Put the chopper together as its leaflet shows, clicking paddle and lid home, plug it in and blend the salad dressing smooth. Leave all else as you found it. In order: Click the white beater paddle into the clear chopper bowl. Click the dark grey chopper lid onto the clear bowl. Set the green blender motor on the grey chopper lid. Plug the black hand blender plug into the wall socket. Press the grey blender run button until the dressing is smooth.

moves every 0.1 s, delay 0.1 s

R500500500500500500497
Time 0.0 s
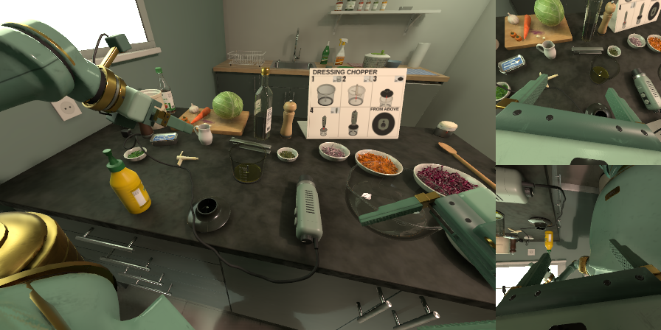C540 R543560274415552501510518402110e611580223 L457548348537567564582508444110e374535282 E535539

R499500505500501500500
R499500513499504499490
R498501527498508498500
R497502541496512498490
R496503550496514498500
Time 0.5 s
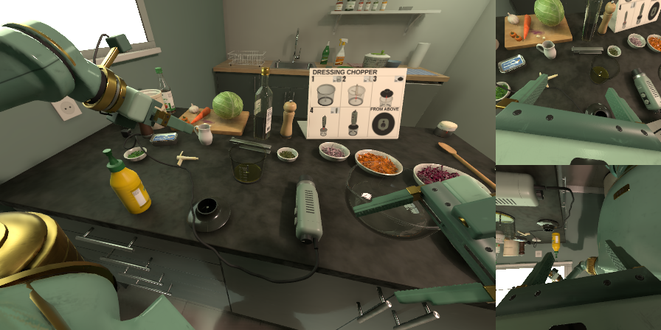C540 R542561285416554508500514401087e609578229 L457548348537567565582508444110e374535282 E535539

R496503553496515497491
R497503553496515497500 L500499499
R497503553496516497490e484490527
R497503554496516496500e482489527
R497503554496516496490e481487527
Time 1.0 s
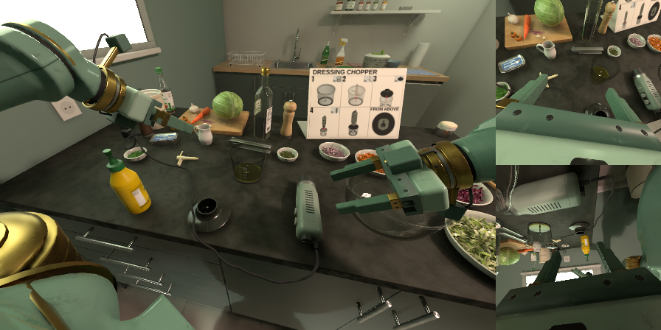C540 R540563314424560524474506404068e602572244 L457548348537567565582508444110e375535282 E535539

R498503553496516497500
R498502552496516497491
R498502553497516497500
R497502552497516497496
R498502543497513497500
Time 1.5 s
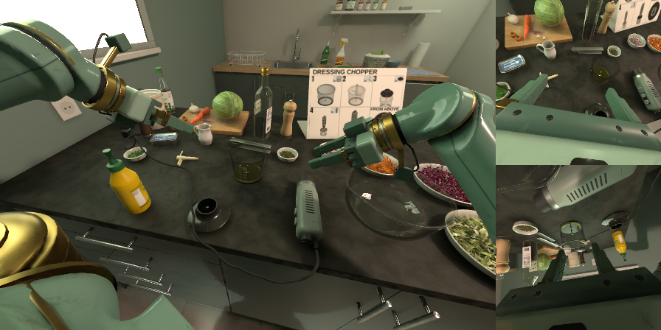C540 R538564342436566539449500414045e589561258 L457548348537567565582508444110e374535282 E535539

R499501530498510498500
R500500517500506499500
hold
hold
R500500500
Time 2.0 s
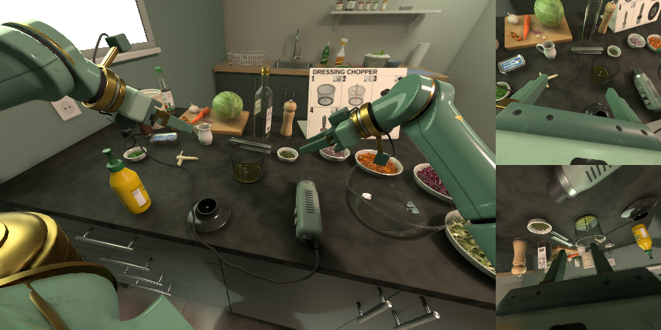C540 R538565351441568543441500419045e584557261 L457548348537567564582508444110e375535282 E535539

hold
B500503502
B500510508
B501519515
B501528523
B501537529
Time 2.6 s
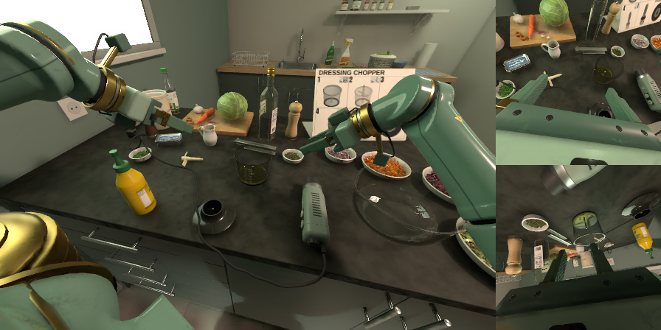C539 R531566353440568543441500419045e575559266 L450549350537567565582508444110e365536284 E535539

L498500500 B501543534
B500547537
B500550540
B500550540
B501548538
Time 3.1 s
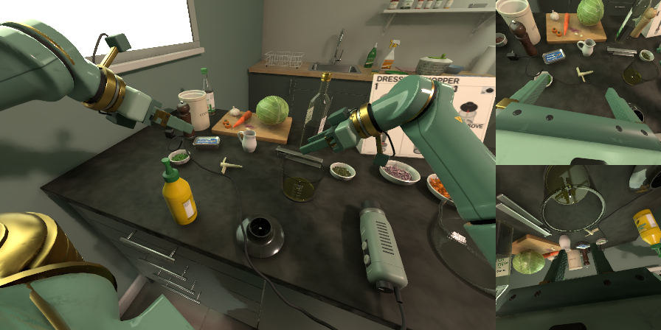C539 R530562357440568542442500418045e575554271 L449545353536567565583508445110e365532286 E535539

B501544535
B501538530
B500531524
B500522517
B501512510
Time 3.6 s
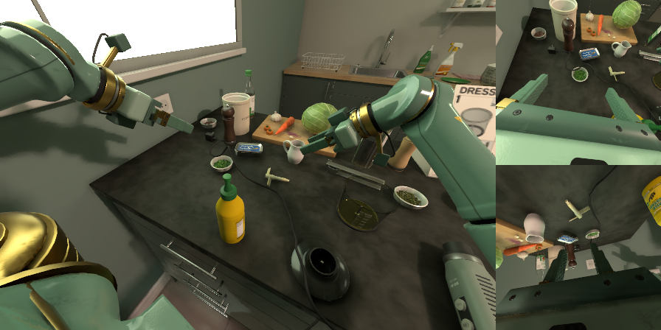C539 R532564353440568542442500418045e579556265 L451547349537567565583508445110e369534282 E535539

R502499498500500500500
hold
R501499499
hold
hold
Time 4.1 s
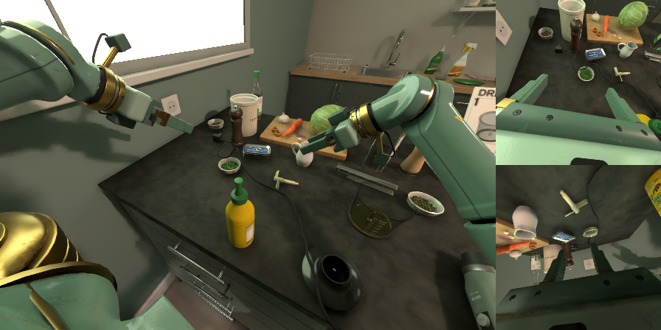C539 R541563352441568543441500419045e587555263 L459546350537567564582508444110e377533284 E535539

hold
hold
hold
hold
E491499
E468496
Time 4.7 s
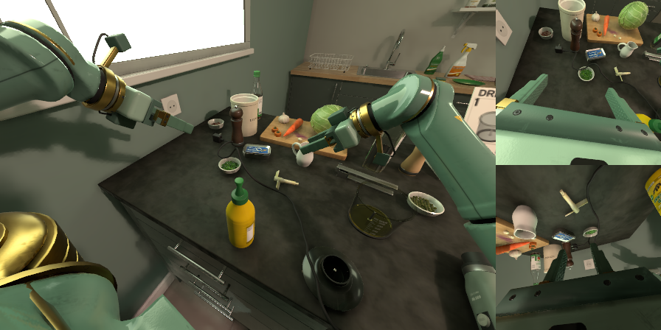C539 R541563352441568543441500419045e587555263 L460546350537567564582508444110e377533284 E535539

E437493
E414491
E409490
E427492
hold
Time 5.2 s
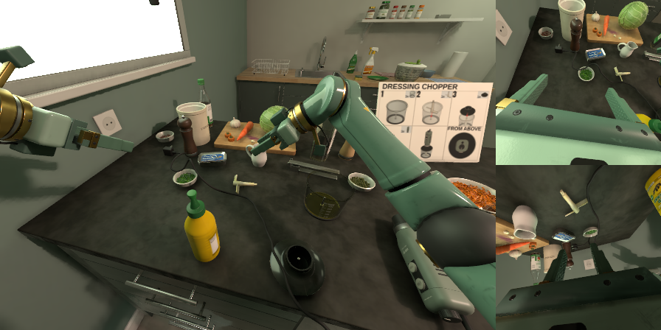C538 R506563355432568526465500406045e574555281 L428547331519567572594508468110e366533245 E514537

hold
hold
hold
hold
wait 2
R493510496500496499500
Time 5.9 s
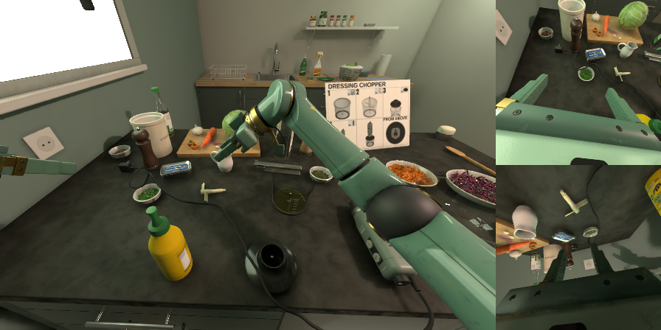C536 R480564354428568512484500401045e561557295 L408548315504567574599508487110e364534219 E508536

R487522493499492498500
R488534495499492498500
R494539502499493499500
R502535509500497499500
R508526514501501499500
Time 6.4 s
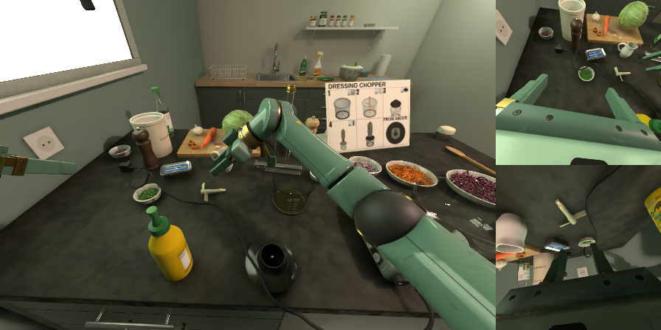C536 R476580353429570502496499400045e555560294 L408548315504567574599508487110e365534219 E508536

R507514510
hold
hold
R501499500
R501500500500501500500
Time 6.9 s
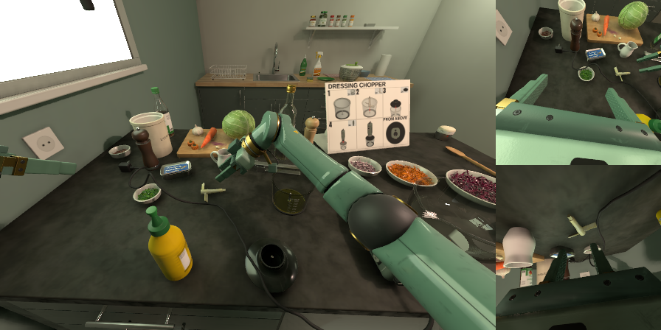C536 R478585357429571504494500400045e554560294 L408548315504567574599508487110e364534219 E508536

R499504500
R496511500500500500494
R493520499
R492526499500500500496
R493527500
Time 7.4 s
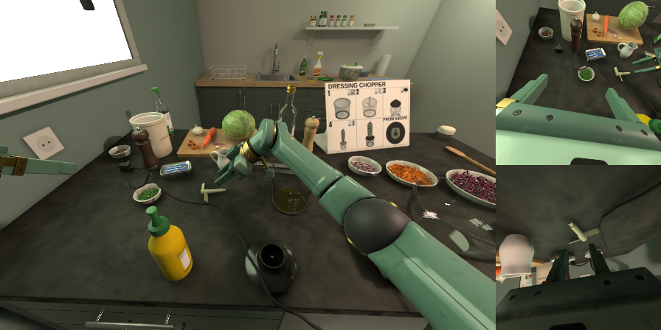C536 R475593357429571504494499400035e551563293 L408548315504567574599508487110e364534219 E508536

R494524500
R496518500
R498513500501500500497
R500509500
R500505499
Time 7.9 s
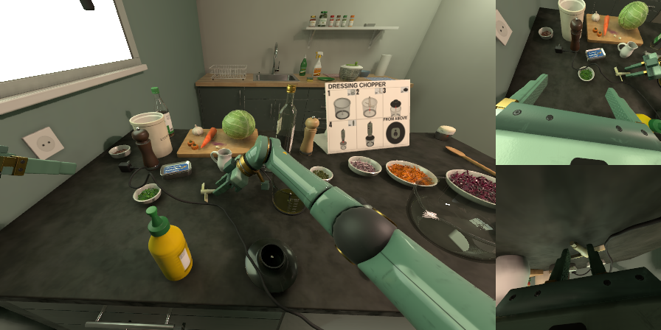C536 R473603357429571505494500400032e548566291 L408548315504567574599508487110e364534219 E508536

hold
hold
hold
R500501499499500500468
hold
hold
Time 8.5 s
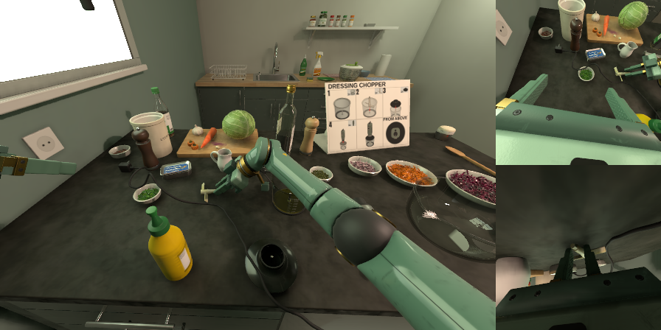C536 R473603357429570505494500400011e548566291 L408548315504567574599508487110e364534219 E508536

R500501499500500499500
hold
hold
R500493499
R500484499
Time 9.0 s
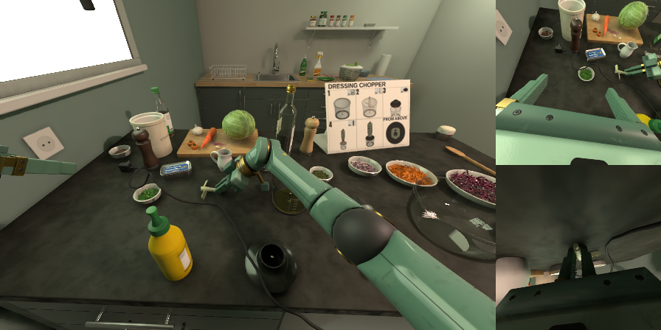C536 R473602357430571505493500400011e548566292 L408548315504567574599508487110e364534219 E508536

R501471499
R503464499501499498500e505487504
R508466497503497494500e505483505
R511473495504494491500e507480504
R516478494506493488500e508479506
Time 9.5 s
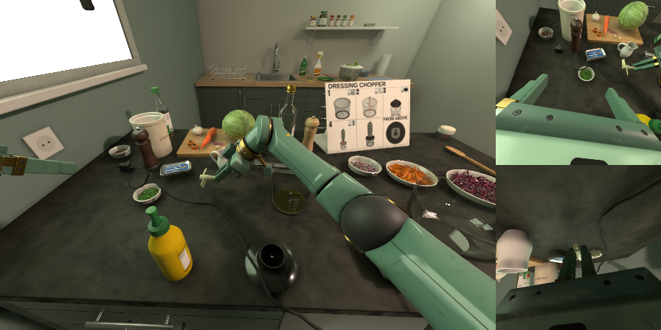C536 R476586356435576505498505400011e552558294 L408548315505567574599508487110e364534219 E508536

R519482494507492486500
R520483494507491486500
R520483494507491485500
R519482494507492485500
R520482494507492485500
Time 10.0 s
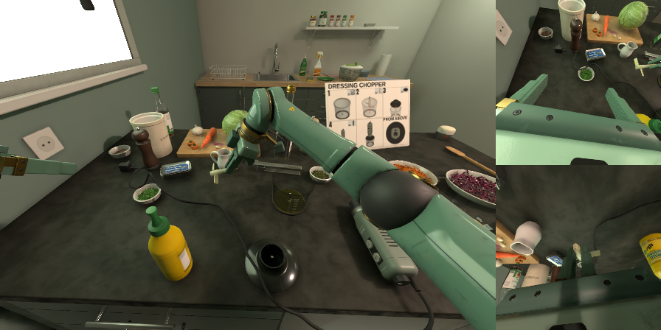C536 R487577353457590509516517403011e557547296 L408548315505567574599508487110e364534219 E508536

R520482494506491485500
R520482495506491485500
R520482495507492485500
R519482494507492485500
R520484495507491485500
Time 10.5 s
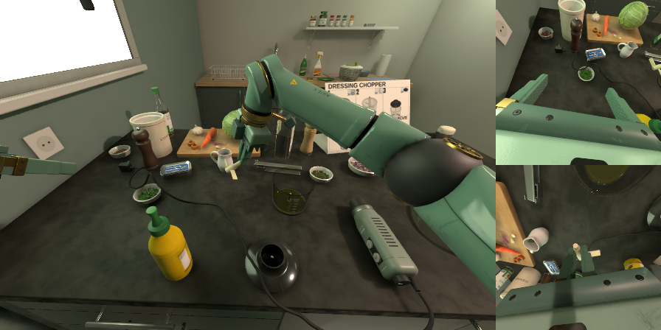C536 R497568350481597516536522410011e561534295 L408548315505567574599508487110e364534219 E508536

R520486495507491485500
R520489495507492486500
R520492495507492486500
R520494495507492485500
R519495495507492485500e508490497
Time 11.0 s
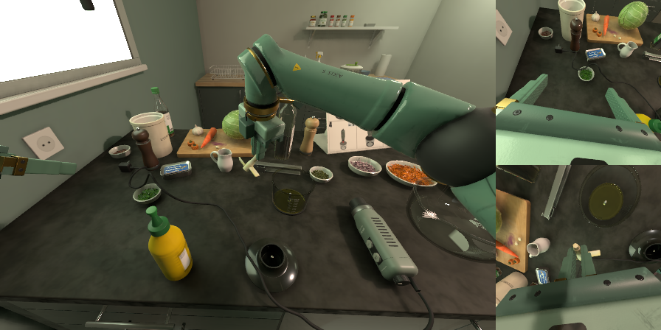C536 R508562348504596529556522420011e566524294 L408548315505567574599508487110e364534219 E508536

R519496495507491485500e509491497
R519497496507491485500
R519496496507492485500
R519496495507492485500
R519496495507492486500
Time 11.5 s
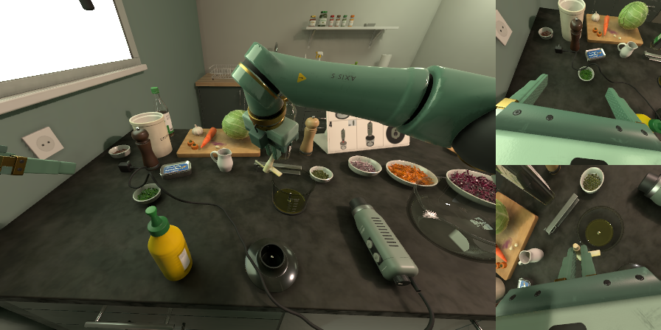C536 R518560346524586544573514433011e571518291 L408548315505567574599508487110e364534219 E508536

R518496496507492486500
R518496496507492485500e507481491
R518496495507492485500e504478490
R516499495506493487500e504482491
R513503497505494490500e503487493
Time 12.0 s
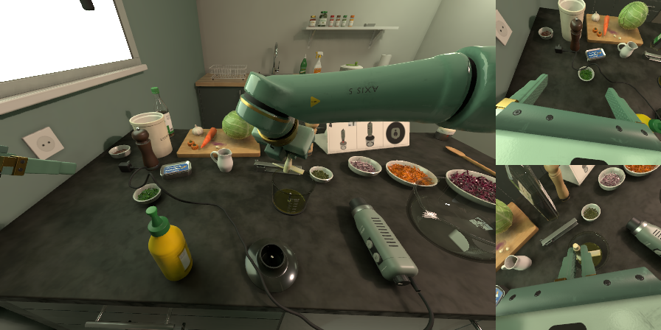C536 R528559344537571560584501446011e575509287 L408548315505567574599508487110e364534219 E508536

R507509498503497494500
R502512499
R500508499
hold
hold
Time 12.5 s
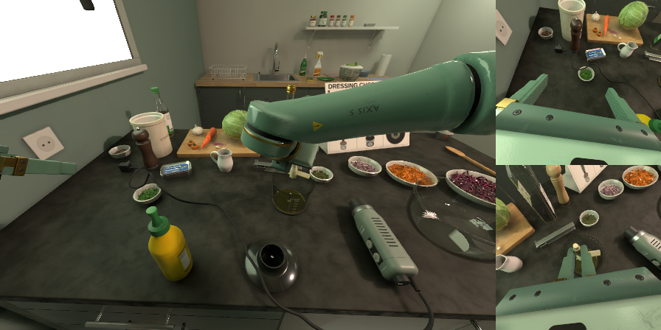C536 R530563344539567563586498448011e575509286 L408548315504567574599508487110e364534219 E508536

hold
R500503501501500499500
R501507503503500499500e495498500
R501511503504501499500e492497500
R502514503504501499500
R501517501503501499500e494504503
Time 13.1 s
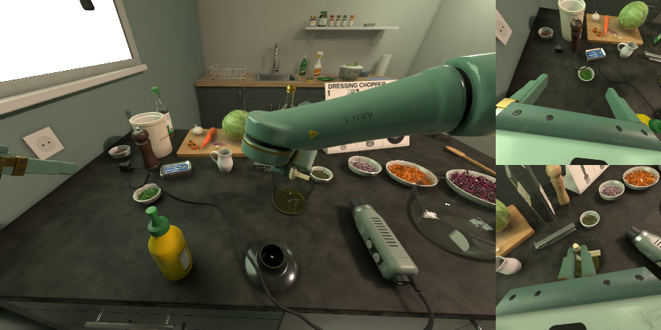C536 R530567345541564565585499448011e573509287 L408548315504567574599508487110e364534219 E508536

R500518500e491501502
R500517499e493504503
R499516498
R500513498
R500508499
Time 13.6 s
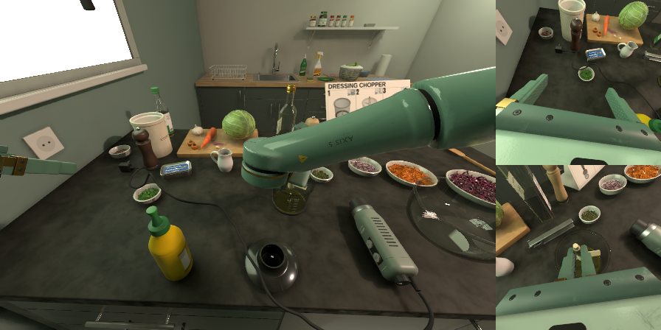C536 R530576345542563566585499447011e570511289 L408548315504567574599508487110e364534219 E508536

hold
hold
hold
hold
R501501500
R501503500
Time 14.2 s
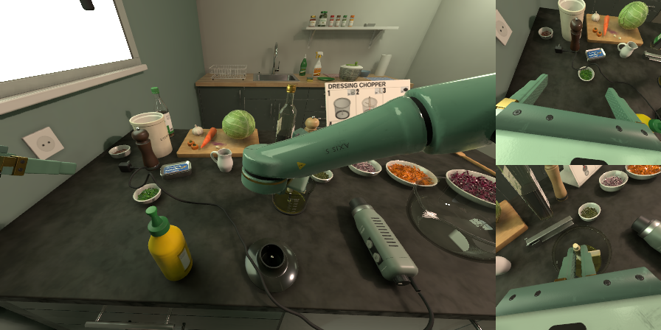C536 R530578345542563566585499447011e570512289 L408548315504567574599508487110e364534219 E508536

R500506499
R500507499
R500506499
R501504500
R502503501
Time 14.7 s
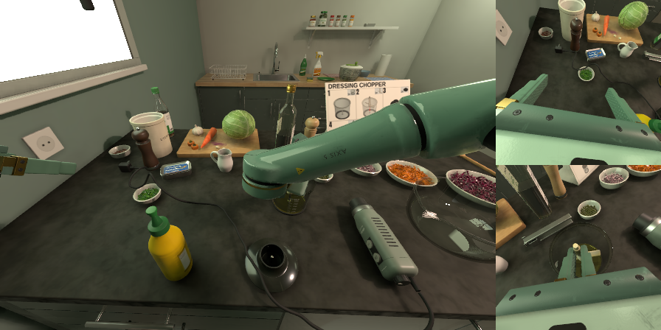C536 R530581345542563566585499447011e570514290 L408548315504567574599508487110e364534219 E508536

R502502501
R502501501
R502501502
hold
hold
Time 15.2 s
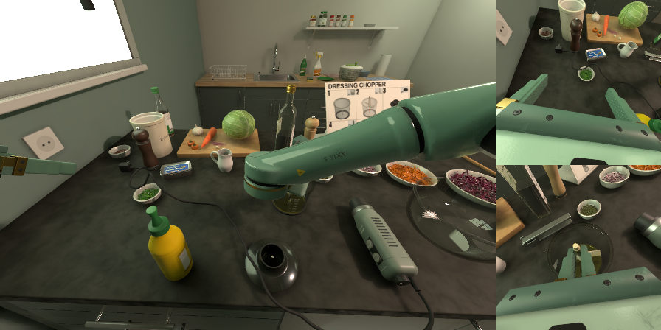C536 R531582346542563566585499447011e570515290 L408548315504567574599508487110e364534219 E508536

hold
hold
hold
R501501500499500500500
R501502500499500501500
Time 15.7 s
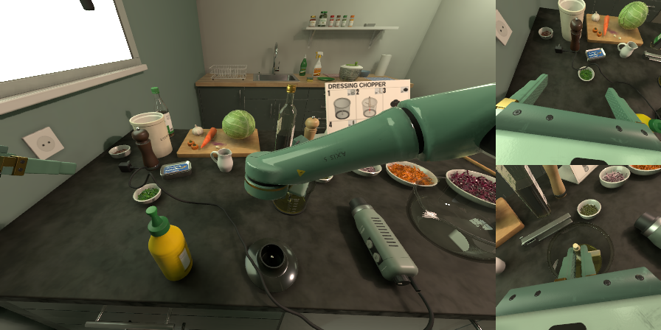C536 R531582346541563566585499447011e570515290 L408548315504567574599508487110e364534219 E508536

R501504501498500502500
R500506501497500502500
R500508500497501502500
R500509499497500502500
R500509499497500503500
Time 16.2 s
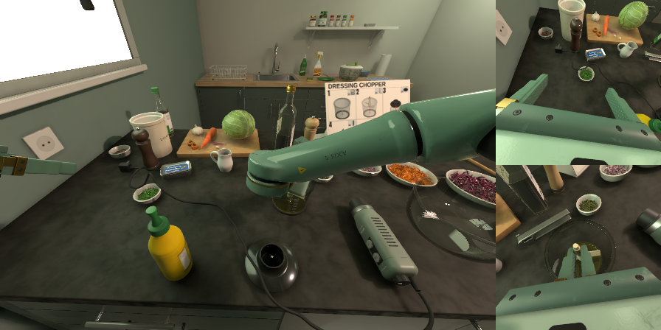C536 R531586346540567562585499447011e572518291 L408548315504567574599508487110e364534219 E508536

R500509499497500503500
R499509499497500502500
R499508499497500501500
R499505499498500501500
R500505498
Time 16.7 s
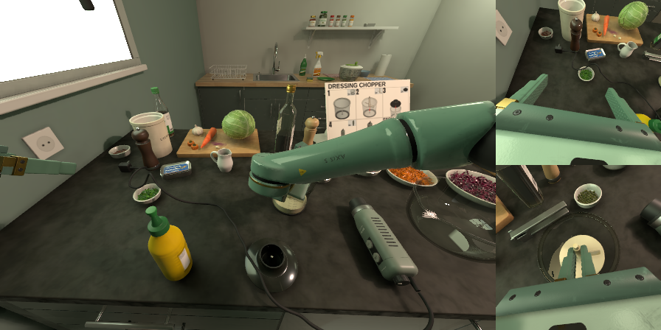C536 R531589347538571560584500446011e573520292 L408548315504567574599508487110e364534219 E508536

hold
R499503498
R499500499
R499496499
R500495499499500500500
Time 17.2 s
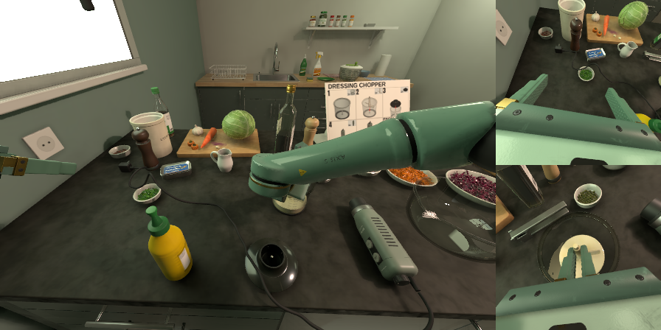C536 R531589347538571559585500447011e573520292 L408548315504567574599508487110e364534219 E508536

R500494499
R500496499501500500500
hold
hold
hold
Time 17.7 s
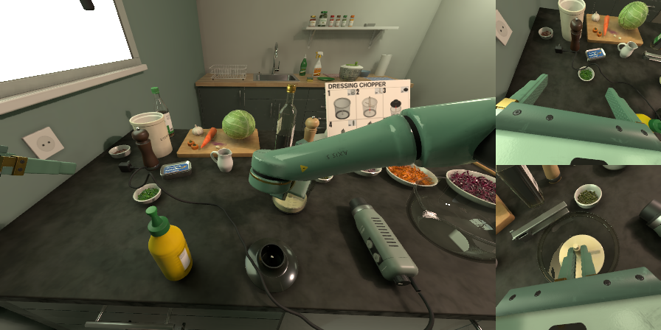C536 R531588346537572559585500447011e573519291 L408548315504567574599508487110e364534219 E508536

hold
hold
hold
hold
hold
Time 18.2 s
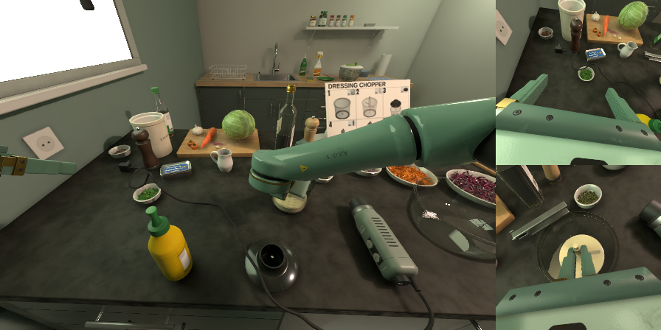C536 R531588346537571559585500447011e573519291 L408548315504567574599508487110e364534219 E508536

hold
hold
hold
hold
hold
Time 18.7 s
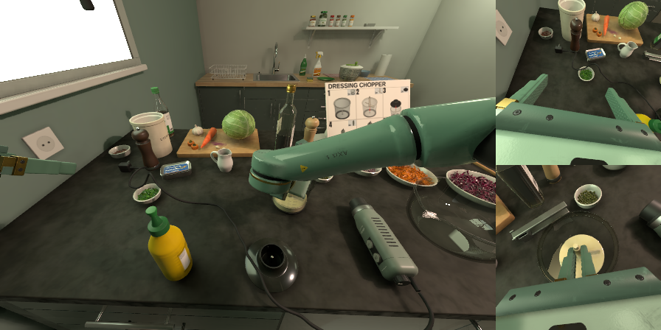C536 R531588346537571559585500447011e573519291 L408548315504567574599508487110e364534219 E508536

hold
R500499499501500499500
R500500499502500499504
R500502499503500498500
R500503500503500498510
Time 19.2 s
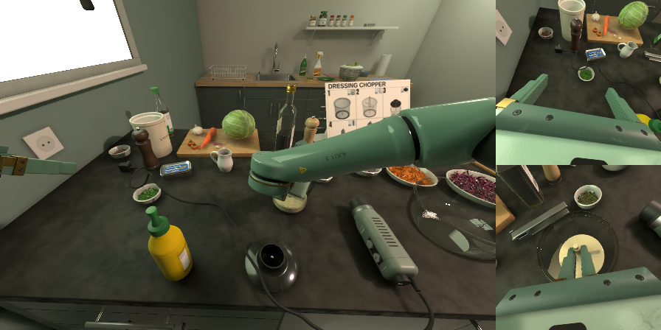C536 R531588346538570560585500447011e572519291 L408548315504567574599508487110e364534219 E508536

R500501500502500499507
hold
hold
hold
hold
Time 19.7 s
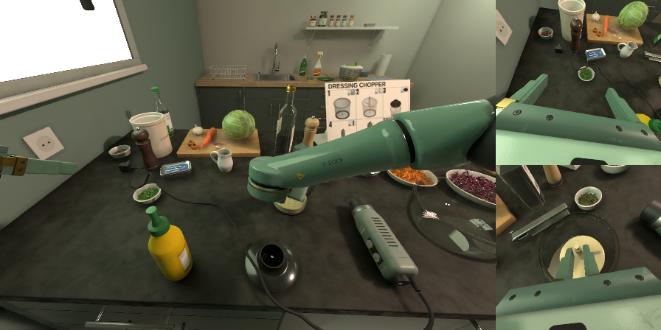C536 R531589346539568562585500447018e572519292 L408548315504567574599508487110e364534219 E508536

hold
hold
hold
hold
hold
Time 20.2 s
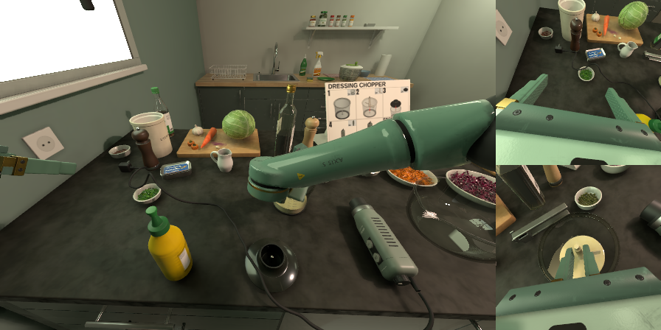C536 R531589346539568562585500447018e572519292 L408548315504567574599508487110e364534219 E508536

hold
hold
hold
hold
hold
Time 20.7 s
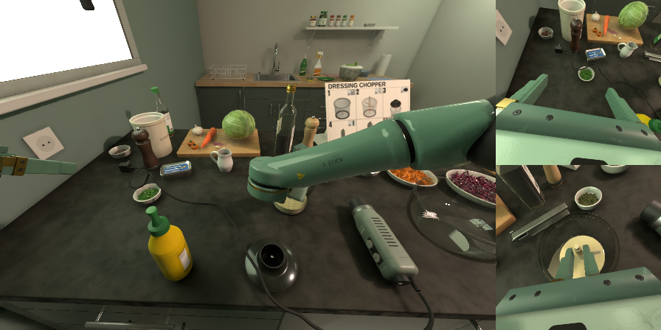C536 R531589346539568562585500447018e572519292 L408548315504567574599508487110e364534219 E508536

hold
hold
hold
hold
hold
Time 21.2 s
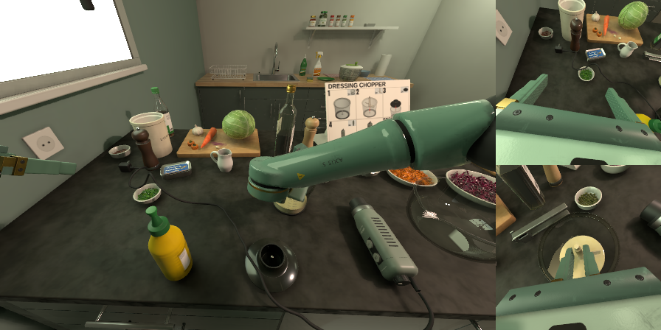C536 R531589346539568562585500447018e572519292 L408548315504567574599508487110e364534219 E508536

hold
hold
hold
hold
hold
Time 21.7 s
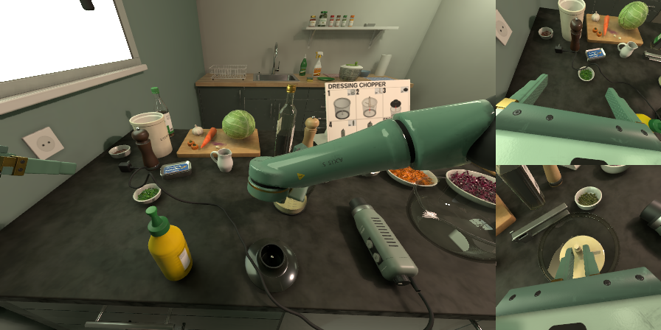C536 R531589346539568562585500447018e572519292 L408548315504567574599508487110e364534219 E508536

hold
hold
hold
hold
hold
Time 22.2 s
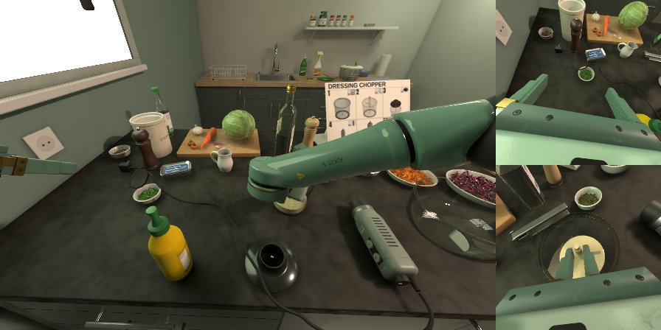C536 R531589346539568562585500447018e572519292 L408548315504567574599508487110e364534219 E508536

hold
hold
hold
hold
hold
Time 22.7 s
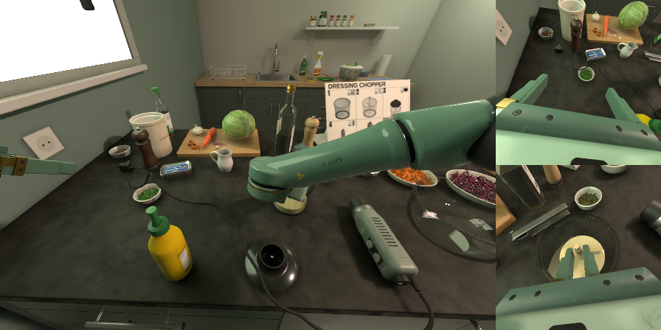C536 R531589346539568562585500447018e572519292 L408548315504567574599508487110e364534219 E508536

hold
hold
hold
hold
hold
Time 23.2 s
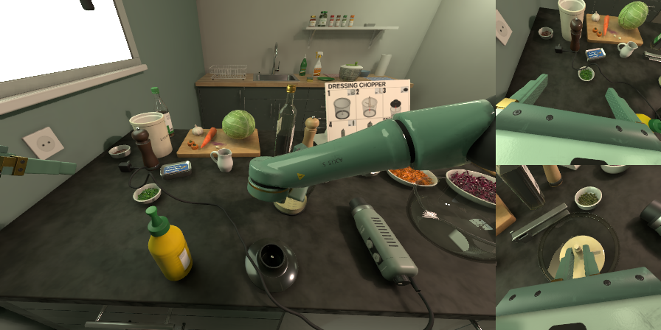C536 R531589346539568562585500447018e572519292 L408548315504567574599508487110e364534219 E508536

hold
hold
hold
hold
hold
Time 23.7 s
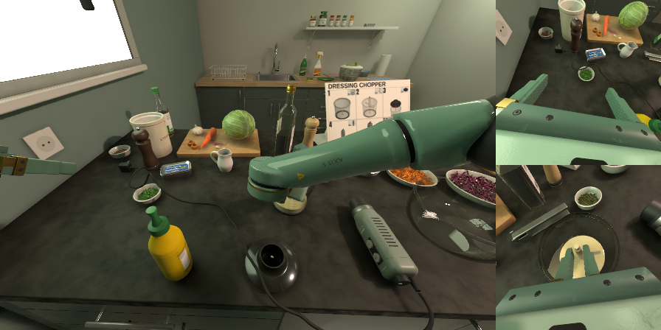C536 R531589346539568562585500447018e572519292 L408548315504567574599508487110e364534219 E508536

hold
hold
hold
hold
hold
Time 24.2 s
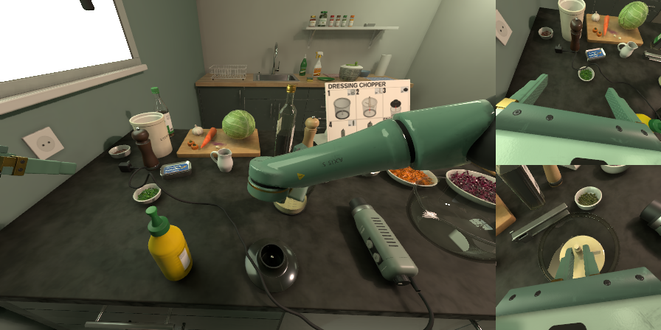C536 R531589346539568562585500447018e572519292 L408548315504567574599508487110e364534219 E508536

hold
hold
hold
hold
hold
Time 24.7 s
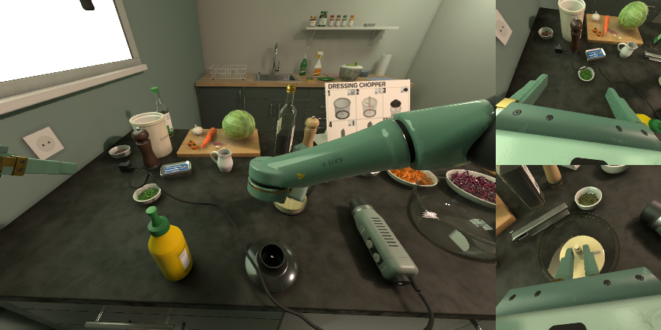C536 R531589346539568562585500447018e572519292 L408548315504567574599508487110e364534219 E508536

hold
hold
hold
hold
hold
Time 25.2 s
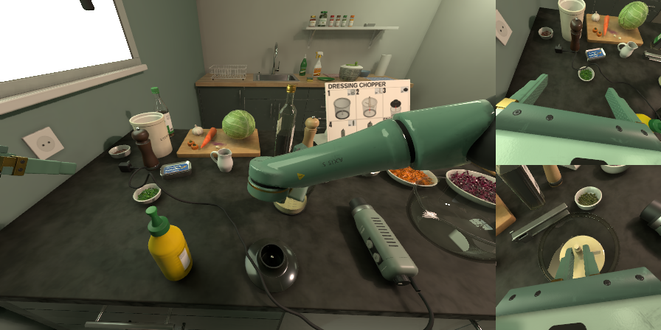C536 R531589346539568562585500447018e572519292 L408548315504567574599508487110e364534219 E508536

hold
R500492499
R500483499
R500472499e506486494
R499464500499501501500
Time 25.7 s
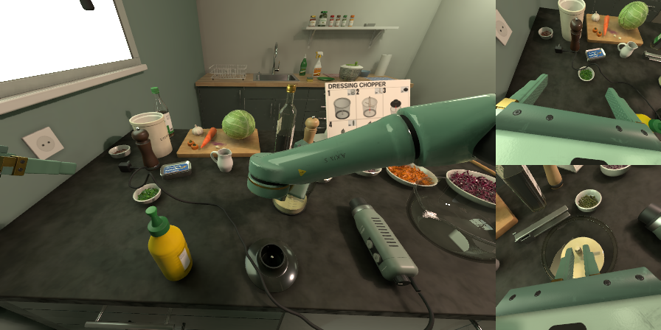C536 R531584346539568562585500447018e573515290 L408548315504567574599508487110e364534219 E508536

R498465500498503504500
R496469500497504508500
R493474499496506512500
R492479499495507514500
R491481499494508515500
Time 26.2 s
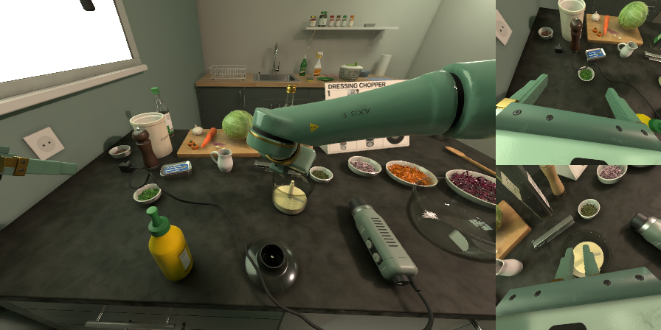C536 R529568346533576555580508441018e576510287 L408548315505567574599508487110e364534219 E508536

R491481499494508515500
R491481499494508515500
R490481499494508515500
R490481500494508515500
R490481500494508515500
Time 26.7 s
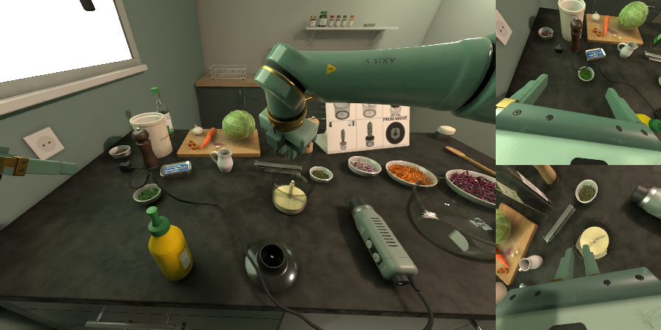C536 R524558346517589542566521428018e578510287 L408548315504567574599508487110e364534219 E508536

R490480499495508515500
R490480499495508515500
R491481499494508515500
R491484497494508515500
R492489493494508515500
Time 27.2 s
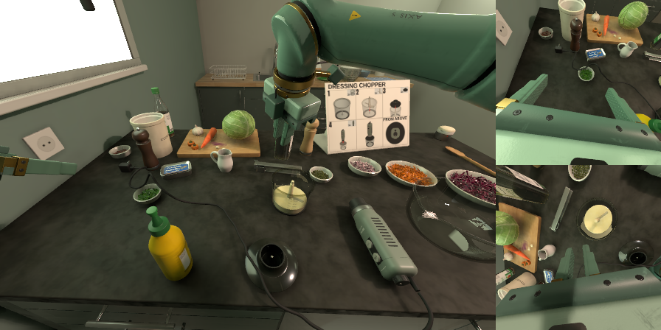C536 R518547345496595530547528416018e579511287 L408548315504567574599508487110e364534219 E508536

R493495490494508515511e513514502
R495503485495508515500e519520503
R496510481495508515509
R498515476494508515500
R499520472493508515510
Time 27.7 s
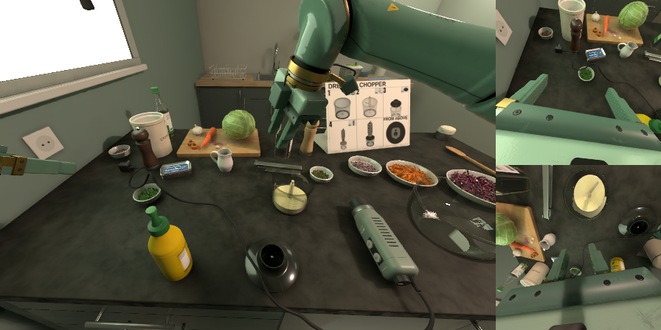C536 R515548337473594523525529408038e590521287 L408548315505567574599508487110e364534219 E508536

R500523471494508515500
R499525471494508515509
R499525471494507515500
R499524471494507515510
R500523471493508515500
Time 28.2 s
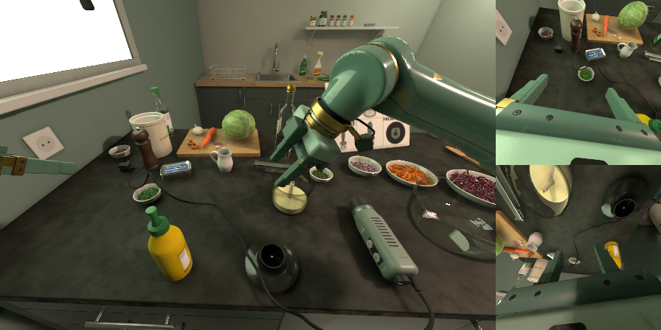C536 R515560322450585518503523403068e605542282 L408548315505567574599508487110e364534219 E508536

R500523471493508515509
R500524471494508515500
R500524472494507515510
R500523472494507515500
R500521473494507514503
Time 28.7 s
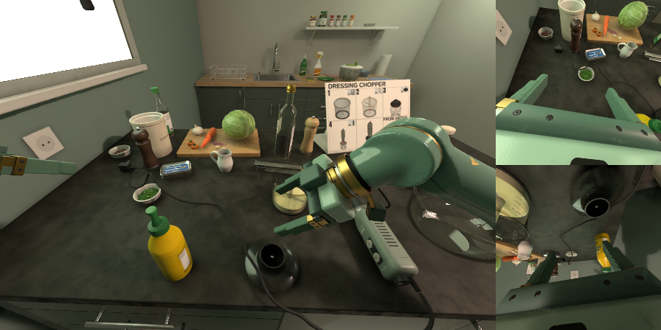C536 R515573307431570518484509402086e617562268 L408548315505567574599508487110e364534219 E508536

R499516479496506511500
R499511486497504507500
R500505493498501504500
hold
R500500500500500500500
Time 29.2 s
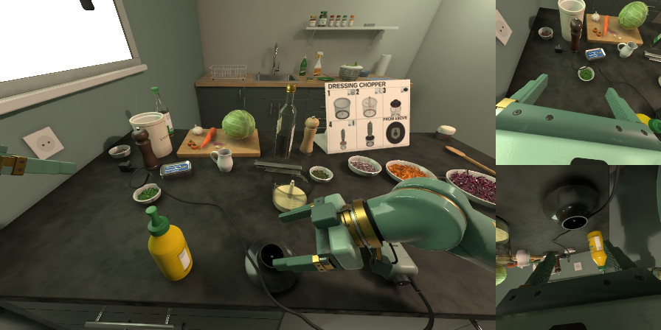C536 R515579299422560519476500403089e621570260 L408548315505567574599508487110e364534219 E508536

hold
hold
hold
hold
hold
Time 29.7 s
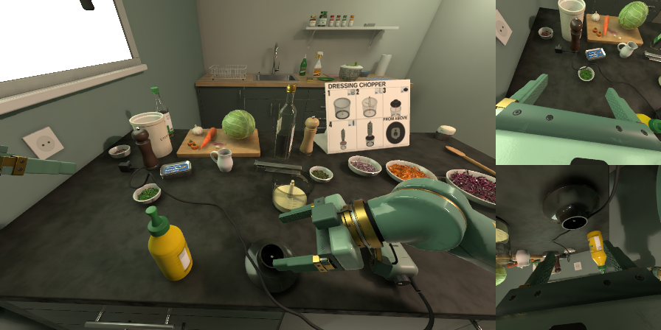C536 R515580299422560519476500403089e621570260 L408548315504567574599508487110e364534219 E508536

hold
hold
hold
hold
R500500499
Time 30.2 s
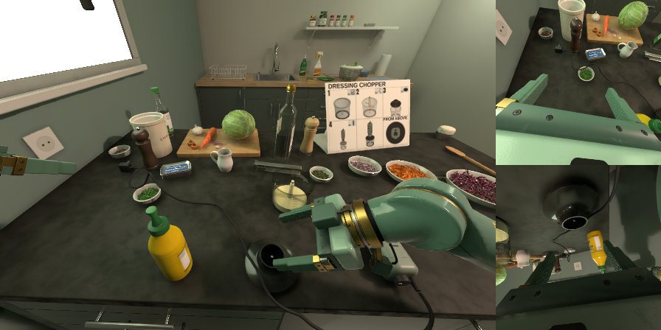C536 R515580299422560519476500403089e621570260 L408548315504567574599508487110e364534219 E508536

hold
hold
hold
hold
hold
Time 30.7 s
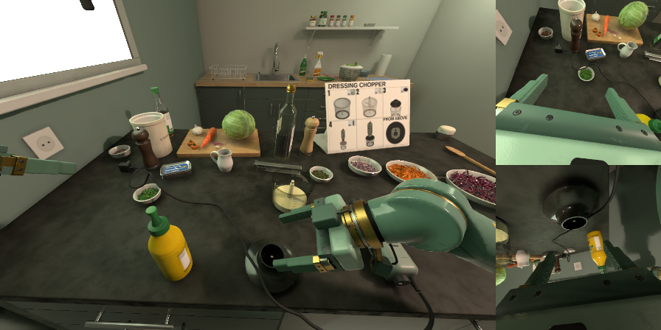C536 R515580299422560519476500403089e621570260 L408548315504567574599508487110e364534219 E508536

hold
hold
hold
hold
hold
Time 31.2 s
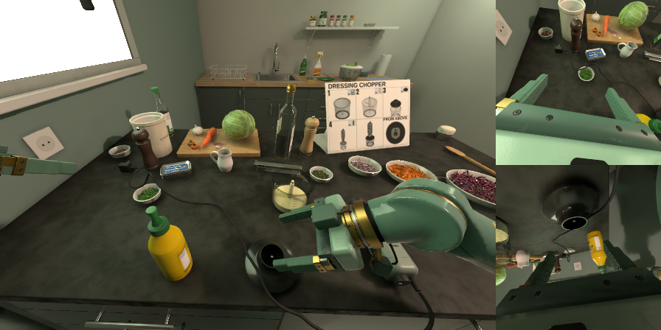C536 R515580299422560519476500403089e621570260 L408548315504567574599508487110e364534219 E508536

hold
hold
hold
hold
hold
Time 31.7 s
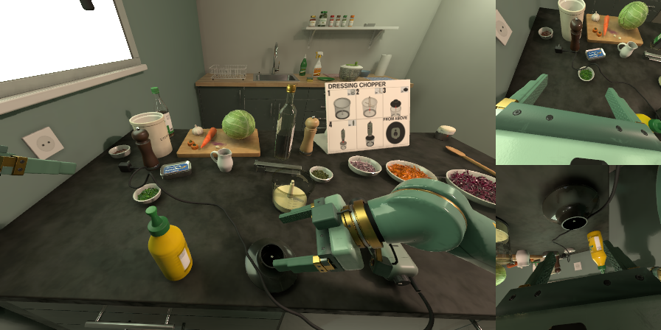C536 R515580299422560519476500403089e621570260 L408548315504567574599508487110e364534219 E508536

hold
hold
hold
hold
hold
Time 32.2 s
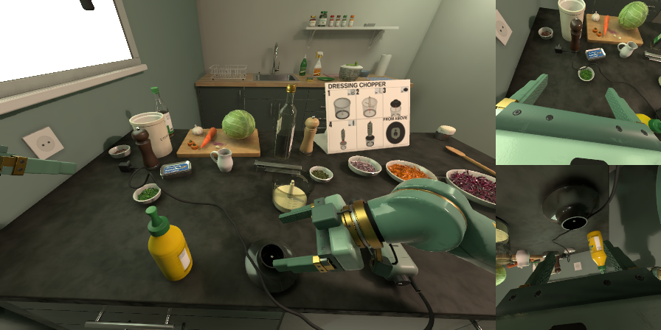C536 R515580299422560519476500403089e621570260 L408548315504567574599508487110e364534219 E508536

hold
hold
hold
hold
R497506500500500500497
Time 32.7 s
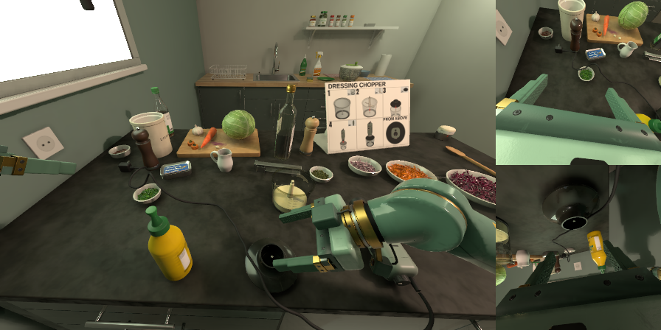C536 R515580299422560519476500403089e621570260 L408548315504567574599508487110e364534219 E508536

R495513500500500500491
R492521501
R490526501500500500494
R492526500
R496522500
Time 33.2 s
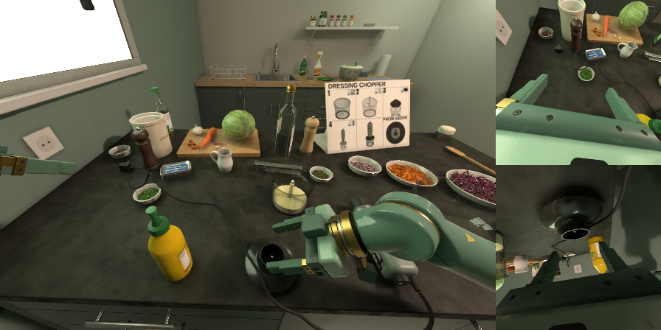C536 R511590300422560519476500403074e618576260 L408548315504567574599508487110e364534219 E508536

R499515500
R500509500
R500505499
R500501499500500500497
hold
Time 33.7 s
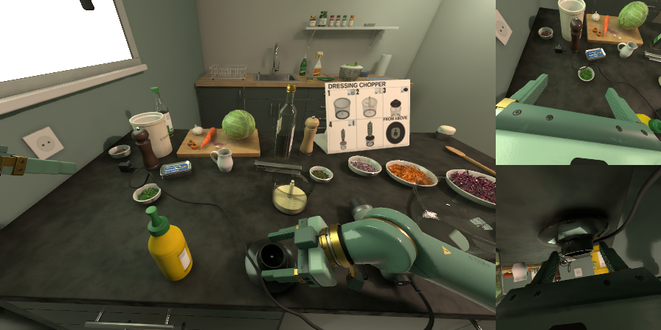C536 R511596300422560519476500403073e618578258 L408548315504567574599508487110e364534219 E508536

R500499500500500500460
R500500500500500500460
R500500500500500500490
R500500500500500500490
R500500500500500500490
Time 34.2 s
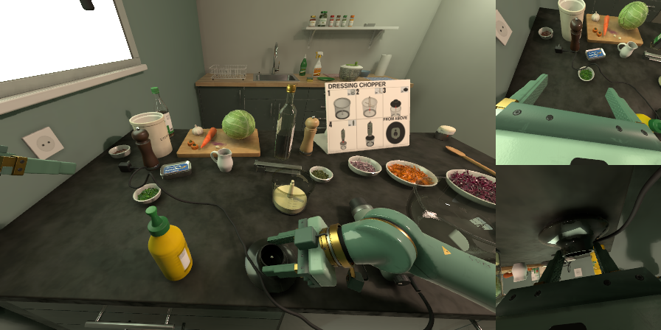C536 R511596300422560519476500403056e618578258 L408548315504567574599508487110e364534219 E508536

hold
hold
hold
hold
R501500500500500499500
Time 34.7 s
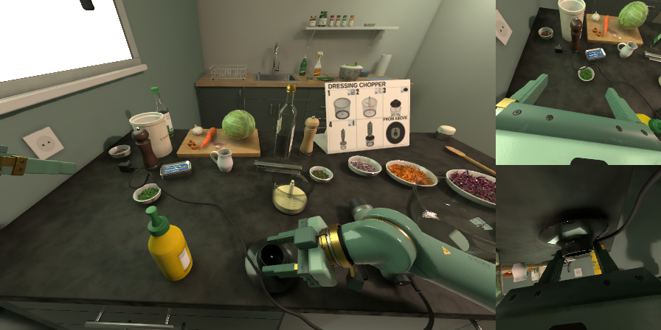C536 R511596300422560519476500403056e618578258 L408548315504567574599508487110e364534219 E508536

R502498501502500497500
R504496502503500494500
R506494503505500490500
R508491504507500487500
R509488505508500486500
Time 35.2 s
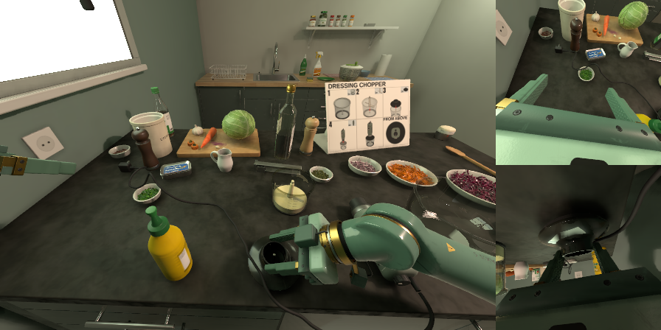C536 R513594301430567523476508403056e617573263 L408548315504567574599508487110e364534219 E508536

R510486505507500486500
R509481506506501489500
R509475507504502494500
R508468508501504499500
R508464509499505502500
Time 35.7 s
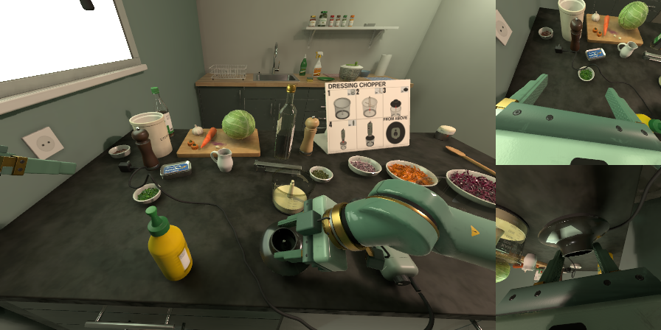C536 R518584304444576532477523405056e617561269 L408548315504567574599508487110e364534219 E508536

R510465513499506505500
R514469517499506507500
R519477522498507508500
R523484527497508508500
R528491533497509509500
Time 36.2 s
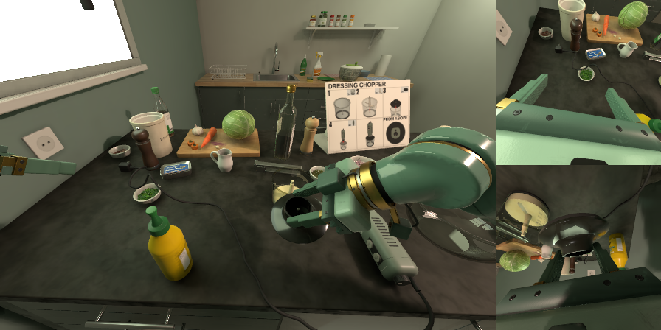C536 R525568314440571536463516408056e621557266 L408548315505567574599508487110e364534219 E508536

R531496537498509510500
R533499539498509510500
R533501538498510509500
R526504530498508507500
R518506520499505505500
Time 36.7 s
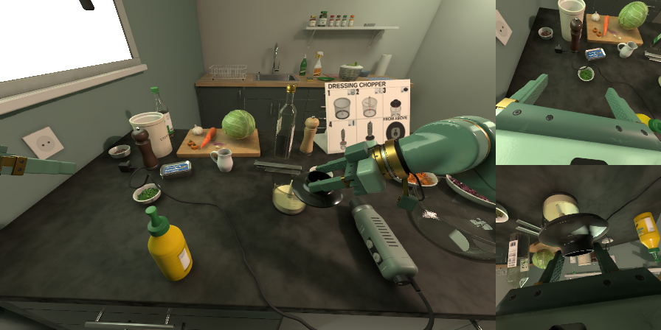C536 R542567334434562543447503415056e624561260 L408548315505567574599508487110e364534219 E508536

R509504510499503503500
R503501503
hold
hold
R500500499
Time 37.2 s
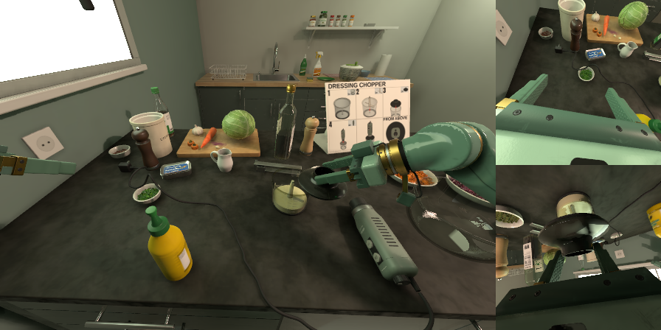C536 R545568338434560545444500417056e624562260 L408548315504567574599508487110e364534219 E508536

hold
hold
hold
R496499501500500499500
R491499504499500498500
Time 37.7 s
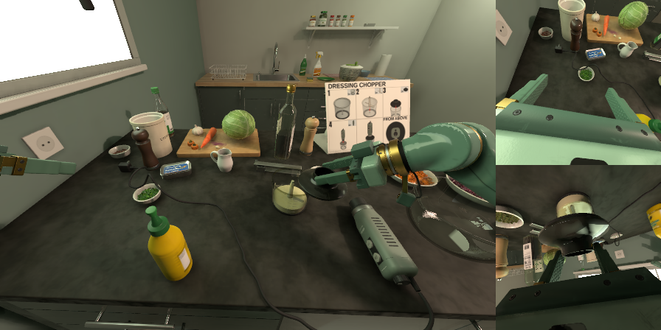C536 R545569338434560545444500417056e623562260 L408548315504567574599508487110e364534219 E508536

R484500509498500497500
R480500513497500496500
R477500515497500495500
R477500515497501495500
R479501513498501496500
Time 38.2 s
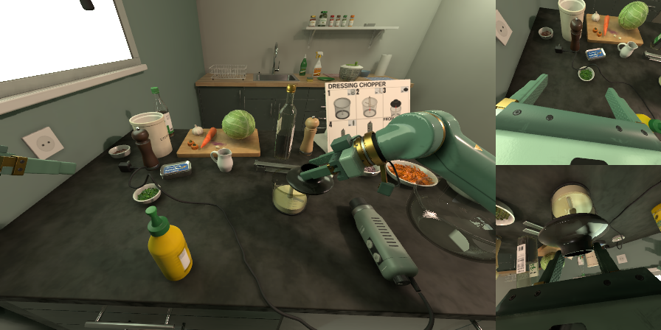C536 R535569344438567541444500417056e614559272 L408548315504567574599508487110e364534219 E508536

R483503510498500497500
R490506506499500498500
R496508503
R498508500
R498506500
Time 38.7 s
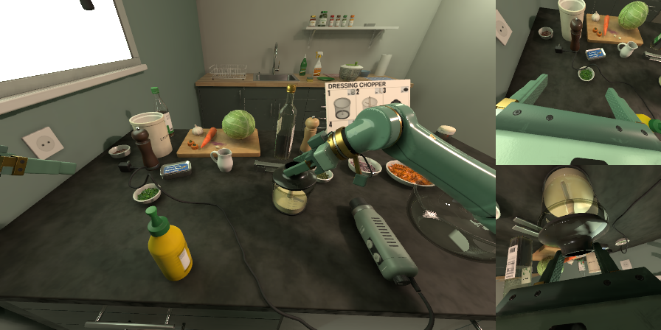C536 R529572348441571540444500417056e609559277 L408548315504567574599508487110e364534219 E508536

R497503501
R497502502
R497502502500500501500
R498502501501500502500
R500503500502500503500
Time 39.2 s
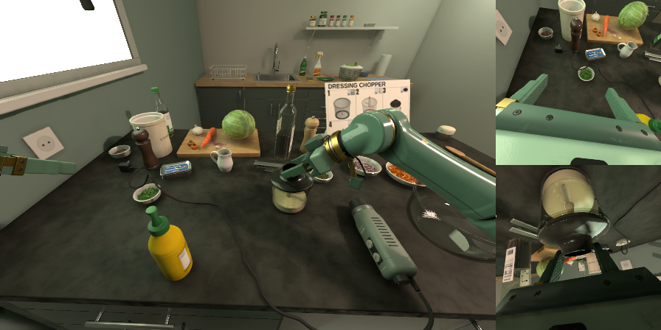C536 R528574349440569540444500417056e609560277 L408548315504567574599508487110e364534219 E508536

R502504499503500504500
R502505498503500504500
R501506499503500504500
R500506500502500503500
R499507500501500502500
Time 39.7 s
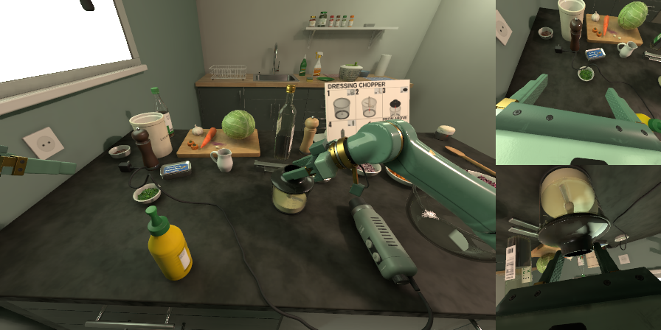C536 R529574348435562544444500417056e611565273 L408548315504567574599508487110e364534219 E508536

hold
hold
hold
hold
hold
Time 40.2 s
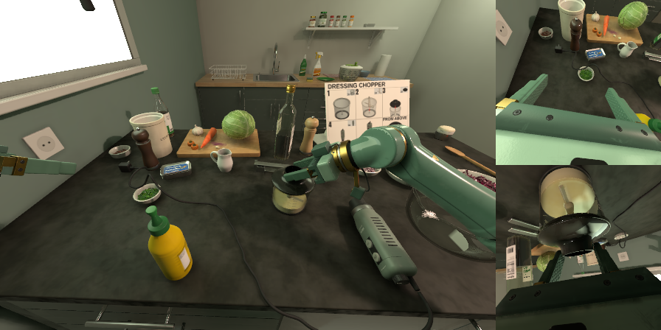C536 R529575348434561544444500417056e612566273 L408548315504567574599508487110e364534219 E508536

hold
hold
hold
hold
hold
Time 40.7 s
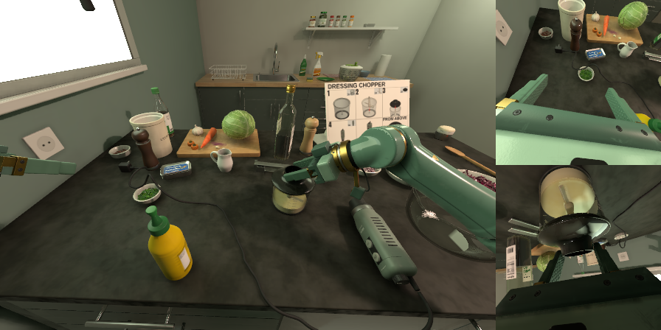C536 R529575348434561544444500417056e612566273 L408548315504567574599508487110e364534219 E508536

hold
hold
hold
hold
hold
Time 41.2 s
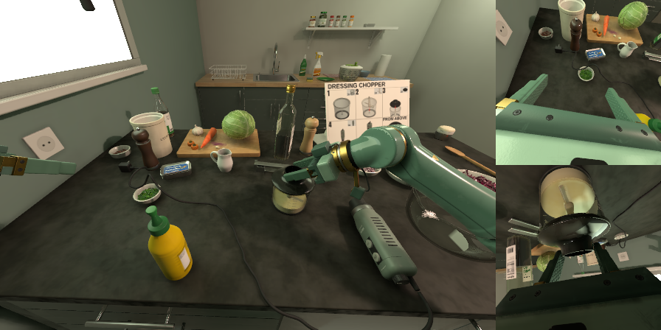C536 R529575348434561544444500417056e612566273 L408548315504567574599508487110e364534219 E508536

hold
hold
hold
hold
hold
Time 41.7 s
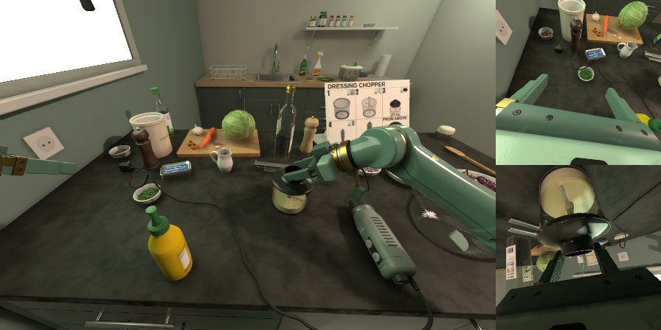C536 R529575348434561544444500417056e612566273 L408548315504567574599508487110e364534219 E508536

hold
hold
hold
hold
hold
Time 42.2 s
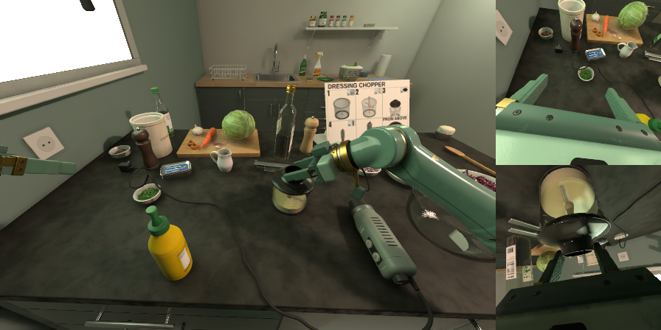C536 R529575348434561544444500417056e612566273 L408548315504567574599508487110e364534219 E508536

hold
hold
hold
hold
hold
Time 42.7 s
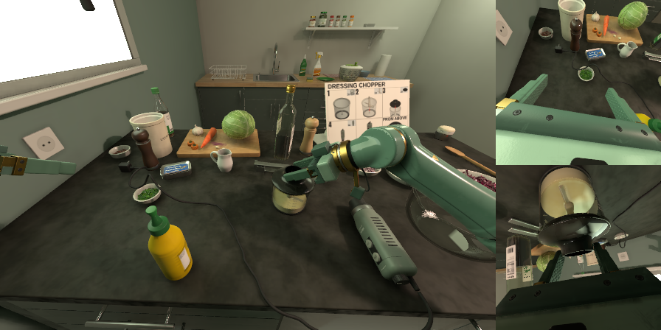C536 R529575348434561544444500417056e612566273 L408548315504567574599508487110e364534219 E508536

hold
hold
hold
hold
hold
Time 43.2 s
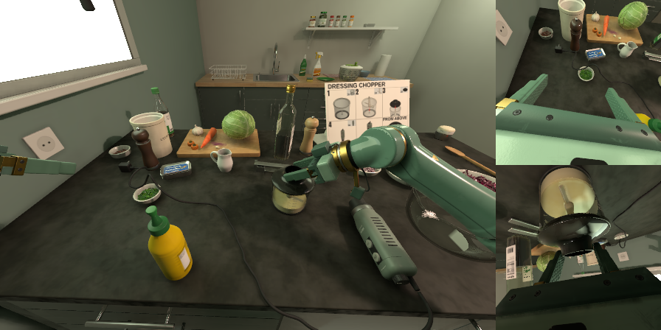C536 R529575348434561544444500417056e612566273 L408548315504567574599508487110e364534219 E508536

hold
hold
hold
hold
hold
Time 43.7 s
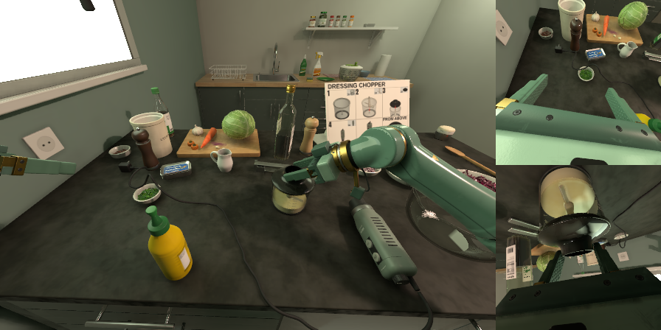C536 R529575348434561544444500417056e612566273 L408548315504567574599508487110e364534219 E508536

hold
hold
hold
hold
hold
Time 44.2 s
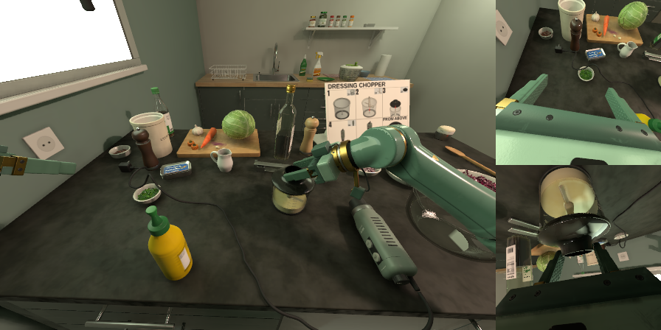C536 R529575348434561544444500417056e612566273 L408548315504567574599508487110e364534219 E508536

hold
hold
hold
hold
hold
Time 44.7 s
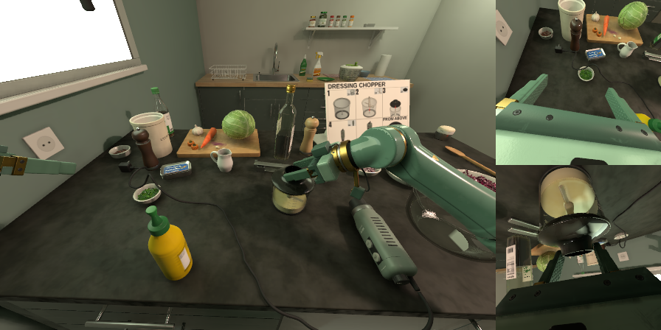C536 R529575348434561544444500417056e612566273 L408548315504567574599508487110e364534219 E508536

hold
hold
hold
hold
hold
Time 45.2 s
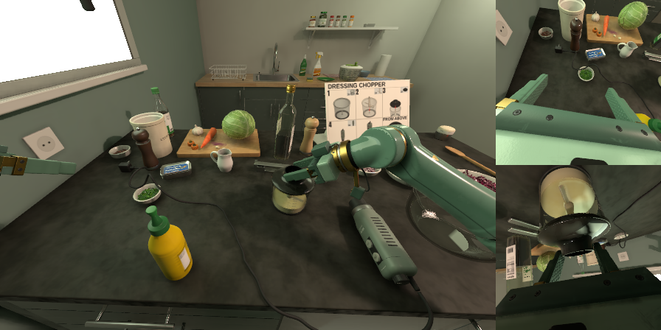C536 R529575348434561544444500417056e612566273 L408548315504567574599508487110e364534219 E508536

hold
hold
hold
hold
hold
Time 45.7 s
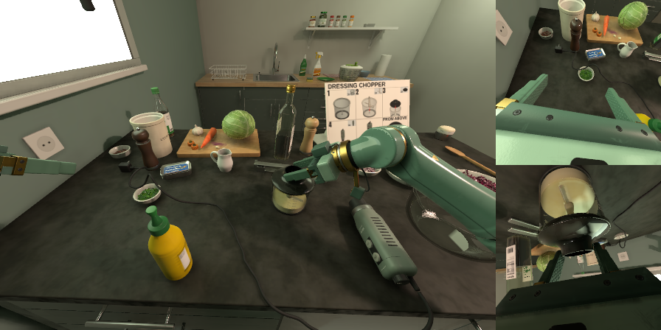C536 R529575348434561544444500417056e612566273 L408548315504567574599508487110e364534219 E508536

hold
hold
hold
hold
hold
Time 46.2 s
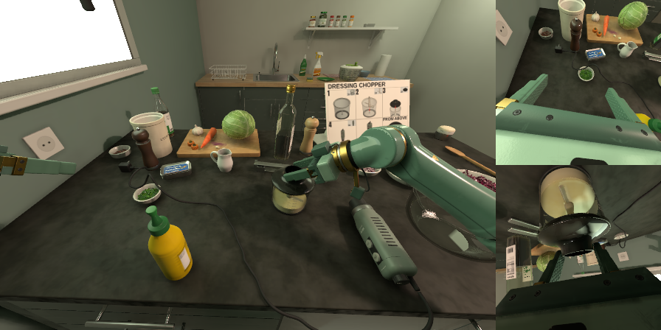C536 R529575348434561544444500417056e612566273 L408548315504567574599508487110e364534219 E508536

hold
hold
hold
R497507501
R498508501
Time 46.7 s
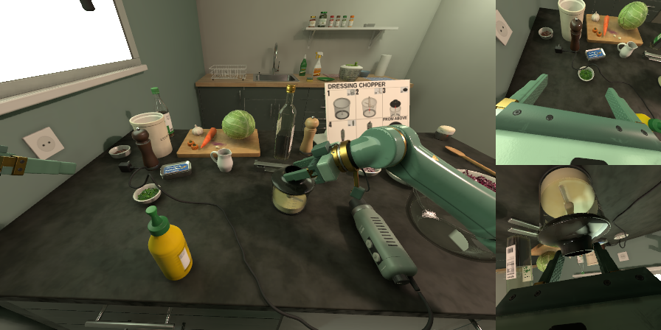C536 R529575348434561544444500417056e612566273 L408548315504567574599508487110e364534219 E508536

R498510501
R498511500
hold
R498510501
R498508500
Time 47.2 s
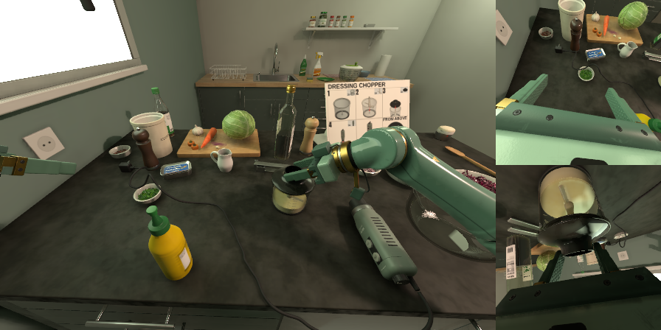C536 R529575348434560545444500417056e612566272 L408548315504567574599508487110e364534219 E508536

R498505500
R499501500
R499498500
R499496500
R500495499
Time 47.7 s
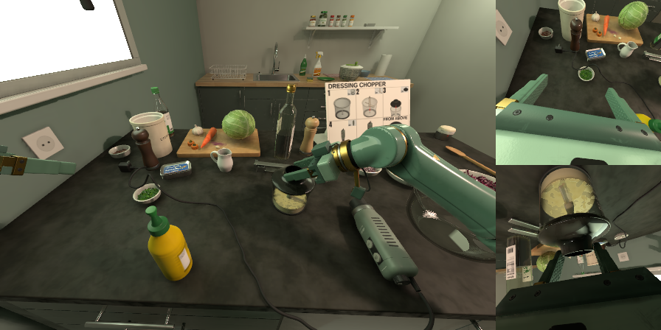C536 R529574348435562544444500417056e612565273 L408548315504567574599508487110e364534219 E508536

hold
hold
hold
hold
hold
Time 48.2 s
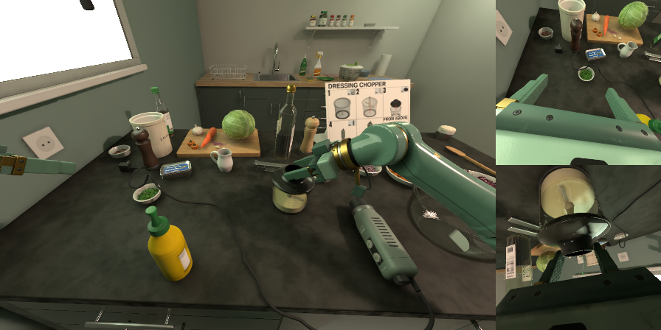C536 R529574348435562544444500417056e612565273 L408548315504567574599508487110e364534219 E508536

hold
hold
hold
hold
hold
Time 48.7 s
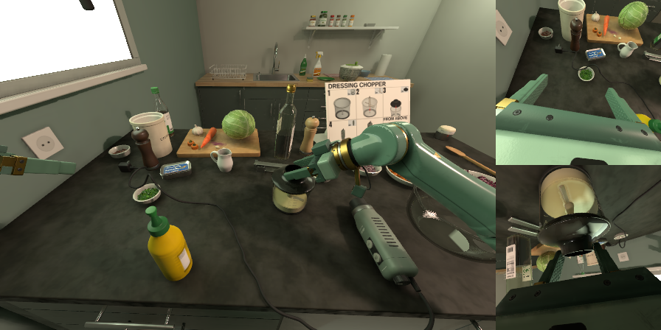C536 R529574348435562544444500417056e612565273 L408548315504567574599508487110e364534219 E508536

hold
hold
hold
hold
hold
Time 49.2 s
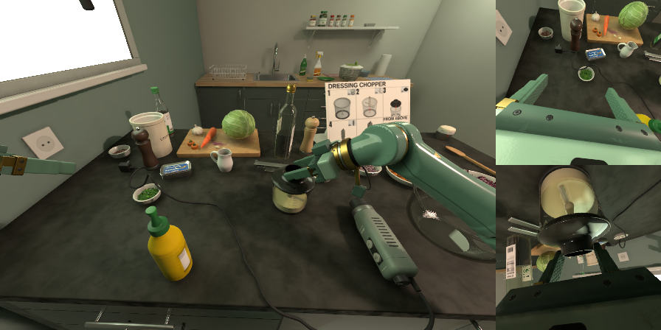C536 R529574348435562544444500417056e612565273 L408548315504567574599508487110e364534219 E508536

hold
hold
hold
hold
hold
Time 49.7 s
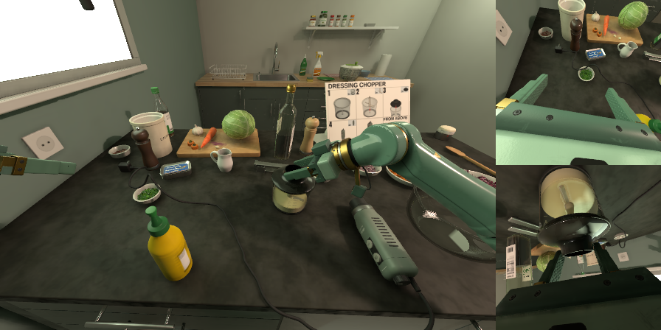C536 R529574348435562544444500417056e612565273 L408548315504567574599508487110e364534219 E508536

hold
hold
hold
hold
hold
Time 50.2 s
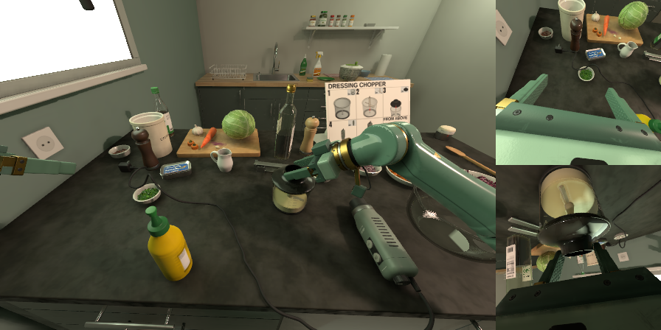C536 R529574348435562544444500417056e612565273 L408548315504567574599508487110e364534219 E508536

hold
hold
hold
hold
hold
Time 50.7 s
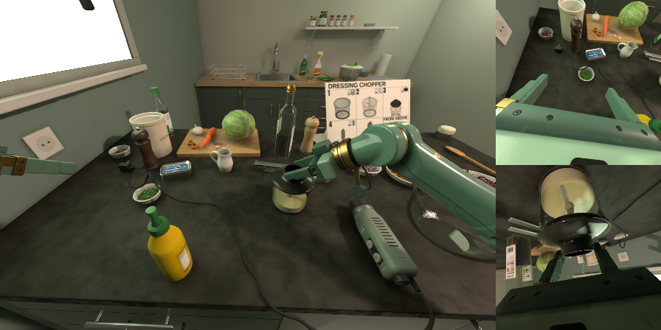C536 R529574348435562544444500417056e612565273 L408548315504567574599508487110e364534219 E508536

hold
hold
hold
hold
hold
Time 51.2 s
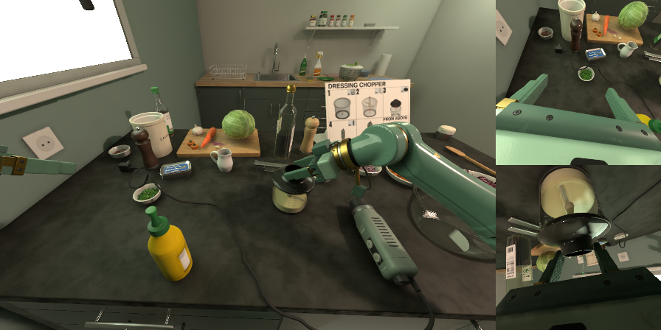C536 R529574348435562544444500417056e612565273 L408548315504567574599508487110e364534219 E508536

hold
hold
hold
hold
hold
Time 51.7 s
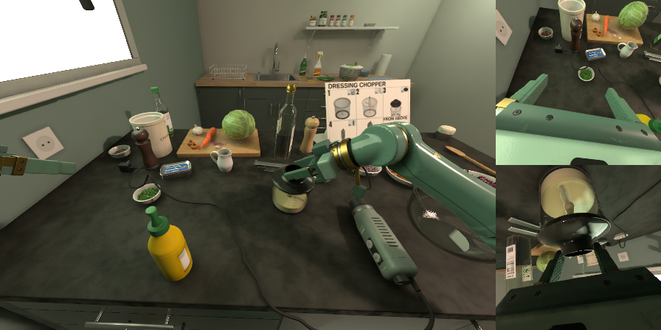C536 R529574348435562544444500417056e612565273 L408548315504567574599508487110e364534219 E508536

hold
hold
hold
hold
hold
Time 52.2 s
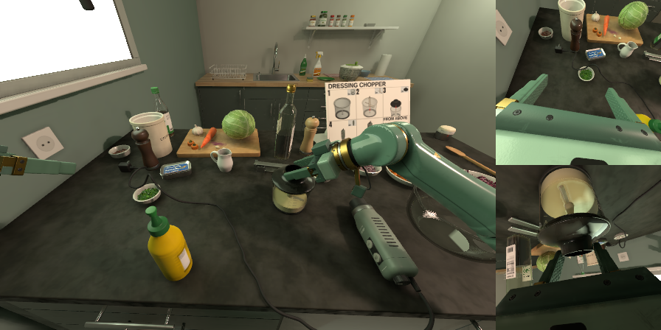C536 R529574348435562544444500417056e612565273 L408548315504567574599508487110e364534219 E508536

hold
hold
hold
hold
hold
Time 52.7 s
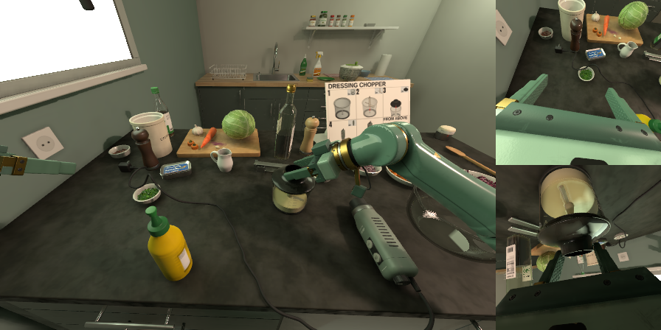C536 R529574348435562544444500417056e612565273 L408548315504567574599508487110e364534219 E508536

hold
hold
hold
hold
hold
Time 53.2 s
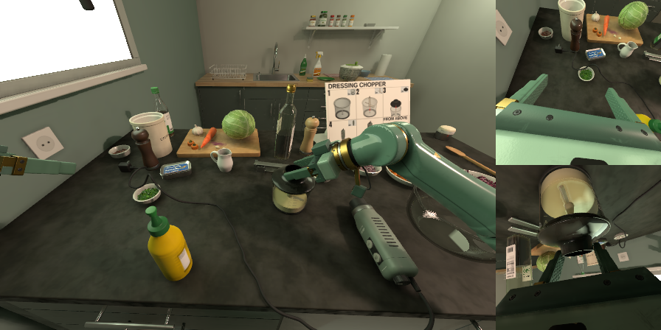C536 R529574348435562544444500417056e612565273 L408548315504567574599508487110e364534219 E508536

hold
hold
hold
hold
hold
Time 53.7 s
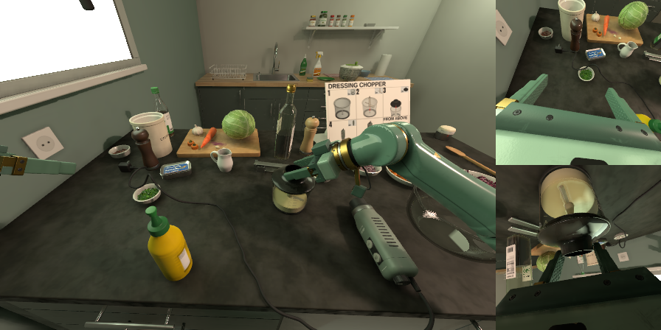C536 R529574348435562544444500417056e612565273 L408548315504567574599508487110e364534219 E508536

hold
hold
hold
hold
hold
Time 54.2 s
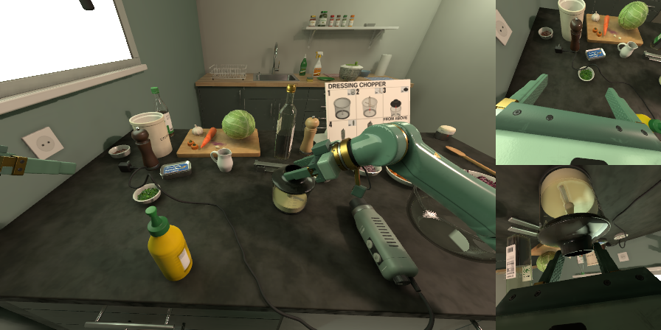C536 R529574348435562544444500417056e612565273 L408548315504567574599508487110e364534219 E508536

hold
hold
hold
hold
hold
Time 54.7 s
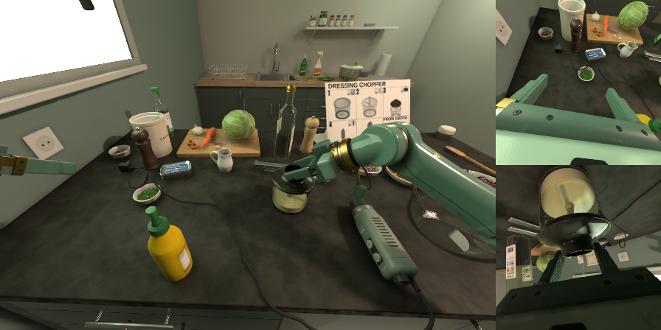C536 R529574348435562544444500417056e612565273 L408548315504567574599508487110e364534219 E508536

hold
hold
hold
hold
hold
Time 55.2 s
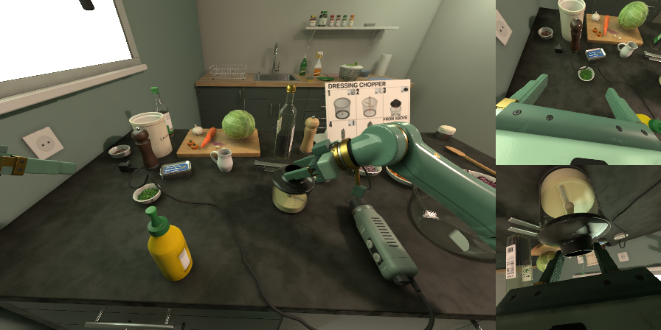C536 R529574348435562544444500417056e612565273 L408548315504567574599508487110e364534219 E508536

hold
hold
hold
hold
hold
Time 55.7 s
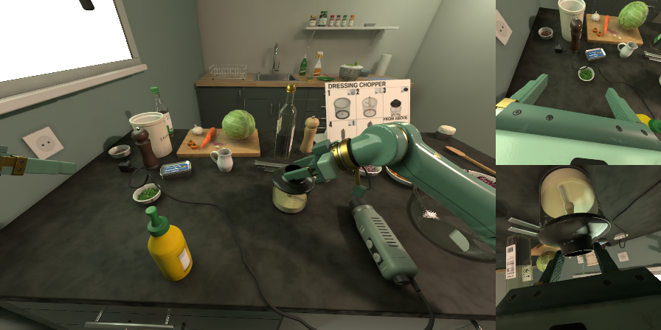C536 R529574348435562544444500417056e612565273 L408548315504567574599508487110e364534219 E508536

hold
hold
hold
hold
hold
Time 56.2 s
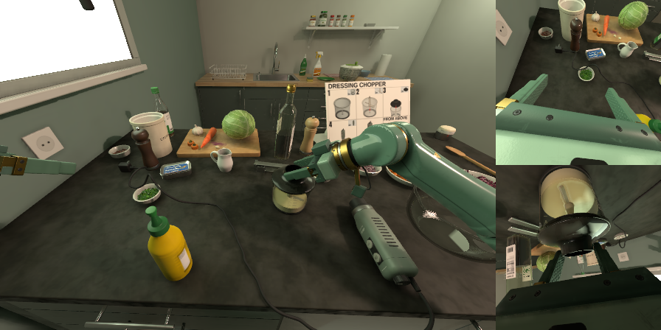C536 R529574348435562544444500417056e612565273 L408548315504567574599508487110e364534219 E508536

hold
hold
hold
hold
hold
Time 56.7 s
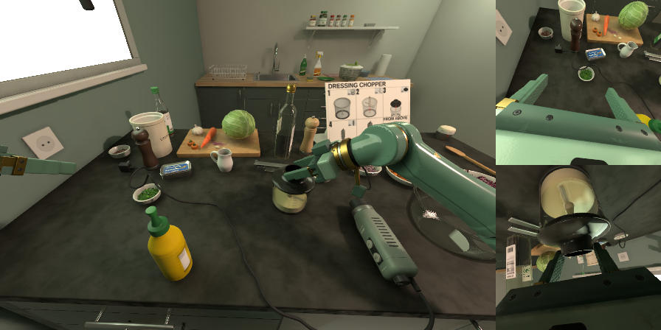C536 R529574348435562544444500417056e612565273 L408548315504567574599508487110e364534219 E508536

hold
hold
hold
hold
hold
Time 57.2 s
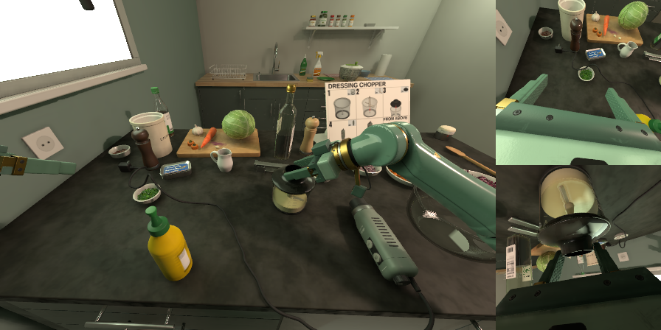C536 R529574348435562544444500417056e612565273 L408548315504567574599508487110e364534219 E508536

hold
hold
hold
hold
hold
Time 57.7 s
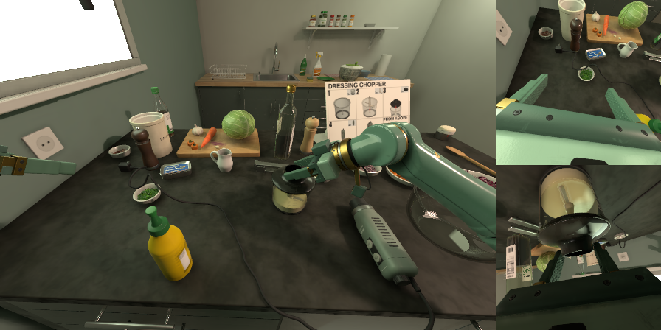C536 R529574348435562544444500417056e612565273 L408548315504567574599508487110e364534219 E508536

hold
hold
hold
hold
hold
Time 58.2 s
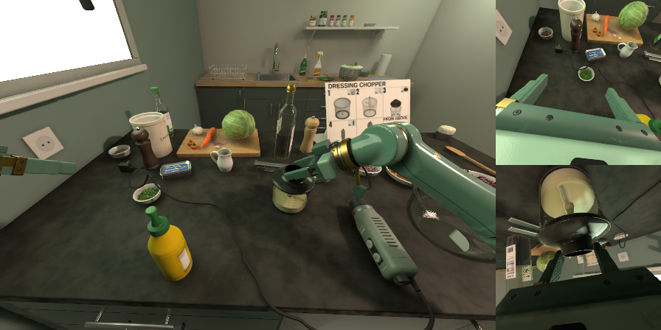C536 R529574348435562544444500417056e612565273 L408548315504567574599508487110e364534219 E508536

hold
R500500499
R500501499
R500502499
R500502499500500500524
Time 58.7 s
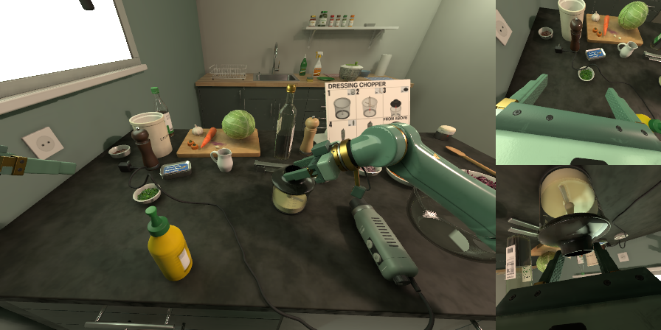C536 R529575348435562544444500417056e612565272 L408548315504567574599508487110e364534219 E508536

hold
R500501500500500500500
hold
hold
hold
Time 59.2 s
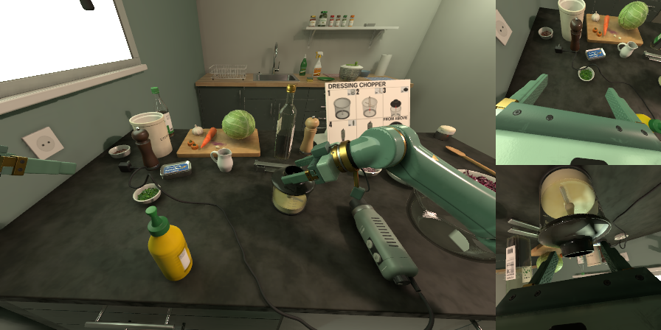C536 R529575348435561544444500417080e612565272 L408548315504567574599508487110e364534219 E508536

R502494498 L496499508500499500500
R505487496 L492499518500498499500
R509479494500501500500 L486499531500496499500
R513475491499503500500 L482500541500495499500
R517479488498507499500 L482504547500495499500
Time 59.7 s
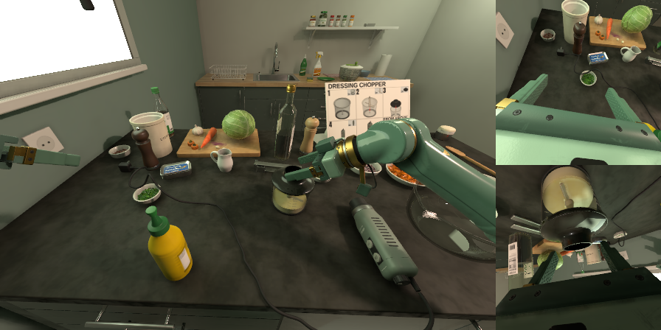C536 R532568346435562545443500418080e615561271 L404547325502567574599507491110e363535230 E508536

R520487485497510498500 L484508548501496499500
R522493483496513498500 L486513547501497499500
R523497481495516497500 L487518545501497499500
R524499481494516497500 L487524543502498499500
R523499482495515497500 L487529541502498499485
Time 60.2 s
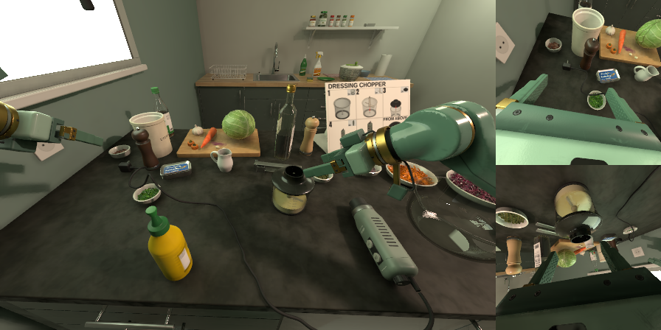C536 R544564337449567554425497434080e623556263 L396555351500567574600504496110e364540249 E508536

R518499486496512498500 L486533537501498498500
R511500490497508499500 L486536533501498498467
R505500495 L484539528502498499500
R502499499500501499500 L484539524502498499490
L487531517
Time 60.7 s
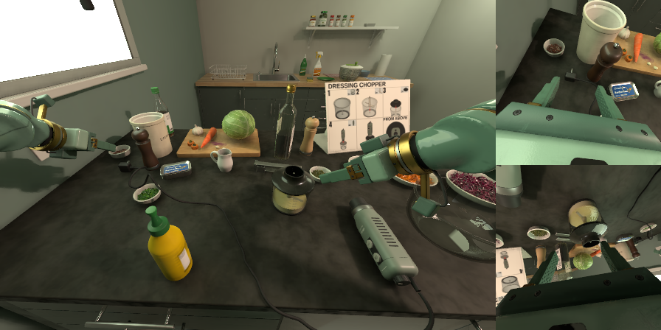C536 R551563332459571558416495446080e626553259 L388574369500566575600501500058e367546259 E508536

L491520511501499500500
L496510505500499500500
hold
R500500499
hold
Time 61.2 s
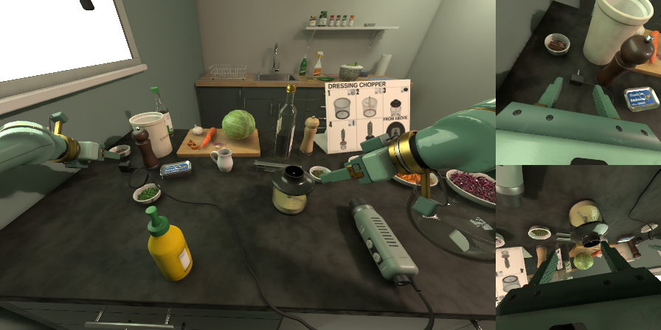C536 R551563332460571558416496446080e626553259 L385582373499566575600500501058e368548261 E508536

hold
hold
L500498499
hold
hold
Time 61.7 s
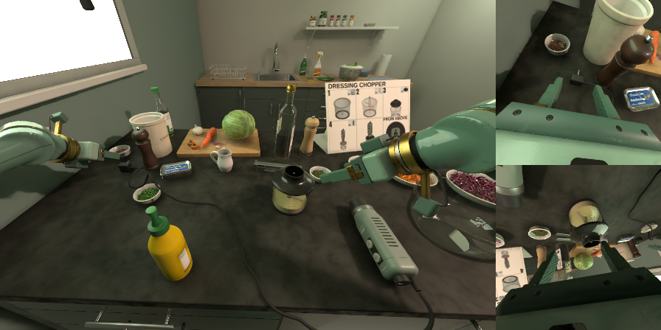C536 R551563332460571558416496446080e626553259 L385582373499566575600500501058e367548261 E508536

hold
R500500499
R503502496498502499500
R509507491497506497500e503492495
R516512486495511495500e509483489
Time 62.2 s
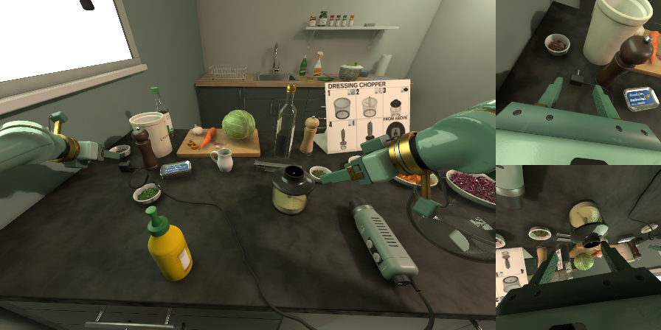C536 R552564331462573557414496448080e627552258 L385582373499566575600500501058e367548261 E508536

R525516481494516494500e511476484
R532518476493520494500e512474479
R536518473493523495500e512477476
R536518471494523497500e510479474
R531516472495521499500e509485475
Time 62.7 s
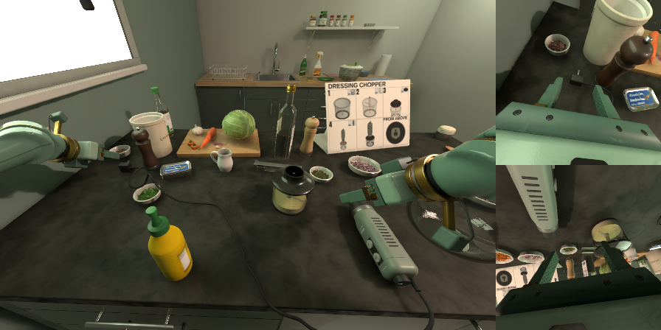C536 R567574319489581557402500481080e633540246 L385582373499566575600500501058e367548261 E508536

R525512477496518500500e507491480
R516508484498512500500e503493487
R508504492499506500500
hold
hold
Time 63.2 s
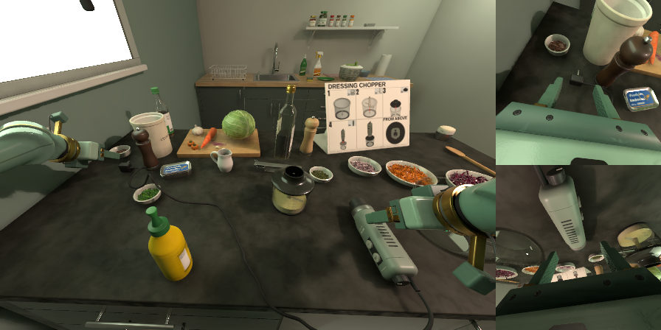C536 R577579311502584555400500504080e636538239 L385582373499566575600500501058e367548261 E508536

hold
hold
hold
hold
R500499500
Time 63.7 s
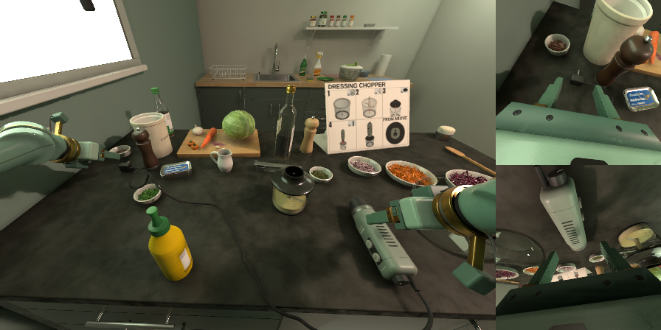C536 R577579311502584555400500504080e636538240 L385582373499566575600500501058e368548261 E508536

hold
hold
hold
hold
hold
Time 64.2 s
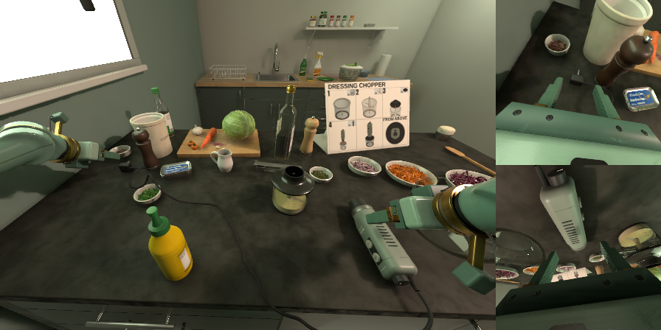C536 R577579311502584554400500504080e635538240 L385582373499566575600500501058e368548261 E508536

hold
hold
hold
hold
hold
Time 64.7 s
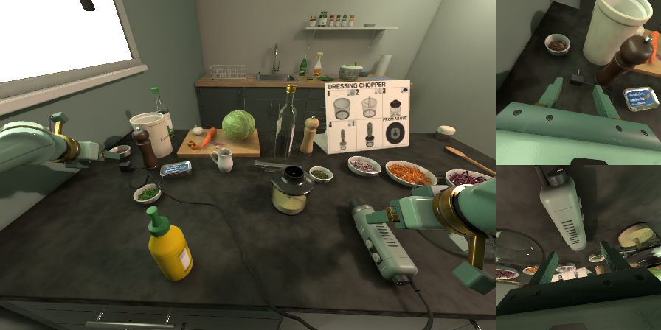C536 R577579311502584555400500504080e635538240 L385582373499566575600500501058e368548261 E508536

hold
hold
hold
hold
hold
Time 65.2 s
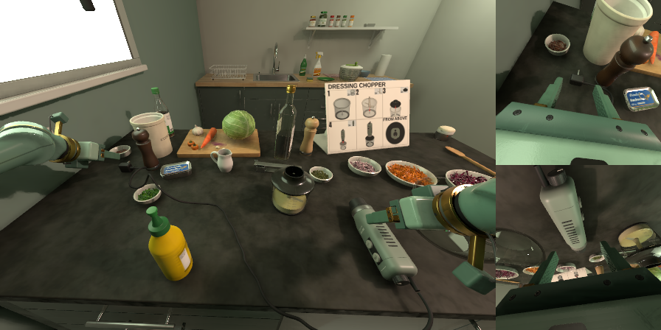C536 R577579311502584554400500504080e635538240 L385582373499566575600500501058e368548261 E508536

hold
hold
hold
hold
hold
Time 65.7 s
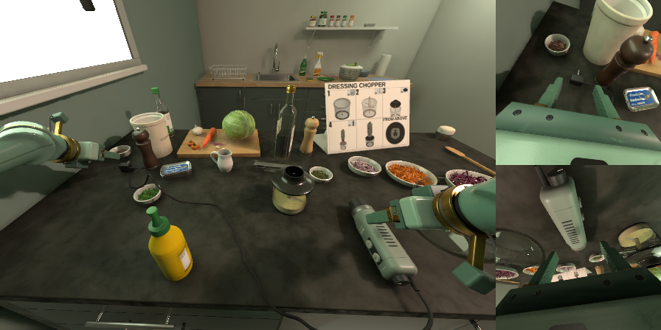C536 R577579311502584554400500504080e635538240 L385582373499566575600500501058e368548261 E508536

hold
hold
hold
hold
hold
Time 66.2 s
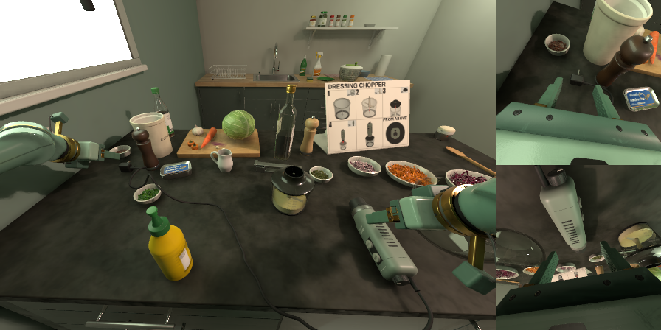C536 R577579311502584554400500504080e635538240 L385582373499566575600500501058e368548261 E508536

hold
hold
hold
hold
hold
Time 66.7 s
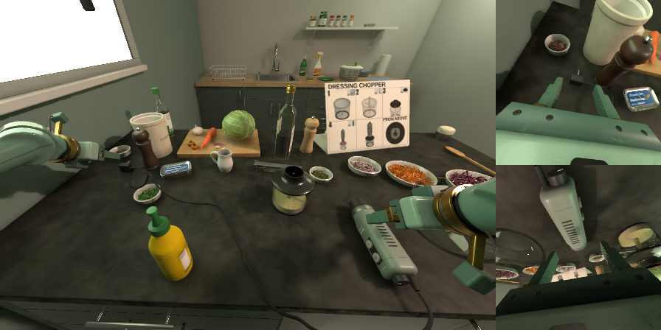C536 R577579311502584554400500504080e635538240 L385582373499566575600500501058e368548261 E508536

hold
hold
hold
hold
hold
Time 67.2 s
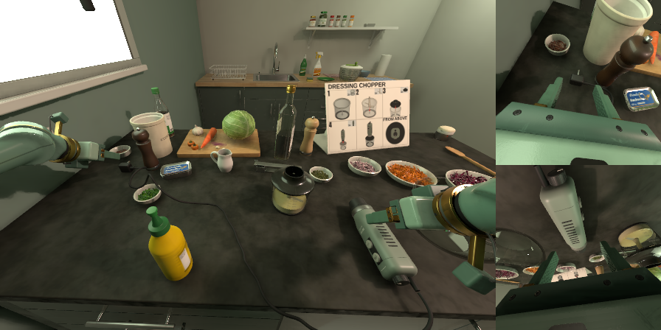C536 R577579311502584554400500504080e635538240 L385582373499566575600500501058e368548261 E508536

hold
hold
hold
hold
hold
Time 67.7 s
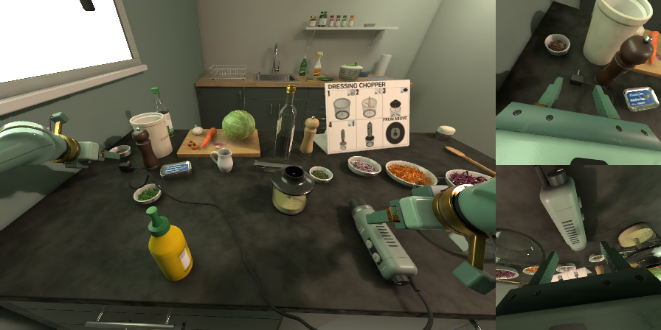C536 R577579311502584555400500504080e635538240 L385582373499566575600500501058e368548261 E508536

hold
hold
hold
hold
hold
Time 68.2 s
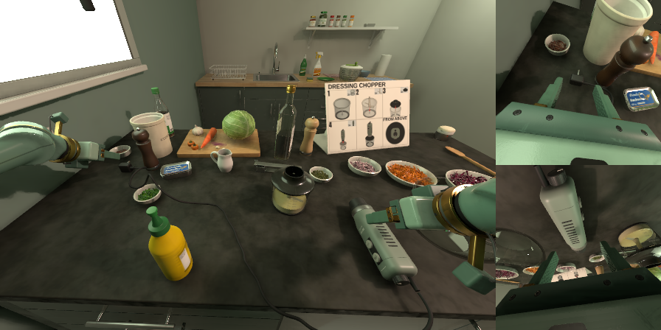C536 R577579311502584555400500504080e635538240 L385582373499566575600500501058e368548261 E508536

hold
hold
hold
hold
hold
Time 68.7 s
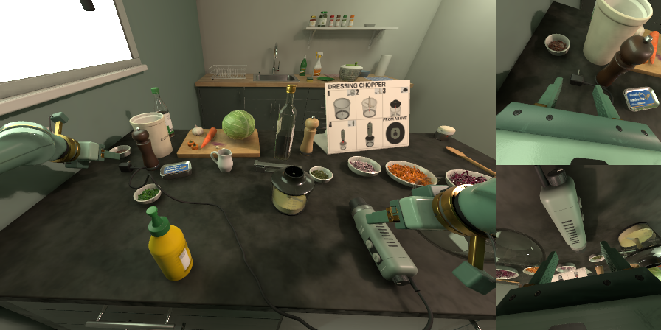C536 R577579311502584554400500504080e635538240 L385582373499566575600500501058e368548261 E508536

hold
hold
hold
hold
hold
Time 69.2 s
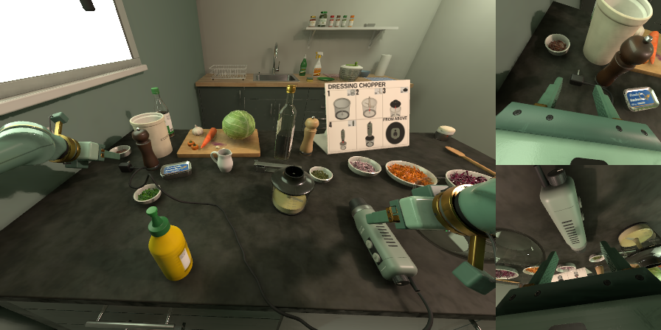C536 R577579311502584555400500504080e635538240 L385582373499566575600500501058e368548261 E508536

hold
hold
hold
hold
hold
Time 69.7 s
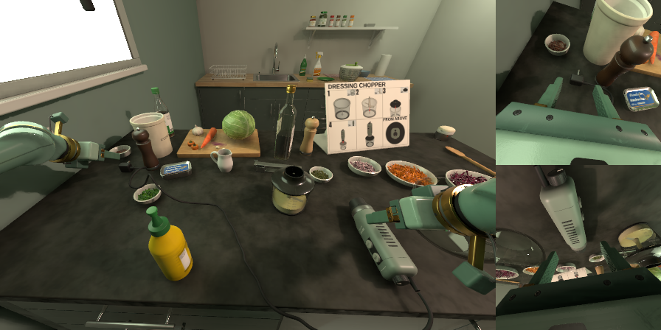C536 R577579311502584554400500504080e635538240 L385582373499566575600500501058e368548261 E508536

hold
hold
hold
hold
hold
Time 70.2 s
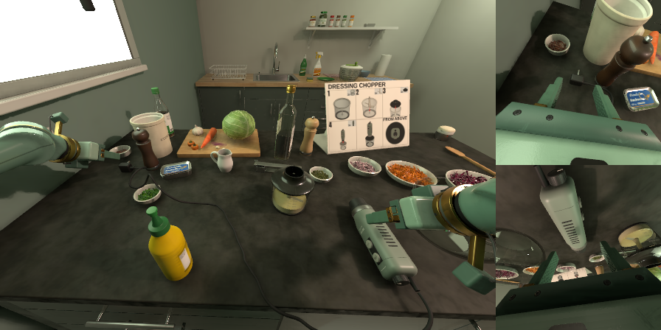C536 R577579311502584554400500504080e635538240 L385582373499566575600500501058e368548261 E508536

hold
hold
hold
hold
hold
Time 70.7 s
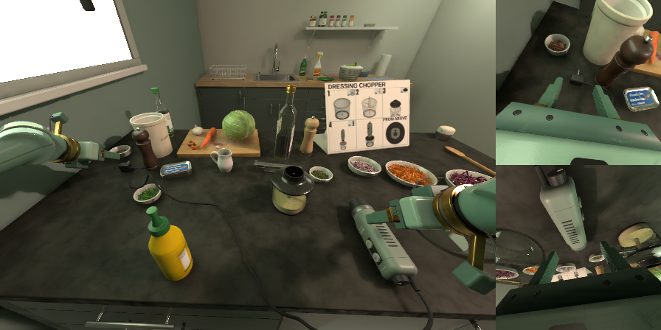C536 R577579311502584555400500504080e635538240 L385582373499566575600500501058e368548261 E508536

hold
hold
hold
hold
hold
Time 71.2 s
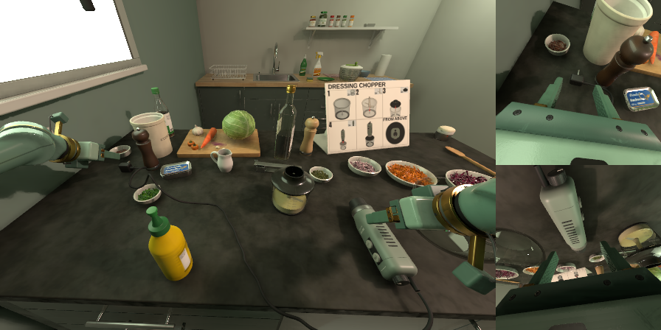C536 R577579311502584555400500504080e635538240 L385582373499566575600500501058e368548261 E508536

hold
hold
R502505502 L500504503
R504512505500500500495 L500511506500501500500
R505521508500499500500 L500519511500502500500
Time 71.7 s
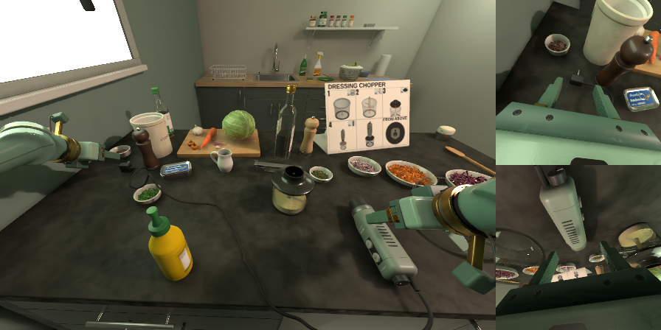C536 R577581312502584555400500504080e636539240 L385583374500566575600500501058e368549263 E508536

R505525510500499500496 L500524515501503500500
R504526509 L500525515
R502525506 L499524513500502500497e506506511
R501524504 L500519510e505504509
R500522503 L500514507e505507508
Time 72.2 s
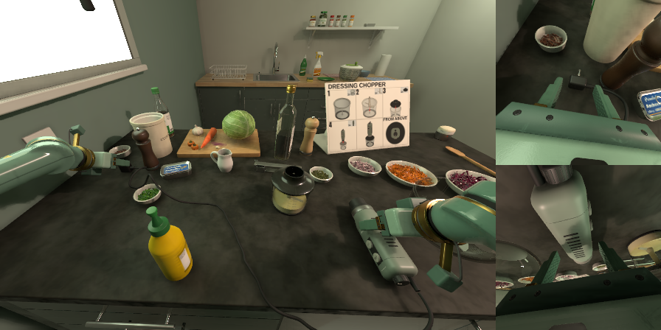C536 R579594316502584554400500503074e635544241 L385596382503566575600500496055e371554269 E508536

R500517502500500500497 L500510504e503504503
R500511502 L500506502e502503503
R500506501 L500503501
hold
L500499499
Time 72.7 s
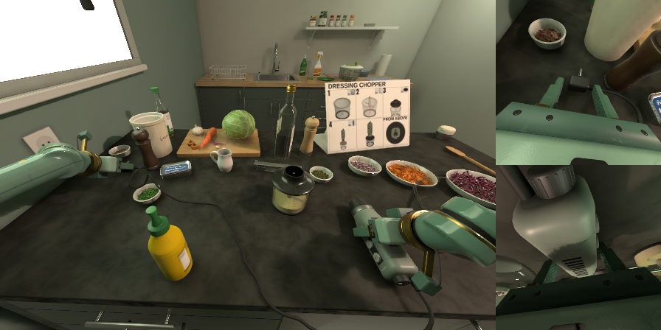C536 R579601318501584554400500503071e635546242 L386600384503566575600500496055e373555270 E508536

R500499499500499500460 L499499499500500501460
R500499499500500500460 L499499499500500501460
R500499499500500500490 L500499500500500500460
R500499499500500500490
R500499500500500500490
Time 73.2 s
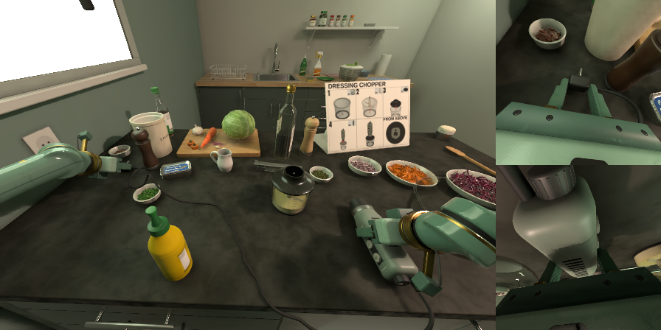C536 R579601317501584554400500503056e635546242 L386600383503566575600500496039e372555270 E508536

L500499499
hold
hold
R500499499
hold
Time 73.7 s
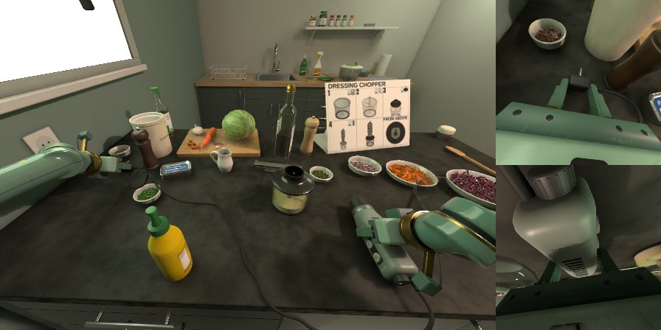C536 R579601318501584554400500503056e635546242 L386600383503566575600500496039e372555270 E508536

hold
hold
hold
hold
hold
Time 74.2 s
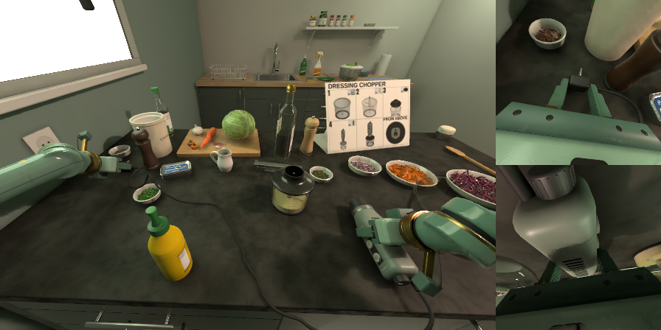C536 R579601318501584554400500503056e635546242 L386600383503566575600500496039e372555270 E508536

hold
hold
hold
hold
hold
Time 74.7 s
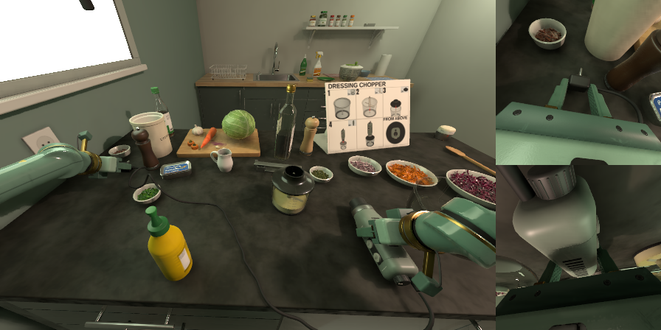C536 R579601318501584554400500503056e635546242 L386600383503566575600500496039e372555270 E508536

hold
hold
hold
hold
hold
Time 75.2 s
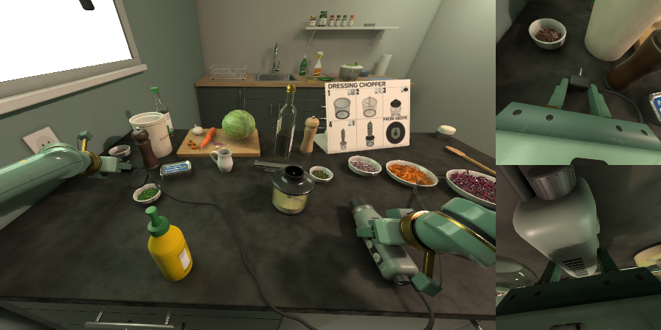C536 R579601318501584554400500503056e635546242 L386600383503566575600500496039e372555270 E508536

hold
hold
hold
hold
hold
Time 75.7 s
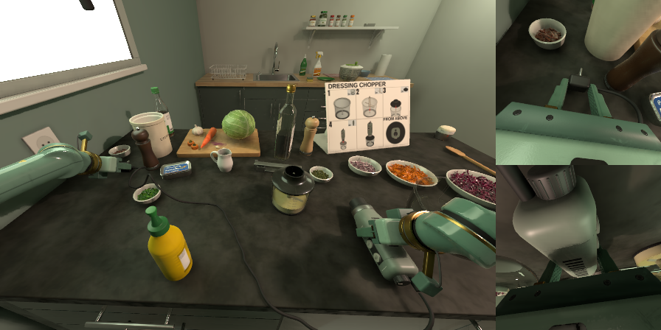C536 R579601318501584554400500503056e635546242 L386600383503566575600500496039e372555270 E508536

hold
hold
hold
hold
hold
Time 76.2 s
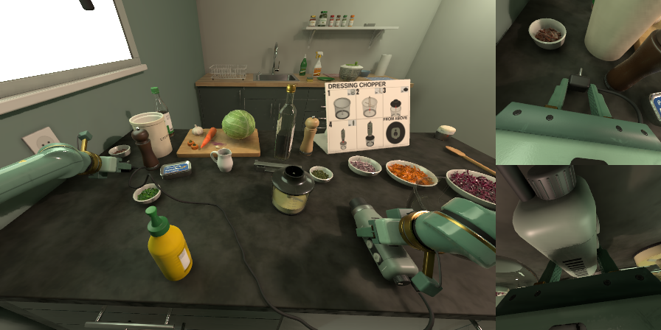C536 R579601318501584554400500503056e635546242 L386600383503566575600500496039e372555270 E508536

hold
hold
hold
hold
hold
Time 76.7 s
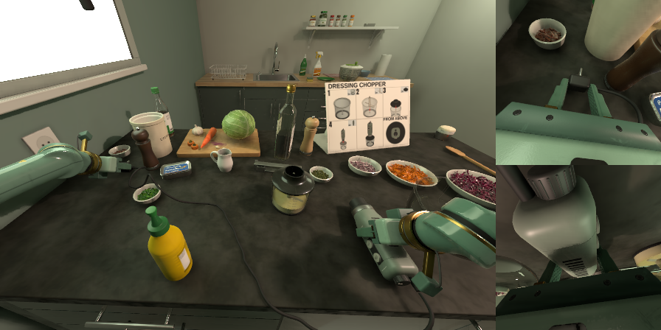C536 R579601318501584554400500503056e635546242 L386600383503566575600500496039e372555270 E508536

hold
hold
hold
hold
hold
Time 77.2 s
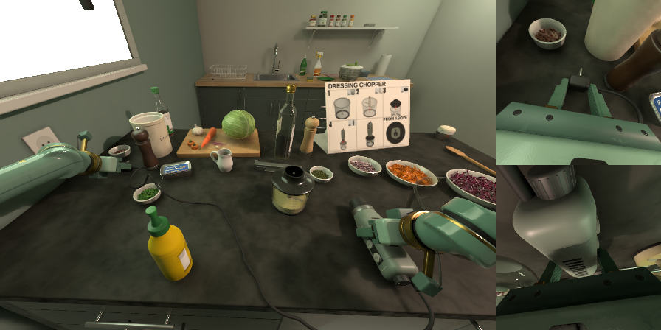C536 R579601318501584554400500503056e635546242 L386600383503566575600500496039e372555270 E508536

hold
hold
hold
hold
hold
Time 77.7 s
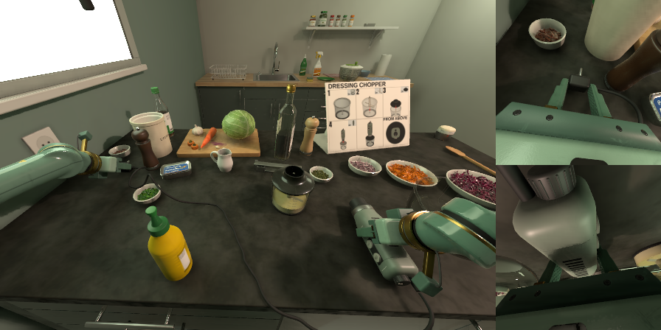C536 R579601318501584554400500503056e635546242 L386600383503566575600500496039e372555270 E508536

hold
hold
hold
hold
hold
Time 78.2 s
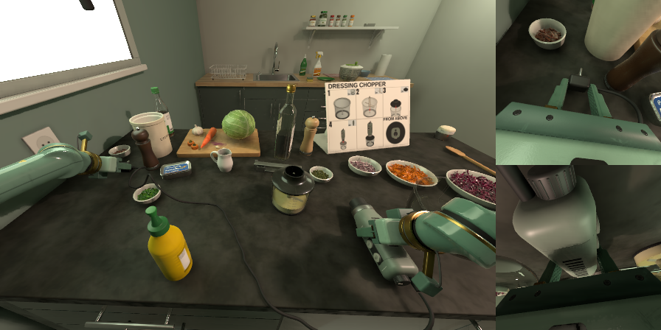C536 R579601318501584554400500503056e635546242 L386600383503566575600500496039e372555270 E508536

hold
hold
hold
hold
hold
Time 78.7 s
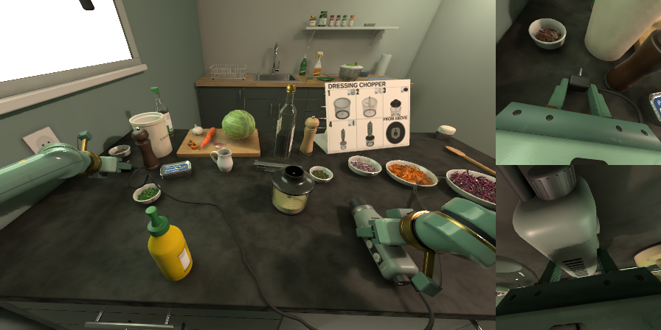C536 R579601318501584554400500503056e635546242 L386600383503566575600500496039e372555270 E508536

R500492499
R500483500
R499469500
R499458499e500483499
R498457500500501501500e499482501
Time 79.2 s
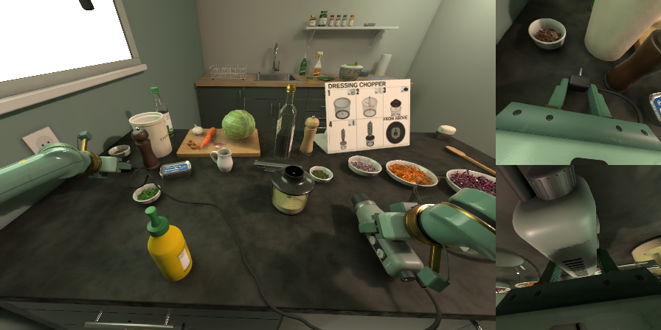C536 R579592317501584554400500503056e635541242 L386600383503566575600500496039e372555270 E508536

R496462502499503503500e498484504
R494470503497506506500
R491477504496508508500
R489483506495510510500
R488487507495511511500
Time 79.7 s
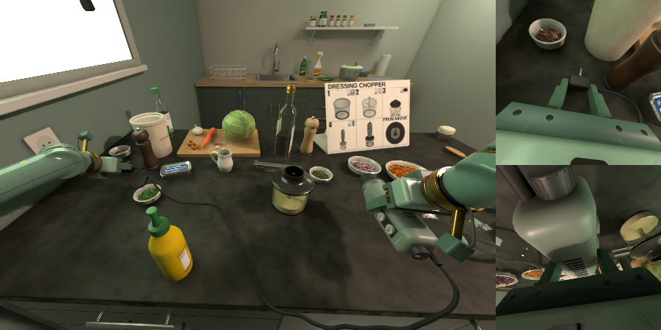C536 R576577319498587549401490513056e633536247 L386600384503566575600500496039e372555270 E508536

R488489506494512512500
R487489505494512512500
R487488506494512512500
R487488506494512512500
R487488506494511512500
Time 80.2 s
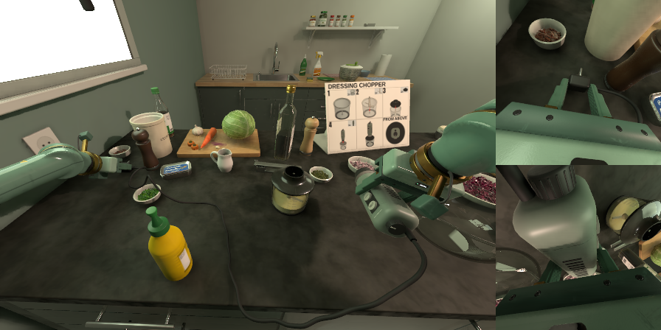C536 R569572323488591540411472537056e629535254 L386600383503566575600500496039e372555270 E508536

R487488506494511512500
R487489506494512512500
R487489506494512512500
R488488506494512512500
R488488506495512512500
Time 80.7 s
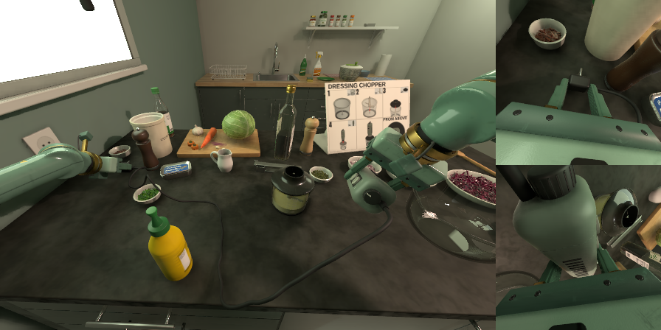C536 R562567327475591533430460559056e626536260 L386600383503566575600500496039e373555270 E508536

R487488506495512512500
R487488506494512512500
R487487507494512512500
R487488507494512512500
R487488506494512512500
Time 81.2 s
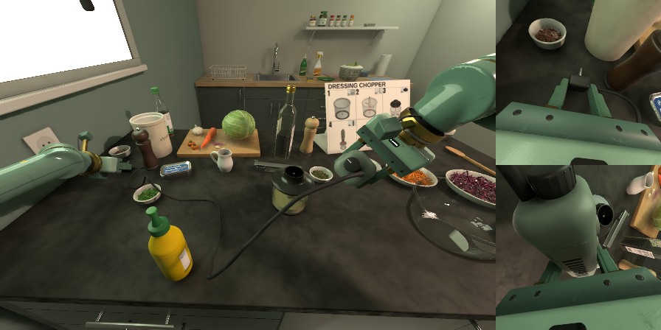C536 R555561331462588529455455577056e623537265 L386600383503566575600500496039e373555270 E508536

R487487507495512512500
R487487507494512512500
R488488507494511512500
R487487507494512512500
R488487507494512512500
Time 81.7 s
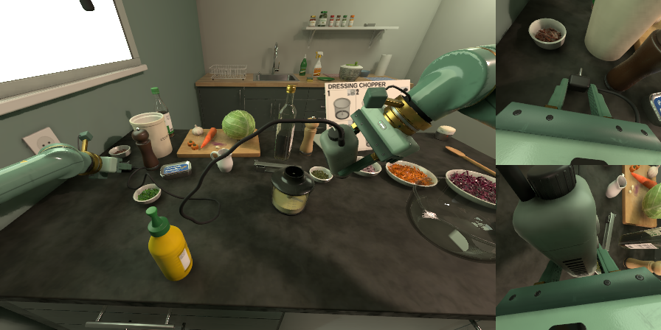C536 R548556335449581529484458589056e620540269 L386600384503566575600500496039e373555270 E508536

R487487507495512512500
R488487507495512512500
R488487507494512512500
R488487508494512512500
R488487508495512512500
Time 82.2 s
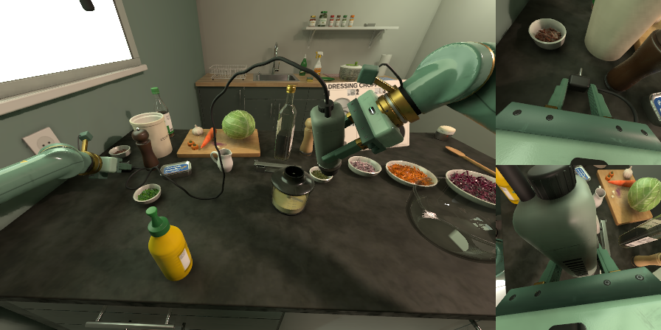C536 R541550339439572532513469594056e617542272 L386600383503566575600500496039e373555270 E508536

R487487507495512512500e497504504
R488488507494512512500e497504503
R488487508494511512500e496505504
R488486508495511512500e495505504
R489488508495512512500e496506504
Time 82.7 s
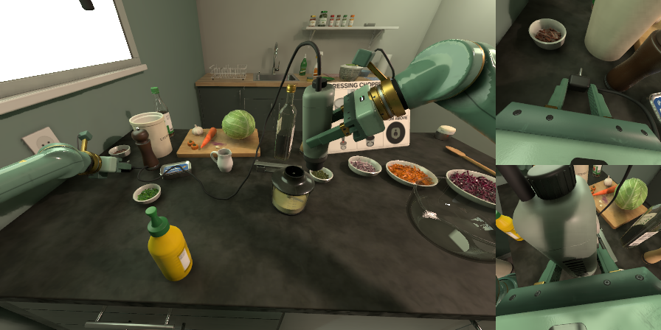C536 R534544344431562538539487591056e614545275 L386600383503566575600500496039e372555270 E508536

R491492506495511511500
R492498505496508508500
R495504503499505505500
R498509499500502502500
R501506498
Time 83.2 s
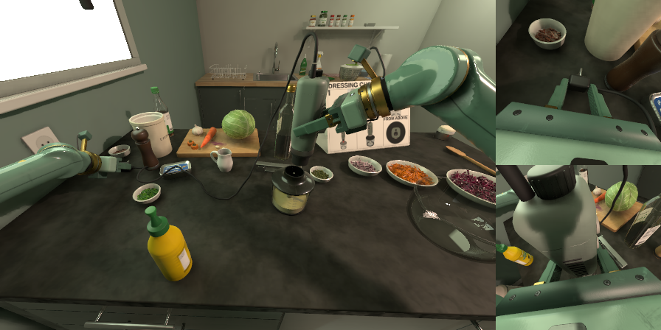C536 R531542346429554545553500585056e615547274 L387598382503566575600500496039e374553269 E508536

hold
hold
hold
hold
hold
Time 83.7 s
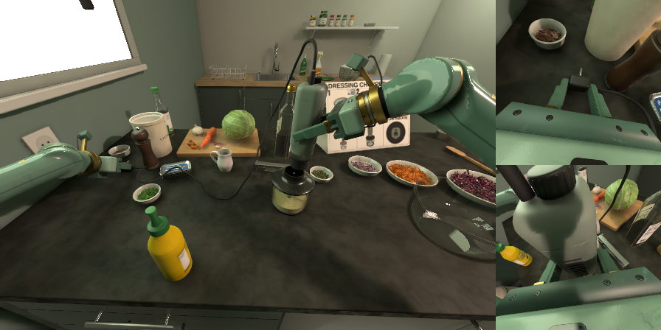C536 R530545347429554545553500585056e613549275 L386600383503566575600500496039e372555270 E508536

hold
hold
hold
hold
hold
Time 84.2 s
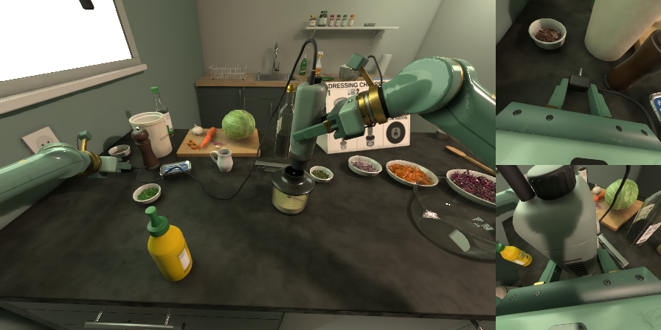C536 R530545347429554545553500585056e613549275 L386600383503566575600500496039e372555270 E508536

hold
hold
hold
hold
hold
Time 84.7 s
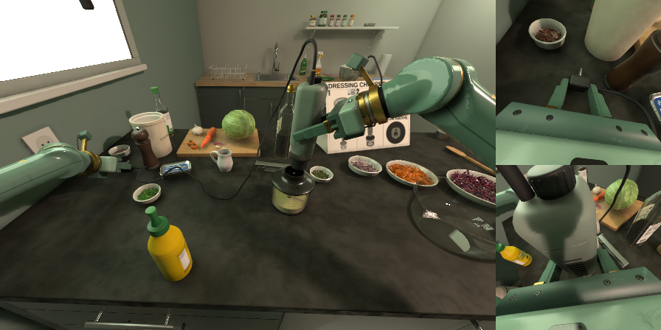C536 R530545347429554545553500585056e613549275 L386600383503566575600500496039e372555270 E508536

hold
hold
hold
hold
hold
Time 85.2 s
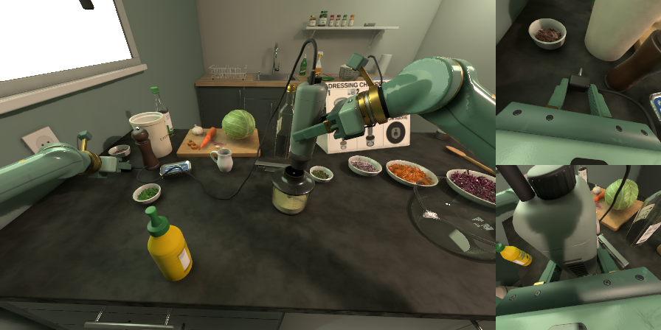C536 R530545347429554545553500585056e613549275 L386600383503566575600500496039e372555270 E508536

hold
hold
hold
hold
hold
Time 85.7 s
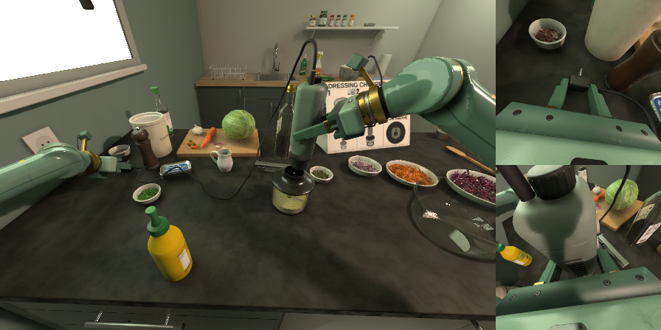C536 R530545347429554545553500585056e613549275 L386600383503566575600500496039e372555270 E508536

hold
hold
hold
hold
hold
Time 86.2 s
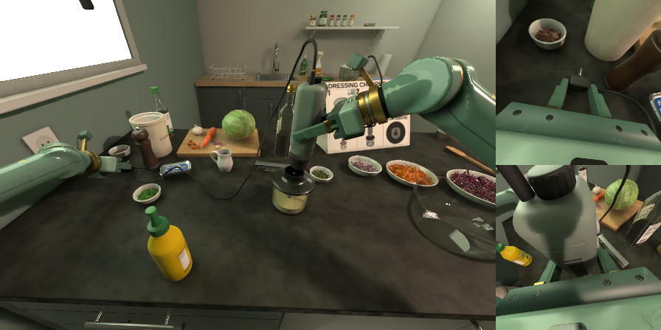C536 R530545347429554545553500585056e613549275 L386600383503566575600500496039e372555270 E508536

hold
hold
hold
hold
hold
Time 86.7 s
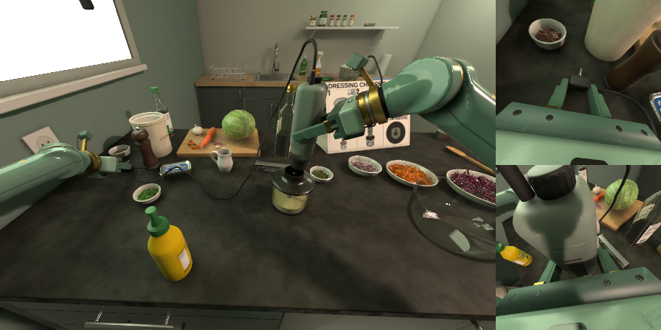C536 R530545347429554545553500585056e613549275 L386600383503566575600500496039e372555270 E508536

hold
R499500499
R498502499
R497505499
R497508499
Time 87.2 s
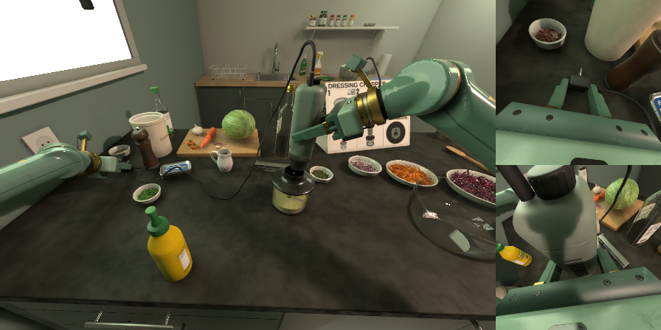C536 R529546347429554545553500585056e613550275 L386600383503566575600500496039e372555270 E508536

R498510499500500501500
R499510499
R500510499
R500511498
R501511498
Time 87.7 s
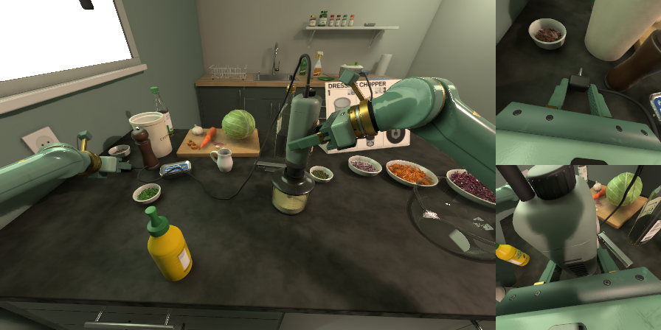C536 R528552348429554545553501585056e613554274 L386600383503566575600500496039e372555270 E508536

R501509498
R500507498
R500504499
hold
hold
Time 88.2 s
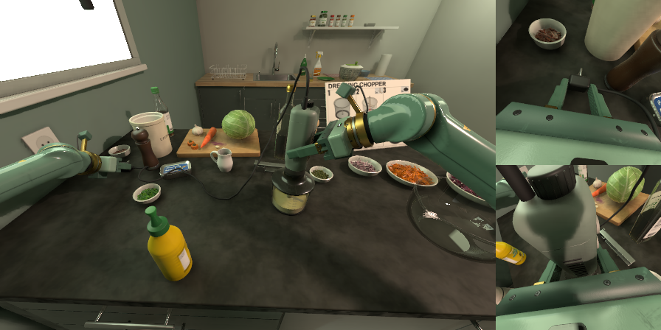C536 R529556347428553545553500585056e614556273 L386600383503566575600500496039e372555270 E508536

R500501499499500499500
hold
hold
hold
L500494500502498498500
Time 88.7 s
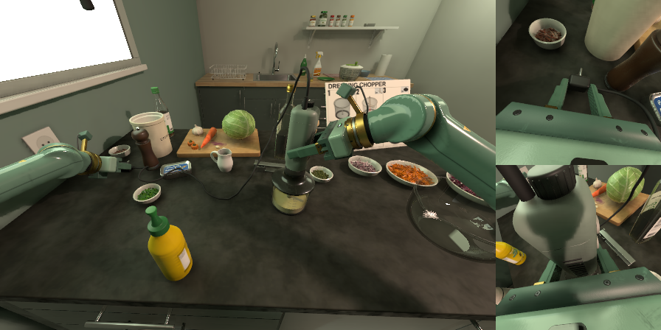C536 R529556348428553545553500585056e614556273 L386600383503566575600500496039e372555270 E508536

L500486500504496496500
L500477500507493493500
L500471500510491490500
R500500499 L498470500511490489500
L495472499511490489500
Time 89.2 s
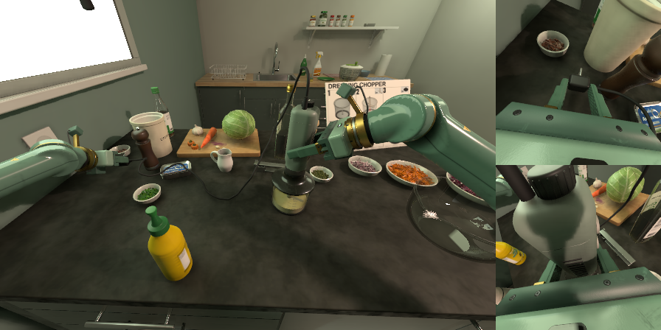C536 R529556348428553545553500585056e614556273 L385590384501556583599488508039e370553266 E508536

L493475498511490489500
L491477496511490489500
L490479495510490489500
L490480496510490489500
L490480496511489489500
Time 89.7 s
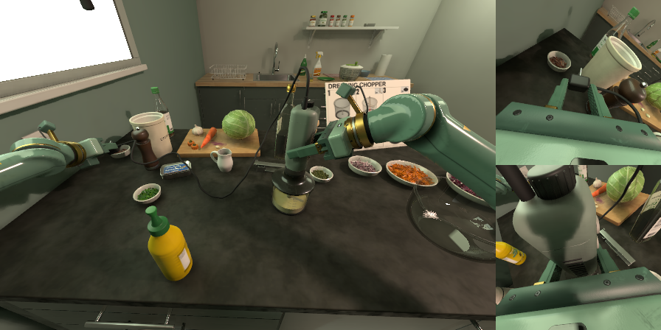C536 R529556348428553545553500585056e614556274 L381577382493540591591465522039e367550260 E508536

L490480495511489489500
L489481495511490489500
L489482495511490488500
L490484495511489488500
L489487495510489489500
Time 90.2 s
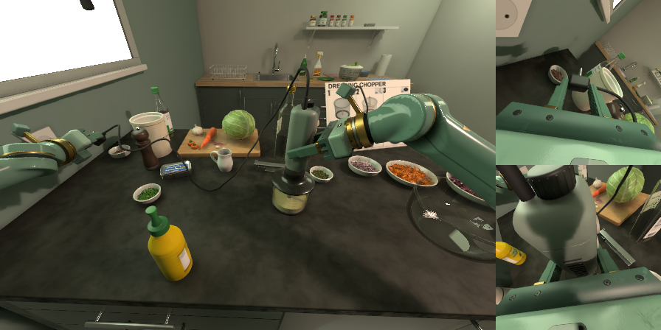C536 R529556348429553545553500585056e614556274 L375567380481524595576442529039e366549257 E508536

L490491495510489489500
L490494495511489489500
L491499496511489489500
L491502496511489489500
L490503495511489489500
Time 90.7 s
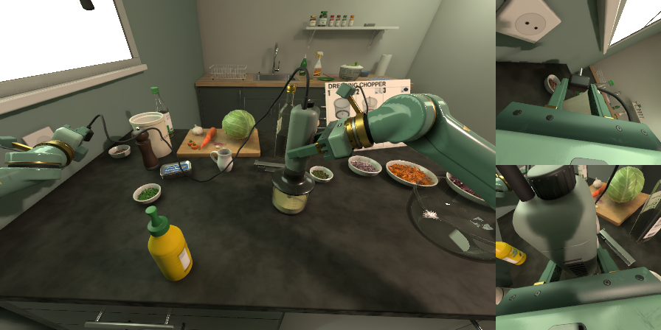C536 R529556348428553545553500585056e614556274 L369565378465511593556422530039e366551257 E508536

L491504494511490489500
L491504495510489489500
L491504495510489489500
L491505494511489489500
L490504494511489489500
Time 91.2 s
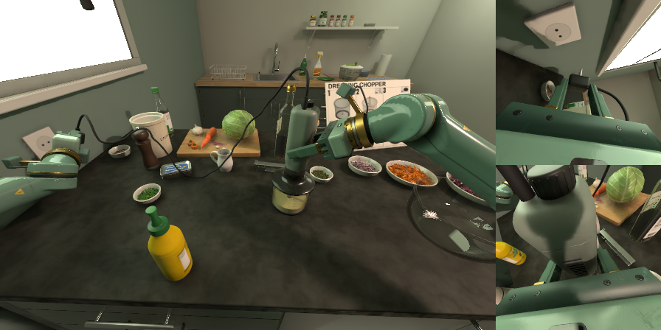C536 R529556348428553545553500585056e614556274 L364567375449502586533408522039e368557260 E508536

L491505494510489489500
L491505494510489489500
L491505494511489489500
L492505494510490489500
L494504495508492492500
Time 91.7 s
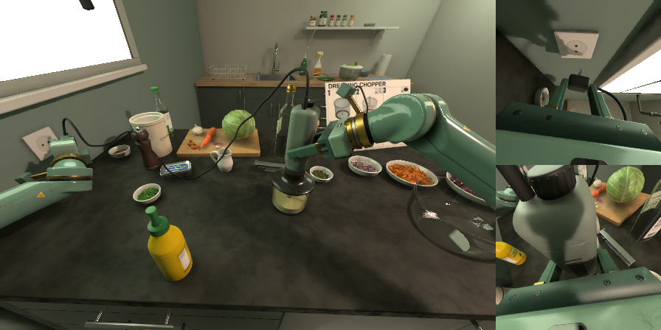C536 R529556348428553545553500585056e614556274 L359570372432499574510401507039e371564264 E508536

L496502497506495495500
L498501498503497497500
L499500499
hold
hold
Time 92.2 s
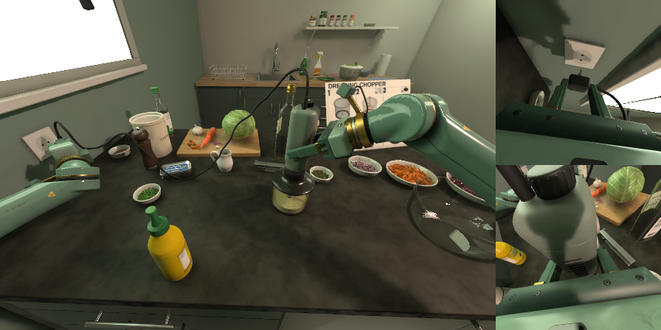C536 R529556348428553545553500585056e614556274 L357571371427499569502400501039e373566265 E508536

L497499500
L494499502501500499500
L489498503
L485498504501500498500
L483498505501499498500
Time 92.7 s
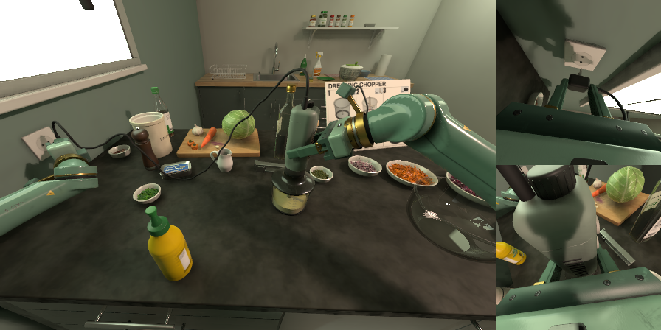C536 R529556348428553545553500585056e614556274 L354571372427499569501400500039e373566265 E508536

L485498504501499498500e500495503
L488499502
L490499501501500499500
L491500500
L493499500
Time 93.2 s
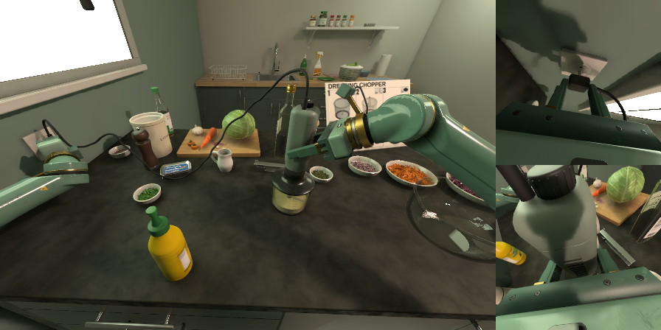C536 R529557348428553545553500585056e614556274 L347571374427500568498400498039e372564266 E508536

L494499499
L496499499
L496499499
hold
hold
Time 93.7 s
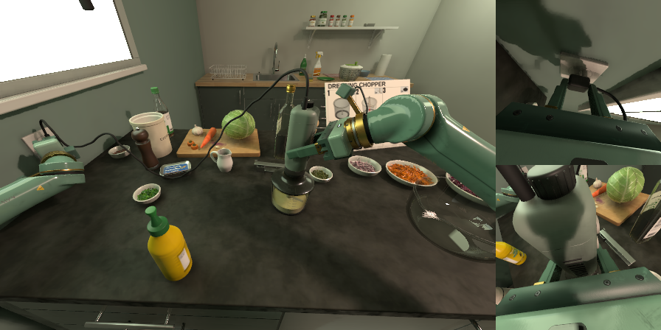C536 R528557348428553545553500585056e613556274 L345571374427500568498400498039e372564265 E508536

L496499499
L494499499
L490499499
L487499499
L487499499
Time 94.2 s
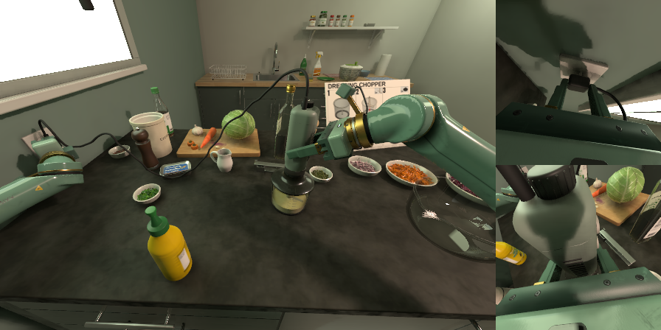C536 R528557348428553545553500585056e613556274 L343571375427500569498400498039e372563265 E508536

L485499499
L484499500
L483499500
hold
hold
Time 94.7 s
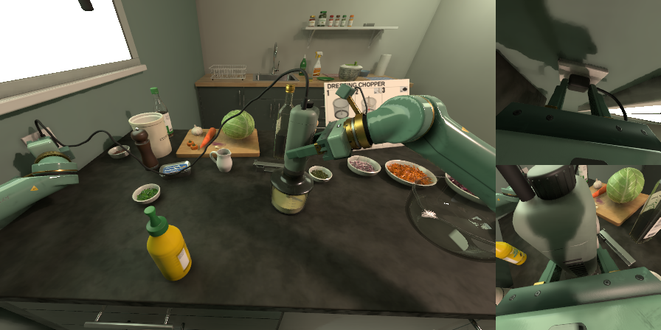C536 R533560346427552544552500585056e619560273 L346575371427500568498400499039e377567261 E508536

hold
hold
R500499500 L489499500
L492499500
L496499499
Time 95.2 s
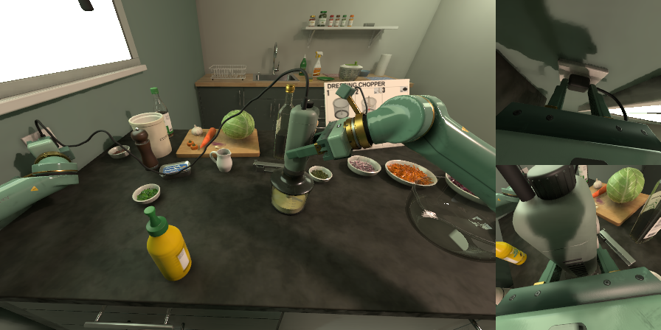C536 R533560346427553544552501585056e618560273 L346575371427500568498400499039e377567261 E508536

L499499499
L501499499
L502499498
hold
hold
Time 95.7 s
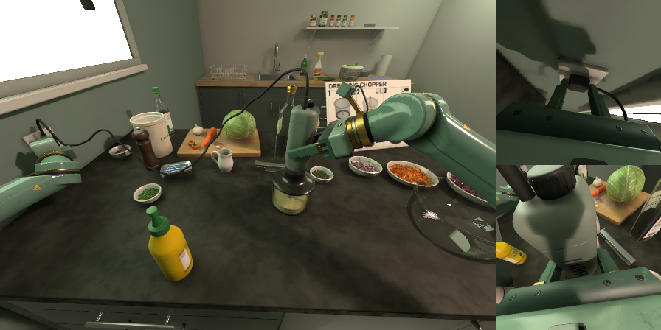C536 R529557348429554545553501585056e614556274 L343571375427500569498400499039e372564265 E508536

hold
hold
hold
hold
hold
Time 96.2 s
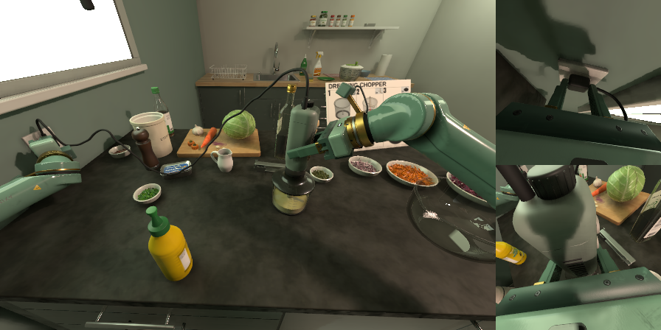C536 R529557348429554545553501585056e614556274 L343571375427500568498400498039e372564265 E508536

hold
hold
hold
hold
hold
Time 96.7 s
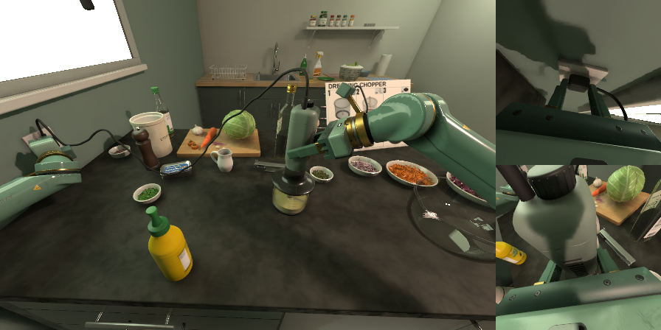C536 R529557348429554545553501585056e614556274 L343571375427500568498400499039e372564265 E508536

hold
hold
hold
hold
hold
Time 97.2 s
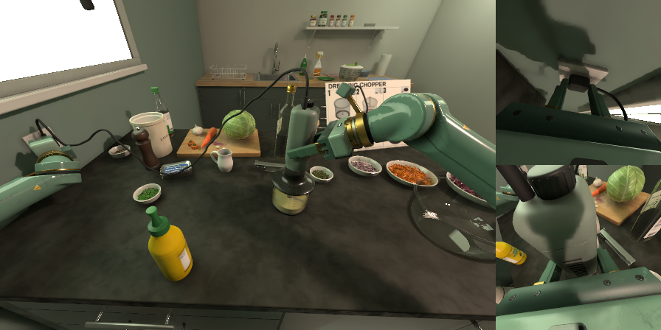C536 R529557348429554545553501585056e614556274 L342571375427500568498400499039e372564265 E508536

hold
hold
hold
hold
hold
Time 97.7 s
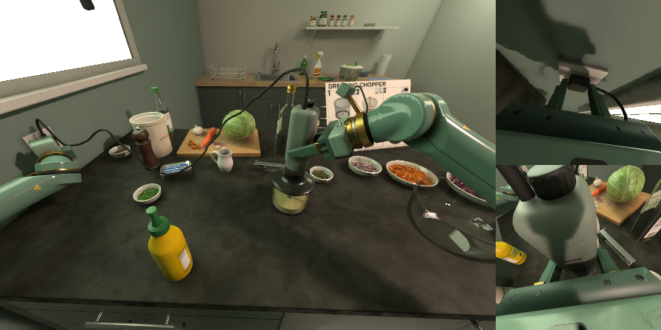C536 R529557348429554545553501585056e614556274 L342571375427500568498400498039e372564265 E508536

hold
hold
hold
hold
hold
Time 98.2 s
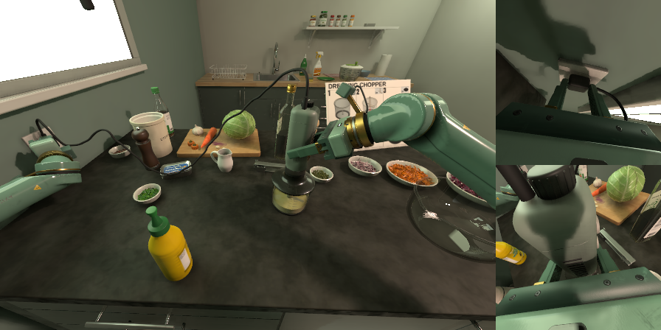C536 R529557348429554545553501585056e614556274 L342571375427500568498400498039e372564265 E508536

hold
hold
hold
hold
hold
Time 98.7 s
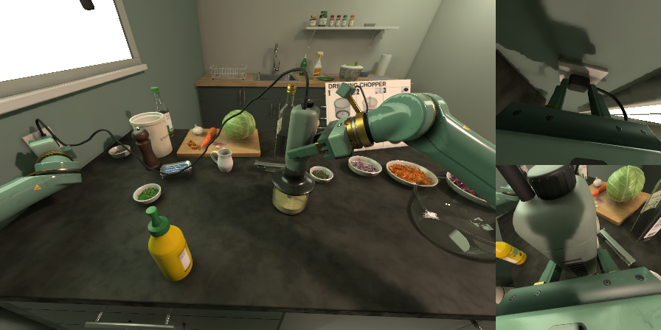C536 R529557348429554545553501585056e614556274 L342571375427500568498400498039e372564265 E508536

hold
hold
R500499499500500500508 L502499498500500500517
R500500499500500500524 L501499498
R500500500 L500499498
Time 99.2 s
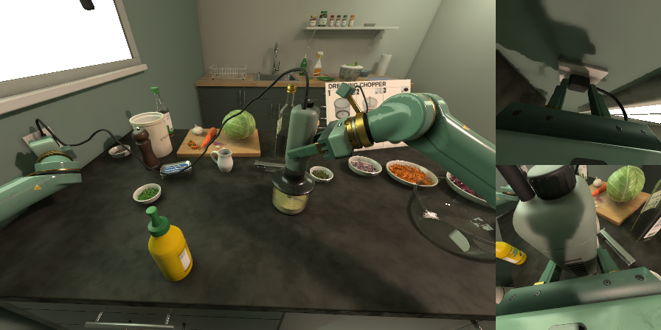C536 R529557348429554545553501585071e614556274 L343571374427500568498400499056e372564265 E508536

hold
hold
R500499499 L501499499
R500498499 L507499494
R500496499 L512499487
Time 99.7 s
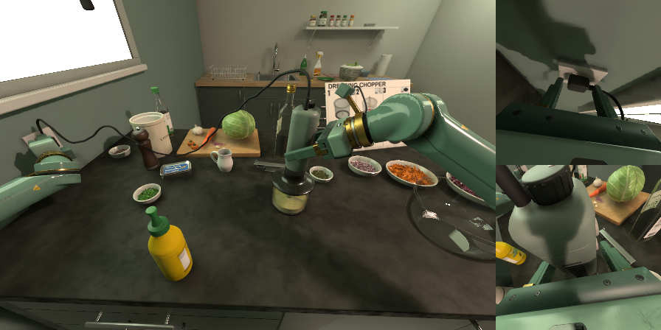C536 R528557348429554545553501585080e613556274 L343571374427500568498400499056e372563264 E508536

R501489499 L512497480
R502481499 L510496473
R502476499 L504494467
R502475498 L500492462
R502475498 L498491460
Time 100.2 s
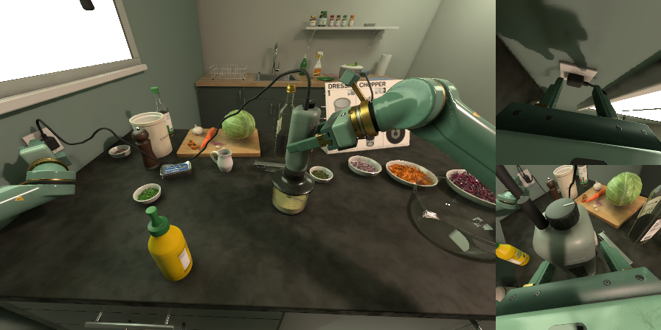C536 R529548348429554545553501585080e613551275 L347569360427500568498400498056e365550253 E508536

R503477499 L498491462
R502483499 L498493470
R501489499 L498496479
R500494500 L498498489
hold
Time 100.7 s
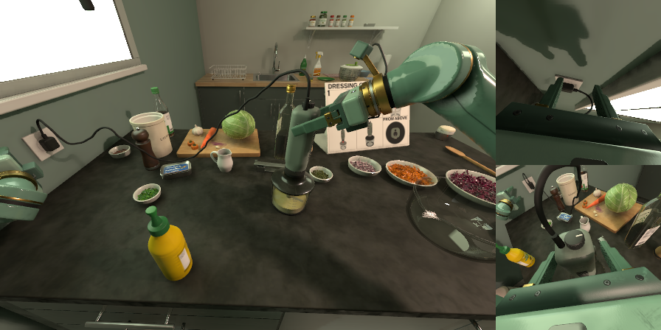C536 R530539347429554545553501585080e612546276 L346566344427500568498400499056e364531247 E508536

hold
hold
hold
hold
hold
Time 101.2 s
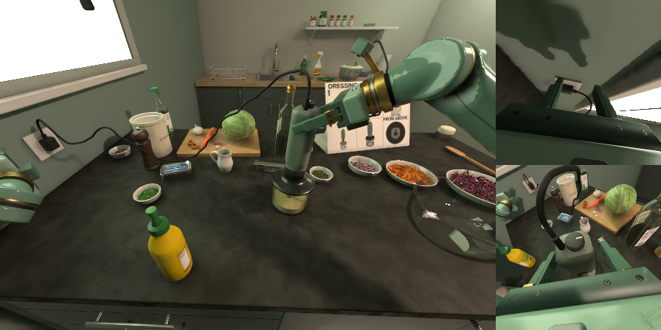C536 R530539347429554545553501585080e612546276 L346566344427501568498400499056e364531247 E508536

hold
R500499499500500500493
hold
hold
R501500500500500500493
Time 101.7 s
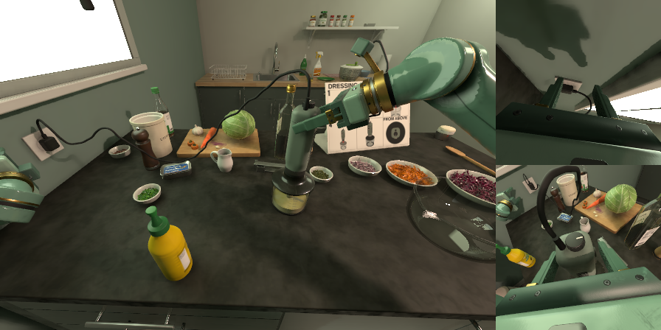C536 R530539347429554544553501585073e612546276 L346566344427501568498400499056e364531247 E508536

hold
R500499499500500500493
R500499499
R500499500500500500493
hold
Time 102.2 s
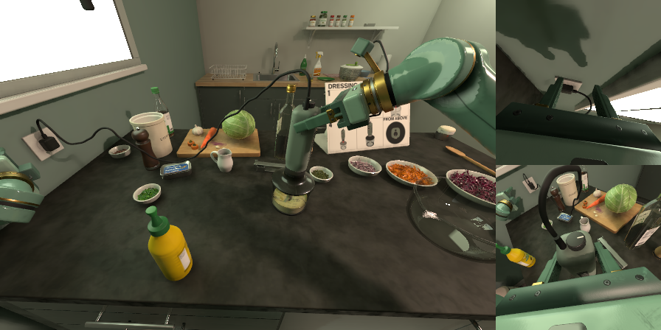C536 R530539347429554544553501585058e612546276 L346566344427501568498400499056e364531247 E508536

hold
hold
R500500500501501500493
R500500499501501500504
R501499500500500500500
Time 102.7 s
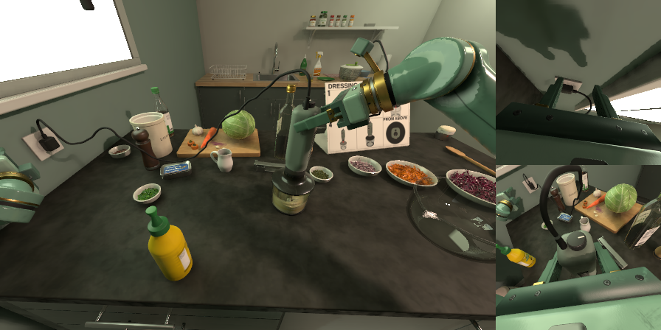C536 R530539347429554545554501584057e612546276 L346566344427501568498400499056e364531247 E508536

R501499500
hold
hold
hold
hold
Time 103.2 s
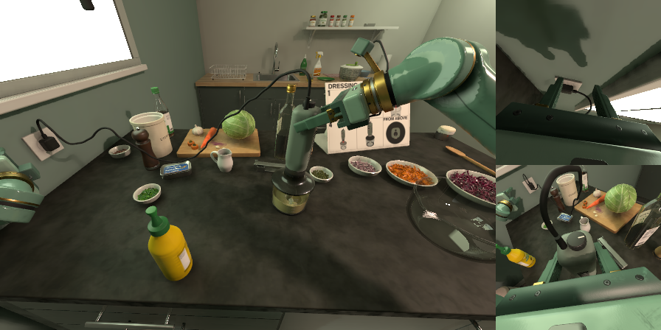C536 R530539347429554544553501585057e612546276 L346566344427501568498400499056e364531247 E508536

hold
hold
hold
hold
hold
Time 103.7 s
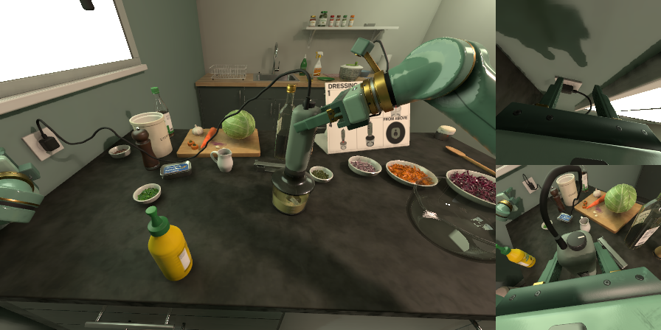C536 R530539347429554544553501585057e612546276 L346566344427501568498400499056e364531247 E508536

hold
hold
hold
hold
hold
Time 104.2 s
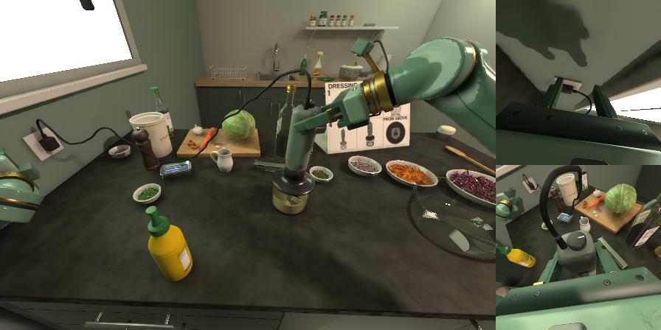C536 R530539347429554544553501585057e612546276 L346566344427501568498400499056e364531247 E508536

hold
hold
hold
hold
hold
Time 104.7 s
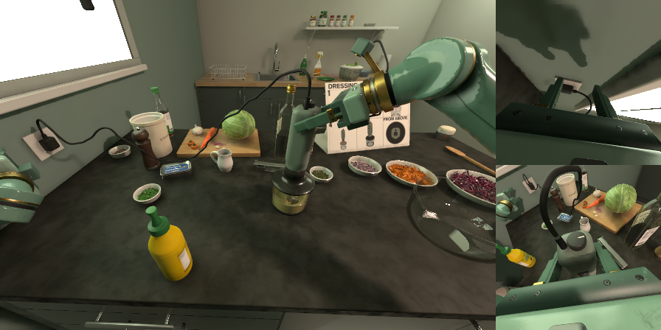C536 R530539347429554544553501585057e612546276 L346566344427501568498400499056e364531247 E508536

hold
hold
hold
hold
hold
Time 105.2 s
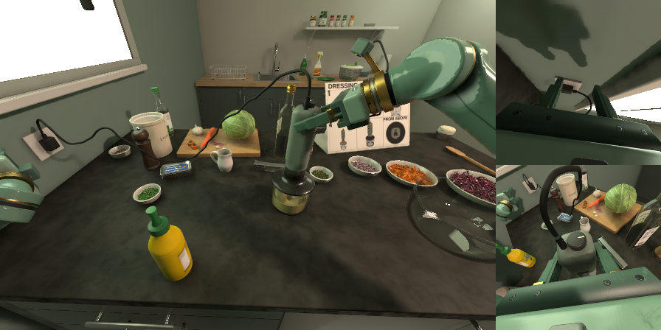C536 R530539347429554544553501585057e612546276 L346566344427501568498400499056e364531247 E508536

hold
hold
hold
hold
hold
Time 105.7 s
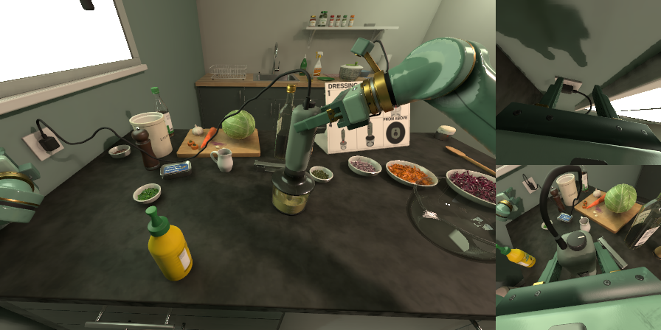C536 R530539347429554544553501585057e612546276 L346566344427501568498400499056e364531247 E508536

hold
hold
hold
hold
hold
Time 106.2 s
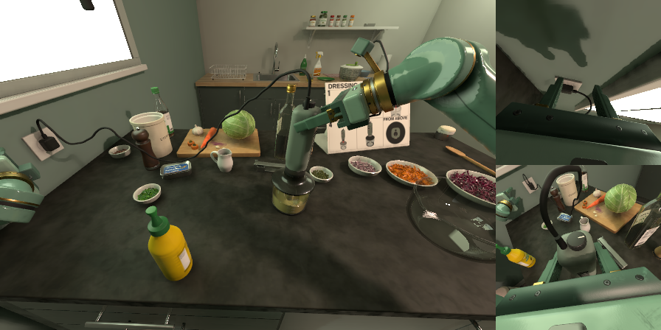C536 R530539347429554544553501585057e612546276 L346566344427501568498400499056e364531247 E508536

hold
hold
hold
hold
hold
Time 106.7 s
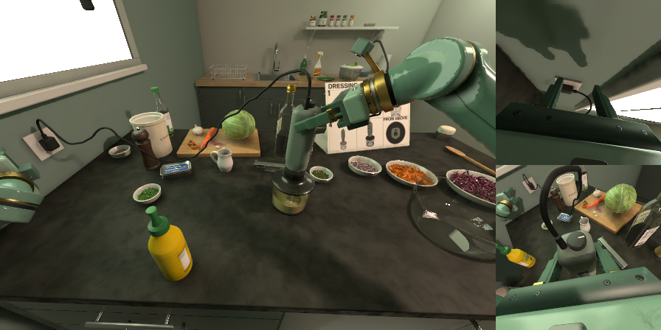C536 R530539347429554544553501585057e612546276 L346566344427501568498400499056e364531247 E508536

hold
hold
hold
hold
hold
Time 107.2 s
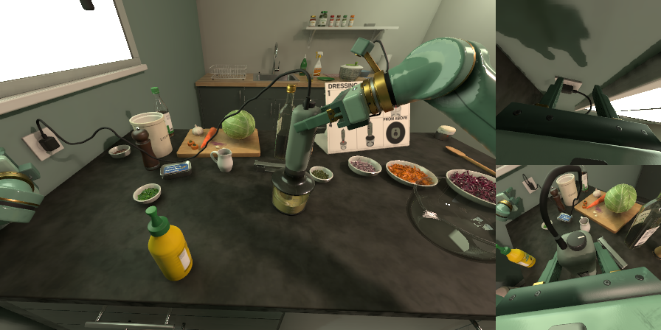C536 R530539347429554544553501585057e612546276 L346566344427501568498400499056e364531247 E508536

hold
hold
hold
hold
hold
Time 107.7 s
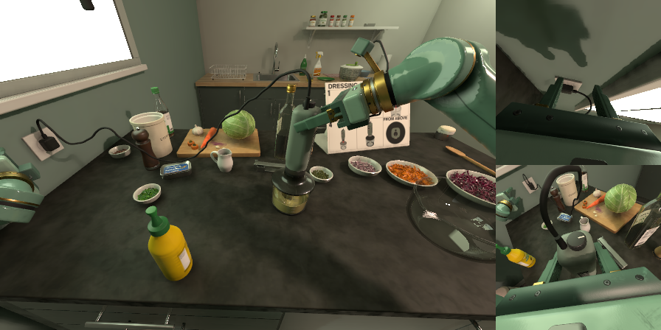C536 R530539347429554544553501585057e612546276 L346566344427501568498400499056e364531247 E508536

hold
hold
hold
hold
hold
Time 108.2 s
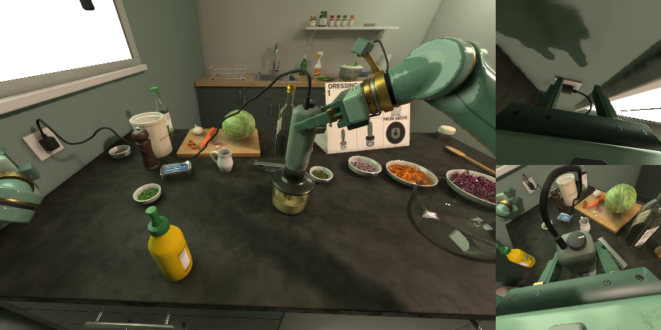C536 R530539347429554544553501585057e612546276 L346566344427501568498400499056e364531247 E508536

hold
hold
hold
hold
hold
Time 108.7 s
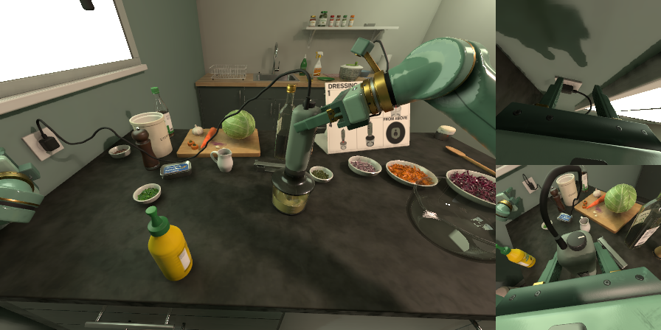C536 R530539347429554544553501585057e612546276 L346566344427501568498400499056e364531247 E508536

hold
hold
hold
hold
hold
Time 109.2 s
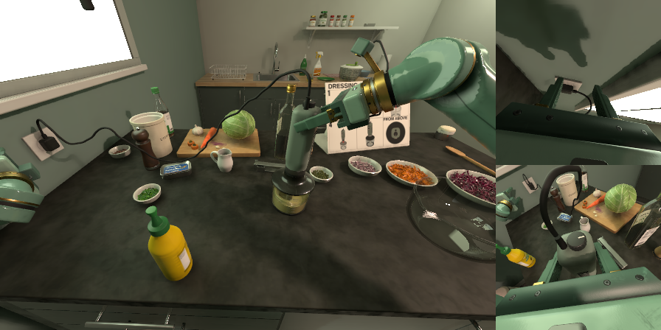C536 R530539347429554544553501585057e612546276 L346566344427501568498400499056e364531247 E508536

hold
hold
hold
hold
hold
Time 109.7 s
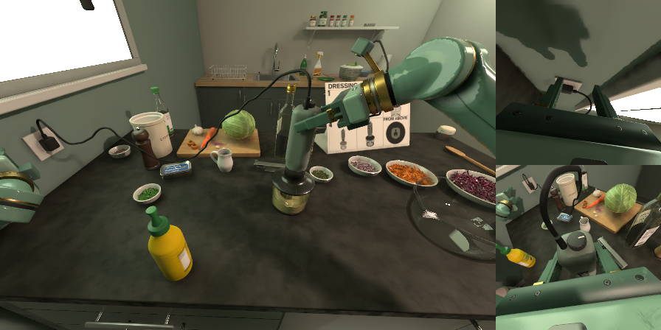C536 R530539347429554544553501585057e612546276 L346566344427501568498400499056e364531247 E508536

hold
hold
hold
hold
hold
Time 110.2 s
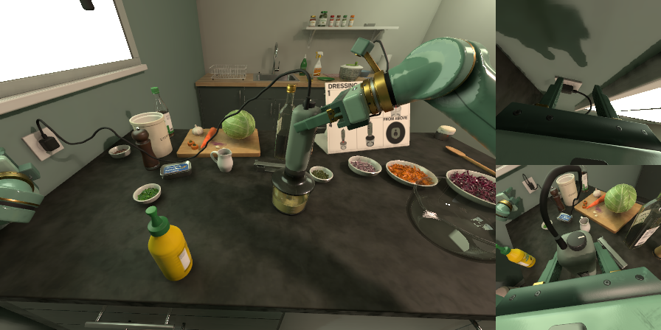C536 R530539347429554544553501585057e612546276 L346566344427501568498400499056e364531247 E508536

hold
hold
hold
hold
hold
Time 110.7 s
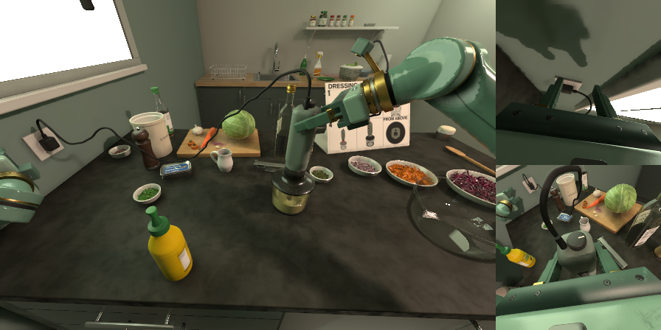C536 R530539347429554544553501585057e612546276 L346566344427501568498400499056e364531247 E508536

hold
hold
hold
hold
hold
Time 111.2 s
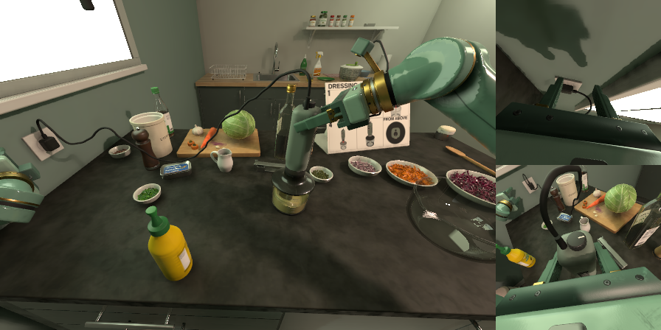C536 R530539347429554544553501585057e612546276 L346566344427501568498400499056e364531247 E508536

hold
hold
hold
hold
hold
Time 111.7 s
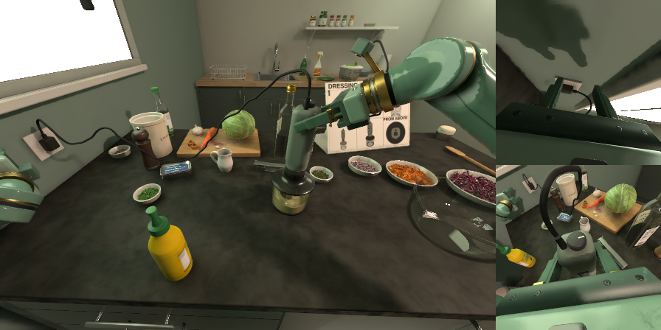C536 R530539347429554544553501585057e612546276 L346566344427501568498400499056e364531247 E508536

hold
hold
hold
hold
hold
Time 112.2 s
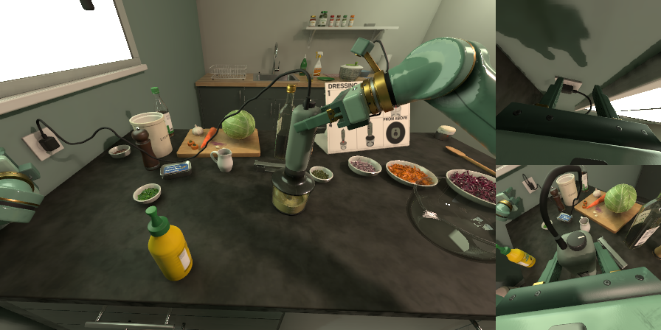C536 R530539347429554544553501585057e612546276 L346566344427501568498400499056e364531247 E508536

hold
hold
hold
hold
hold
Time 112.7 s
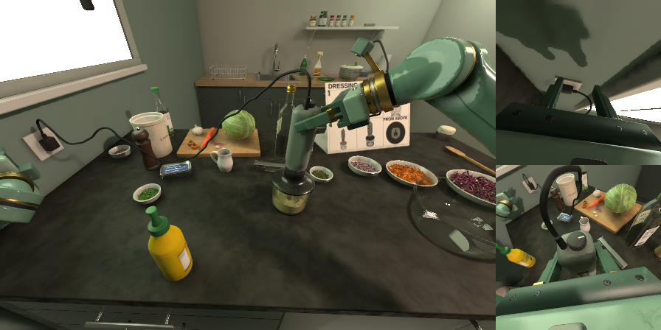C536 R530539347429554544553501585057e612546276 L346566344427501568498400499056e364531247 E508536

hold
hold
hold
hold
hold
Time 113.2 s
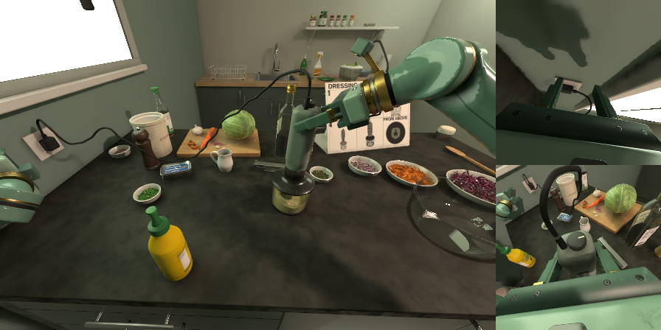C536 R530539347429554544553501585057e612546276 L346566344427501568498400499056e364531247 E508536

hold
hold
hold
hold
hold
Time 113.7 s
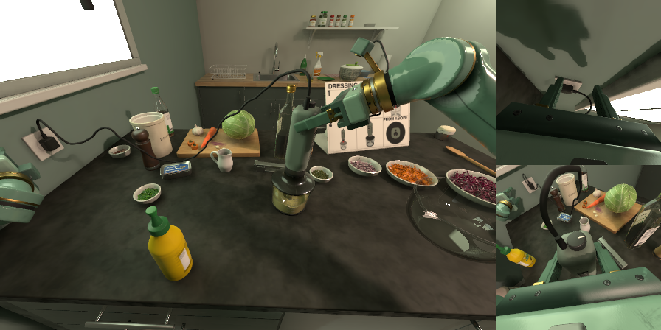C536 R530539347429554544553501585057e612546276 L346566344427501568498400499056e364531247 E508536

hold
hold
hold
hold
hold
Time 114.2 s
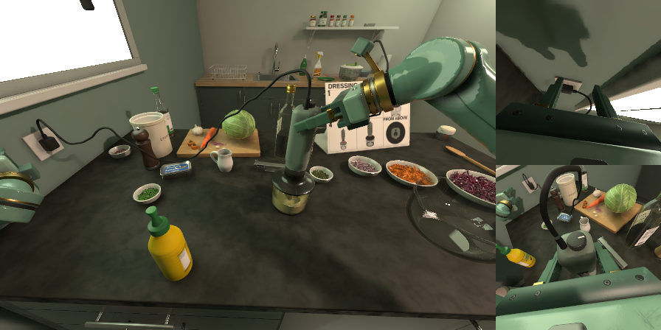C536 R530539347429554544553501585057e612546276 L346566344427501568498400499056e364531247 E508536

hold
hold
hold
hold
hold
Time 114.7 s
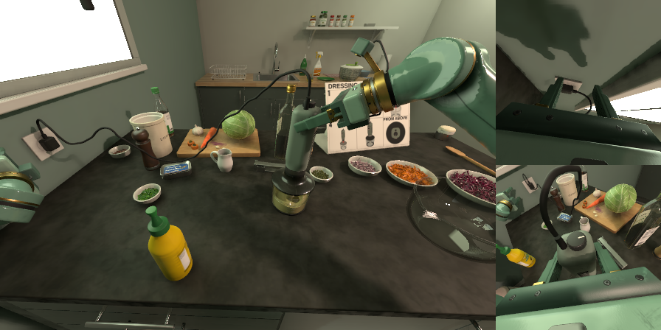C536 R530539347429554544553501585057e612546276 L346566344427501568498400499056e364531247 E508536

hold
hold
hold
hold
hold
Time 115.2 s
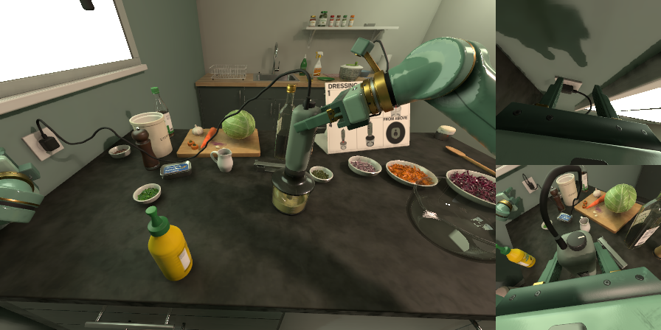C536 R530539347429554544553501585057e612546276 L346566344427501568498400499056e364531247 E508536

hold
hold
hold
hold
hold
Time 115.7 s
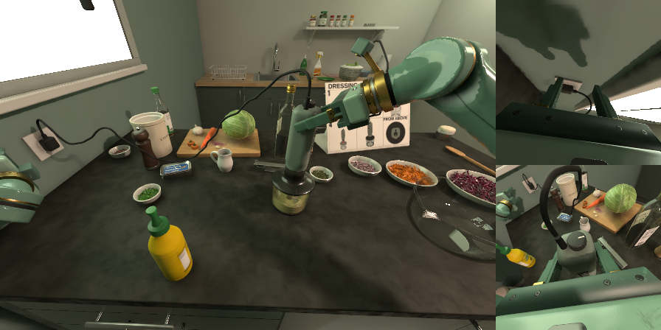C536 R530539347429554544553501585057e612546276 L346566344427501568498400499056e364531247 E508536

hold
hold
hold
hold
hold
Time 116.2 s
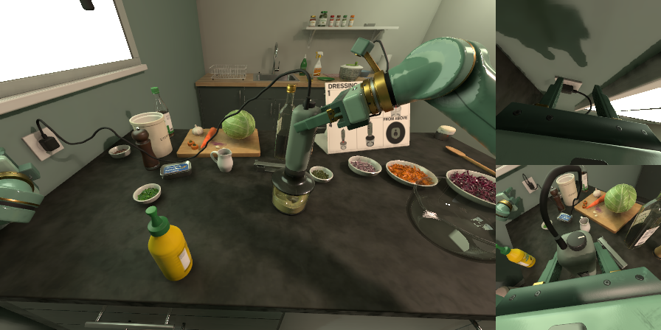C536 R530539347429554545553501585057e612546276 L346566344427501568498400499056e364531247 E508536

hold
hold
hold
hold
hold
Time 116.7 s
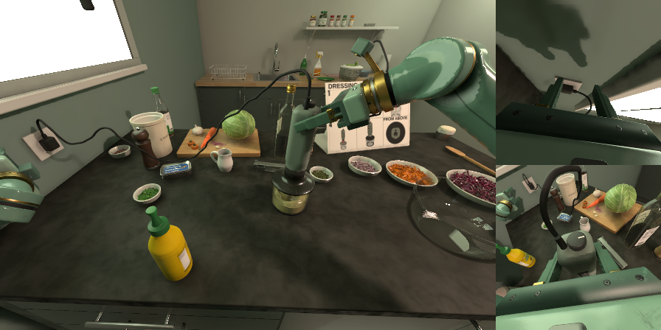C536 R530539347429554545553501585057e612546276 L346566344427501568498400499056e364531247 E508536

hold
hold
hold
hold
hold
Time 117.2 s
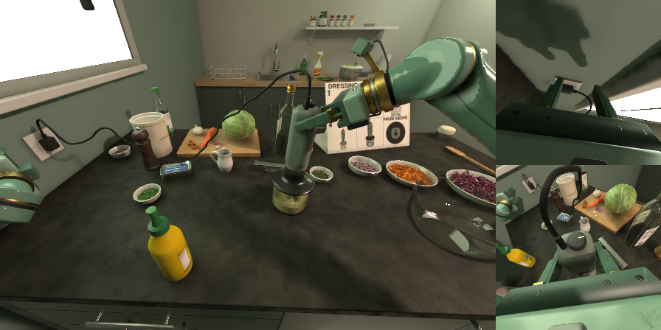C536 R530539347429554545553501585057e612546276 L346566344427501568498400499056e364531247 E508536

hold
hold
hold
hold
hold
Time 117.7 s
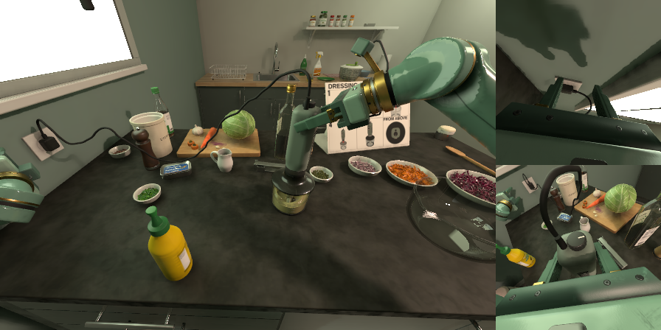C536 R530539347429554545553501585057e612546276 L346566344427501568498400499056e364531247 E508536

hold
hold
hold
hold
hold
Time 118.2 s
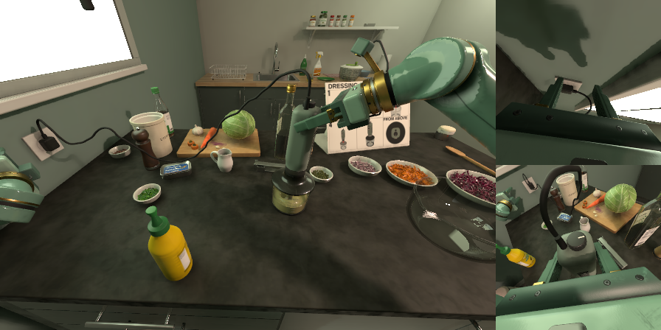C536 R530539347429554545553501585057e612546276 L346566344427501568498400499056e364531247 E508536

hold
hold
hold
hold
hold
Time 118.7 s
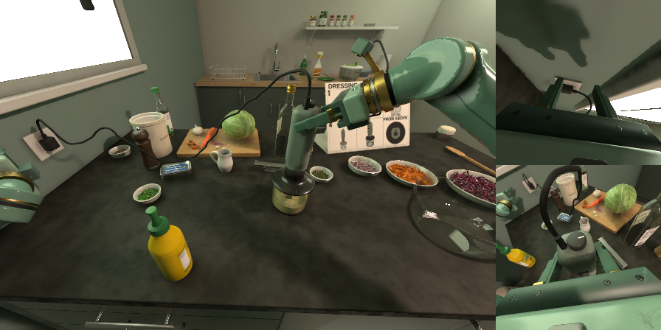C536 R530539347429554545553501585057e612546276 L346566344427501568498400499056e364531247 E508536

hold
hold
hold
hold
hold
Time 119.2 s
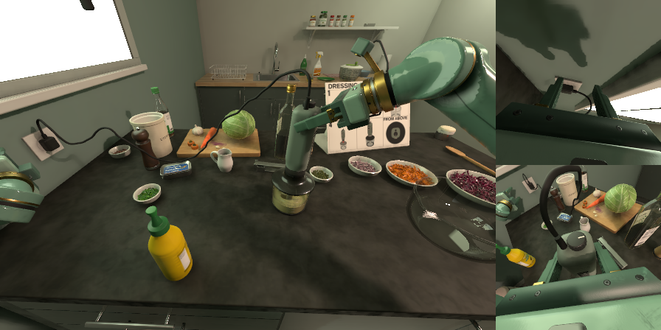C536 R530539347429554545553501585057e612546276 L346566344427501568498400499056e364531247 E508536

hold
hold
hold
hold
hold
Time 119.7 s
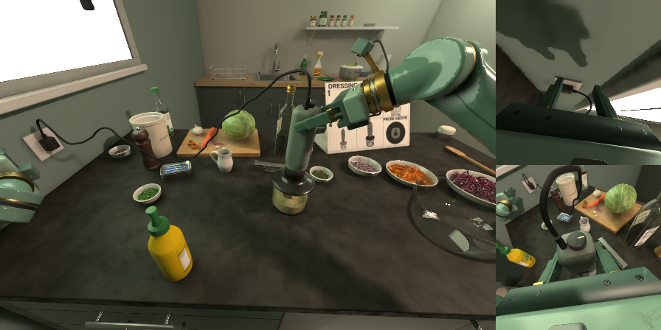C536 R530539347429554545553501585057e612546276 L346566344427501568498400499056e364531247 E508536

hold
hold
hold
hold
hold
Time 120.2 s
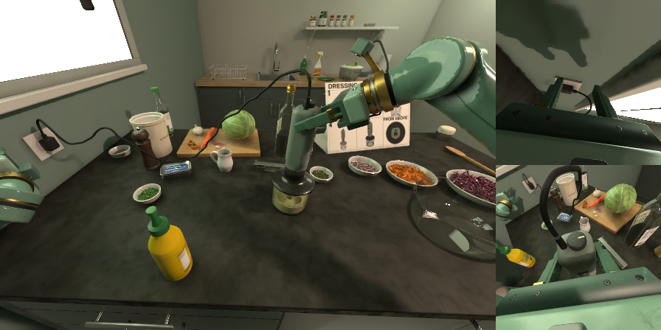C536 R530539347429554545553501585057e612546276 L346566344427501568498400499056e364531247 E508536

hold
hold
hold
hold
hold
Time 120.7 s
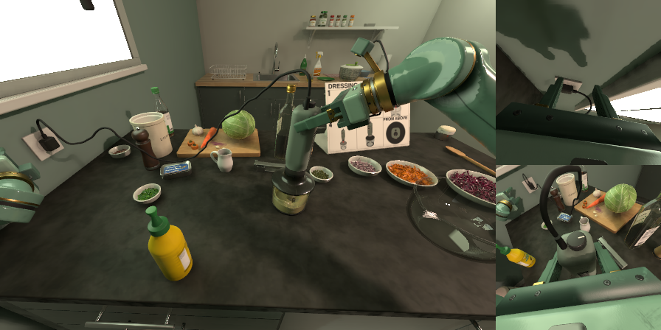C536 R530539347429554545553501585057e612546276 L346566344427501568498400499056e364531247 E508536

hold
hold
hold
hold
hold
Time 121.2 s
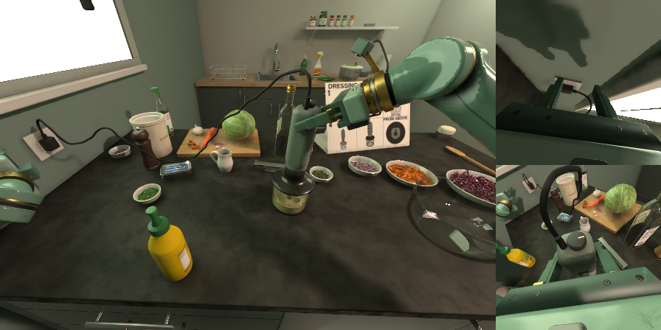C536 R530539347429554545553501585057e612546276 L346566344427501568498400499056e364531247 E508536

hold
hold
hold
hold
hold
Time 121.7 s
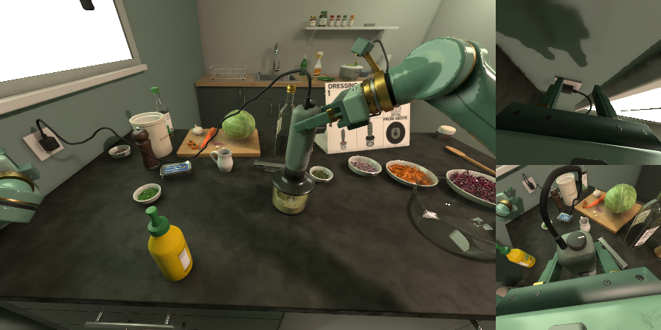C536 R530539347429554545553501585057e612546276 L346566344427501568498400499056e364531247 E508536

hold
hold
hold
hold
hold
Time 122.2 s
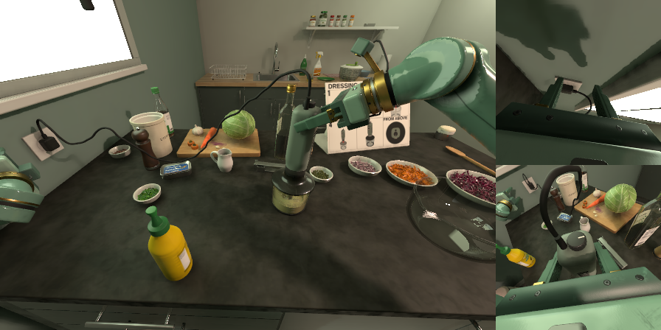C536 R530539347429554545553501585057e612546276 L346566344427501568498400499056e364531247 E508536

hold
hold
hold
hold
hold
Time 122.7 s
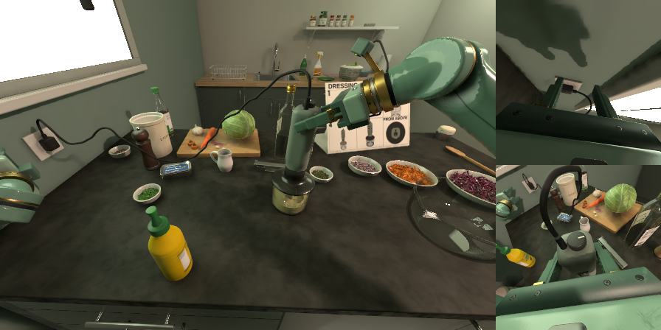C536 R530539347429554545553501585057e612546276 L346566344427501568498400499056e364531247 E508536

hold
hold
hold
hold
hold
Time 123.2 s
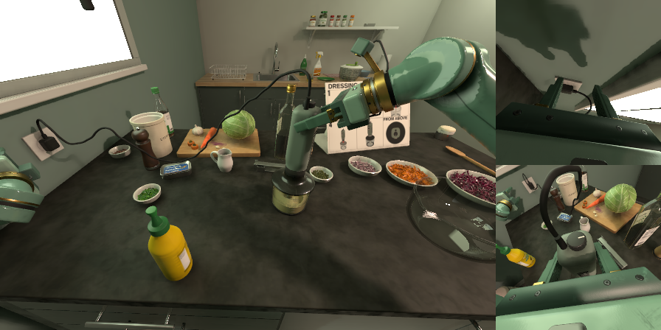C536 R530539347429554545553501585057e612546276 L346566344427501568498400499056e364531247 E508536

hold
hold
hold
hold
hold
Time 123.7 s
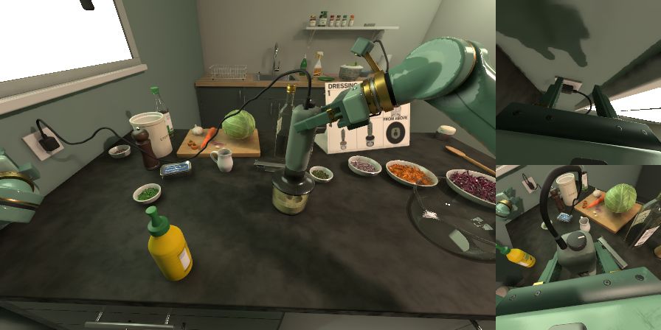C536 R530539347429554545553501585057e612546276 L346566344427501568498400499056e364531247 E508536

hold
hold
hold
hold
hold
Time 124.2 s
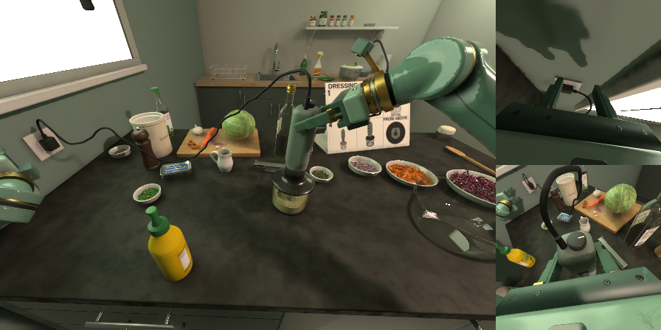C536 R530539347429554545553501585057e612546276 L346566344427501568498400499056e364531247 E508536

hold
hold
hold
hold
hold
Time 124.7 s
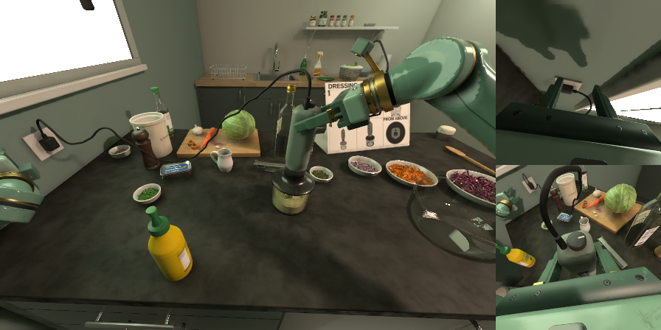C536 R530539347429554545553501585057e612546276 L346566344427501568498400499056e364531247 E508536

hold
hold
hold
hold
hold
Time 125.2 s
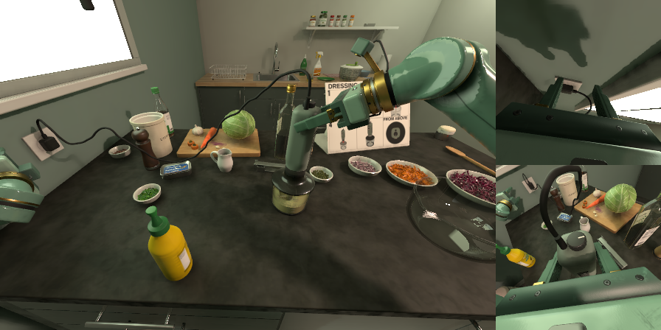C536 R530539347429554545553501585057e612546276 L346566344427501568498400499056e364531247 E508536

hold
hold
hold
hold
hold
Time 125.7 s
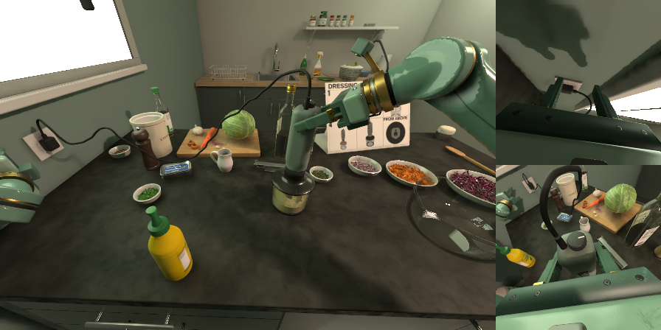C536 R530539347429554545553501585057e612546276 L346566344427501568498400499056e364531247 E508536

hold
hold
hold
hold
hold
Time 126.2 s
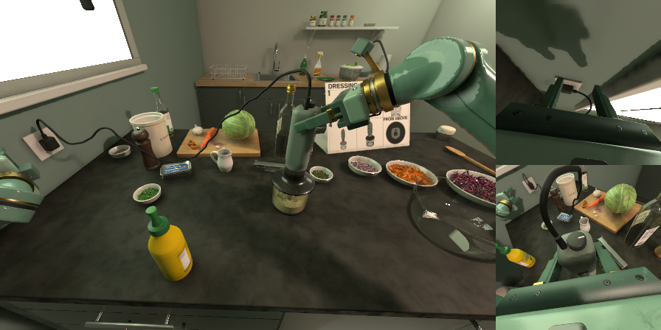C536 R530539347429554545553501585057e612546276 L346566344427501568498400499056e364531247 E508536

hold
hold
hold
hold
hold
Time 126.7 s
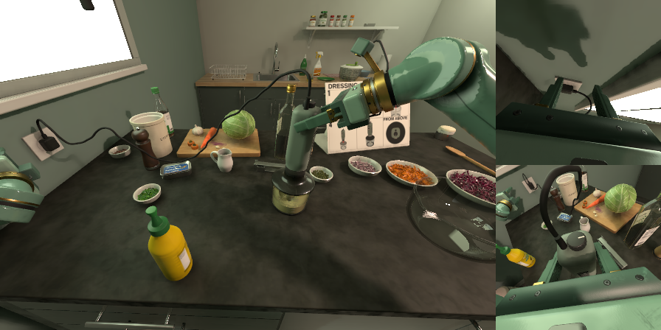C536 R530539347429554545553501585057e612546276 L346566344427501568498400499056e364531247 E508536

hold
hold
hold
hold
hold
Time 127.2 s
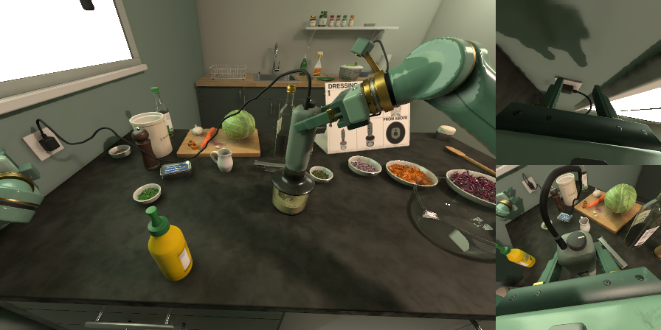C536 R530539347429554545553501585057e612546276 L346566344427501568498400499056e364531247 E508536

hold
hold
hold
hold
hold
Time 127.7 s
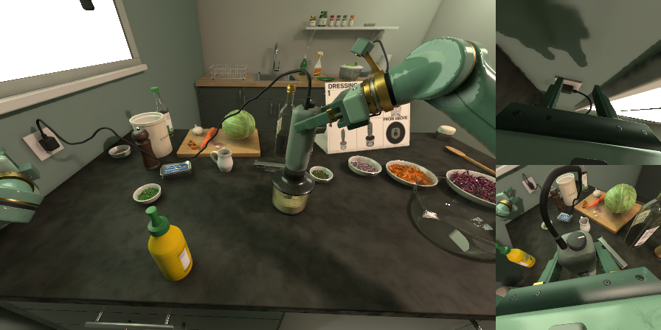C536 R530539347429554545553501585057e612546276 L346566344427501568498400499056e364531247 E508536

hold
hold
hold
hold
hold
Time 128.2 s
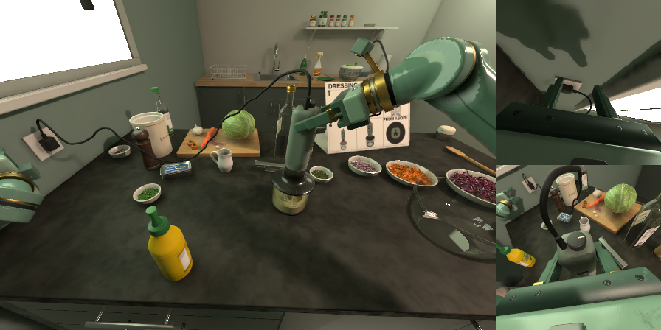C536 R530539347429554545553501585057e612546276 L346566344427501568498400499056e364531247 E508536

hold
hold
hold
hold
hold
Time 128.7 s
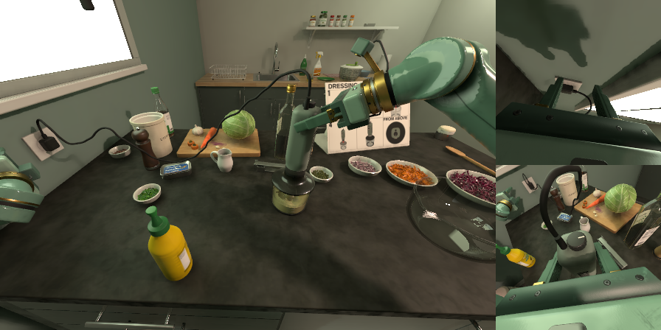C536 R530539347429554545553501585057e612546276 L346566344427501568498400499056e364531247 E508536

hold
hold
hold
hold
hold
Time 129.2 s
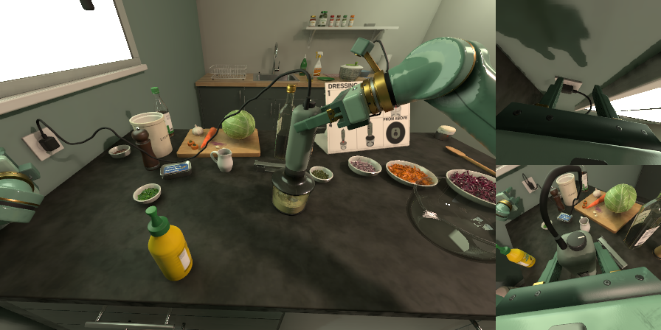C536 R530539347429554545553501585057e612546276 L346566344427501568498400499056e364531247 E508536

hold
hold
hold
hold
hold
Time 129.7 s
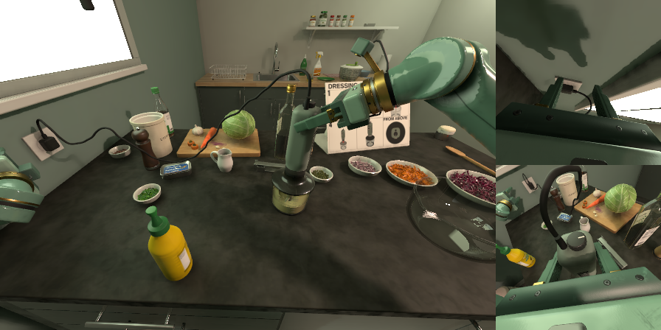C536 R530539347429554545553501585057e612546276 L346566344427501568498400499056e364531247 E508536

hold
hold
hold
hold
hold
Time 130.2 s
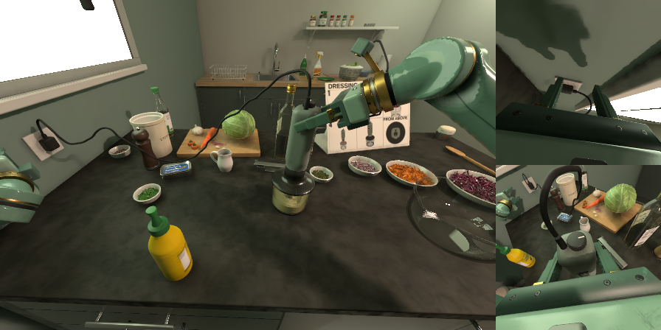C536 R530539347429554545553501585057e612546276 L346566344427501568498400499056e364531247 E508536

hold
hold
hold
hold
hold
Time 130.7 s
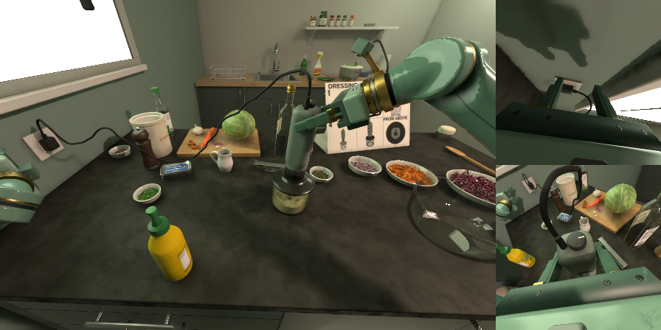C536 R530539347429554545553501585057e612546276 L346566344427501568498400499056e364531247 E508536

hold
hold
hold
hold
hold
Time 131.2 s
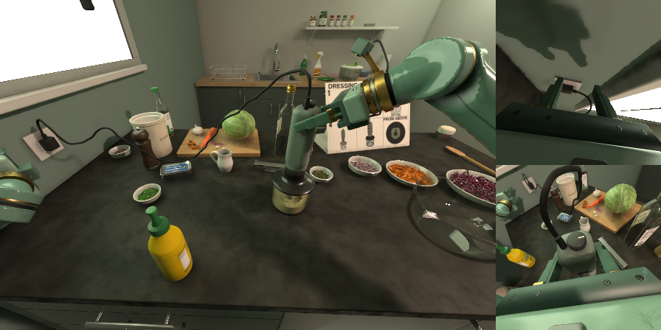C536 R530539347429554545553501585057e612546276 L346566344427501568498400499056e364531247 E508536

hold
hold
hold
hold
hold
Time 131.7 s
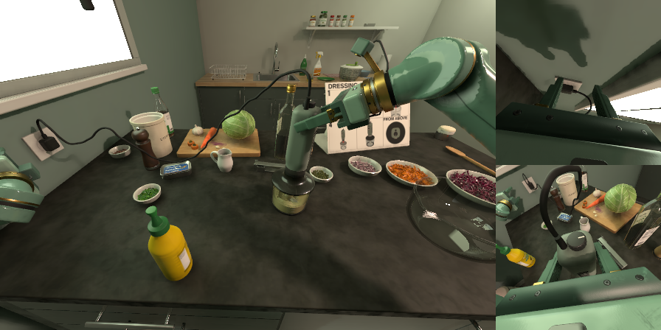C536 R530539347429554545553501585057e612546276 L346566344427501568498400499056e364531247 E508536

hold
hold
hold
hold
hold
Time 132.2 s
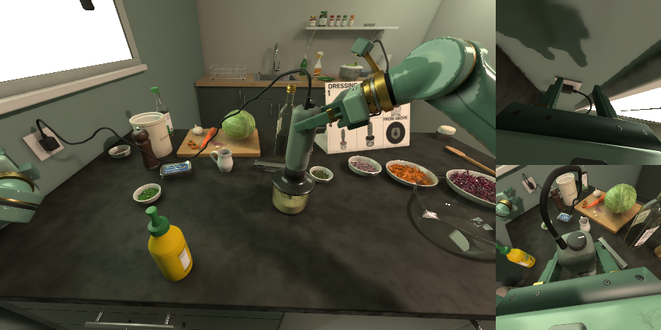C536 R530539347429554545553501585057e612546276 L346566344427501568498400499056e364531247 E508536

hold
hold
hold
hold
hold
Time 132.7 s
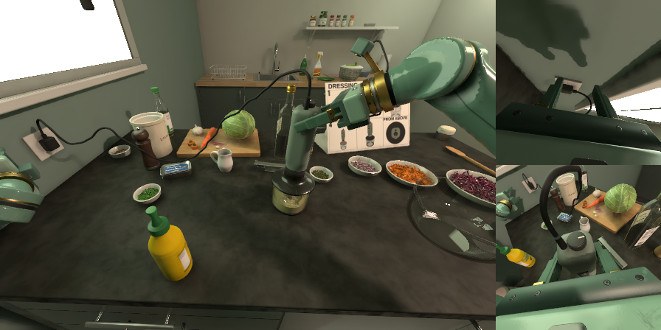C536 R530539347429554545553501585057e612546276 L346566344427501568498400499056e364531247 E508536

hold
hold
hold
hold
hold
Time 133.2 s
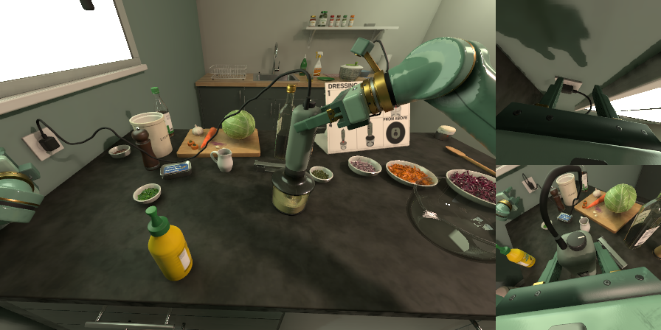C536 R530539347429554545553501585057e612546276 L346566344427501568498400499056e364531247 E508536

hold
hold
hold
hold
hold
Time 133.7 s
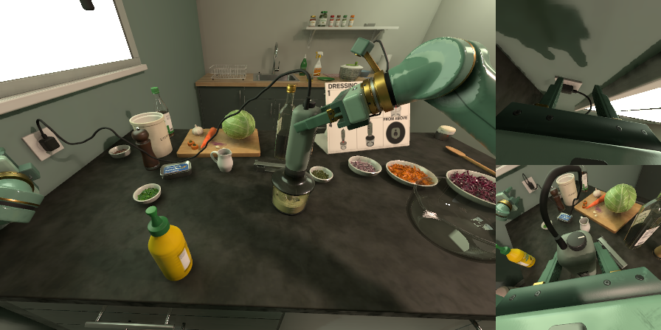C536 R530539347429554545553501585057e612546276 L346566344427501568498400499056e364531247 E508536

hold
hold
hold
hold
hold
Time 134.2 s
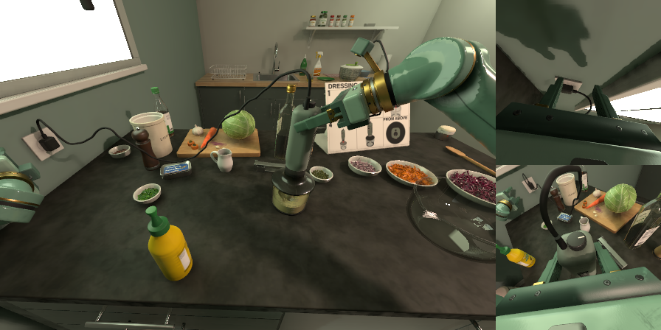C536 R530539347429554545553501585057e612546276 L346566344427501568498400499056e364531247 E508536

hold
hold
hold
hold
hold
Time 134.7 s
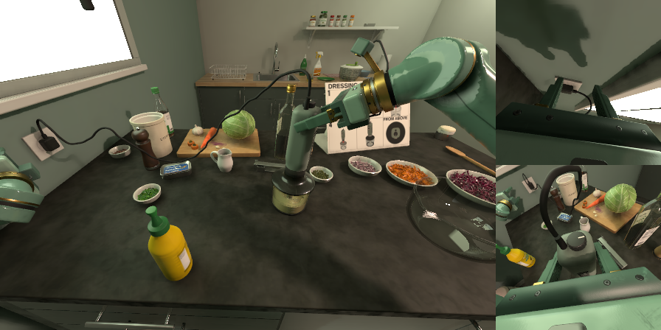C536 R530539347429554545553501585057e612546276 L346566344427501568498400499056e364531247 E508536

hold
hold
hold
hold
hold
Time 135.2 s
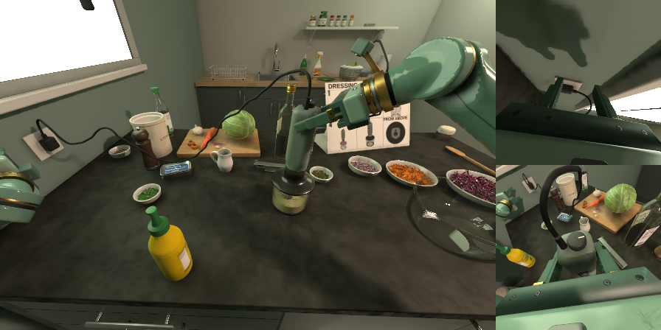C536 R530539347429554545553501585057e612546276 L346566344427501568498400499056e364531247 E508536

hold
hold
hold
hold
hold
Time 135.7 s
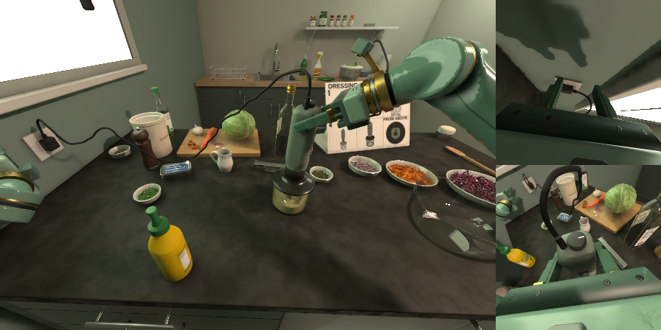C536 R530539347429554545553501585057e612546276 L346566344427501568498400499056e364531247 E508536

hold
hold
hold
hold
hold
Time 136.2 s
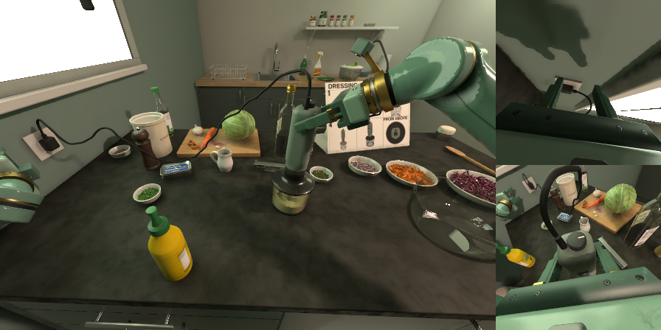C536 R530539347429554545553501585057e612546276 L346566344427501568498400499056e364531247 E508536

hold
hold
hold
hold
hold
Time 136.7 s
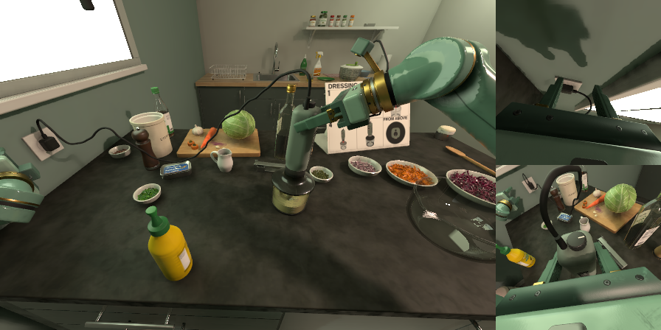C536 R530539347429554545553501585057e612546276 L346566344427501568498400499056e364531247 E508536

hold
hold
hold
hold
hold
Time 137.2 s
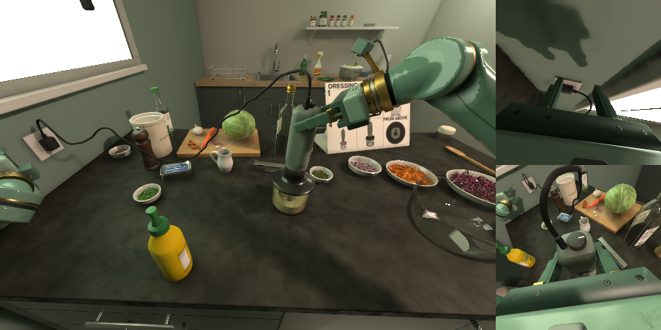C536 R530539347429554545553501585057e612546276 L346566344427501568498400499056e364531247 E508536

hold
hold
hold
hold
hold
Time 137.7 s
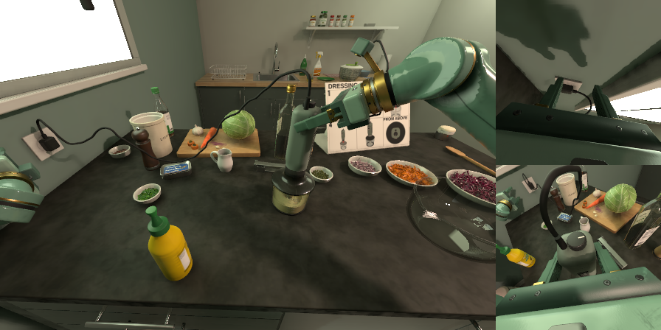C536 R530539347429554545553501585057e612546276 L346566344427501568498400499056e364531247 E508536

hold
hold
hold
hold
hold
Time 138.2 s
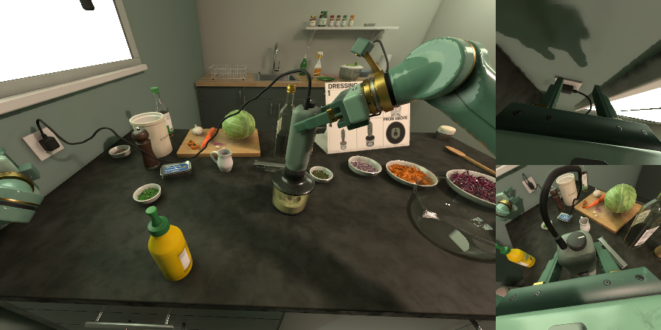C536 R530539347429554545553501585057e612546276 L346566344427501568498400499056e364531247 E508536

hold
hold
hold
hold
hold
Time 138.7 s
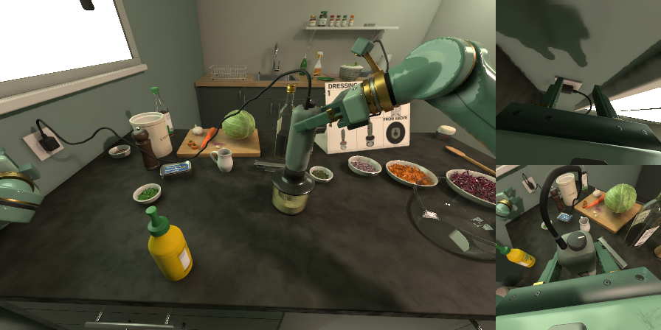C536 R530539347429554545553501585057e612546276 L346566344427501568498400499056e364531247 E508536

hold
hold
hold
hold
hold
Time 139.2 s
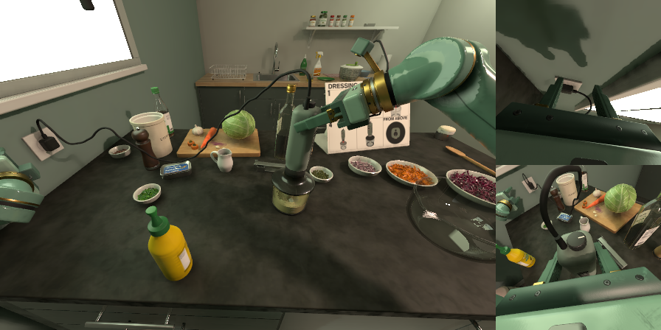C536 R530539347429554545553501585057e612546276 L346566344427501568498400499056e364531247 E508536

hold
hold
hold
hold
hold
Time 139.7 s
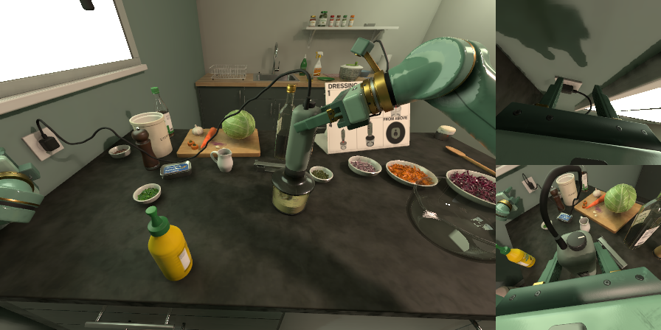C536 R530539347429554545553501585057e612546276 L346566344427501568498400499056e364531247 E508536

hold
hold
hold
hold
hold
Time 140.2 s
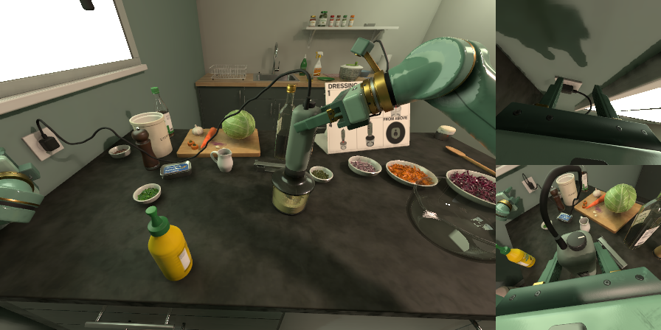C536 R530539347429554545553501585057e612546276 L346566344427501568498400499056e364531247 E508536

hold
hold
hold
hold
R500499499500500500528
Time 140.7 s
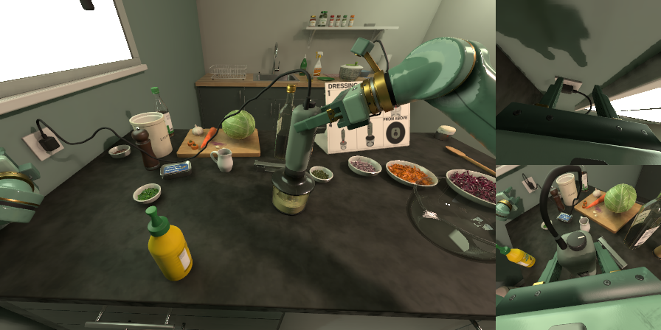C536 R530539347429554545553501585057e612546276 L346566344427501568498400499056e364531247 E508536

hold
hold
hold
R500500500
hold
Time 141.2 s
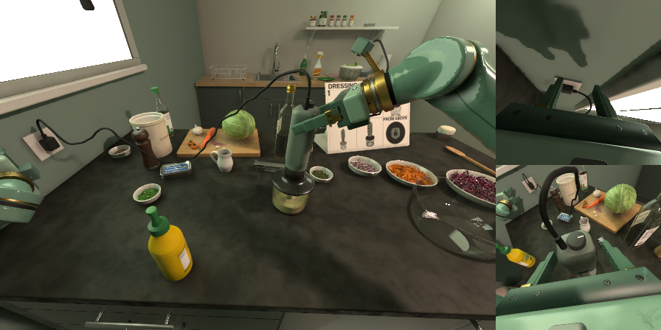C536 R530539347429554545553501585085e612546276 L346566344427501568498400499056e364531247 E508536

R502500498
R506499495
R514496490
R524494484
R530493480
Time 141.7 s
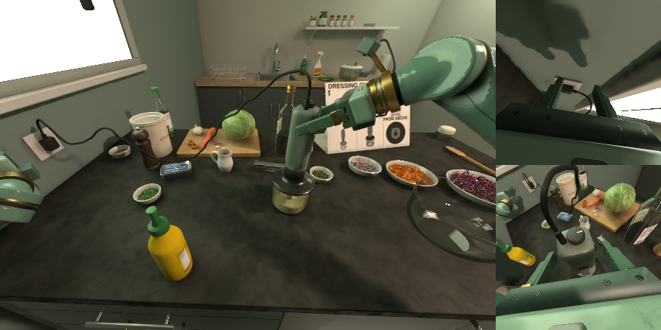C536 R534538344429554545554501584085e617546272 L346566344427501568498400499056e364531247 E508536

R532493479
R532493479
R531494480
R526494482
R518496487
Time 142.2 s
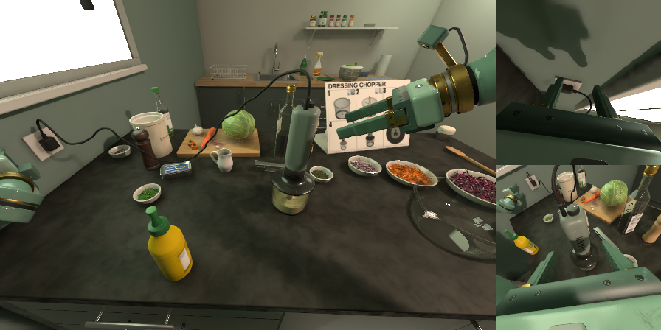C536 R551535334429554545554500584085e627546259 L346566344427501568498400499056e364531247 E508536

R510497492
R504498497
R501499499
hold
hold
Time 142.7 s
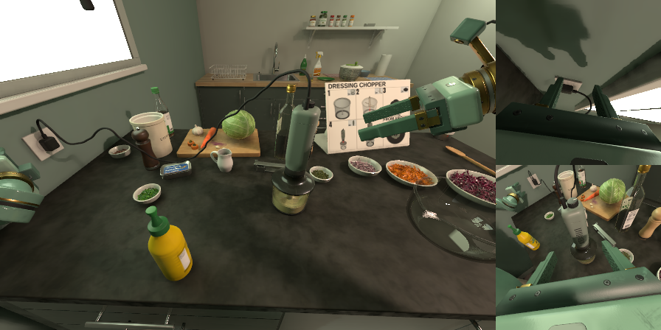C536 R555534331429554545553500585085e628546257 L346566344427501568498400499056e364531247 E508536

hold
hold
hold
hold
hold
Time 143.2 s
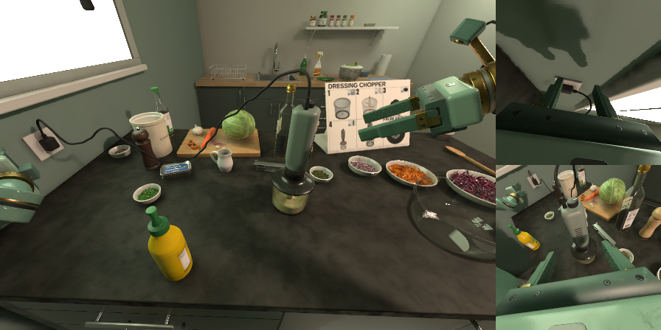C536 R555534331429554545553501584085e628546257 L346566344427501568498400499056e364531247 E508536

hold
hold
hold
hold
hold
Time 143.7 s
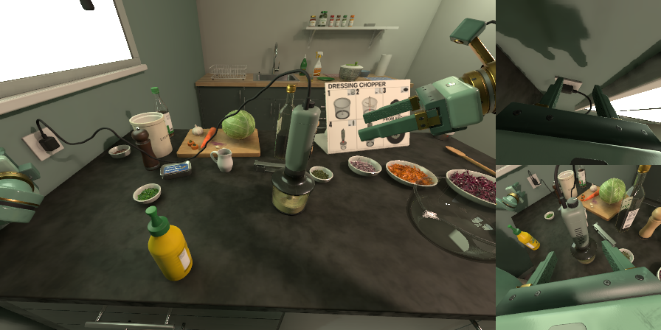C536 R555534331429554545553501585085e628546257 L346566344427501568498400499056e364531247 E508536

hold
hold
hold
hold
hold
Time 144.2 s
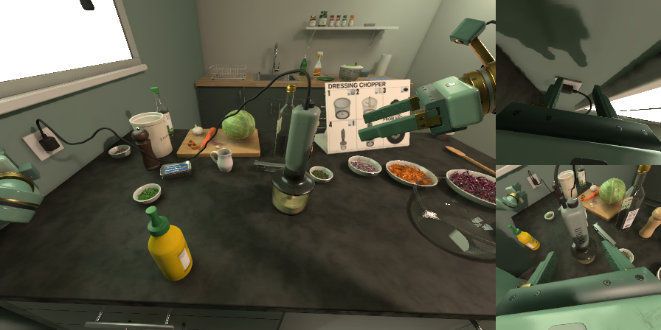C536 R555534331429554545553501585085e628546257 L346566344427501568498400499056e364531247 E508536

done
